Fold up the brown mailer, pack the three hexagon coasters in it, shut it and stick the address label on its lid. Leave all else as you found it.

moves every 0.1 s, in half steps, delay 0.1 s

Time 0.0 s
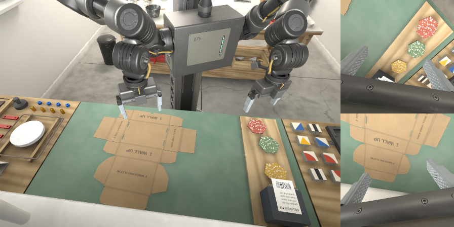C550 R475618349500600500595500530110e433540396 L585627363500600500595500530110e611536423

hold
R500494500 L500494500
R500480500e500482500 L500480500e500482500
R501462502e500464500 L500462500e500464500
R501450502e501452502 L501450502e499452503
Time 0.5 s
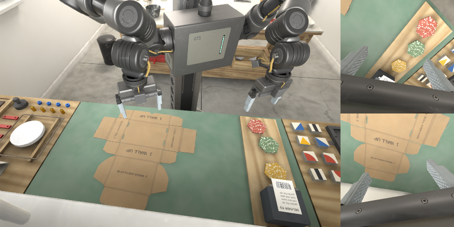C550 R475615348500600500595500530110e433539396 L585624363500600500595500530110e611535423

R499450503e502452503 L501450502e499454503
R500452500e501454502 L501452502e498454501
R500460500e499458498 L500460500e501458497
R500474500e497468495 L500476500e501466494
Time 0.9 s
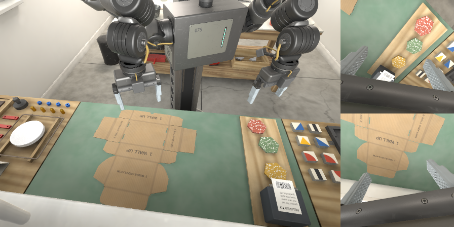C550 R475605349500600500595500530110e434529397 L585614363500600500595500530110e611525423

R500490500 Le502484496
hold
L500500500
hold
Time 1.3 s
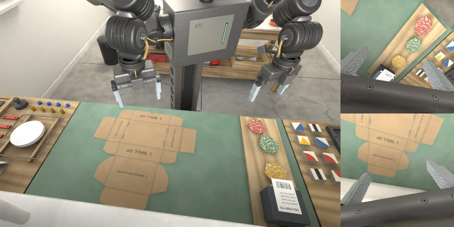C550 R474603349500600500595500530110e433525396 L585612363500600500595500530110e611521423

hold
hold
B498500505
B495500515
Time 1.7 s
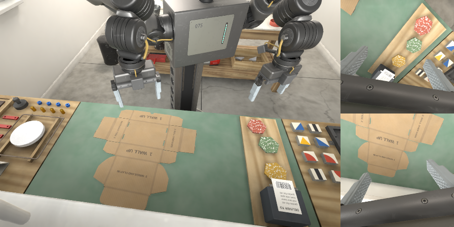C550 R475603349500600500595500530110e433525396 L585612363500600500595500530110e611521423

B491500529
R504498502 L503498505 B488500541
B484499551
B481499560
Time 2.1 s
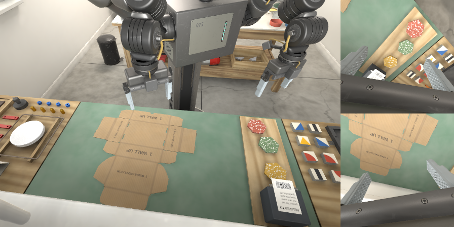C550 R486603347500600500592500539110e439525392 L594612372500600500592500539110e614521431

R504498502 L503500501 B478499567
R501498502 L501500502 B477498573
B475498578
B475498581
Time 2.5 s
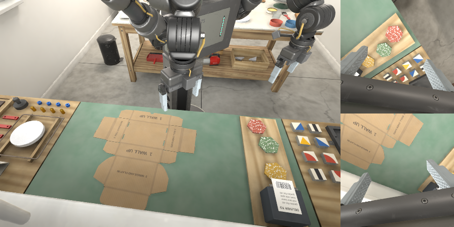C550 R511603348500600500583500556110e455525383 L612612394500600500583500556110e619521455

B475498579
L499498503 B475498578
B475498575
B478498569
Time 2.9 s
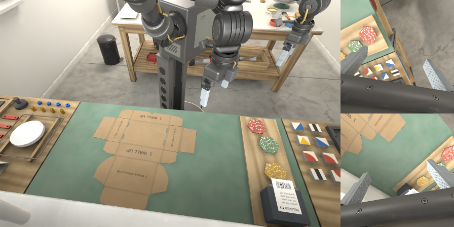C550 R539603356500600500567500574110e476525377 L627612425500600500567500574110e620521486

L497498499 B481499561
B483499552
B486499543
L499500496 B490499532
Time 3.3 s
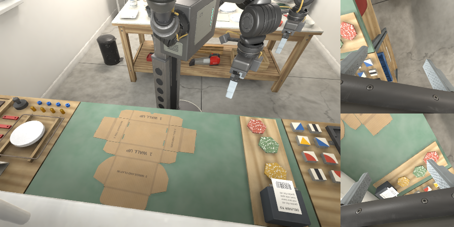C550 R557603366500600500554500584110e493525376 L632612449500600500554500584110e614521509

R497500499 B494499519
hold
R498502497 L499502496 B500500497
R498500497 B501500488
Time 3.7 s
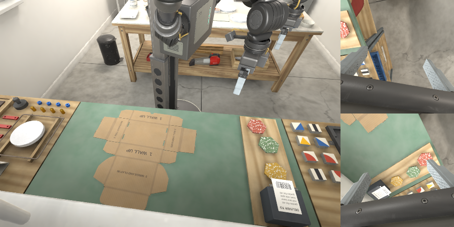C550 R562603370500600500549500587110e499525376 L633612455500600500549500587110e611521517

L499500498 B500500479
L497498499 B500500470
R496500501 B500500462
B500500454
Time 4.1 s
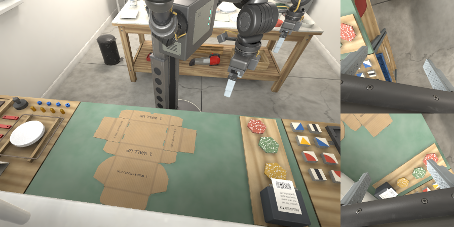C550 R552603366500600500555500583110e492525377 L629612447500600500555500583110e612521511

B500500448
R499500498 L499500498 B500500441
B500500436
B500500430
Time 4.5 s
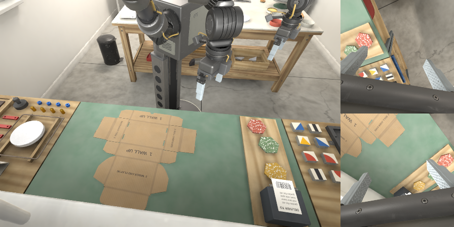C550 R529603362500600500568500574110e472525381 L618612429500600500568500574110e611521497

B500499425
B500499421
R498500501 B500499419
B500499416
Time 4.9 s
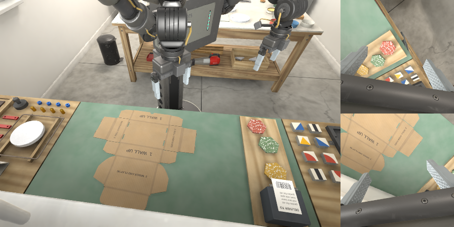C550 R496603362500600500582500557110e446525393 L597612409500600500582500557110e606521476

L498500501 B499499414
R498498501 B499499413
L498498501 B500499414
B500499415
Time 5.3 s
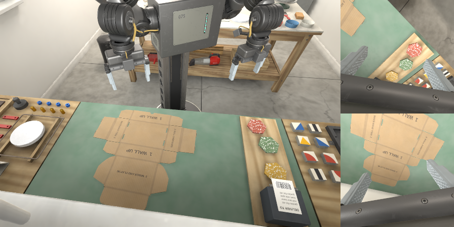C550 R460603372500600500594500535110e419525414 L569612391500600500594500535110e595521455

B500499418
B499499420
B499499422
B499499427
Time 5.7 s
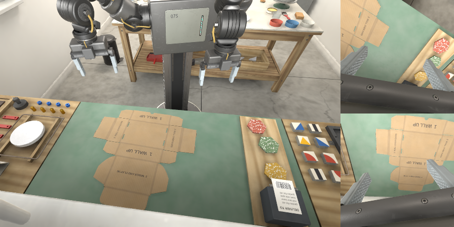C550 R429603388500600500599500512110e399525440 L540612381500600500599500511110e579521437

B500499433
B500499439
R503500498 B499499445
L504500499 B499499452
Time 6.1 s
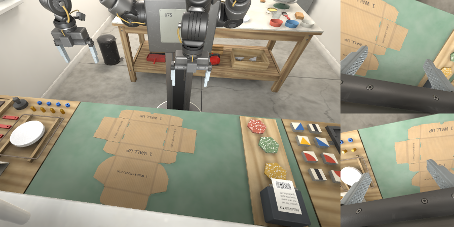C550 R407603407500600500600500492110e388525464 L515612379500600500600500492110e563521425

R503498501 B499499459
R503498501 B500499466
B500499475
B500499484
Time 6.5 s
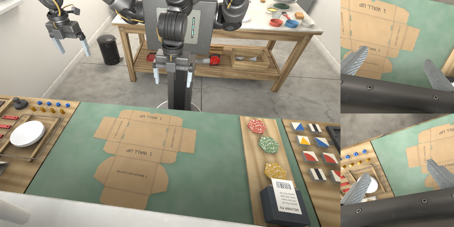C550 R396603420500600500598500481110e383525480 L500612380500600500598500481110e553521420

R505500497 L504502499 B499499492
L504500499
hold
hold
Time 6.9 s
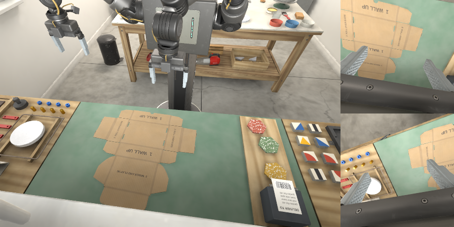C550 R395603422500600500598500479110e383525484 L498612380500600500598500479110e550521419

hold
B500500500
hold
R498500501500498500500
R495502503499496498500
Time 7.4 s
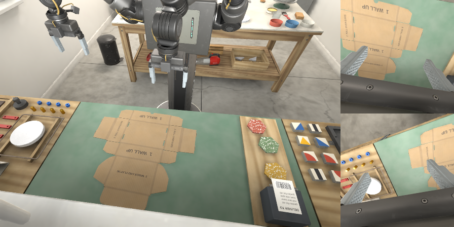C550 R395603423500600500598500479110e383525484 L497612380500600500598500479110e550521419

R489504505498492497500
R484508509498488497500
R481510511497484495500e488506521
R477512513495482496500e485508527
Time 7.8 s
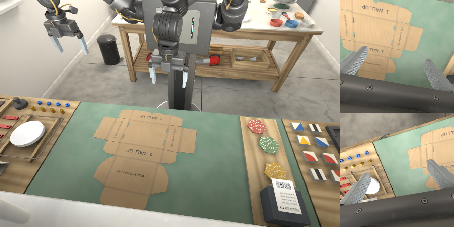C550 R393604424502600499599498484110e381527486 L497612380500600500598500479110e550521419

R476514514494478495500e482512530
R474518518493476493500e478518532
R472522519493472493500e474522537
R470528520492468491500e473526538
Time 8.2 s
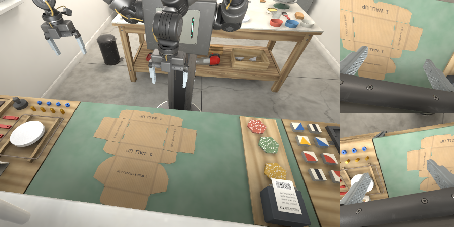C550 R388607426506600496600494499110e377529492 L498612380500600500598500479110e550521419

R471532522489464491500e471528542
R474536523486462490500e470534545
R478542525486460490500e469540546
R483550524482456488500e466548545
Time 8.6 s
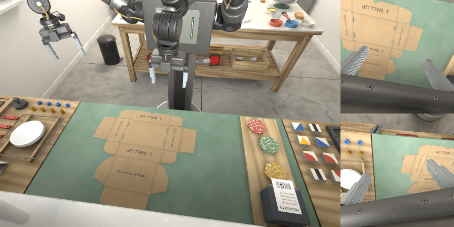C550 R382613431515598490596488525110e371535501 L497612380500600500598500479110e550521419

R491558523477452484500e464558549
R506570523472450478500e457578551
R530580518470456467500e455596548
R559578508471468454500e456612538
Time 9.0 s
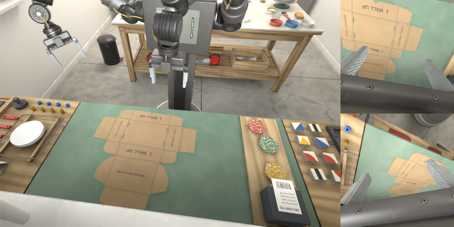C550 R380625436530594483581484556110e363547511 L498612380500600500598500479110e550521419

R587566499481488440500e460624527
R605546493495504426500e466632518
R605524491508516417500e475636517
R595510490519520414500e486644515
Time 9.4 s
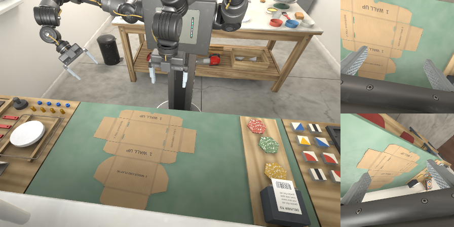C550 R396639436566571476563464569110e355572517 L497612380500600500598500479110e550521419

R579506487521516418500e495644506
R559516476513512430500e506646498
R548538460495508450500e517646486
R547558441476506473500e523640462
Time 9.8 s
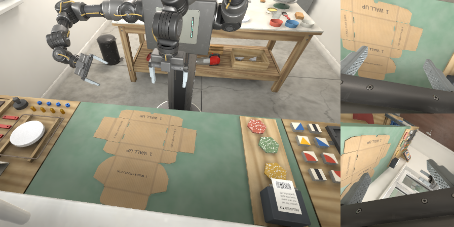C550 R413642433592528472539427556110e354601519 L497612380500600500598500479110e550521419

R554566427464502491500e527614445
R563568423460498506500e528592425
R576566423457494512500e531578411
R589560424458488517500e535564399
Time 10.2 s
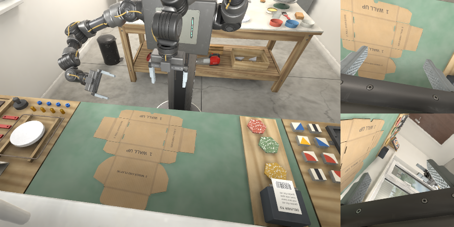C550 R424654419594511468532437571110e359626508 L497612380500600500598500479110e550521419

R600554426459482521500e538548389
R608548431457478525500e541532380
R612542440456474528500e544516377
R613538449456468531500e549500374
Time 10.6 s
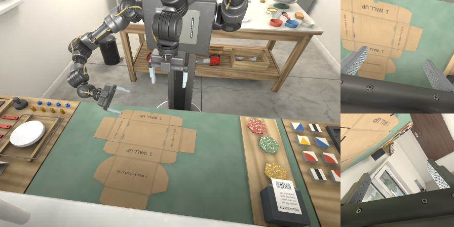C550 R444666404596514476528466590110e367637485 L497612380500600500598500479110e550521419

R611536460457462532500e552484374
R602534471458460534500e553470379
R588534480457456537500e554456385
R573532486456454538500e557444388
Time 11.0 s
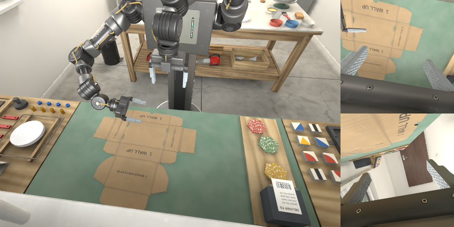C550 R466674395595530494507500600110e378635459 L498612380500600500598500479110e550521419

R555534489457452539500e559436399
R537532487458452541500e560428408
R519530485461452542500e561422416
R499524481463454542500e559420428
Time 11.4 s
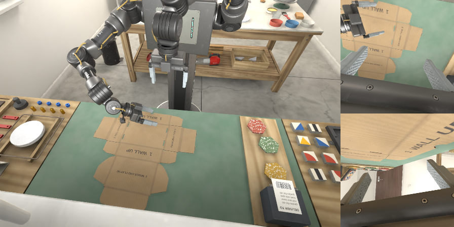C550 R478681392582556511470527591110e390622438 L498612380500600500598500479110e550521419

R485518474463454542500e561418436
R472510470466456543500e561418444
R462504466468458542500e558420453
R454496461471462539500e553422464
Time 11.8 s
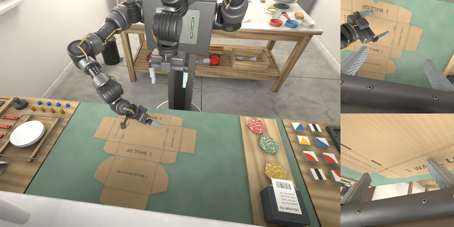C550 R476685387557580517434533567110e402606424 L498612380500600500598500479110e550521419

R449488457474464537500e552426469
R449482457476468536500e549430479
R448478460479472534500
R452474462483474531500
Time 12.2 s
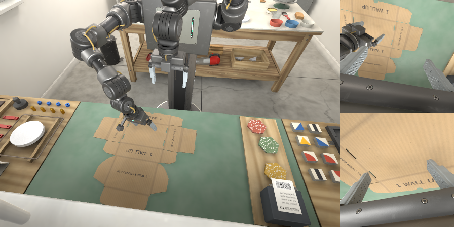C550 R466683379530595511412523541110e412591418 L498612380500600500598500479110e550521419

R456472465485478527500
R460474470488482525500
R467476474490486521500
R474480479491488516500
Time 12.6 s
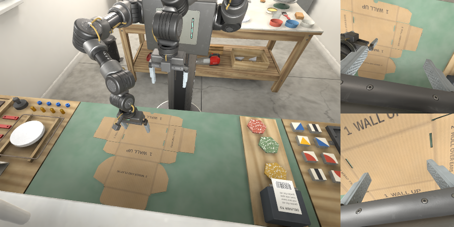C550 R457677372509599504403508525110e419581416 L498612380500600500598500479110e550521419

R481484484495492511500
R489490491497496507500
R496496498
hold
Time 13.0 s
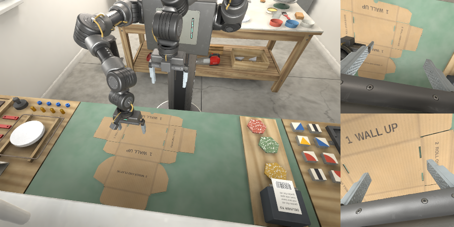C550 R452674368500600500402500518110e422577416 L498612380500600500598500479110e550521419

hold
R500514500500500500480 L504538517506466508460
R500526500e505512497 L507576532511430516460
R502524499 L510598539515412521460
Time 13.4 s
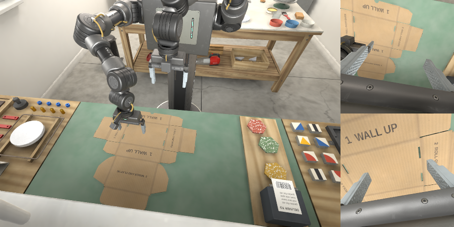C550 R452675369500600500402500518110e422578416 L497614381498600501599502486109e552522417

L511596536515412521472
L508594540518414519500
L505592543520414518500e557574441
L505594543524414517500e552582445
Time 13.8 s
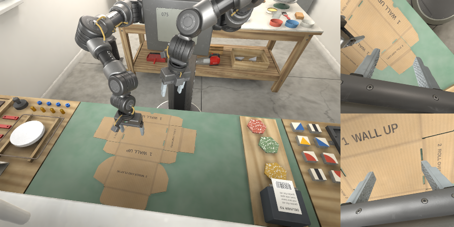C550 R453678368500600500402500518090e423579415 L500634389482598506587514547066e567536402

L507594542530416518500e551588450
L509596538534418518500e550600453
L507594539534420518500
L499590544524430520500
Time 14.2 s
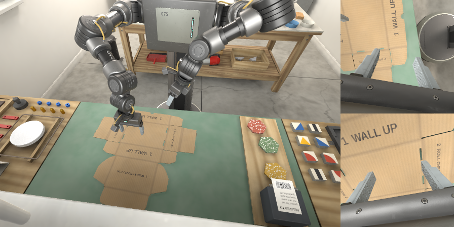C550 R452678368500600500402500518090e423579415 L501654397465593509544508590066e577554391

L488586550509442520500
L473576553489460522500
R498500501 L460568554471476525500
L453564559459486526500e430628490
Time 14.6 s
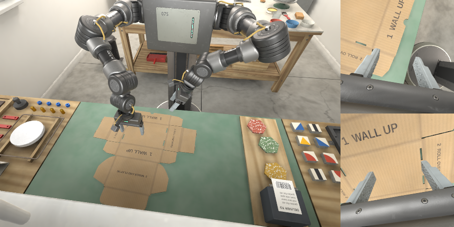C550 R453678368500600500402500518090e423579415 L499672407450586499503503600066e580576385

L452558557458488524500
L470536538471492515500
L490514514
hold
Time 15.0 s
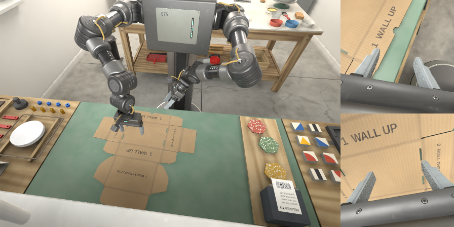C550 R452678368500600500402500518090e423579415 L490683418439575474492526596066e568601384

hold
hold
R499532503
R499562503
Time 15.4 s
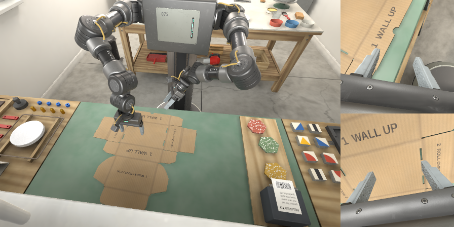C550 R452678368500600500402500518090e423579415 L490683418438574473491528596066e568603384

R501568502
R502548499
R500536500
R501532504
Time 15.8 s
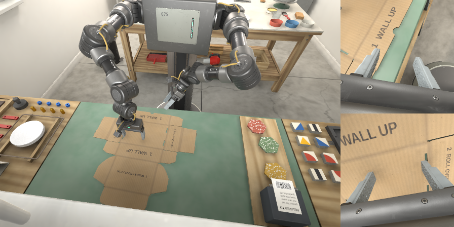C550 R452689369500600500402500518090e424588414 L490683418438574473492528596066e568602384

R504520517
R507514532
R507516542
R506516547
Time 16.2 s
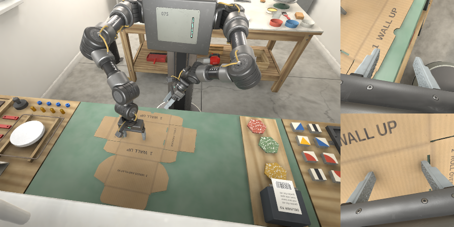C550 R453692371500600499402500518090e423589414 L490683418438574473492528596066e568603384

R507516549
R507516549
R507516549
R507516549
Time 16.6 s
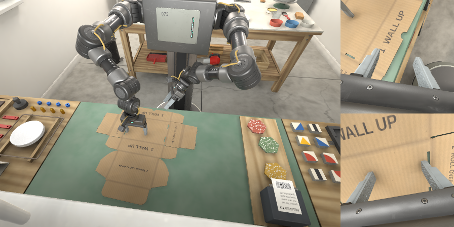C550 R454692378500600499402500519090e419588416 L490683418438574473492528596066e569603384

R508516550e488500504
R507516549e488500504
R505516535e494506502
Re496512501 L498500501
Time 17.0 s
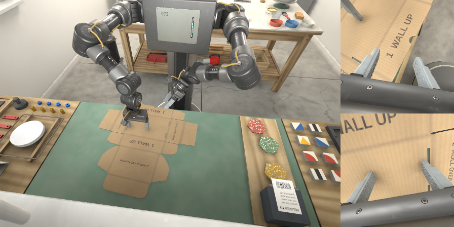C550 R456692386500600499402500518090e416587417 L490683418438574473491528596066e569603384

hold
hold
hold
R498518508 L506520488500506500500
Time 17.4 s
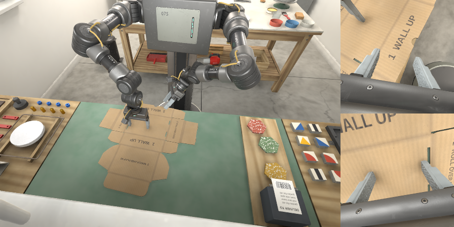C550 R456692387500600499402500518090e415587417 L490683418438574473492528596066e568603384

R498520508 L510538479501510502500
L511546478
L503540483
L495526486
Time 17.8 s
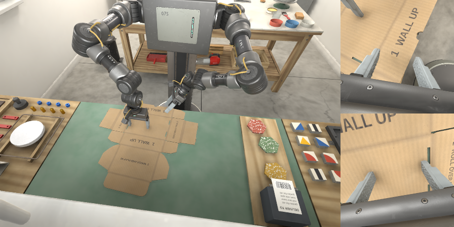C550 R456692387500600499402500518090e415587417 L492689415437574476495527596066e580613386

L494510485
L498492487
L499480488e489468491
L498470487e486456487
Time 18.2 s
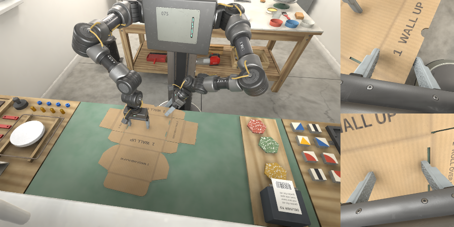C550 R456692387500600499402500518090e415587417 L491692413437574477496527596067e583615387

L496466483501500497500e482448488
L491466480504504492500e470428484
L489468474509508489500e464410486
L486470466514510485500
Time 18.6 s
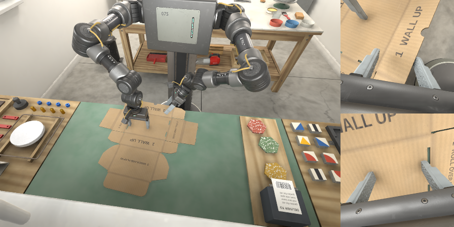C550 R456692387500600499402500519090e415587417 L491686412438576479499526597067e579605385

L484472460516510484500
L484478453516512484500
L482484449516514484500
L483492446516514484500
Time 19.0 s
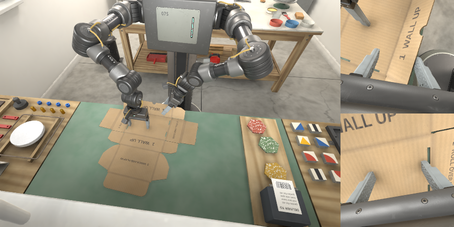C550 R456692387500600499402500519090e415587417 L489680406445583494511514598067e574589384

L483496446517514486500
L484502445513510491500
L486504444507506495500
L487508446494502499500
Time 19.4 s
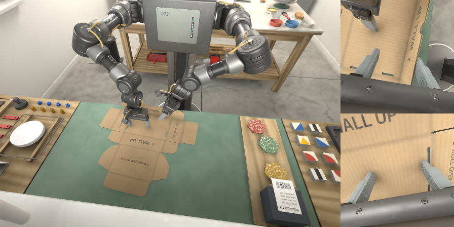C550 R456692387500600499402500519090e415587417 L486679397453588509522501598067e571584384

L488514447484500501500
L489520445476498504500
L488526443473498507500
L492530457481498504500
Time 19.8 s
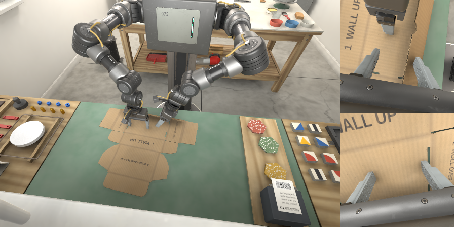C550 R456692387500600499402500519090e415587417 L483681387452588504523508597068e569586384

L495536465e486518500
L495536472e486516500
L498530480
L502514496498498497500
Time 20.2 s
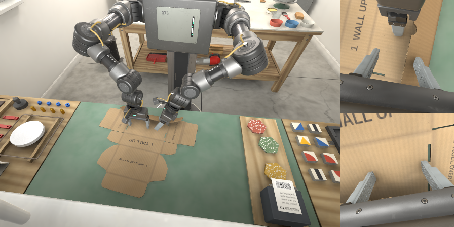C550 R456692388500600498402500519090e415587417 L482683384450587500523513596068e568587384

L506496515505498497500
L509484530513498494500
L511480544517498496478
L513496561514500495500
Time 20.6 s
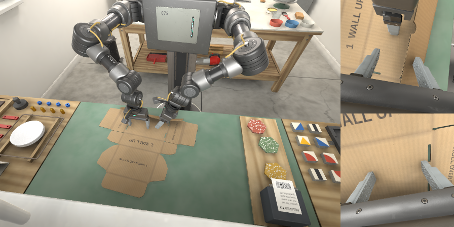C550 R456692388500600499402500519090e415587417 L484681388452588505523507597066e569585384

L515514575508500497460
L513524564503500498460
L508522540500500500469
L504516519
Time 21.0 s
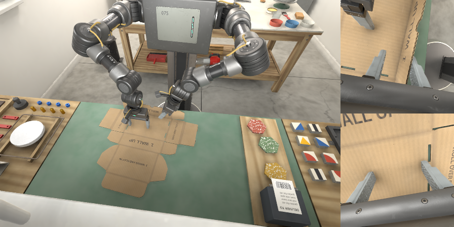C550 R456692388500600499402500519090e415587417 L487682401454588511522500597036e570586384

L501508509
L501504502
hold
L499502498502500499480
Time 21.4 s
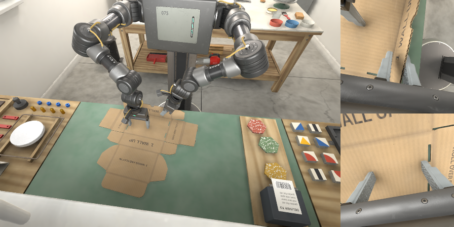C550 R456692388500600499402500519090e415587417 L487684404454588510523501597020e570588384

L498502497
hold
R497520502500500500500
hold
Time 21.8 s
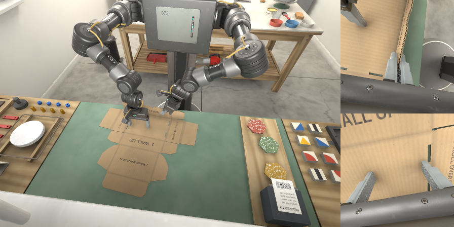C550 R456692388500600500402500518090e415587417 L487684404454588510523501597003e570588384

hold
R494478499501500497500
R488438494501500494464
R474410487498502482500
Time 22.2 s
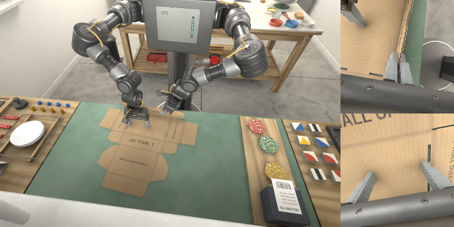C550 R456691388500600500402500518090e414586417 L487684404454588510523501597002e570588384

R459410490497502468500 L501500504
R442416489495504455500 L504486517502500506500e514494500
R434420489496504449500 L508472529504500512500e536492499
R433422488495504447500 L511462534504500517500e549496500
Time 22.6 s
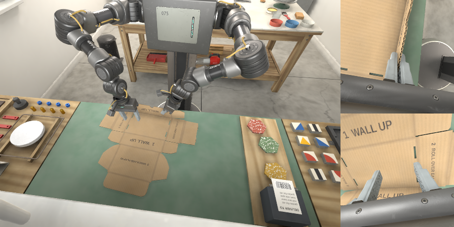C550 R448673386520598497404520520056e396577427 L488683405453588511523500597002e570587384

R438428484495502447500 L514460534504500517500e552498501
R441444478496504445500 L514460534504500517500e547496502
R440468473496504442500 L512462535504500517500
R442500465493504437500 L511464534504500517500
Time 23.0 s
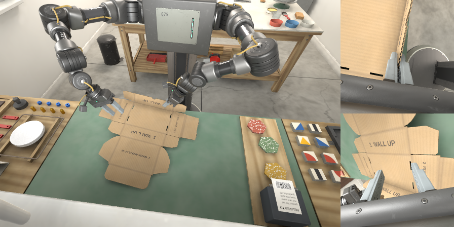C550 R435658382555584493419555521054e376579444 L490675412444582513523500597002e580586384

R444524458493506434500 L510466532503500515500
R450542452493506434500 L508478522502500511500
R456550450495506436480
R478556457494504446500e559628459
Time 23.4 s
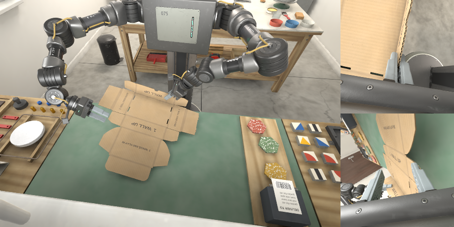C550 R424660374585551488452585519054e373597447 L492668418436576514522501598002e588587384

R508556463495504457500e572618460
R553548471499502474500e560584471
R587540479500502490485e540550484
R599532485
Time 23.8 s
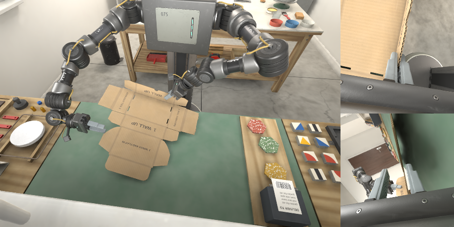C550 R423671367596522485480597517034e386619440 L492668418436575514522500598002e588587384

R587526489500500500500
R555516491
R522508497500500500481
hold
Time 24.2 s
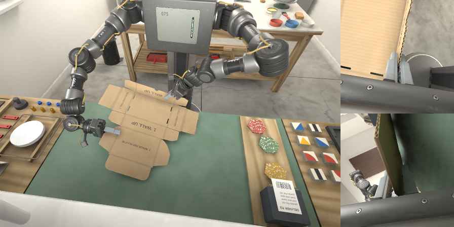C550 R440676364597521485481597517019e390624438 L492668418436575514522500597002e588587384

hold
hold
hold
hold
R504486492481496501500 L498506494501500497500
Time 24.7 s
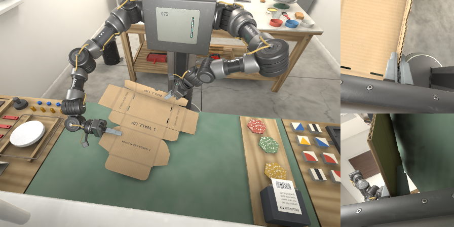C550 R440676364596522485481597517002e390624438 L492668418436575515522500597002e588587384

R507474485459492504500 L496512488500500493500
R508468480440488505500 L494520480499500491500
R508472483435488504500 L490528475498500489500
R505478489443490503500 L490532471496498488500
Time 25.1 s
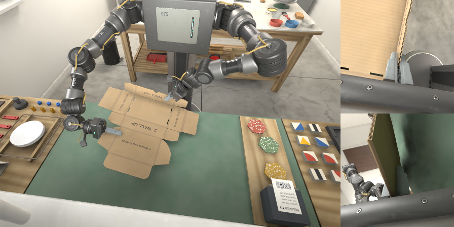C550 R441672361597520484479597492002e390622437 L492670416439578515523499597002e585587384

R503486498452492501500 L487532467495498486500
R504490502460494501500 L488532465494498487500
R506492505463492503500 L488530465492498488500
R508494512465492505500 L487526463492496488500
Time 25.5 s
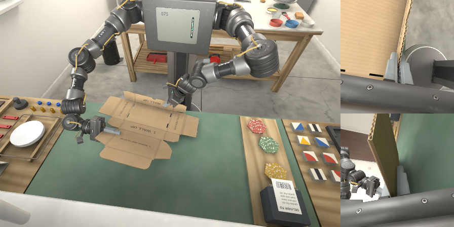C550 R441668359597514482479588457002e390623438 L490678411447583515524498597002e578588384

R509498516465492505500 L486524466490496490500
R509500520466490507500 L486518469492496491500e464490501
R512500521464490508500 L486512473491496494500
R511500526452492508500 L491504480
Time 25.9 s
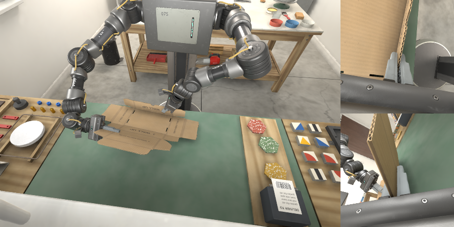C550 R441665360597510480479572434002e388624440 L488683407453587514524497597003e572588384

R509502535441494509500
R508504540439496510500
R508502543441496509500
R511498544448496509500
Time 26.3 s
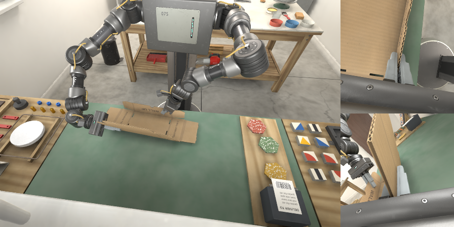C550 R442665366597507479478540411002e383624445 L488684405454588512523498597002e569587384

R511498541458498507500
R507504532473498504500
R505510521486498500500
R502512511494498499500
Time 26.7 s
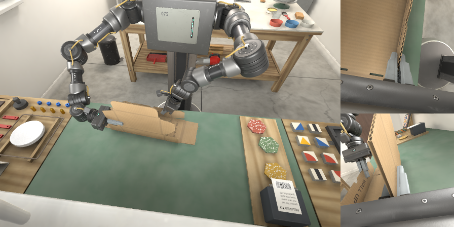C550 R444664373597507478477509403002e377620450 L487684404454588512523499597002e569587384

R502512506
hold
hold
R501518502
R500522500 L498502497498498501538
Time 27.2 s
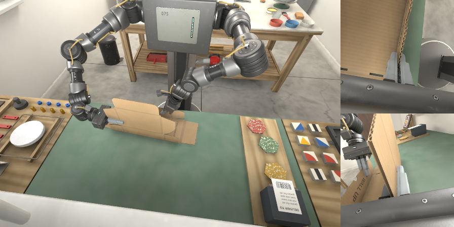C550 R444664374597507478477506403002e377620450 L487684405454588511523499597002e569587384

R501524502
R501524502
hold
hold
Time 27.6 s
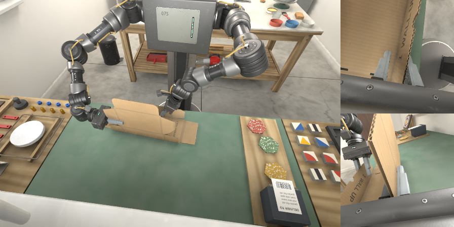C550 R444664374597507478478505403002e377621449 L487684404454588510522500597034e569587384

hold
L505502497501500502529
L530502498504500517500
L562504501508500533500
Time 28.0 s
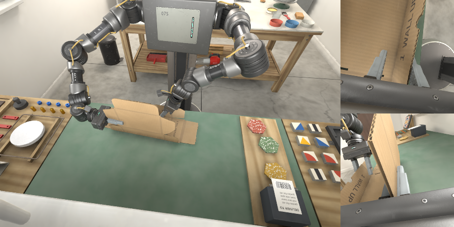C550 R443664373597507478478505403002e378621449 L488684404453587511523500597040e570588384

L585508500510500539500
L590510496508500536500
L584512495507500532500e650566552
L574512488508500529500
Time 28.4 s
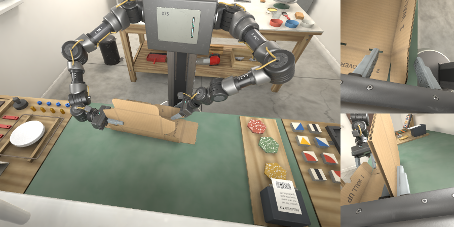C550 R444664373597507478478505403002e378621449 L505685404432572515522501597069e600599387

L541512454505500518500
L505510419502500506478
L475504408
L464498416500500500500
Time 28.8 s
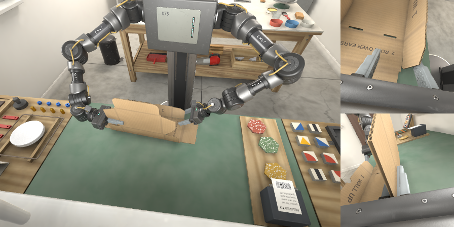C550 R444664374597507478478505403002e378621449 L511687394425564517522500597057e615606394

L445496434
L425494455
L417486492
L422480527e444492483
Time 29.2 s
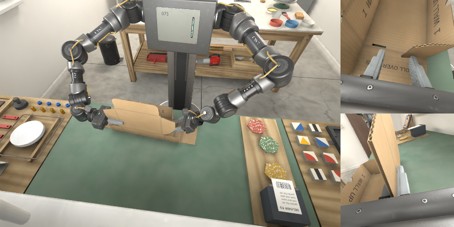C550 R444664373597507478477505403002e377621449 L499686383425564517523500597047e603606389

L444482553e466492489
L465490563
L485498556
L500504542
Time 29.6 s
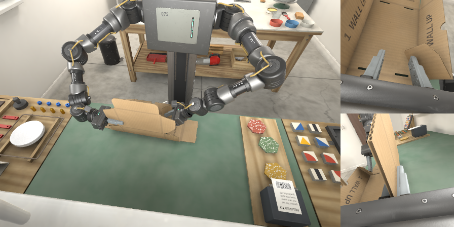C550 R444664374597507479478505403002e378621449 L489683393425564517522501597047e595605387

L503504522
L504504502
L508496470
L523490445
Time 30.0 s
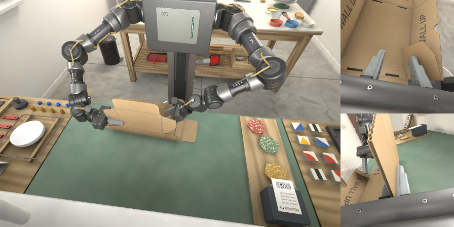C550 R444664374597507479478505402002e378621449 L490683397425564517522500597047e596607387

L551492443
L571498458
L556500479
hold
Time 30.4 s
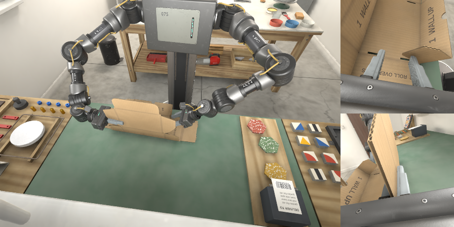C550 R444664373597507479478505403002e378621449 L501682387425564517522500598047e603604389

hold
L496502498
hold
hold
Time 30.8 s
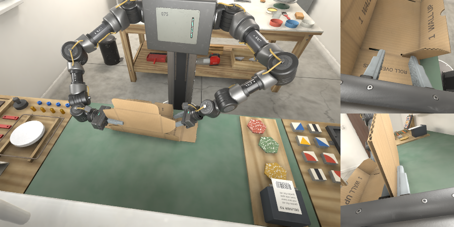C550 R444664374597507478478505403002e378621449 L502681387425564517522500597047e606603390

hold
L498502494
hold
hold
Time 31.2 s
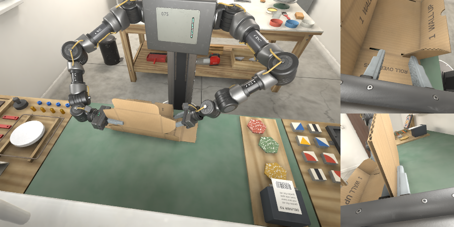C550 R444664374597507478478505403002e378621449 L502681387425564517522500597047e606603390

L499502498
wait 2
L526502463502500506460
L551502429504500512460
L556504405504500512460
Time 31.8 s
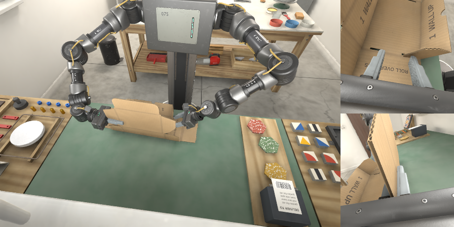C550 R444664374597507478478505403002e378621449 L503681385424563517523500597047e607603390

L544504402504500509460
L519506397501500504469
L494508400
L455508431500500500500
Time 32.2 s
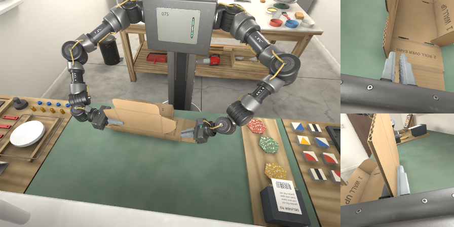C550 R444664374597507478478505403002e378621449 L513682365420557519523500597002e608606391

L431508470
L449506514501500502500
L485502542501498504500
L503498564501498509500e545504513
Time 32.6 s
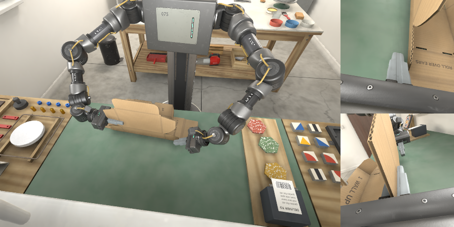C550 R444664373597507478478505403002e378621449 L503683358420556519523500597000e596609388

L492498573503498515500
L464498568505494518500
L441500552505488521500
L433502527504482519500
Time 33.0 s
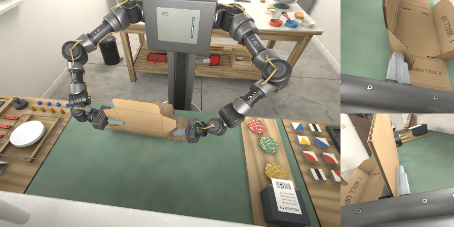C550 R444664374598507479479505402002e378621449 L501682371414549518520500598000e604612391

L439504503502476518500
L448504485502470518500
L457502476500466517500
L465502471499468513500
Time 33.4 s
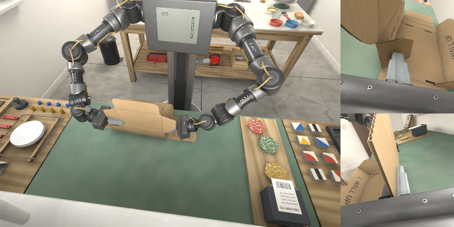C550 R444664374597507479478505402002e378621449 L489683374407536504504500600000e603623394

L474502472500474510500
L484502480500484507500
L497504492500496500500
L519502514500514490500
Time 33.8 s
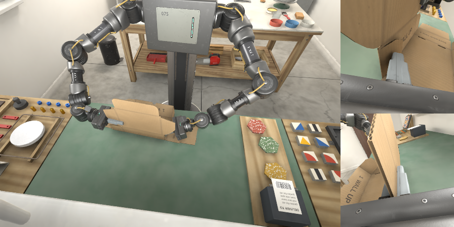C550 R444664373597507477477505403002e377621449 L484683369405529487486500599000e601631396

L545500530501530480500
L570500517500538471500
L581502495499538467500e512406472
L560502485500526476500
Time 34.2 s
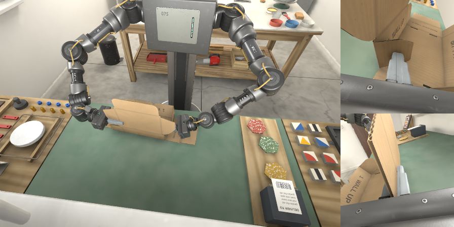C550 R444664373597507478477505403002e378621449 L491682373408540502502501600000e605621394

hold
hold
hold
hold
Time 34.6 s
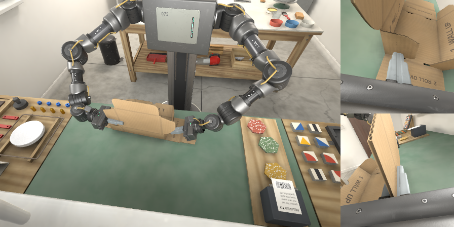C550 R444664373597507478478505403002e378621449 L499682372414549512513500599000e605613391

hold
L505500497505498497500
L538488498523480487500
L572474499545460477500
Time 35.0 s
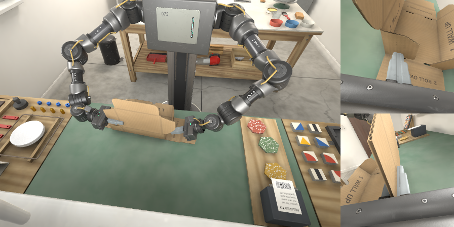C550 R444664373597507478478505403002e378621449 L499683372414550512513499599000e606612391

L592466500557448470500
L593468501560446471500
L588476500560446471500
L582482499562446470500
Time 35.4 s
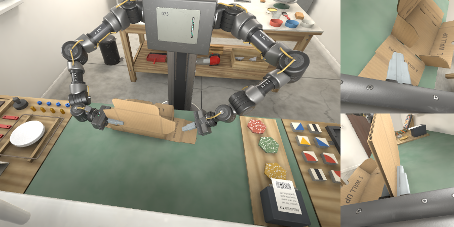C550 R444664374597507478478505403002e378621449 L516676372422562505478466591000e620604396

L574498498561446468500
R500520507502500499500 L567512498561448468500e507470503
R499504520489500498500 L559522498560448471500e497480495
R497488531475500495500 L552530498556452471500
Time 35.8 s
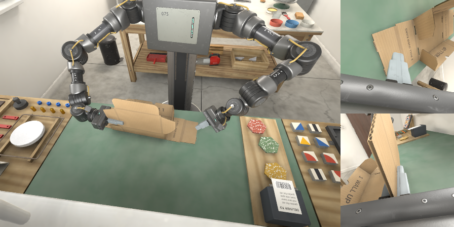C550 R444664374597507478478504403002e377621449 L532675372434575506439443555000e626597399

R493478529470500492500 L523554501540466480500
R488476518473502489500 L495572506521480488500
R491486508 L466558511508492494500
R496494501493500497500 L454520510
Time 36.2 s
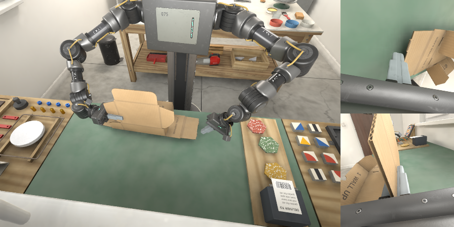C550 R443661379597499477477489403002e374622454 L538685372443581514421442519000e622600397

L457474508494496502500
R501504502 L472448509489490502521
R509512499502500506500 L481444511504480499500
R519522496505500511500 L481458515524474496500
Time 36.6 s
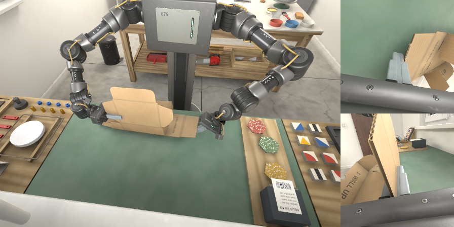C550 R442660379597498477477487404002e374622455 L530683374443582509420442517000e620600395

R519532492511500509500 L478466518534470493500
R512536492515500504500 L479468519537468494527e485486489
R504526495517500500500 L470462528534462501500e500492500
R504526502520500498500 L463460538532456507534e512508506
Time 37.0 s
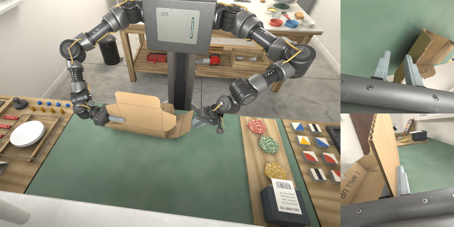C550 R444664377597505477477491403002e375620452 L526675377444582514417445489035e618597394

R503526501524500496500 L449466545533448509500e513518508
R502526499524500496500 L440476551535444508530e502526503
L431486555530450508500e484526494
R501526504511500498500 L430492550520462508500e473524489
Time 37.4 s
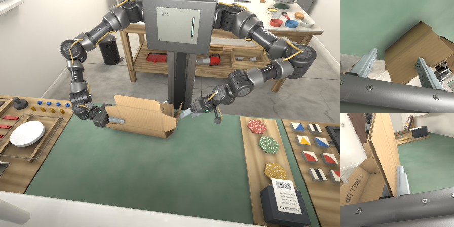C550 R445664376597507478478502403002e376620451 L517668387436576511431449449083e619599395

L455500533511480505500e480518492
L482500512
hold
hold
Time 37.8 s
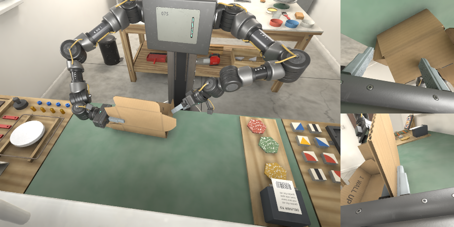C550 R445664376597506478478505403002e376620451 L508667394432573505443451433090e616603394

hold
hold
L498502497
L497502495
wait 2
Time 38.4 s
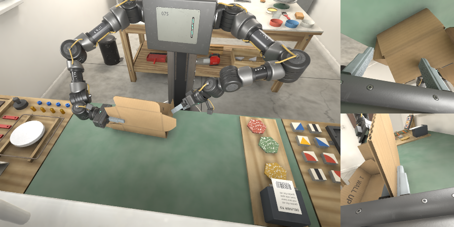C550 R445664376597507478478505403002e376620451 L508667394431573506443451434090e616603394

hold
R502526511 L485508517505490507518
R504524517506498498500 L473516538505480514500
R504524517 L467520552505474518500
L469518546505474518496
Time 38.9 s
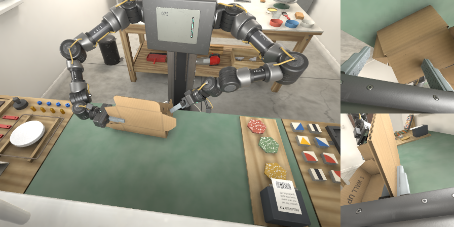C550 R445664377597507478478505403002e376620451 L505668398428569502450450429107e616607395

L464514529506470513500
L460510508503470505494
L460506488499484496500
L465510478496502488488
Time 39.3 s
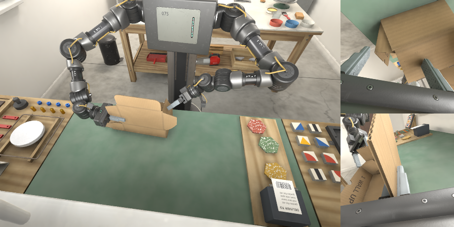C550 R445664378598507479479505402002e375619451 L499671405423563488470449419101e613619396

L472514478495516479500
L478520486496520469487
L482518491498524462500e404424456
L486520497500524458493
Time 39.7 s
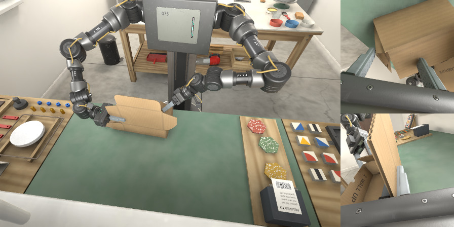C550 R445664378598507479479505402002e375619451 L493673402431572491459451423076e601612390

L491522497504522453500
R501524504504500499500 L496524498508518448494
L499524496509512446500
L505522494506512445506
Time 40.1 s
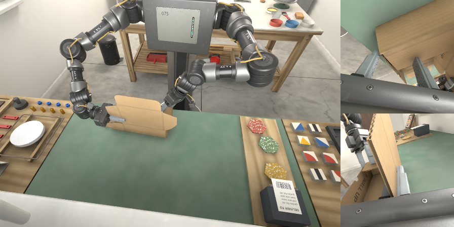C550 R445664378598507479479505402002e375619451 L492676402455589501436469430064e579598384

L520516494490528446500
L530512487472550452517
L522510461458568463500e405448521
L502508433453578477462
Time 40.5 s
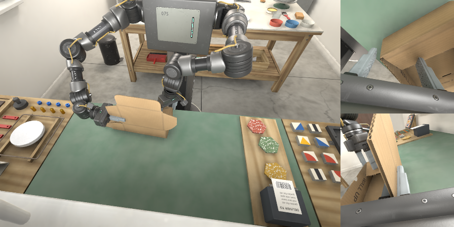C550 R445664378598507479479505402002e375619451 L495679402489599499416490446083e556588385

L489504427454572493500
L484504438461558507500
L483504444466552514500
L486506449469548512465
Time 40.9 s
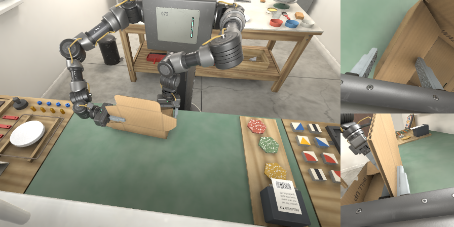C550 R445664378597507478478505403002e375619452 L493680390489595472401487496068e549583387

L494514456476532497500
R503524505 L488522465484512484495
L484532473488502479503
L486538480490500482500
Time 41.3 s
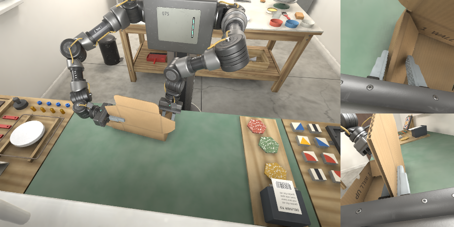C550 R445664378597506477476504403003e375620452 L493681382482590460403491522036e550584387

L492528488
L495518493499498498490
L498512494501498502490e496500501
L504506495502498499490e500496500
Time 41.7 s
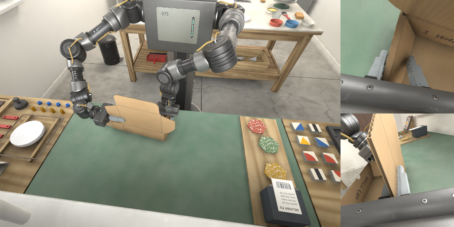C550 R445664378597506477476504403003e375620452 L492686379490589456403500522039e543587389

L504502495503498501490e503498498
L507500495500496500490
L505498494500496500490
L505496494501498497490
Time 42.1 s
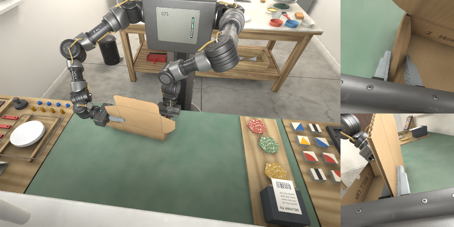C550 R444664378597506477477504403003e375620452 L494686379489589456403499523025e545586388

L503498493501498497490
L501500494499496496490
L501502494499496496490
hold
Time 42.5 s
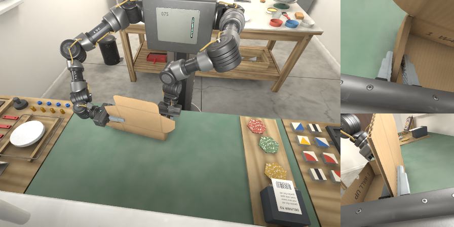C550 R444664378597505477477504403003e375620452 L494685379488589457403498523018e546585388

hold
hold
hold
hold
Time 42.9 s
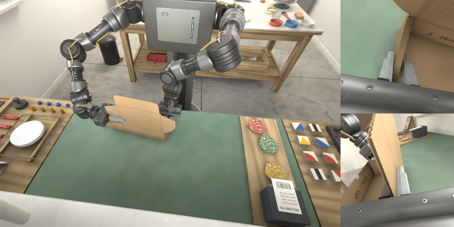C550 R444664378597505477477504403003e375620452 L495685379488589457403498523015e546585388

hold
R501524504506502501500 L497502495501496497516
R496524505506508501500 L494502492501496497524
L481508484501502497500
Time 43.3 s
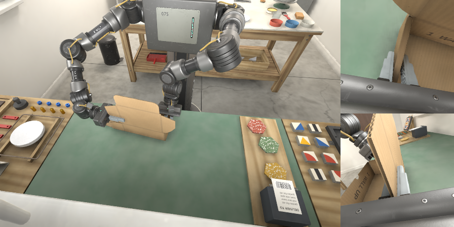C550 R444664378597505476475504403002e375620453 L495685379488589457403498523014e546585388

L470514477501508497500
L476512483501508497500
L490506492502504499469
R496524505506500501500 L502500496
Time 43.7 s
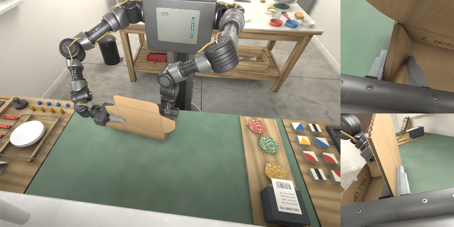C550 R444664378596506473473505404002e374620454 L491686376488589457404500527039e544587388

L507498495
L504496495
L499496496
L498494497
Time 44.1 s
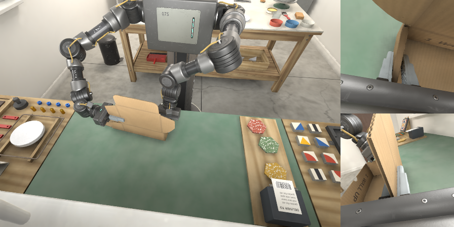C550 R444664378596505473472505404002e374620454 L493686375487590457404500528014e547586388

hold
L494496499
hold
L493498497498500501497
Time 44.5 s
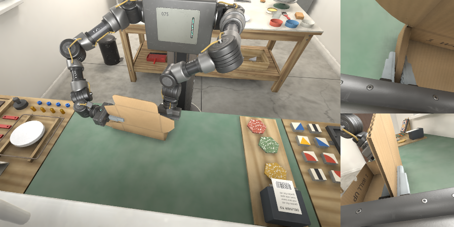C550 R444664378596504472472505404002e374621454 L494685375488590458404500528009e547586388

hold
hold
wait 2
L494504495495500503500
L496512491489500505500
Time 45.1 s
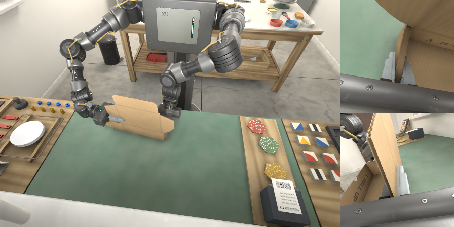C550 R444664378596504472472505404002e374621454 L494685375488589457404501528009e547586388

L494518492
L495520493
L495528493
L497534495
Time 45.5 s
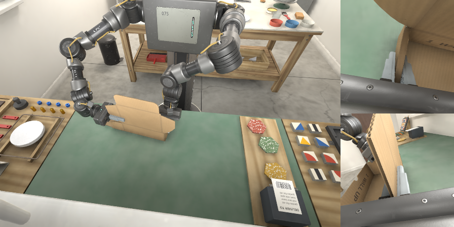C550 R444664378596506472472504404002e374620454 L494686374486587453404500529009e547587388

L497534495
hold
hold
L498516497
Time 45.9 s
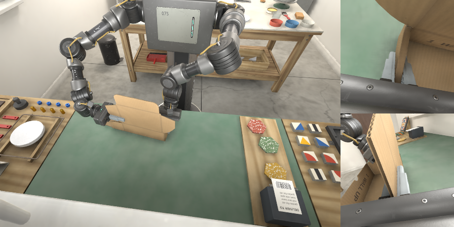C550 R444664378596506472472504404002e374620454 L494687374486587452404500529009e547588388

R497524499507498500513 L498506497503500501495
L498504497
hold
hold
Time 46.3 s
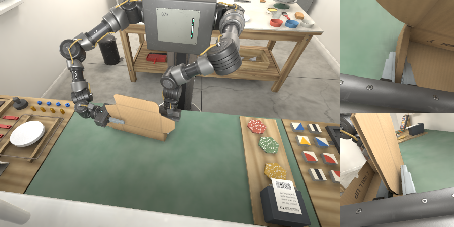C550 R444667378596507473473507404015e374621454 L493687374486587453404500529009e547588388

R493498505
R460498513
R421500523 L501504502502500499500
R402502531499500503500
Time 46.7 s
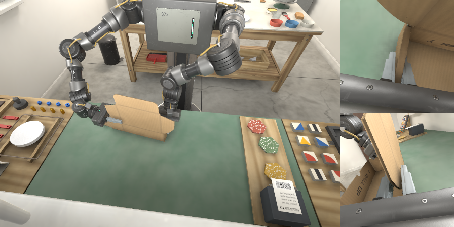C550 R439667380596507473473507404015e373621455 L493687374485587453404500529009e547588388

R408500536501500504540
R451492553502500518540
R492486573504500531540
R520484588507500542540e451372553
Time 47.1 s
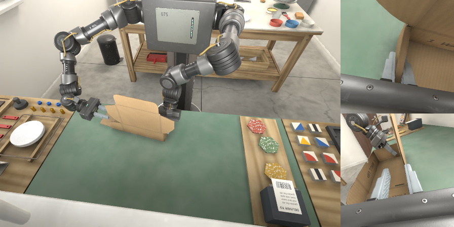C550 R425666389595515473472506404037e366615464 L493687374486587453404500529009e547588388

R530490596509500545500e459396567
R536502599509498545500e468436570
R539516599509496545500e477472569
R539528595508496540500e484494555 L503504501
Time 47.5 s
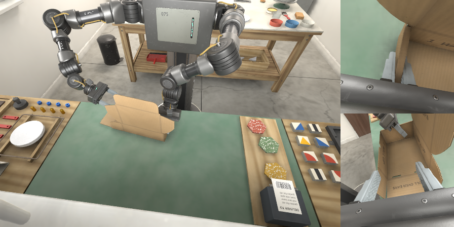C550 R431665408586543474470503405069e357595477 L493687374486587453404500529009e547588388

R538540588507496539500e492502535
R529556560507498527500e500510500
R520568532503498515500
R511582512
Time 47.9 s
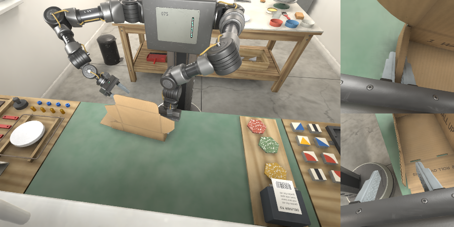C550 R437674423575563478471500404069e355595484 L493687374486587453404500529009e547588388

R504580495e512548472
R490558461e516538463
R478528425500500500478
R476506409
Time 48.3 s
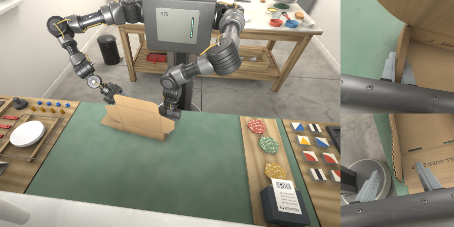C550 R437687419574563478472500404069e358603478 L493687374486587453404500529009e547588388

R486496413
R515492419
R545492425
R570488450
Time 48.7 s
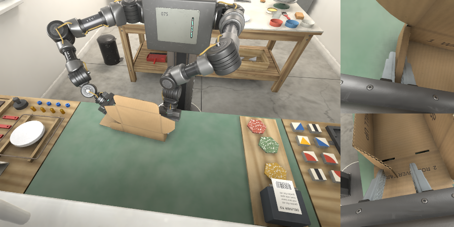C550 R437687402574564479472500404048e362604466 L493687374486587452404500528009e547588388

R578484480
R571484514
R558488535
R539494543
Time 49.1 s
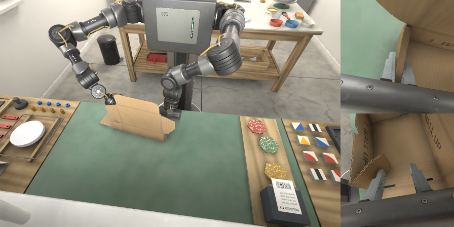C550 R451684399574564478472500404047e367605457 L493687374485587453404500529009e547588387

R523498537e494498509
R510500522500500500500
R504500512
hold
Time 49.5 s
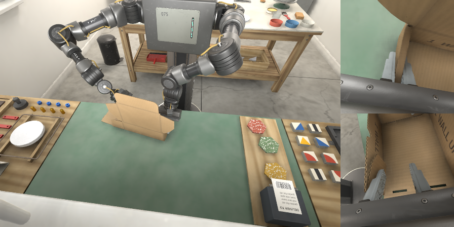C550 R456684405573564477471499404047e366605459 L493687374484587453405500531009e548588387

hold
hold
R496500501
R475498481
R451496464
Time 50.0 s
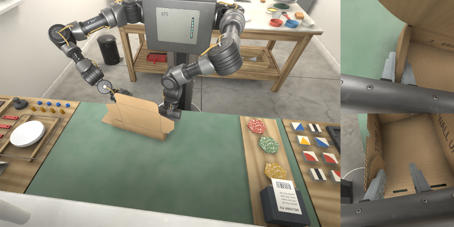C550 R455683405574564477471500404047e366605459 L493687374485587453405500531009e548588387

R424498474
R411500498500500500460
R401498498498500494460
R402494478498500489460
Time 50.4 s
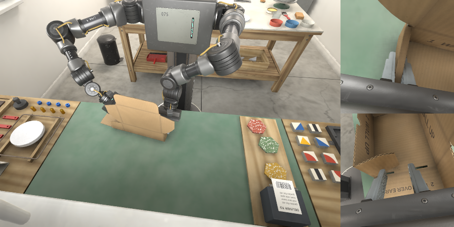C550 R440683402574564478471500404035e364603463 L493687374486587453404500529009e547588388

R408496454496500488472
R421498438498500489500
R436502425
R458504415
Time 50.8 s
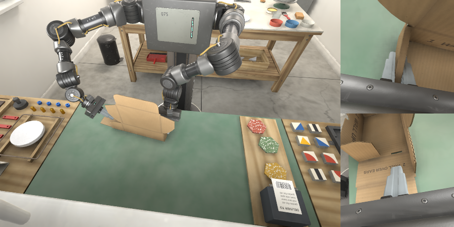C550 R422682392579557477472500404000e363603465 L493687374486587453404500529009e547588388

R504506422
R548508443
R553504488500500500500
R534500532498502497500
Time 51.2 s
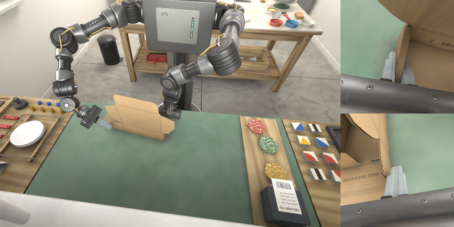C550 R424683378579557477472500404000e370606453 L493687374486587453404500529009e547588388

R529498560496502491500
R543498563494502485500e472514551
R564496543495506482500
R576498518494510480500
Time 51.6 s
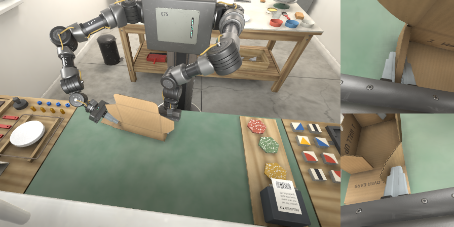C550 R431683389583550474470500405000e366608460 L493687374485587453405500530009e548588387

R572500492494518480500
R556502476492526481500
R538500464493530483500
R526502460493532486500
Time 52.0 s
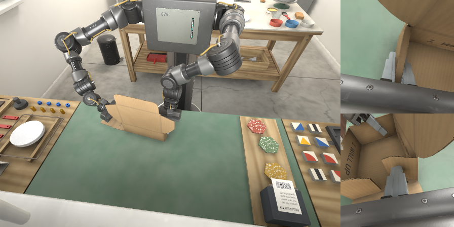C550 R445683387583538460457500410000e366617464 L493687374486587453404500529009e547588387

R516502460494530487500
R509502467494526492500
R502500479497516495500
R499500496500504500500
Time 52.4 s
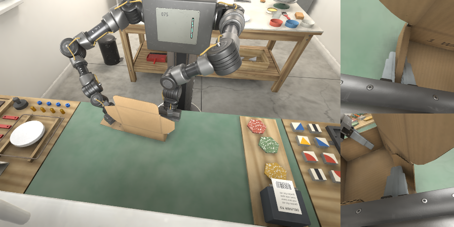C550 R447683380577530443440500420000e368625466 L493687374486587453404500528009e547588388

R490500524505486507500
R475498549510470518500
R446498549514462527500
R427500535516462530500
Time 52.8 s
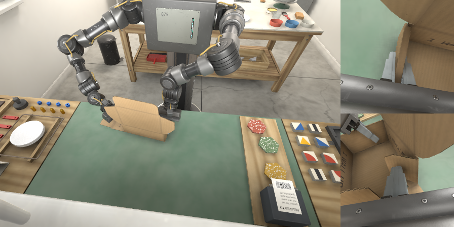C550 R444683386580537454450499413000e366621466 L493687374486587453404500528009e547588388

R442500518512476521500
R476500507
hold
hold
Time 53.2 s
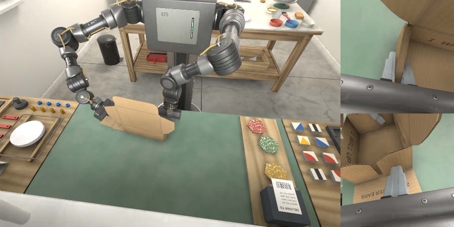C550 R435682389581549467463500407000e364611465 L493687374486587453404500529009e547588388

hold
hold
hold
R465488517526520499500
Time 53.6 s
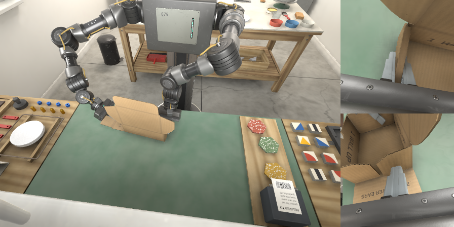C550 R435683389581549468463500407000e364611465 L493687374486587453404500529009e547588388

R432474532552542498500e467452552
R413466540565554499500e464444561
R416466541567554498500
R418472539568554497500
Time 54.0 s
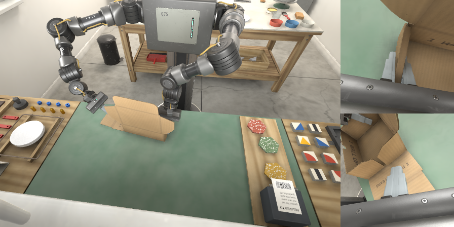C550 R422677396572560465439530427000e359604473 L493687374486587453404500529009e547588388

R423482536568552497500
R431498533567552498500
R438510530567554498500
R446520527567552498500 L500504500503500505500
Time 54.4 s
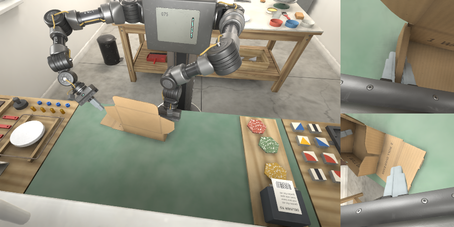C550 R407675403561574472421556475000e356597481 L493687374486587453404500529009e547588388

R455530523561548497500 L502504499505500511500
R482554512545534498500 L503504501506500515500e541504489
R508574502524518500500 L504502499506500515500
R535556491510506500500 L503502501504500509500
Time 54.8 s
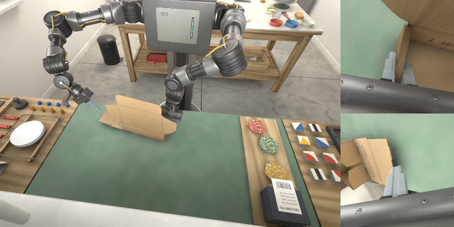C550 R400683407556581483421559520000e357597477 L494687374479587455405492529009e552588386

R547520487501502502500
R541472486492504503500
R530446491488508504522
R526434492483512504500 L498504501499500496500
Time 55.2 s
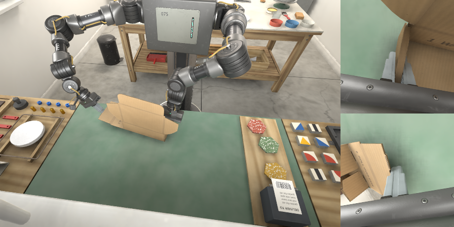C550 R408685405554582481421557523000e359600473 L494687374477587455405490529009e555589385

R533438492481514504540e486480539 L497504502499500491500
R538448488479516505535e489484534 L496504501498500487500
R543456488477516506540e493492522 L496504501498498487500
R550466485476516507528e496500512 L497504502499498491500
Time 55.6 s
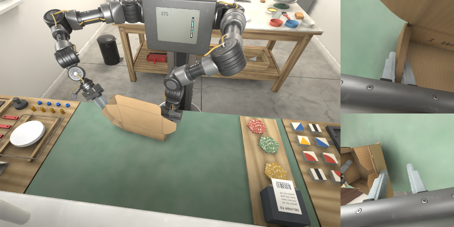C550 R414673403549580465422558523045e356596481 L494687374483587454405497530009e551588387

R559476484476516504531 L498504501
R575484478481514496500 L500504500
R588494473482510488510
R587508474
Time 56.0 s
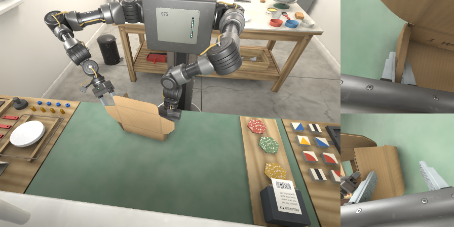C550 R428668399543574448424561523088e356598480 L493687374485587453404500529009e547588387

R571518480
R543514488499500498500
R518506495
hold
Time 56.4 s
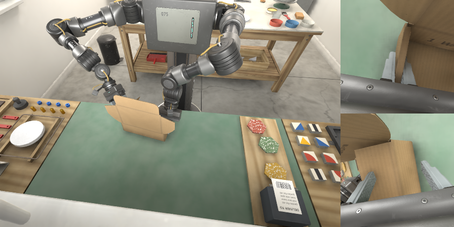C550 R440671396544570444426564522089e360603471 L493687374485587453404499529009e548588387

hold
hold
R528514491502498503496e517502464
R550524485503498508478e531504435
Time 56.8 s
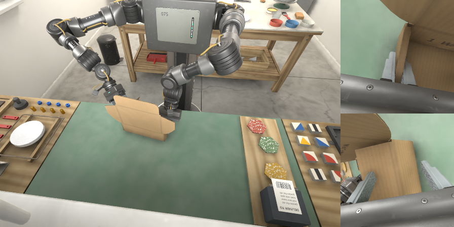C550 R440671396545570444426564522089e360604471 L493687374485587453404500529009e548588387

R544526487504498512500e532504437
R518524495504500517477
R503524501510500529500
R502524499514500541488
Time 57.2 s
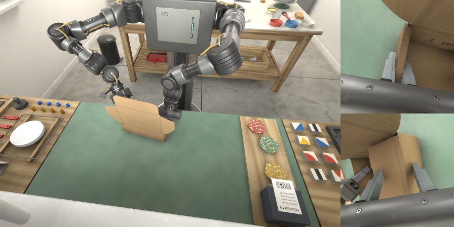C550 R447675394538575446421556523056e366604460 L494687374486587453404500529009e547588388

R498520494513500544500
R500518490510500539500
R496518488508500533497
R493520486507500532490
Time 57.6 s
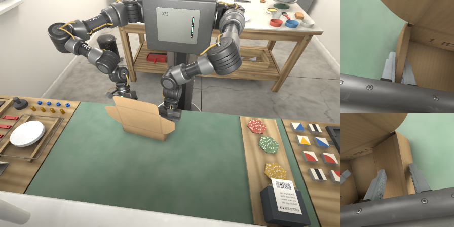C550 R446679393514587453408529527043e378597442 L494687374486587453404500529009e547588388

R489524484505500533490
R486530480504500531500
R490536478502500528504
R492538481500500522500e556510464
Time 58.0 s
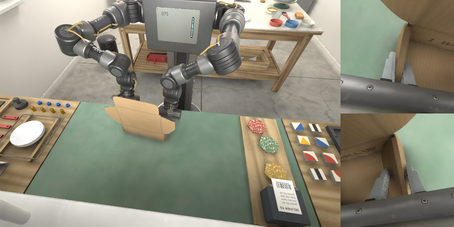C550 R444682390495590456404508528033e391593430 L494687374486587453404500528009e547588388

R495526489
R495510496501502504470
R491500501
R487498502
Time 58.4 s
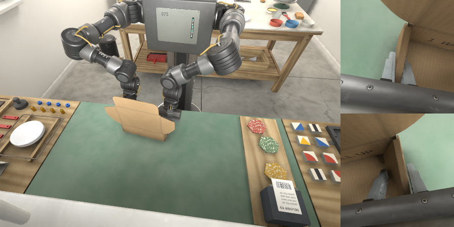C550 R444687389488589457404501528033e399595425 L493687374486587453404500528009e547588388

R488494501
R487496502
R489498502
R494498502
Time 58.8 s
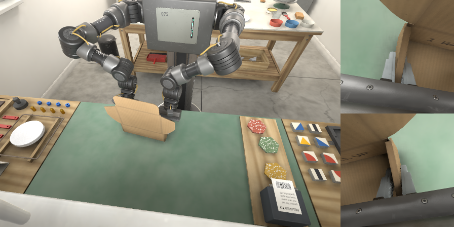C550 R441685389489589457404502528013e396594427 L493687374486587453404500528009e547588388

hold
R499498498
hold
R499500498500500500497
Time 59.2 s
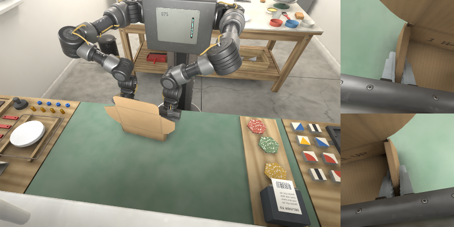C550 R441685389488589457404501528010e396594427 L493687374486587453404499528009e547588388

hold
R500500500
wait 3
R499506496494500502500
R498512494489500502500
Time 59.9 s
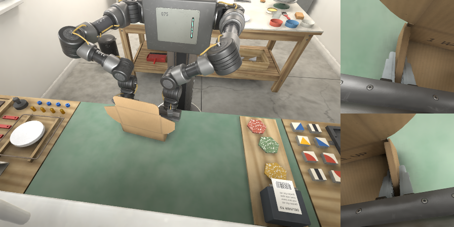C550 R441685389488589457404500528009e396594426 L493687374486587453404499528009e547588388

R499518496
R501524497496500501500
R501532497
R499536498
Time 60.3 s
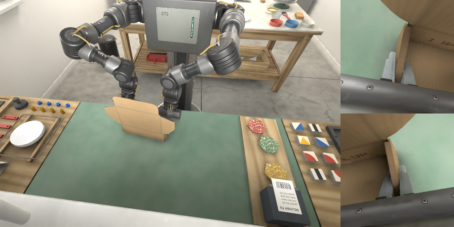C550 R441686389487587453404500528010e396595426 L493687374486587453404500528009e547588388

hold
hold
R499526498
hold
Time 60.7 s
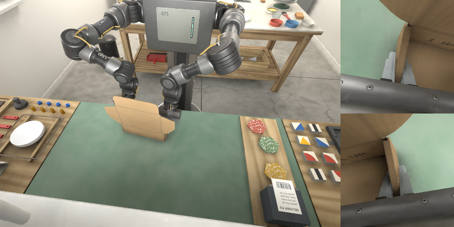C550 R441688389486587452404500528009e396597426 L494687374486587453404500528009e547588388

hold
R500512500500500500515 L499500498502502499515
R499494503 L498492501
R506460520e509460492 L504460517
R512426538497500499511e523418487 L512424538501502502540
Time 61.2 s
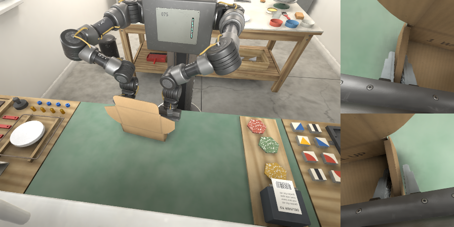C550 R441687389487587453404500528024e397596426 L493687374486587453404500528019e547588388

R511410551498496501500e525388490 L526412548500502500540
R502414552504488502500e513386505 L542426544502504499540
R481430540511470505500e461416539 L567456524505506497540
R461450534516454509500e412458570 L592484507509510496540
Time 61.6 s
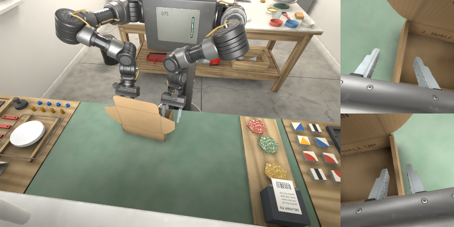C550 R442670399489587453402499521034e400577425 L500671383485587454405500531074e549574388

R452456528518444509500e387488590 L605496498509512496527
R453456527518442509500e397490593 L609498500509512496500
R458454524517442508500e418486588 L612498503508512494500
R464456518517442508500e440480575 L612500503508512494500
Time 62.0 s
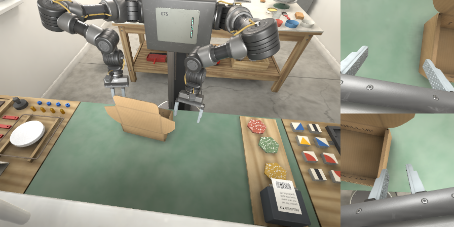C550 R433660405500592462402493483034e381571441 L521669383484591461408501538108e572571386

R467456508518442509500e462474558 L609498500508512497500
R468456503517440510500e478472542 L611498499508512497500
R472456498517442510500 L611498499509512496500
R474454494518442509500e504464512 L610498502508512494500
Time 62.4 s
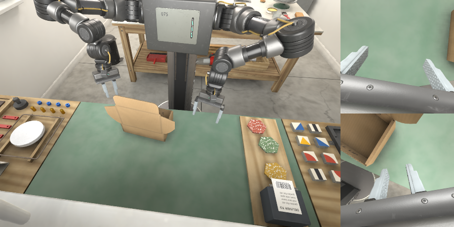C550 R426651406508596475418492444034e372566454 L544669383483593467411501547108e602572390

R474456494518442509500e515456504 L610498502508512494500
R474456494517440510500 L608498501508514497500e629526579
R475456493517442510500 L609498500508512497500e618532584
R477458494516446509500 L612500501508512494500
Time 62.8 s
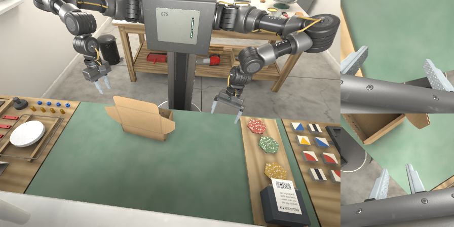C550 R420642405508599491448496414034e374558456 L566668383483595474416500555108e630575403

R485472496511466505500 L609498500508512494500
L608500501507512495500
R497500499501498502500 L605506501505510497500
L605514501505506497500
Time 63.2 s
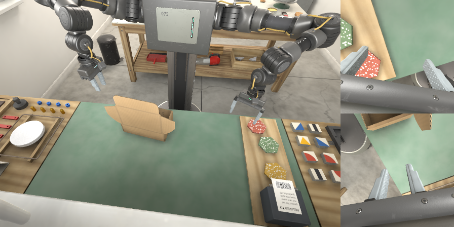C550 R418637404507600498466501406034e378553454 L589668383484597480421500561108e649580421

L608524501
L600528501
L564520502
L524508500
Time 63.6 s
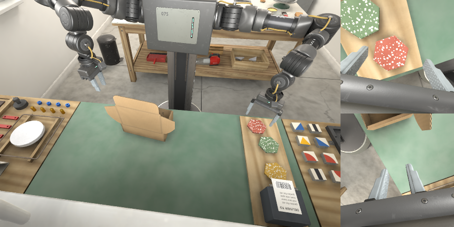C550 R418637404506600498467501406034e378553453 L610673383485597482422499563108e659587436

hold
hold
hold
hold
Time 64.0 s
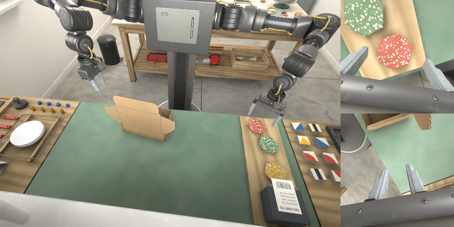C550 R418637404506600498467501406034e378553453 L611673383485597482422500563108e660588438

hold
L499498503
R500500500 L499498503
L501498502
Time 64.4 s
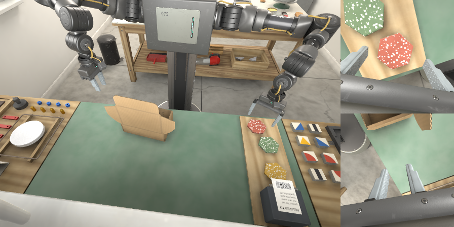C550 R418637404506600498467501406034e378553453 L611673383485597482422500563108e660588438

hold
hold
hold
L503536498498500501500
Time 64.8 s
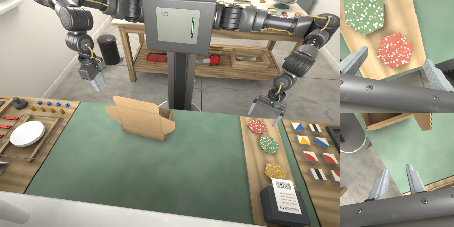C550 R418637404506600498467501406034e378553453 L611673383485597482422500563108e661588438

L508572497
L507580500
Re500502500 L503562498e495522489
L500534500
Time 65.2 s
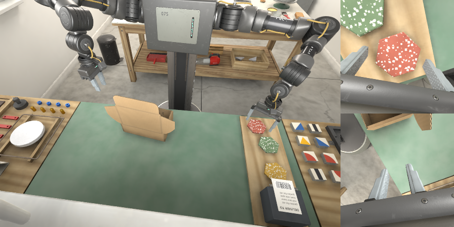C550 R418637404506600498467501406034e378553453 L612686383485597482422499563108e660590436

hold
hold
hold
L500500500500498500460
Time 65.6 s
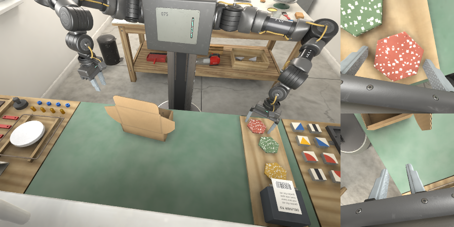C550 R418637404506600498467501406034e378554453 L612688383485597481422500563108e659592436

L500500500500498500460
L500500500500500500460
L500500500500500500460
L500500500500500500472
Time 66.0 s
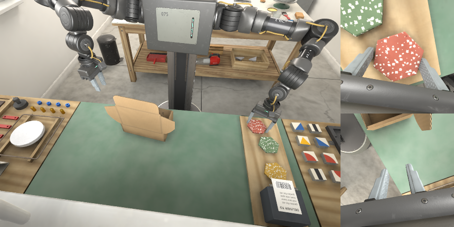C550 R418637404506600498467501406034e378554453 L612688383485597481422500562084e659592436

hold
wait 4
L494456499
L483416500
L451408502
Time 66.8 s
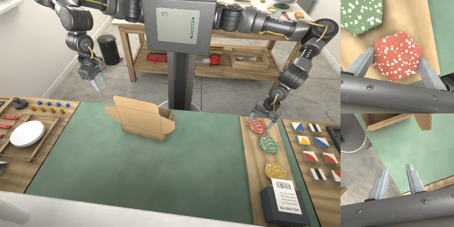C550 R418637404506600498467501406034e378554453 L612686383485597482422499562084e660592436

L419426505
L397442503500500500500
L391456500500496500500e450462420
L388470497500492500500
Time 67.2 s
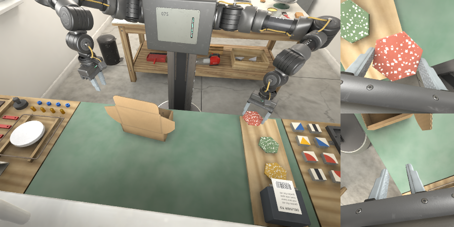C550 R418637404506600498467501406034e378554453 L597670384485597481421500562084e656587430

L386480496500490500500
L382490494500486500500
L382496491500484500500e389478402
L381500490501482502500e380478410
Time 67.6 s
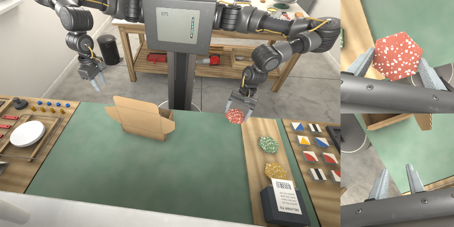C550 R418637404506600498467501406034e378553453 L574665383487597480417500556084e640580410

L381500490499482503500e373480422
L382500491498482501500
L382498491500484500500
L382498491500484500500
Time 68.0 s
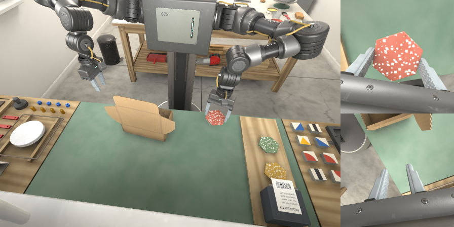C550 R418637404506600498467501406034e378554453 L550666381489597478411500545084e614576393

L382500491500482500500
L383500493498484501500e369494476
L383500496498486501500e372492486
L384500504500490500500
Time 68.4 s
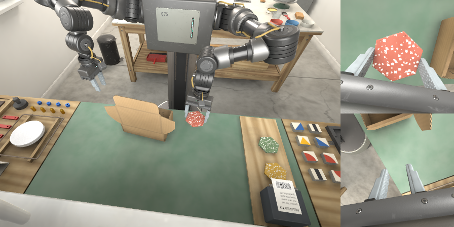C550 R418637404506600498467501406034e378553453 L526666379492597477406500534084e586575385

L384502514500492500500e372490505
L385504521e377484515
L384504526e381490521
L386502528
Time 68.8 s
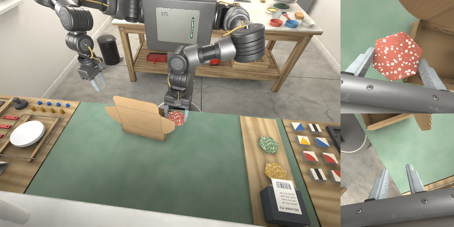C550 R418637404506600498467501406034e378553453 L502667381493597477404500528084e560573386

L387504529
L387504529
L393504528
L430502519
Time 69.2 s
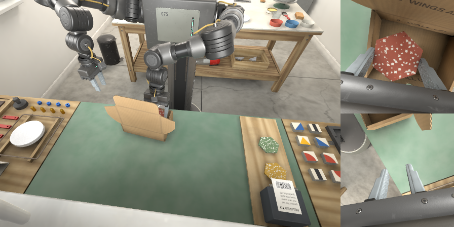C550 R418637404506600498467501406034e378553453 L478668387493597477404500528084e537575393

L473500507
hold
L504498499
hold
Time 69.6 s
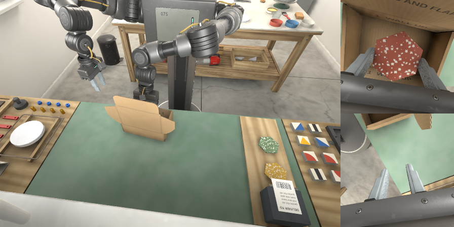C550 R418637404506600498467501406034e378554453 L469668389493597477404500529084e529577397

L498520501
L497554499500498500500
L499582498
L501588497
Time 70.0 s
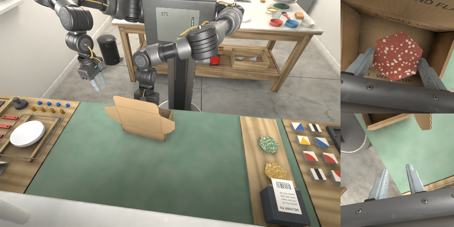C550 R418637404506600498467501406034e378554453 L469673389493597477404500528084e528581396

L502574499
L501554502498498501500e491536504
L499532503e493516505
Le497506502
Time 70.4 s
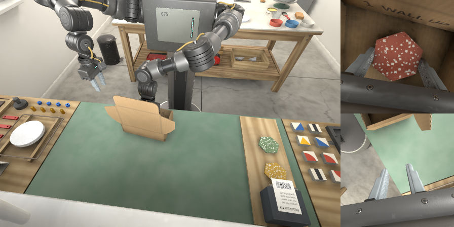C550 R418637404506600498467501406034e378554453 L469689389493597477404500527084e526592397

L502502499500500500514
hold
L502500499
hold
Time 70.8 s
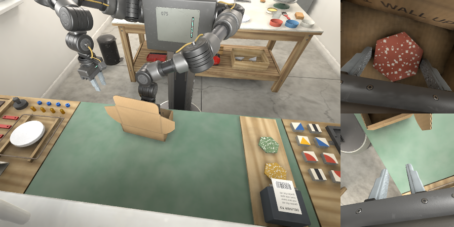C550 R418637404506600498467501406034e378553453 L469691389493597477404500527098e526593397

hold
hold
L502454503
L502410506
L505384507
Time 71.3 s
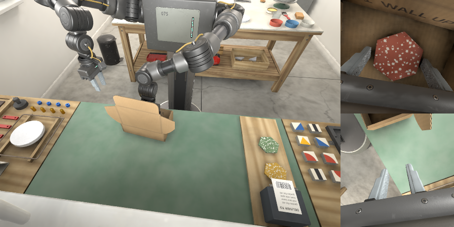C550 R418637404506600498467501406034e378553453 L469688389493597477404500527098e526591397

L515394507500500500510
L544428497500502500500
L575464485502504499500
R502500499 L601488477502506499500e593478465
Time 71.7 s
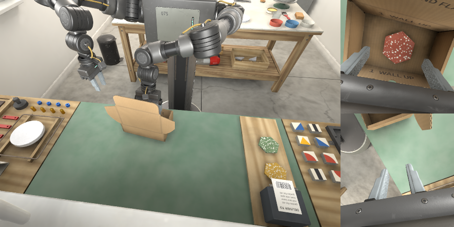C550 R418637404506600498467501406034e378553453 L473668390493597476404500528108e532576395

L610498473500506500500e607484465
L614502475500506500500e611490470
L614502475500506500500e612494476
L614502475502506499500
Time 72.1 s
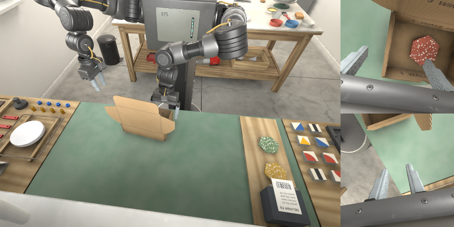C550 R418637404506600498467501406034e378554453 L494666385492597476405499532108e553573388

L611502475502506499500
L613502473502506499500
L611502475500506500500
L611500475500506500500
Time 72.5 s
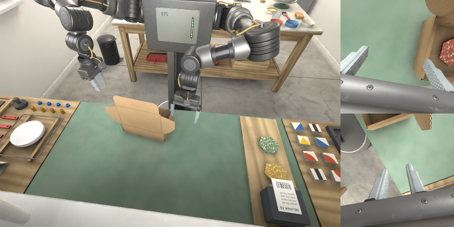C550 R418637404506600498467501406034e378554453 L517667379491597478407500536108e577573385

L613500473500506500500e620500522
L613502473500506500500e618500530
L611502475500506500500
L611502475500506500500
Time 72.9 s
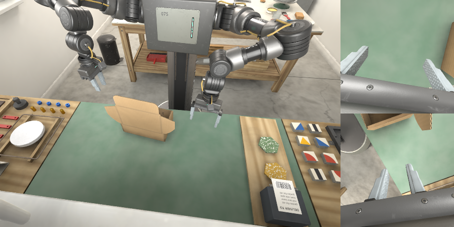C550 R418637404506600498467501406034e378554453 L540667374490597478408499540108e602573389

L613500473499506498500
L613502473
L611502475500504500500e590508557
L610500473500506500500
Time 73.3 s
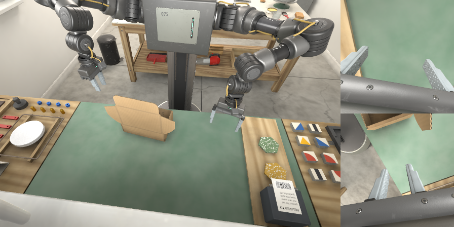C550 R418637404506600498467501406034e378554453 L563667369489597478410500544108e625576399

L611500475500506500500
L613502473500506500500
L611504475500506500500
L611508475
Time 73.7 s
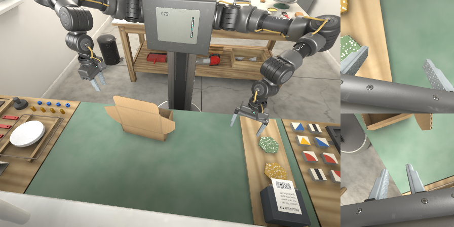C550 R418637404506600498467501406034e378553453 L586668363488597479412499547108e641579411

L611516475499504498500e534510539
L608524474
L599528475
L566520486
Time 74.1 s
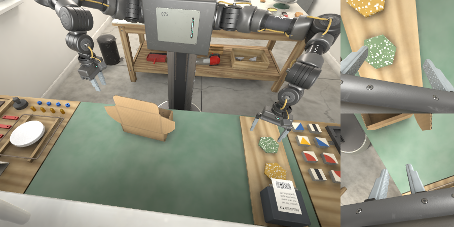C550 R418637404506600498467501406034e378554453 L609671358487597479413499550108e649581420

hold
hold
hold
hold
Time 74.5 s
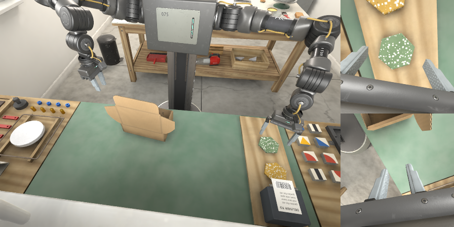C550 R418637404506600498467501406034e378554453 L617673356487597479413500550108e651583422

hold
L499500498
hold
hold
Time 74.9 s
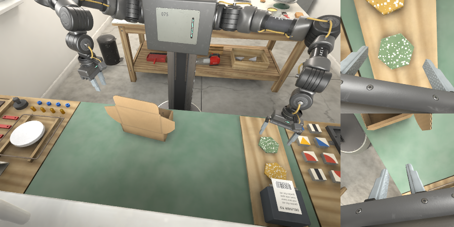C550 R418637404506600498467501406034e378554453 L617673356487597479413500550108e650583422

hold
hold
hold
L503536501e499522496
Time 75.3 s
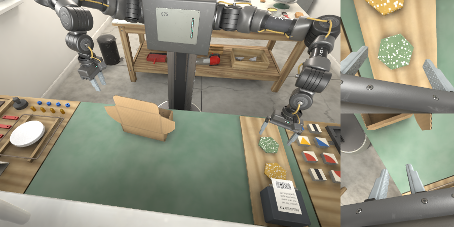C550 R418637404506600498467501406034e378554453 L617673356488597479413500550108e650583422

L506570501502502499500e494536487
L507580503
L503562501
L500534500
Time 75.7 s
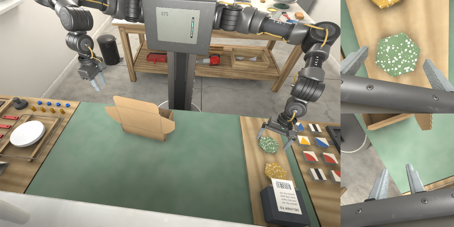C550 R418637404506600499467501406034e378554453 L617686356488597480414500551108e649588420

hold
L500498500
L501500502500500500460
L501500502500500500460
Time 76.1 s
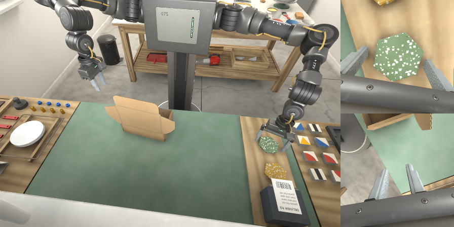C550 R418637404506600498467501406034e378553453 L617688356488597479414500551108e648590419

L500500500500500500460
L500500500500500500469
hold
hold
hold
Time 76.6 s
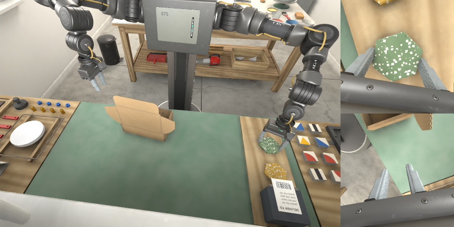C550 R418637404506600498467501406034e378553453 L618688356488597480414500551084e648590419

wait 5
L496458501
L485418503
L454406510
L423424519
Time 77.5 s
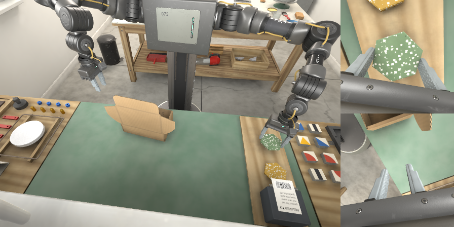C550 R418637404506600499467501406034e378553453 L616678356488597479414500551084e650588420

L403442521
L394454519500498500500e470470467
L393468520500496500500e458474456
L391478524500494500500e453476452
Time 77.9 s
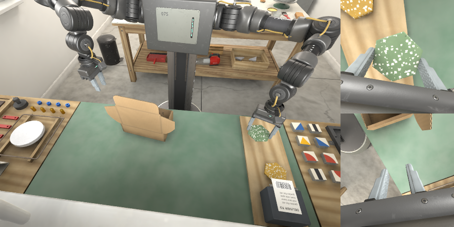C550 R418637404506600499467501406034e378553453 L596668360488597479413500550084e646582417

L389490525501492502500e440486444
L386496525501490502500e429486439
L386500525501490502500e418488437
L385498523500490500500e415486440
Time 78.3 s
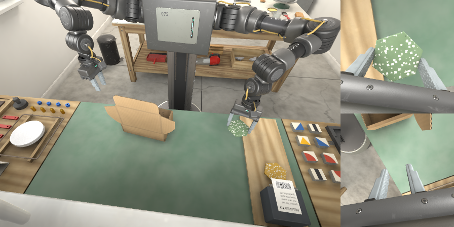C550 R418637404506600498467500406034e378553453 L573666365489597479410500544084e634578406

L388500524500490500500e404488442
L388500524500490500500
L387500527500490500500
L388498524500490500500
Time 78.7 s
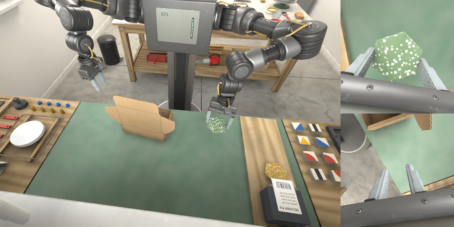C550 R418637404506600498467501406034e378554453 L550666370491597478407500538084e614576394

L388498524500490500500
L386498525499490503500e380494473
L389500525498490501500e375496481
L388500524500492500500e378496489
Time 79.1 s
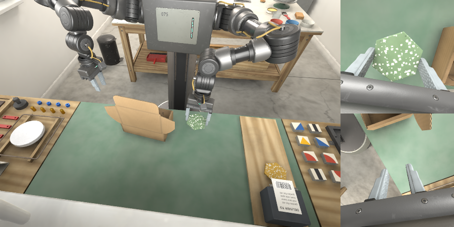C550 R418637404506600498467501406034e378554453 L527666375492597477405500531084e590575386

L387502527500494500500e381500497
L387502527e384502504
L390504527e384494514
L387504527e381486524
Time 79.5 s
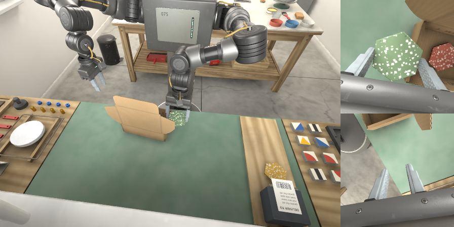C550 R418637404506600498467501406034e378554453 L504667381494597477404500527084e565575385

L389504525e385492531
L387504527e390504534
L387504527
L395504524
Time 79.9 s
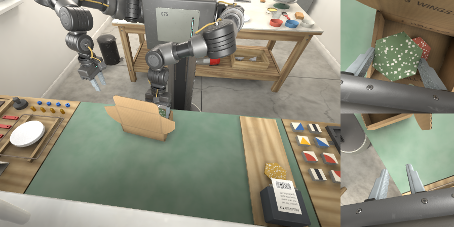C550 R418637404506600498467501406034e378554453 L480668386494597477404500527084e541574391

L432502518
L474500508
hold
hold
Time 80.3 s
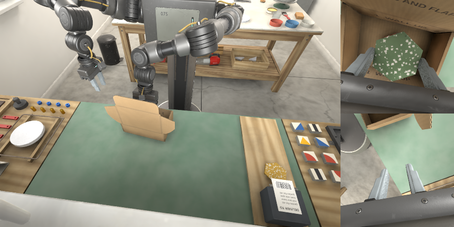C550 R417637404506600498467501406034e378553453 L468669389494597477404500527084e527576397

hold
hold
L500532500
L500564500
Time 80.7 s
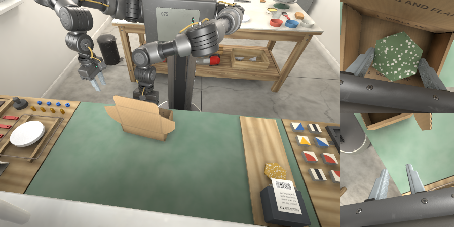C550 R418637404506600498467501406034e378553453 L469669389493597477404500527084e528576397

L500576500
L499568498
L500552500
L501538502
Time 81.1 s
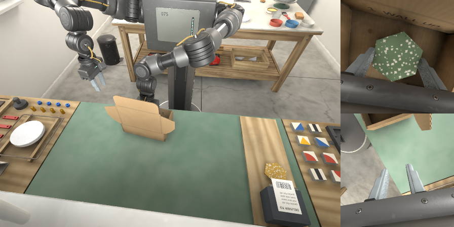C550 R418637404506600498467501406034e378553453 L469684389494597477404500527084e526586397

L501518502
L500508500500498500514
L500500500
hold
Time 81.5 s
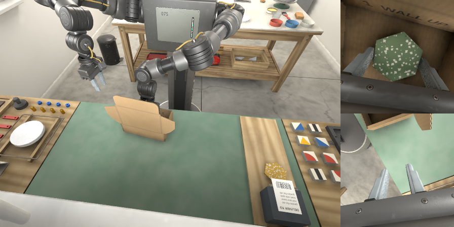C550 R418637404506600498467501406034e378553453 L469688389494597477404500527095e525590397

hold
hold
hold
L501454504
L503408508e511430498
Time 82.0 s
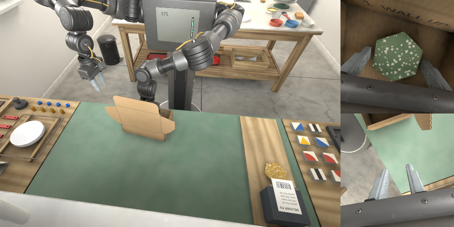C550 R418637404506600498467501406034e378553453 L469687389494597477404500527098e525590397

L515390507e521416495
L531406503e535428491
L563444489e562452477
L592476475e590470465
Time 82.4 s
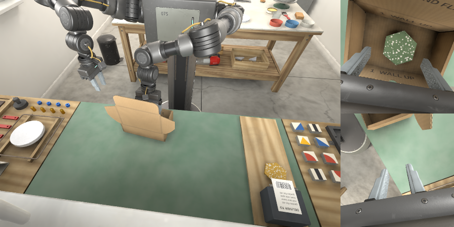C550 R418637405506600498467501406034e378554453 L473667390494597476404500527098e530576396

L611498467
L615500467
L615500469
L612500469500500500510
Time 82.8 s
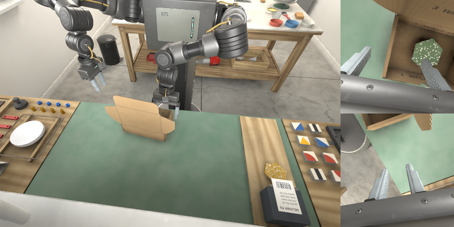C550 R418637404506600498467501406034e378554453 L495666383493597477404500526098e550572389

L610502466500502500500
L611502457e613492495
L608502452502504499500e610494502
L605500447500504500500
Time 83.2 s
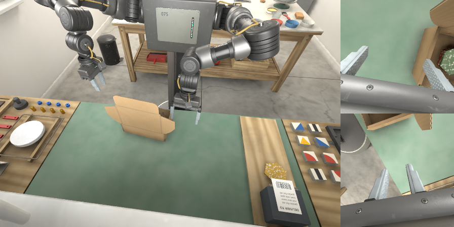C550 R418637404506600498467501406034e378554453 L518666375493597477404500528108e573572385

L601502445500504500500
L603502441499506498500
L603502441
L603502441500506500500
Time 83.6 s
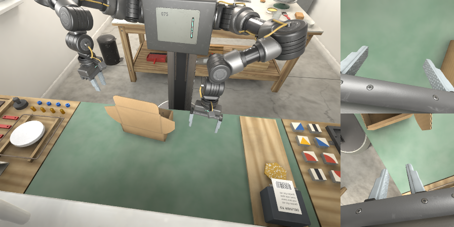C550 R418637404506600498467501406034e378554453 L539666364492597477405500532108e596573388

L601502442500506500500e580504528
L603502441500506500500e571502529
L601500442500504500500e560504527
L601500442500504500500e554508526
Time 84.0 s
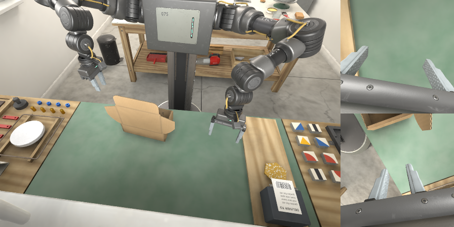C550 R418637404506600498467501406034e378554453 L560667352491597478406500535108e613574393

L601500442497506499500e549508525
L603502441497506499500e538508520
L603502441500506500500
L603504441500506500500
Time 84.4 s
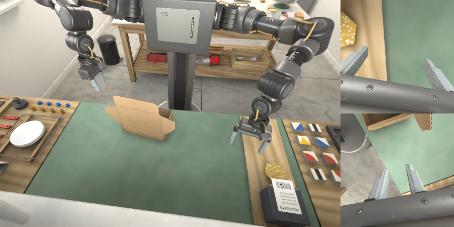C550 R418637404506600498467501406034e378553453 L581667340490597478408500539108e623575398

L598510442
L600516444499502498500e503530498
L598524445
L593528448
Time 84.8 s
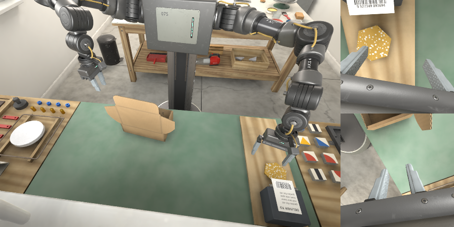C550 R418637404506600498467501406034e378553453 L601670328490597478409500541108e625579399

L558520465
L521508485
hold
hold
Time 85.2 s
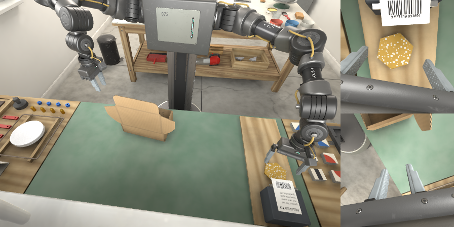C550 R418637404506600498467501406034e378553453 L612673322490597478409500542108e622584396

hold
L504538499500502500500
L508572497
L506580498
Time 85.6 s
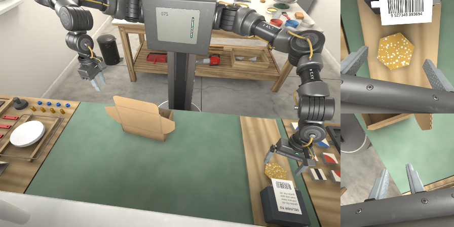C550 R418637404506600498467500406034e378553453 L612678322490597478409500542108e622586396

L502560499498500501500
L500532500
L501510502
hold
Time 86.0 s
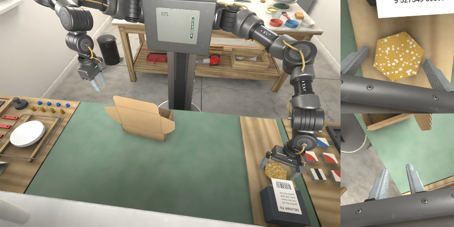C550 R418637404506600498467501406034e378554453 L613688322490597478409500542108e620594395

hold
hold
L500500500500500500460
L500500500500500500460
L500500500500500500460
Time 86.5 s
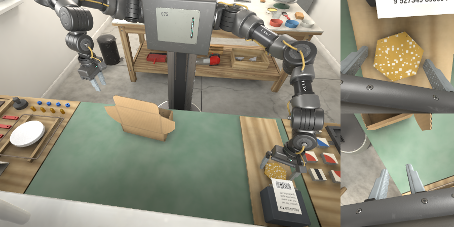C550 R418637404506600498467501406034e378554453 L612688322490597478409500542106e620594395

L500500500500500500469
hold
hold
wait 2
L495458503
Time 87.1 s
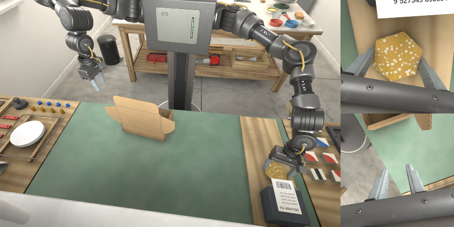C550 R418637404506600498467501406034e378554453 L612688322489597478409500542084e619595395

L486418507
L459406518
L432424532
L413442540
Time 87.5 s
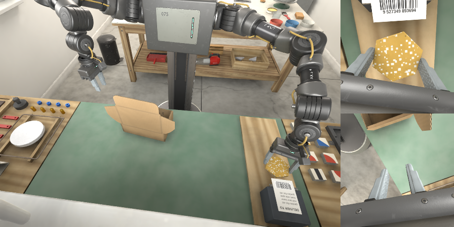C550 R418637404506600498467501406034e378554453 L607675324490597478409500542084e623586397

L409454544
L405468549500498500500
L404478551500496500500
L403490557501496502500
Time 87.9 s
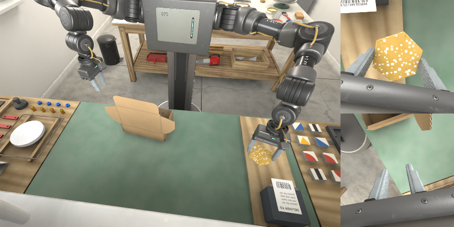C550 R418637404506600499467501406034e378554453 L589666334490597477409501541084e626579399

L402496558501496502500
L402500558501494502500
L402500558500494500500
L403500560502494499500e451490475
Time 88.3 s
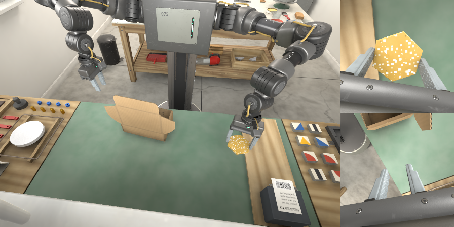C550 R418637404506600498467501406034e378554453 L569666345491597477407500538084e622578397

L403498560502494499500e439490471
L403498557500494500500e435492472
L402500558e427494472
L402500558501496502500e419492473
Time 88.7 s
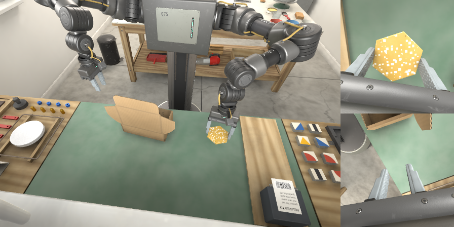C550 R418637404506600498467501406034e378554453 L549666357492597477406501534084e610577391

L402500558501494502500
L403500560500494500500
L404500559500494500500
L402500555
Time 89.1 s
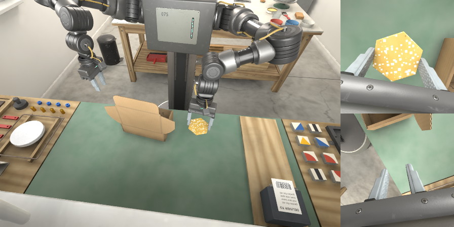C550 R418637404506600498467501406034e378554453 L529666369493597476405500530084e592576386

L400500549500496500500e387486495
L399502543e377476505
L394502537500498500500e381480511
L391502532
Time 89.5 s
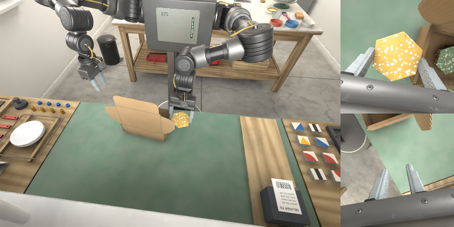C550 R418637404506600498467501406034e378553453 L508666379494597476404501528084e569574385

L392504526
L392504526
L390504527
L390504527
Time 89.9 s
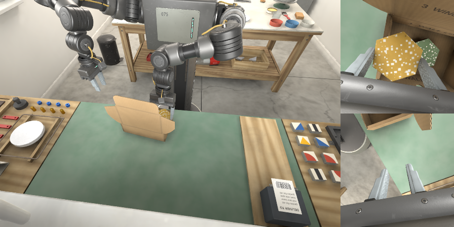C550 R418637404506600498467501406034e378554453 L485667385494597477404500527084e546575389

L398504524
L434502517
hold
hold
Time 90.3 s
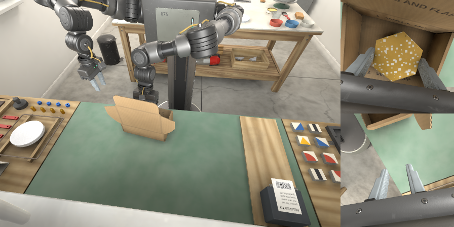C550 R417637404506600498467501406034e378554453 L468668389494597477404501528084e528578397

hold
L502498499
L498522501
L500564500
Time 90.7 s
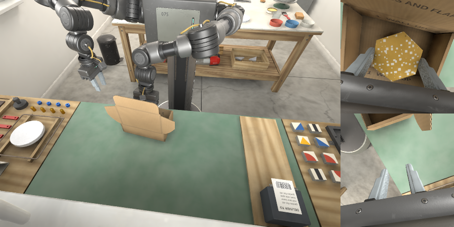C550 R418637404506600498467501406034e378554453 L469669389493597477404500527084e528578397

L502584499e490556500
L503574498e491546501
L502542499
L501518502
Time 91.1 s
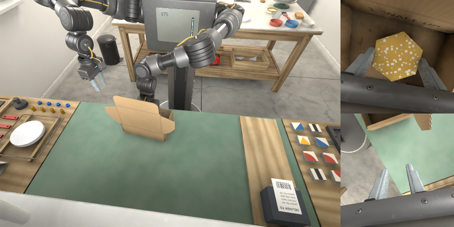C550 R418637404506600499467501406034e378554453 L469684389494597477404500527084e526587397

L499502503500498500514
hold
hold
hold
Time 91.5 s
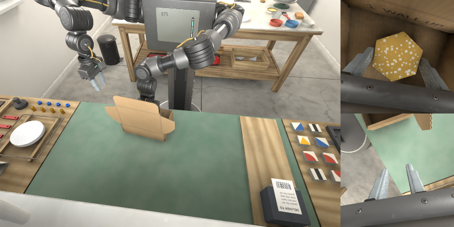C550 R418637404506600498467501406034e378554453 L469685389494597477404500527096e526589397

hold
hold
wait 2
L501458504
L504416509500502500460
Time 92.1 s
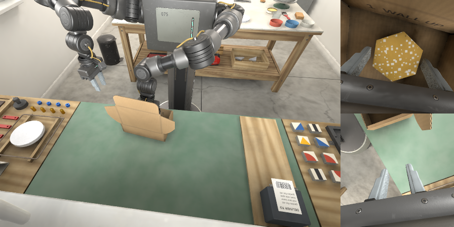C550 R418637404506600498467501406034e378554453 L469684389494597477404500527098e526589397

L514394510500508500460
L527400511502518499460
L548410506505534497460
R504500495 L566422503505548494460
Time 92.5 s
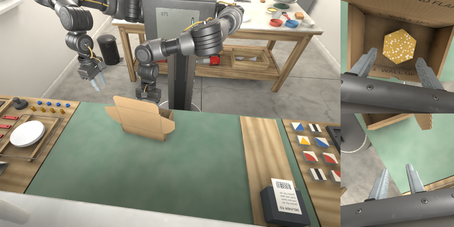C550 R418637404506600498467501406034e378554453 L472664391492597478406500535070e531575396

R520498469502498499500 L573430501505558494472
R536494443 L574434498505562494500e593438487
R544494426503498498500 L565442485505562494500
R543496424 L554454470507560493500
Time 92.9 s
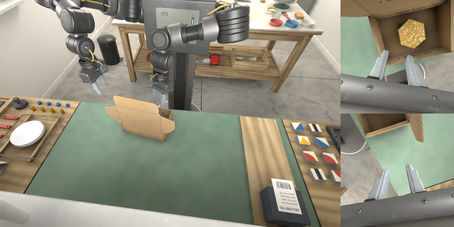C550 R422636397507600499467502405034e382553448 L487649391488598485428502569034e549562392

R533498421 L542464459507562493500
R523498424 L534468450507562493500
R512500450 L530472448505562494500
R505500479 L530470448505562494500
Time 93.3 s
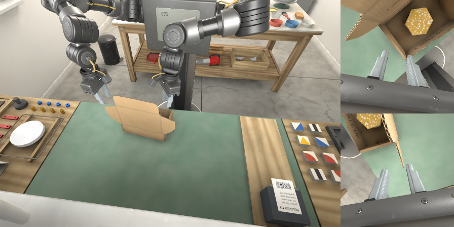C550 R429636381508600501468503405034e395553436 L495642382489599494464501593034e561556391

L529472446505560494500
R499498503 L520474440504558495500
L504484424504554495500
L489494417504546495500
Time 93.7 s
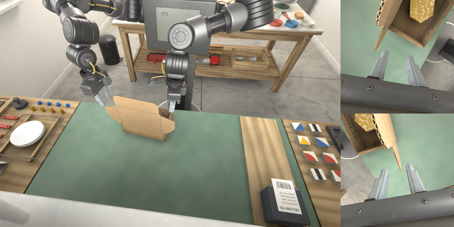C550 R429636381508600500468503405034e397554435 L500636370492600502505498600034e562552393

L488498443502528496500
hold
hold
L504498502498500501500
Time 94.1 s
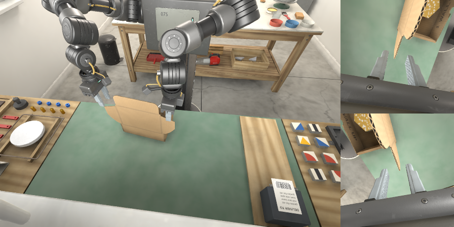C550 R429636380508600500468503405034e397554435 L498636360495600505522496597034e552552395

hold
R502520499500500500490 L497520499498500501490
R504552502 L494554502
R505572504 L493574505498502501500
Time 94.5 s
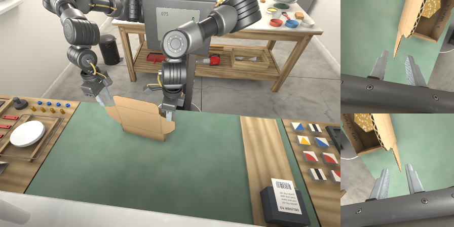C550 R429639380508600500468503405025e397554435 L498638361494600504522497598028e553553394

R506570501 L495570503
R504548499 L499548503
R504522502 L499524503
L501504502
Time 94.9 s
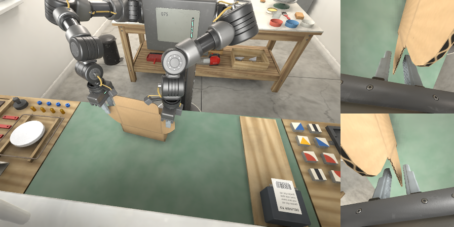C550 R430651381508600501468503405024e396562432 L497651361493600504523498597024e553561391

R499498503
hold
R499498498500500500476 L500500500500500500475
hold
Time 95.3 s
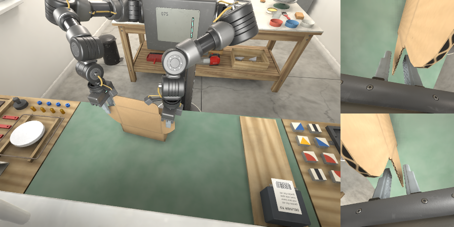C550 R430651381508600500468503405024e395563432 L497651361493600504523498597024e553562391

hold
R501500502
hold
hold
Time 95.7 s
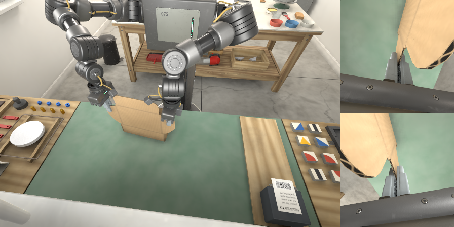C550 R430651381508600500468503405002e395563432 L497651361493600504523498597002e553562391

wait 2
R503500505498516501500 L501498504496484501500
R504500509495532503500 L501500509494468502500
R505500511492540503500 L501500512491460501500e522496497
R507500510494540502500 L499500513492458503500e518496498
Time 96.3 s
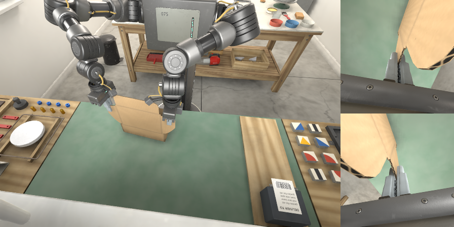C550 R431651382507600498458501409002e394563433 L498651362493600501513500599002e555562390

R507502510493542500500 L498500511492458503500
R508502509493542500500e493498507 L498500511492460503500
R510502508493540500500 L498502511491460504500
R510502508493540500500 L496502512492460506500
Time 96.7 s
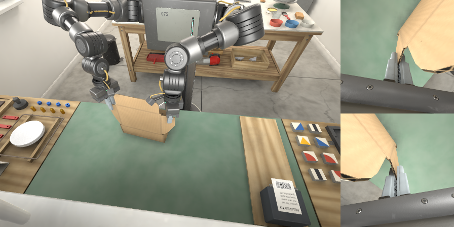C550 R432651384504599491434496425002e391564435 L497651365491599494484505599002e558562390

R509504506492542498500 L495502511492460506500
R509504506492542498500 L492502510492460506500
R511504505492540498500 L492504510493460507500
R512504504492540498500 L492504510493460507500
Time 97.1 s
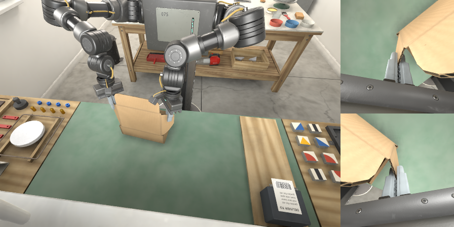C550 R434652385501599484415492447002e390565435 L497652367491599486457508590002e559563389

R512504504491540497500 L491504508493460507500
R512504504492540496500 L491504508493460507500
R513504501492540496500 L490504507494460509500
R513504501491540494500 L490504507494460509500
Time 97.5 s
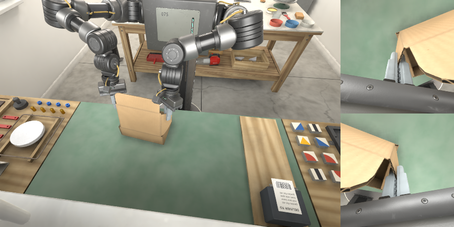C550 R436653386498598478404492473002e391566434 L495653369490597480433509574002e559565389

R513504498489540495500 L489504505492460510500
R513504498489538495500e515496490 L489504505492462510500
R513504498491538494500e522482490 L489506505494460509500
R512504496490540492500e525480490 L486504505495460511500e476492507
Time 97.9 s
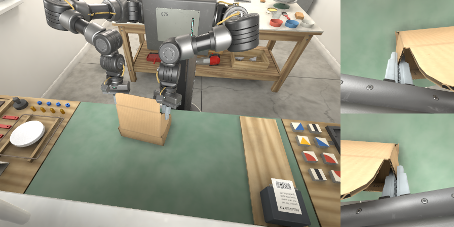C550 R439653386494596473400495501002e393567432 L493653370491596473415506552002e556567388

R514504495490540492500 L487506502494462512500e474484511
R511506495488536494500 L487506502492464513500e477490509
R508510497482522498500 L492510503485476510500
R504514502476510504500 L497514502477490509500
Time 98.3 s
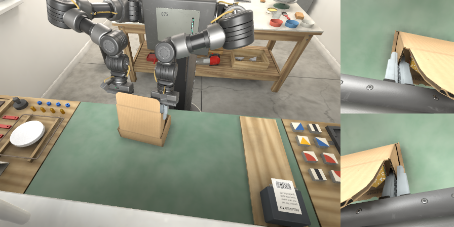C550 R441654385491594468404501528002e397564430 L490654371491594467404500527002e552565390

R502518503474502508500 L502518503473500507500
R501518504474500508500 L502518503473500507500
R502518503474500508500e534504479 L502520503473500507500
R499520503472500509500e550496473 L501522502471500508500e461508510
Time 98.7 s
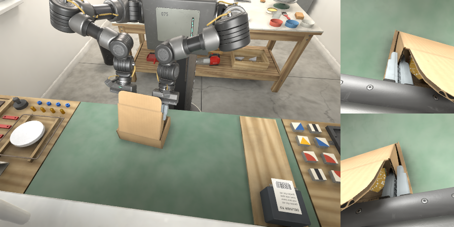C550 R442658386486587452405503532002e400567427 L490657372487586451403498523002e549567390

R500520500474500508500e559502469 L500522500473500507500e451500517
R500520500474500508500e571508466 L501522497474500508500e448506519
R499520498474502508500e592508461 L501522497474500508500e448524516
R501520497476500507500e608510462 L501522497476500507500
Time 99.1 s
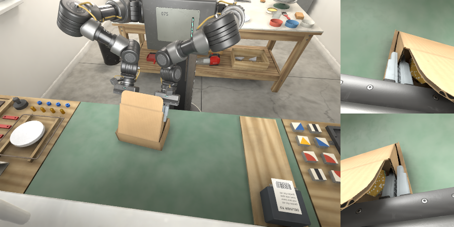C550 R442662386482575436405504531002e411568422 L490661372482574435403497524002e540568393

R501512497485500506500 L502514499483500504500
hold
L500502500
hold
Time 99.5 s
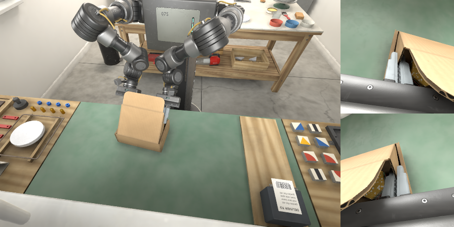C550 R442664386479566427405504530002e425569416 L490664372480565427403497524002e533573395

hold
L500500500
hold
hold
hold
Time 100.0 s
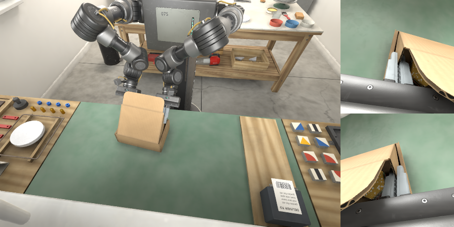C550 R442665386479566428405504531002e425569416 L490664372480566427403497524002e533573395

L500500500500500500512
hold
hold
hold
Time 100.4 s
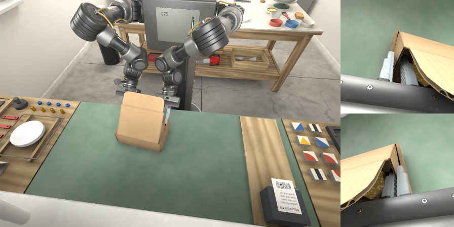C550 R442664386479566428405504531002e425569417 L490664372480566427403497524014e533573395

L505490511e490482510
L513466540501500502500e468444532
L522452553507500507512
L531460537522500519500
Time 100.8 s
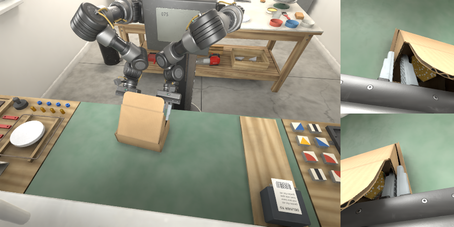C550 R442664386479566428405504531002e425569417 L492660377479566428403496524014e530568397

L540478512538500530500
L545488495547502536500
L542490493548504538500
L531488496546504539500
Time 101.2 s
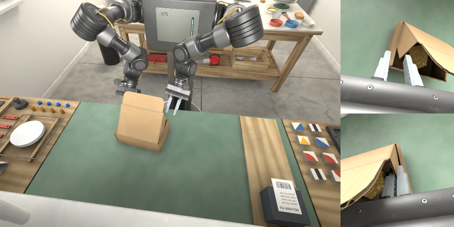C550 R442664386479566428405504531002e425569416 L499656379465577447406471520026e558563389

L523484499546504539500
L515482497547504540500e665556518
L509480496547504540500e634554525
L501480497547504540500e602556525
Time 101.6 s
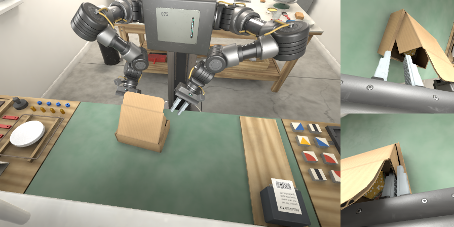C550 R442664386479566428405503531002e425569416 L504653379443578473418443508026e597574388

L496480498547504540500
L492480498546504539500
L492480498546504539500
L492480498546502539500
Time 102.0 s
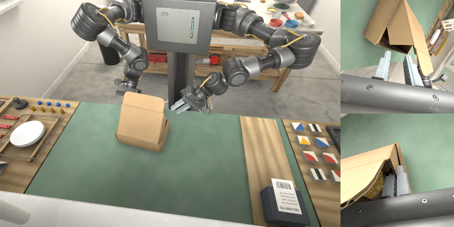C550 R442664386479566428405504531002e425569416 L503649379424565499436424487026e614585392

L493480500546502539500
L493480500545504537500
L493482500545504537500
L491482501545502537500
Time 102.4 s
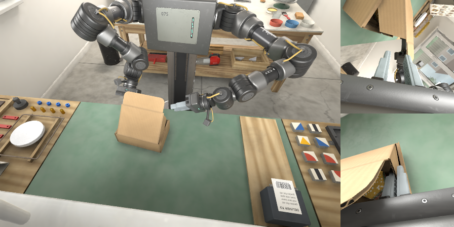C550 R442664386479566428405503531002e425569416 L501645378410539518457418462026e619597395

L483484504548502538500
L461488510545504537500e470580502
L443492515539502532500
L435496518522502519500
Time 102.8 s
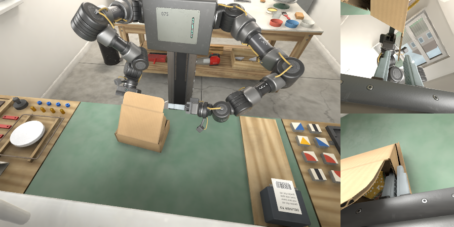C550 R442664386479566428405504531002e425569416 L496642380404508528476426437026e617612396

L448498516
L471498510501500502500
L491500504500498500474
hold
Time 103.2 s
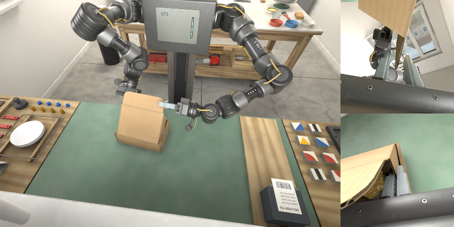C550 R442664386479566428405503531002e425569416 L487642382404501528479429432026e609620395

L500500500500500500500
hold
hold
hold
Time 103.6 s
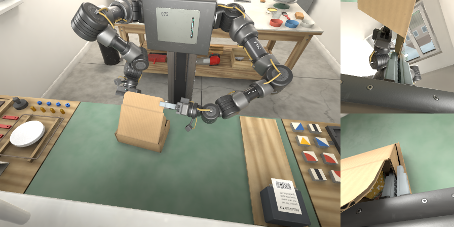C550 R442664386479566428405503531002e425569416 L487642382404501528480429432002e609620395

hold
hold
R499500498499500498512
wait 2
R500500500
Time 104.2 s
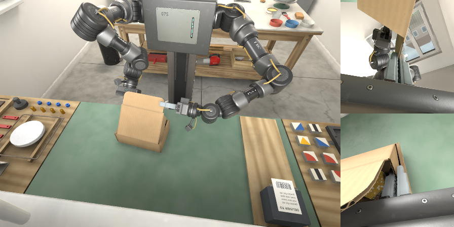C550 R442664386479566428405504531009e425569417 L487642382404500528480429432002e609620395

R504490512e532482497
R509464542500502500500e598438498
R496446561502510496500e609410510
R456452559509526489500e508416529 L501502502
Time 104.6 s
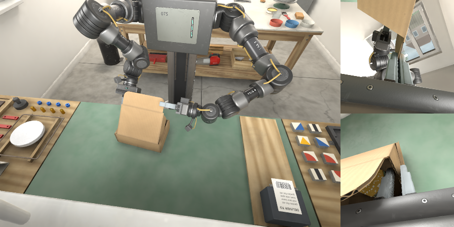C550 R443662389480566428405505531014e433564416 L487642382404500528480429432002e609620395

R427462543515540480540e394434547
R433464519518548473540
R460454501520550472540e383440566 L496504501493500500500
R494444487520550472540e415452561 L501510504471500508500
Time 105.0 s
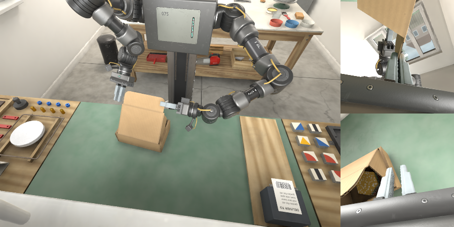C550 R432653398472575439416512554018e423549424 L487642382404500528480429432002e609620395

R516442481520552472533e450460547 L506514508453500513500
R530452477520552472500 L506516508445500516500
R543468475520552472500 L505516507444500514500
R561484475520550472500 L503518505443500515500
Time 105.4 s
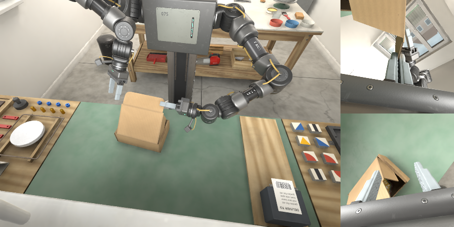C550 R434642395470587461444517581065e411540434 L487644384404500528486413453002e609620395

R577496474520550472500 L502518503441498516500
R586504473520550472500 L503518501443498515500
R590508472520552472500 L502518499443498515500e491492494
R591508474520552472500 L501518497443500515500
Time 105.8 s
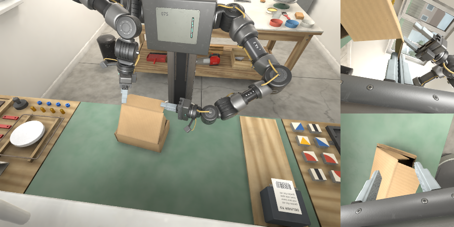C550 R448640389479596483480512597065e419542430 L488648385404500528497400491002e609620395

R591510474520550472500 L499518496443500515500
R587514474516546474500e540540470 L499518496443500515500
R575522478512536479500 L498518494444500514500
R556532483508522487500 L497518492444500514500
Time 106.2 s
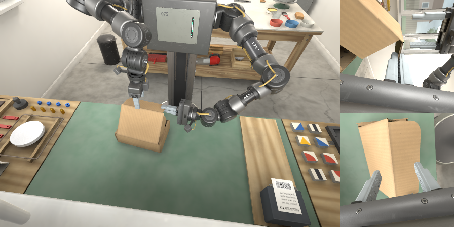C550 R467642383495600502517499599065e428550422 L488651384404500527508405530002e607619394

R541542489504512492500 L496516491443500515500
R533550492501504497500 L496514491443500515500
R524546493 L497508492461500510500
R514526495 L498498501502500499500
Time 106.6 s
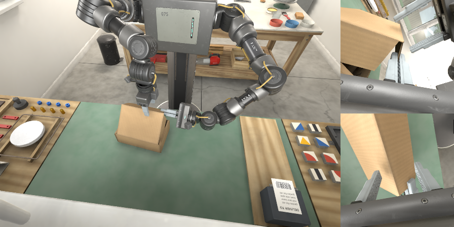C550 R476650381502600506528493596065e433559418 L487655382404500527518425564002e604620393

L501488509538500488500
R499500503 L502482513556500483500
L502484511550500485516e512496504
L502492506529500492500e504494499
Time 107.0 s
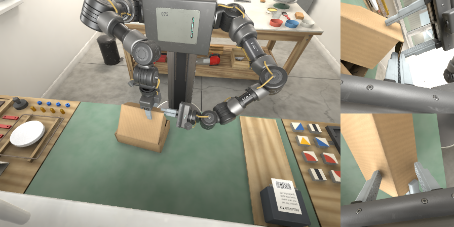C550 R478653380502600506528494596066e435561417 L488653383404500527514415550002e606620394

Le502494499
hold
hold
hold
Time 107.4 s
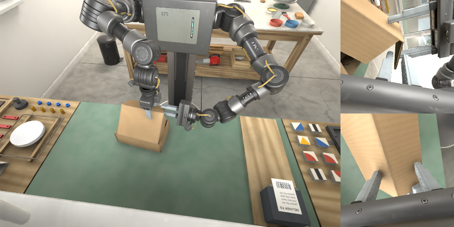C550 R478653380502600506527494596066e435561417 L488652384404500527511408539018e606619394

hold
hold
L540500487
L577500474501500497500
L581506456501496484500
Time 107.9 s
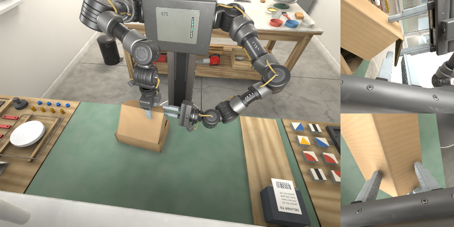C550 R478653380502600506527494596066e435561417 L493653382404500527511409539018e608619394

L552512445502494472500
L521518432502492457500
L504524424504492449500
L499526421505490443500
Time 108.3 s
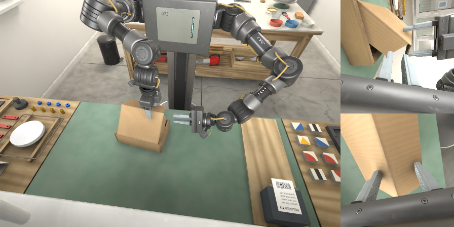C550 R478653380502600506527494596066e435561417 L502655370405521523488408538018e614610394

L498528419504488442532
L490532422504488442500
L481538426504488442500
L467544431504490442500
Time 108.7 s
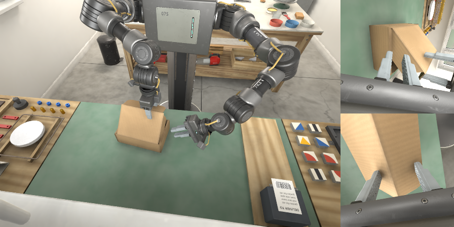C550 R478653380502600506528494596066e435561417 L501662354419556517451419532028e602595387

L456548433505490443500
L445552445503490447500
L437550461501490456500
L422546488500494471500
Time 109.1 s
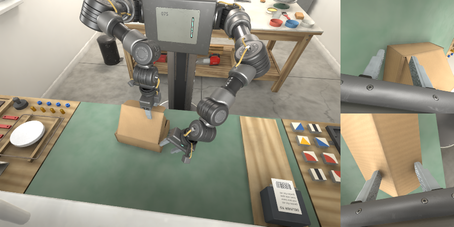C550 R478653380502600506528494596066e435561417 L492671342445582514422443526050e571588384

L411540515500498486500
L407538530
L412534534
L444522536
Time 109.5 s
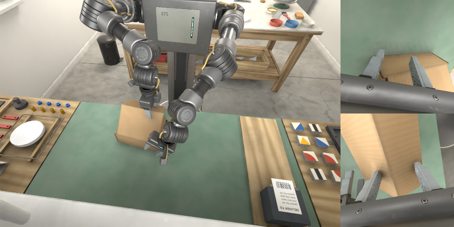C550 R478653380502600506528494596066e435561417 L475679344453587514416451524050e545595388

L479510536
L501500523
L504500509
hold
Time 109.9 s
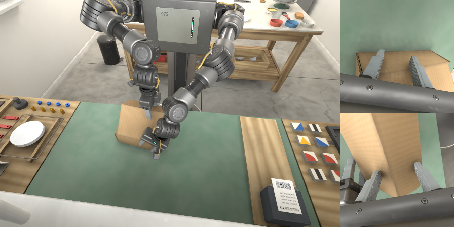C550 R478653380502600506528494596066e435561417 L470681350453587513416451525050e543596389

hold
R498506497488500504494
R498512494476500507489
R499514496470500509500
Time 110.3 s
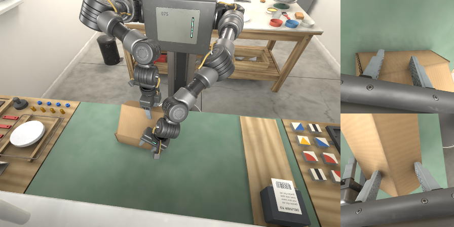C550 R478654380500600501528499596064e434561417 L470681350453587513416451525050e543596389

R499514498470500509491
R499512498471500508500
R499512498476500507497e506494501
R499512498477500506500e513492501
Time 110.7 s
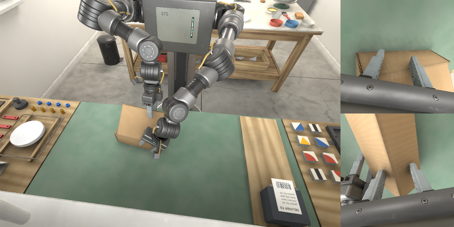C550 R478656380495598481527520594047e433560417 L470681350453587513417451525050e543596389

R499512498480500506493e512498499
R499514498480500506496
R500514500478500508500
R500516500476500507500
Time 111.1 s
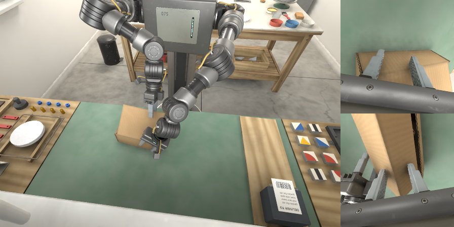C550 R478658380491594467526535590043e435560417 L470681350453587513417451525050e543596389

R499514498476500507494
R499516498476500507500
R498516497476500507497
R500518500482500505497
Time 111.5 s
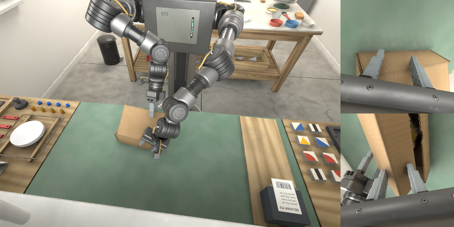C550 R478661380487586451524550583037e440561416 L470681350453587513417451525050e543596389

R501518502489500505500
R501520504495500503500
R501522504
R501522504
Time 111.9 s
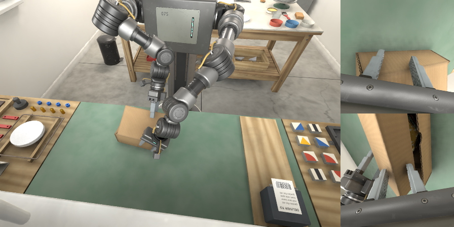C550 R478664381485582445523557579036e446564415 L470681350453587513417451525050e543596389

R501522504503500501511
R501522509512500496500e489508498
R504518512524500493517
R502514513535500491500
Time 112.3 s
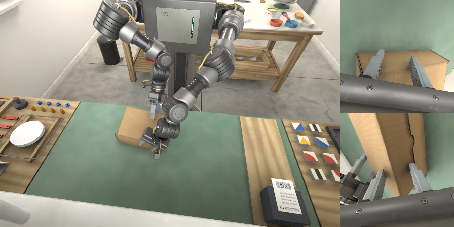C550 R479668383486585449523553582053e446567414 L470681350453587513417451525050e543596389

R504514517539500490500
R505516514539500490500
R504518512538500488500
R503518508538500488500
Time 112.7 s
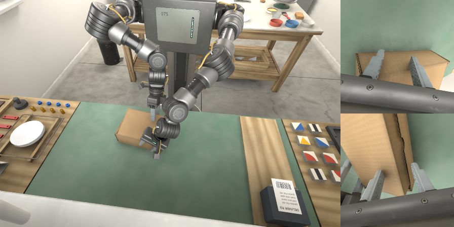C550 R480670386492596473526529592053e438568414 L470681350453587513416451525050e543596389

R502516506536500489503
R502516503524500493500
R501520502
R500518500
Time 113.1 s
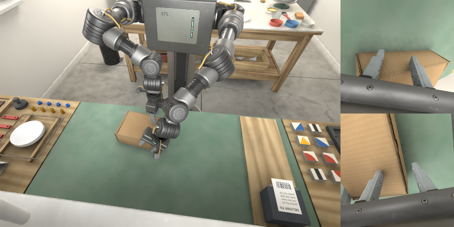C550 R480673387498600493527508596056e434572414 L470681350453587513416451524050e543596389

R500516500e506506498
R500512500
hold
hold
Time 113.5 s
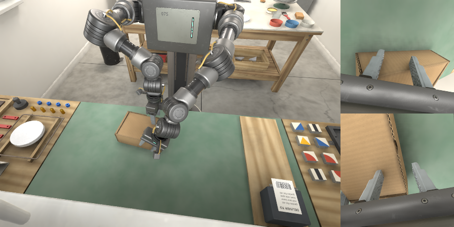C550 R480675387498600492527508596057e434573414 L470681350453587513416451525050e543596389

hold
R487470499502500499474 L515466483500498500476
R469440497504500499500 L533430467
R435440494504500499500 L559416466
R406466494506500498500 L580428482e576432484
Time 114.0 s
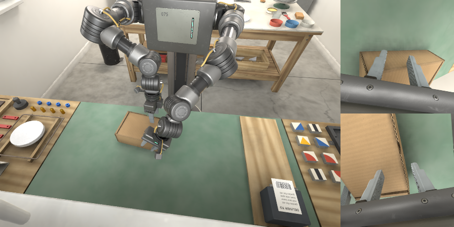C550 R477670386498600493527507596047e431569415 L473674347452587513416451524033e546591388

R387484491506500498500 L593440487499496503500e599434485
R383488488506500498500 L596452485498490504500
R384488490506500498500e428484533 L602468483494478509500
R395488492506500498500 L606482485490466514500
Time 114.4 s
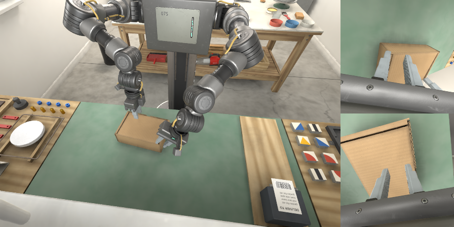C550 R456665384500600497527503596031e414565421 L491661343451586510416450522026e565578385

R431490494 L611492484486458519500
L611496482485456520500
L613502481485454520500
L613502481486452522500e633526545
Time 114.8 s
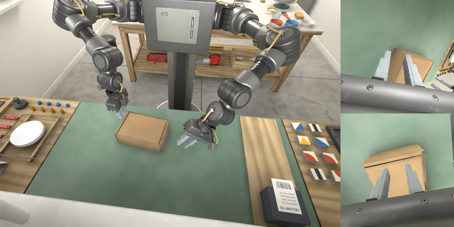C550 R441663383501600500527500596031e405564425 L513659339441580488419441504026e598578387

L611500482486452522500
L608498481485454520500
L610500483485454520500
L610502483485454520500
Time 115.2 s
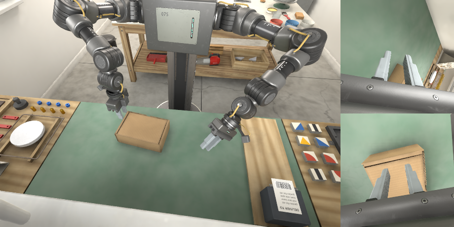C550 R441663383500600500527500596031e406564425 L536659335439568459431429485026e624584397

L610500480485452520500e577538563
L610500480485452520500e564532558
L610500480485454520500e555530555
L611502482484454519500
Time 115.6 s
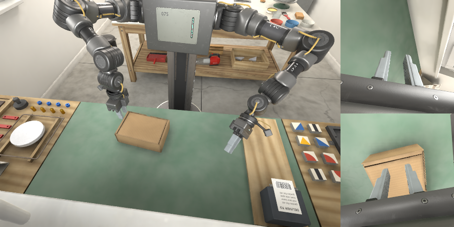C550 R441663383500600500527500596031e406564425 L558659331448554434449418473026e640592410

L610500480484452519500
L611500482485452520500
L608500481485454520500
L608500481485454520500e512522518
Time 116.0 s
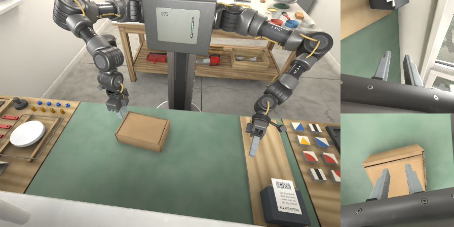C550 R441663383500600500527500596031e406564425 L581659327468540414471410468026e649599420

L604500482484454519500
L595498483485458517500
L561500490491474511500
hold
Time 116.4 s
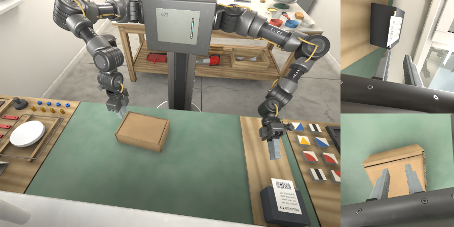C550 R441663383500600500527500596031e406564425 L603659324492528404494404473026e651603423

hold
hold
hold
hold
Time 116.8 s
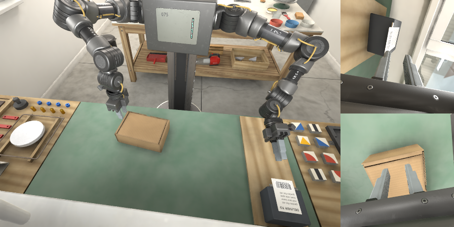C550 R441663383500600500527500596031e406564425 L606659323495526404497403474026e651604423

R499500498
hold
hold
hold
L500528476
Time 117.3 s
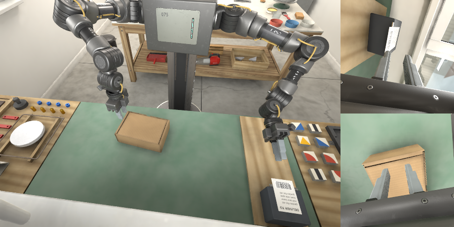C550 R441663383500600500527500596031e406564425 L605659323495526404497404474026e651604423

L498554451
L495556440
L496538442
L498520448
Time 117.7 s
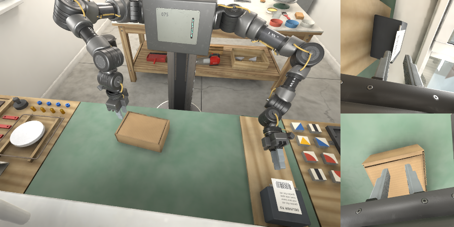C550 R441663383500600500527500596031e406564425 L605667315495526404496403474026e645608417

L498506455e468506468
L498502472
L499498488500500500474
L500496500
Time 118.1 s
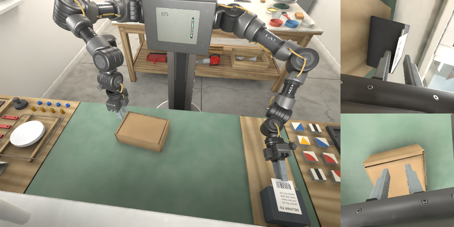C550 R441663383500600499527500596031e406564425 L605670306495526404497403474026e639610411

L501490502
hold
hold
hold
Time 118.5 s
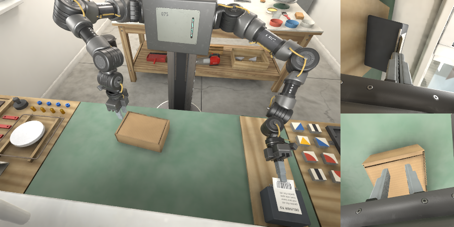C550 R441663383500600500527500596031e406564425 L605669306495526404497403474000e639610412

hold
L500478507
L501454512
L500424510
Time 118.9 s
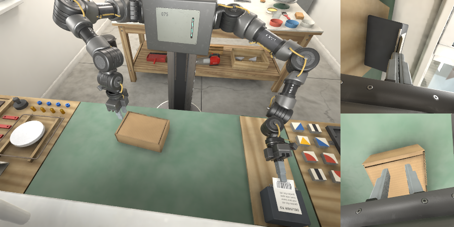C550 R441663383500600500527500596031e406564425 L605668306495526404497403474000e640609412

L495406503499502498500
L476416504500510500500
L457442515500518500500e516466513
L437470529500528500500
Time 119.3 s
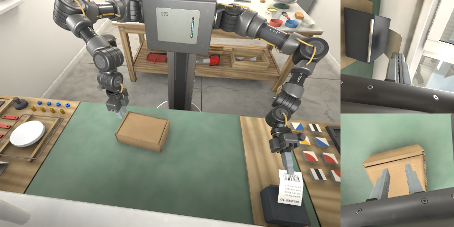C550 R441663383500600500527500596031e406564425 L603652307493526404496403474000e646601416

L421490540500536500500
L414500547500540500500
L411500547500540500500
L412500546500540500500
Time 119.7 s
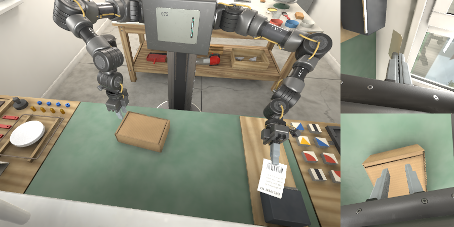C550 R441663383500600500527500596031e406564425 L588648315471526408490403476000e648599419

L411502547500540500500e498494497
L412502548500540500500e494492492
L410500550500542500500
L411500547500542500500
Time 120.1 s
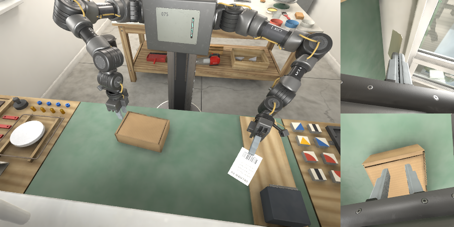C550 R441663383500600500527500596031e406564425 L570648324447526419483403480000e647598418

L412500546500540500500
L412502546500540500500
L412502548501540502500e472496470
L412500548500540500500
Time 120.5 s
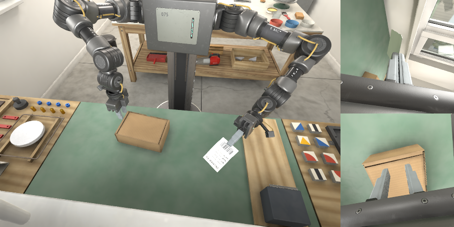C550 R441663383500600500527500596031e406564425 L552648334426526438478403485000e644599414

L412500548500540500500
L414500547500540500500
L412500546500540500500
L412500546500538500500e450498459
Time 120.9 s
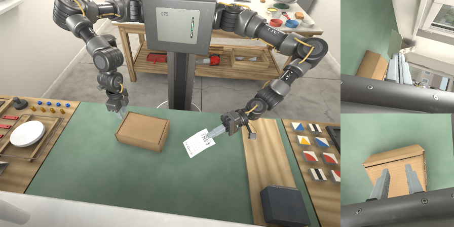C550 R441663383500600500527500596031e406564425 L534648344412526461475403492000e637598407

L412500548500538500500e443494456
L412500548500540500500
L414502547500540500500
L412502546500538500500
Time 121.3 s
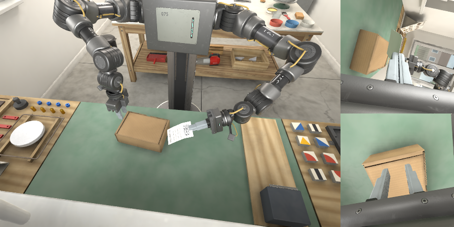C550 R441663383500600500527500596031e406564425 L516649354404526487474403499000e626598399

L410504545500536500500
L409508544500530500500
L406516540500524500500e414510467
L401524536500514500500
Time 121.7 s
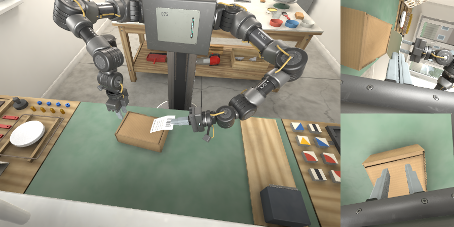C550 R441663383500600500527500596031e406564425 L498650363404526511475403506000e610600391

L401530532501506497500
L412536527498502494500
L430540522498500489500
L463548513495500479500
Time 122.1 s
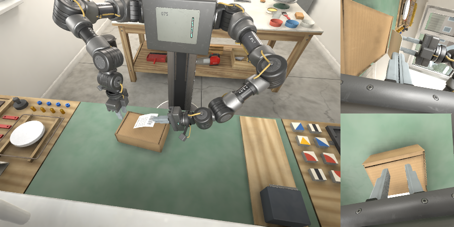C550 R441663383500600500527500596031e406564425 L478655370406528518473404508000e593604386

L492552503491500470500
L509550496489500466500
L512546496490500468500e471460493
L511530498494498480500e479470495
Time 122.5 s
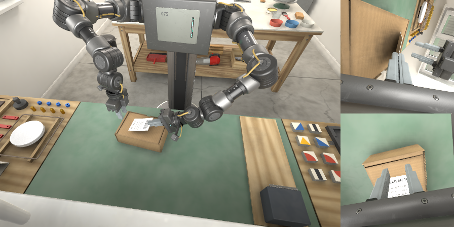C550 R441663383500600500527500596031e406564425 L474666371412545517457411513000e585601385

Le492486498
hold
L502498499500500500500
hold
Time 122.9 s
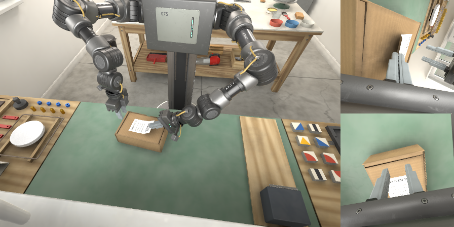C550 R441663383500600500527500596031e406563425 L475669371416553515449415515000e582597384

hold
R533514485
R566528469501502502500
R572538467
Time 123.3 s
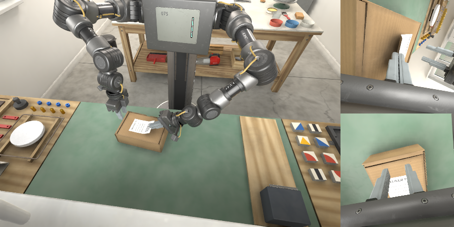C550 R443664382500600499528500596031e408565424 L475669371416553515449415515000e582597384

R553538475
R526538489 L500500500
R508534497
R498522501
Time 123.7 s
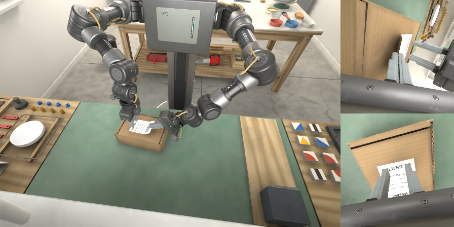C550 R455672377499600500528500596031e419572417 L475670371416553515449415515000e582597384

hold
hold
L500498500500500500516
L500494500
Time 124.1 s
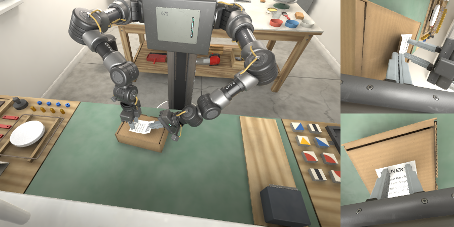C550 R454674377499600500528500596031e419574417 L475669371416553515449415515000e582597384

L502492499
L508492497
L530494491
L557496485
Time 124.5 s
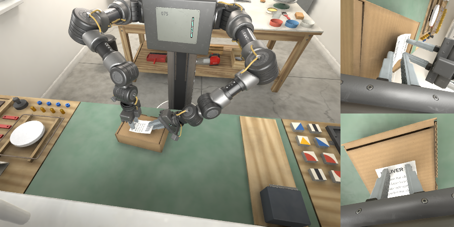C550 R454674377500600500528500596031e419574417 L476668371416553514449415515016e583596384

L582500478
L591506474
L575532478e552524513
L547556487500502500484e526548509
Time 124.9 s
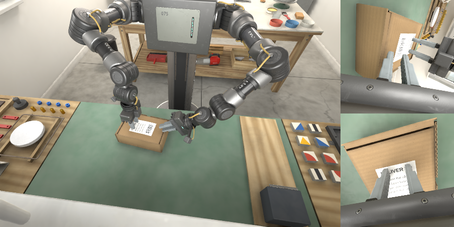C550 R454674377500600500528500596031e419574417 L490668366416553514449415515016e594595386

L512564496e495552503
L489552502
L482532505
hold
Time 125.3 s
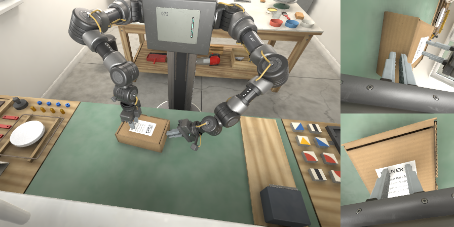C550 R454674377500600500528500596030e419574417 L495679365416553515449415515002e596604387

L499500498500498500500
L500500500
hold
hold
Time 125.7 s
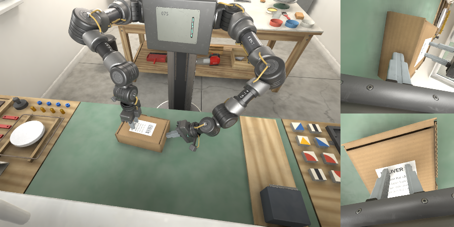C550 R454674377500600500528500596031e419574417 L494681365416553515449415515000e595605387

hold
R509502499
R527504493
R544504489
R551504486
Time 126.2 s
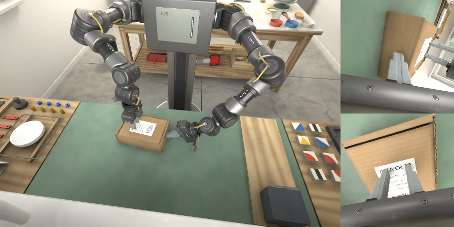C550 R457674376499600500529501596031e421574417 L494681365417553515449415515000e595605387

R551504486
R551504486
R550504488
R551504486
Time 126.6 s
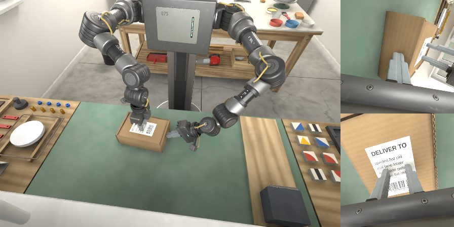C550 R466674373499600500529501596031e429575414 L495681365416553515449415515000e595605387

R551504486
R549504486
R542504491
hold
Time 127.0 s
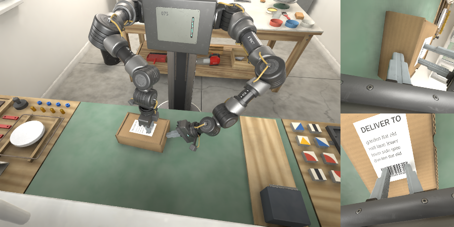C550 R475674371499600500529501596030e438577413 L494681365416553515449415515000e595605387

hold
hold
hold
R495468503502498499539 L530478494500500500540
R484434511 L559452491500500500540
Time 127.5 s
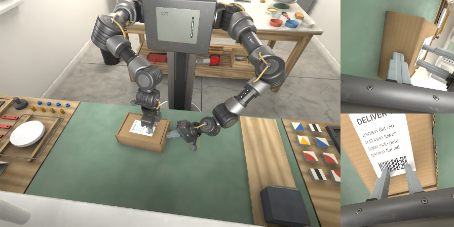C550 R477674370499600500529501596031e440578412 L494681366416553515449415515000e595605387

R455424526 L568422500500500500540
R432438542 L553406517500500500540
R414452547e406450533 L539398522500500500538e558424521
R411456547 L534404521
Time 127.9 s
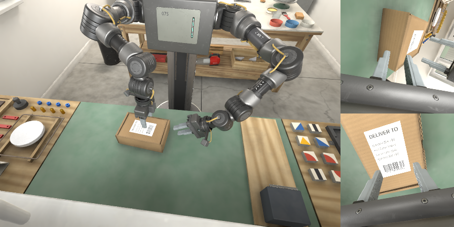C550 R470662375499600500528500596068e429568416 L506667366416553514449415515036e608594390

R412456548 L523438513
R418454549500500500500
R416456548
R420460543
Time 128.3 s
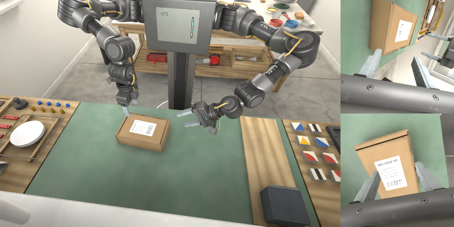C550 R452652385500600500528500596070e410559425 L511654368416553514449415515060e615585393

R447474529e456478535
R480490514e486486515
hold
hold
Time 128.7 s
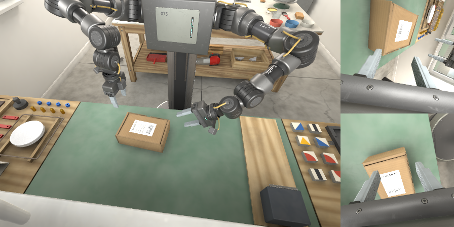C550 R440647392500600500528500596070e400555432 L510654368416553515449415515060e615585393

L500500500
hold
hold
R498500501 L498498501
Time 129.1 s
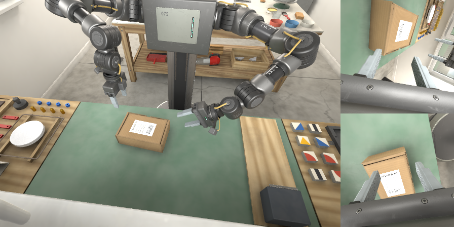C550 R441647391500600500528500596070e400554432 L511654368416553515449415515060e615585393

hold
R497500499
hold
hold
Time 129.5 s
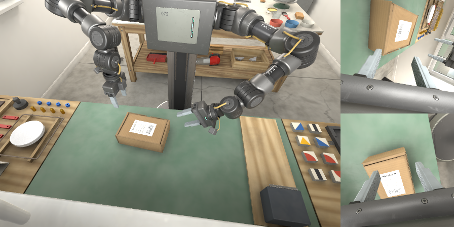C550 R441647391500600500528500596070e400555432 L511654368416553515449415515060e615585393

hold
hold
hold
hold
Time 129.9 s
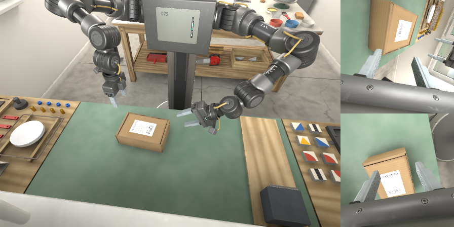C550 R440647391500600500528500596070e400555432 L511654368416553515449415515060e615585393

hold
hold
hold
hold
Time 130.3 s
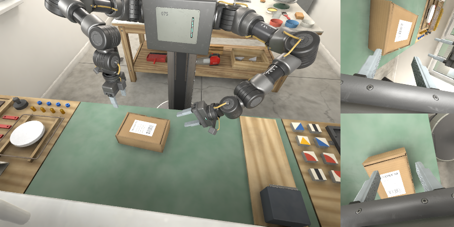C550 R440647391500600500528500596070e400555432 L511654368416553515449415515060e615585393

done
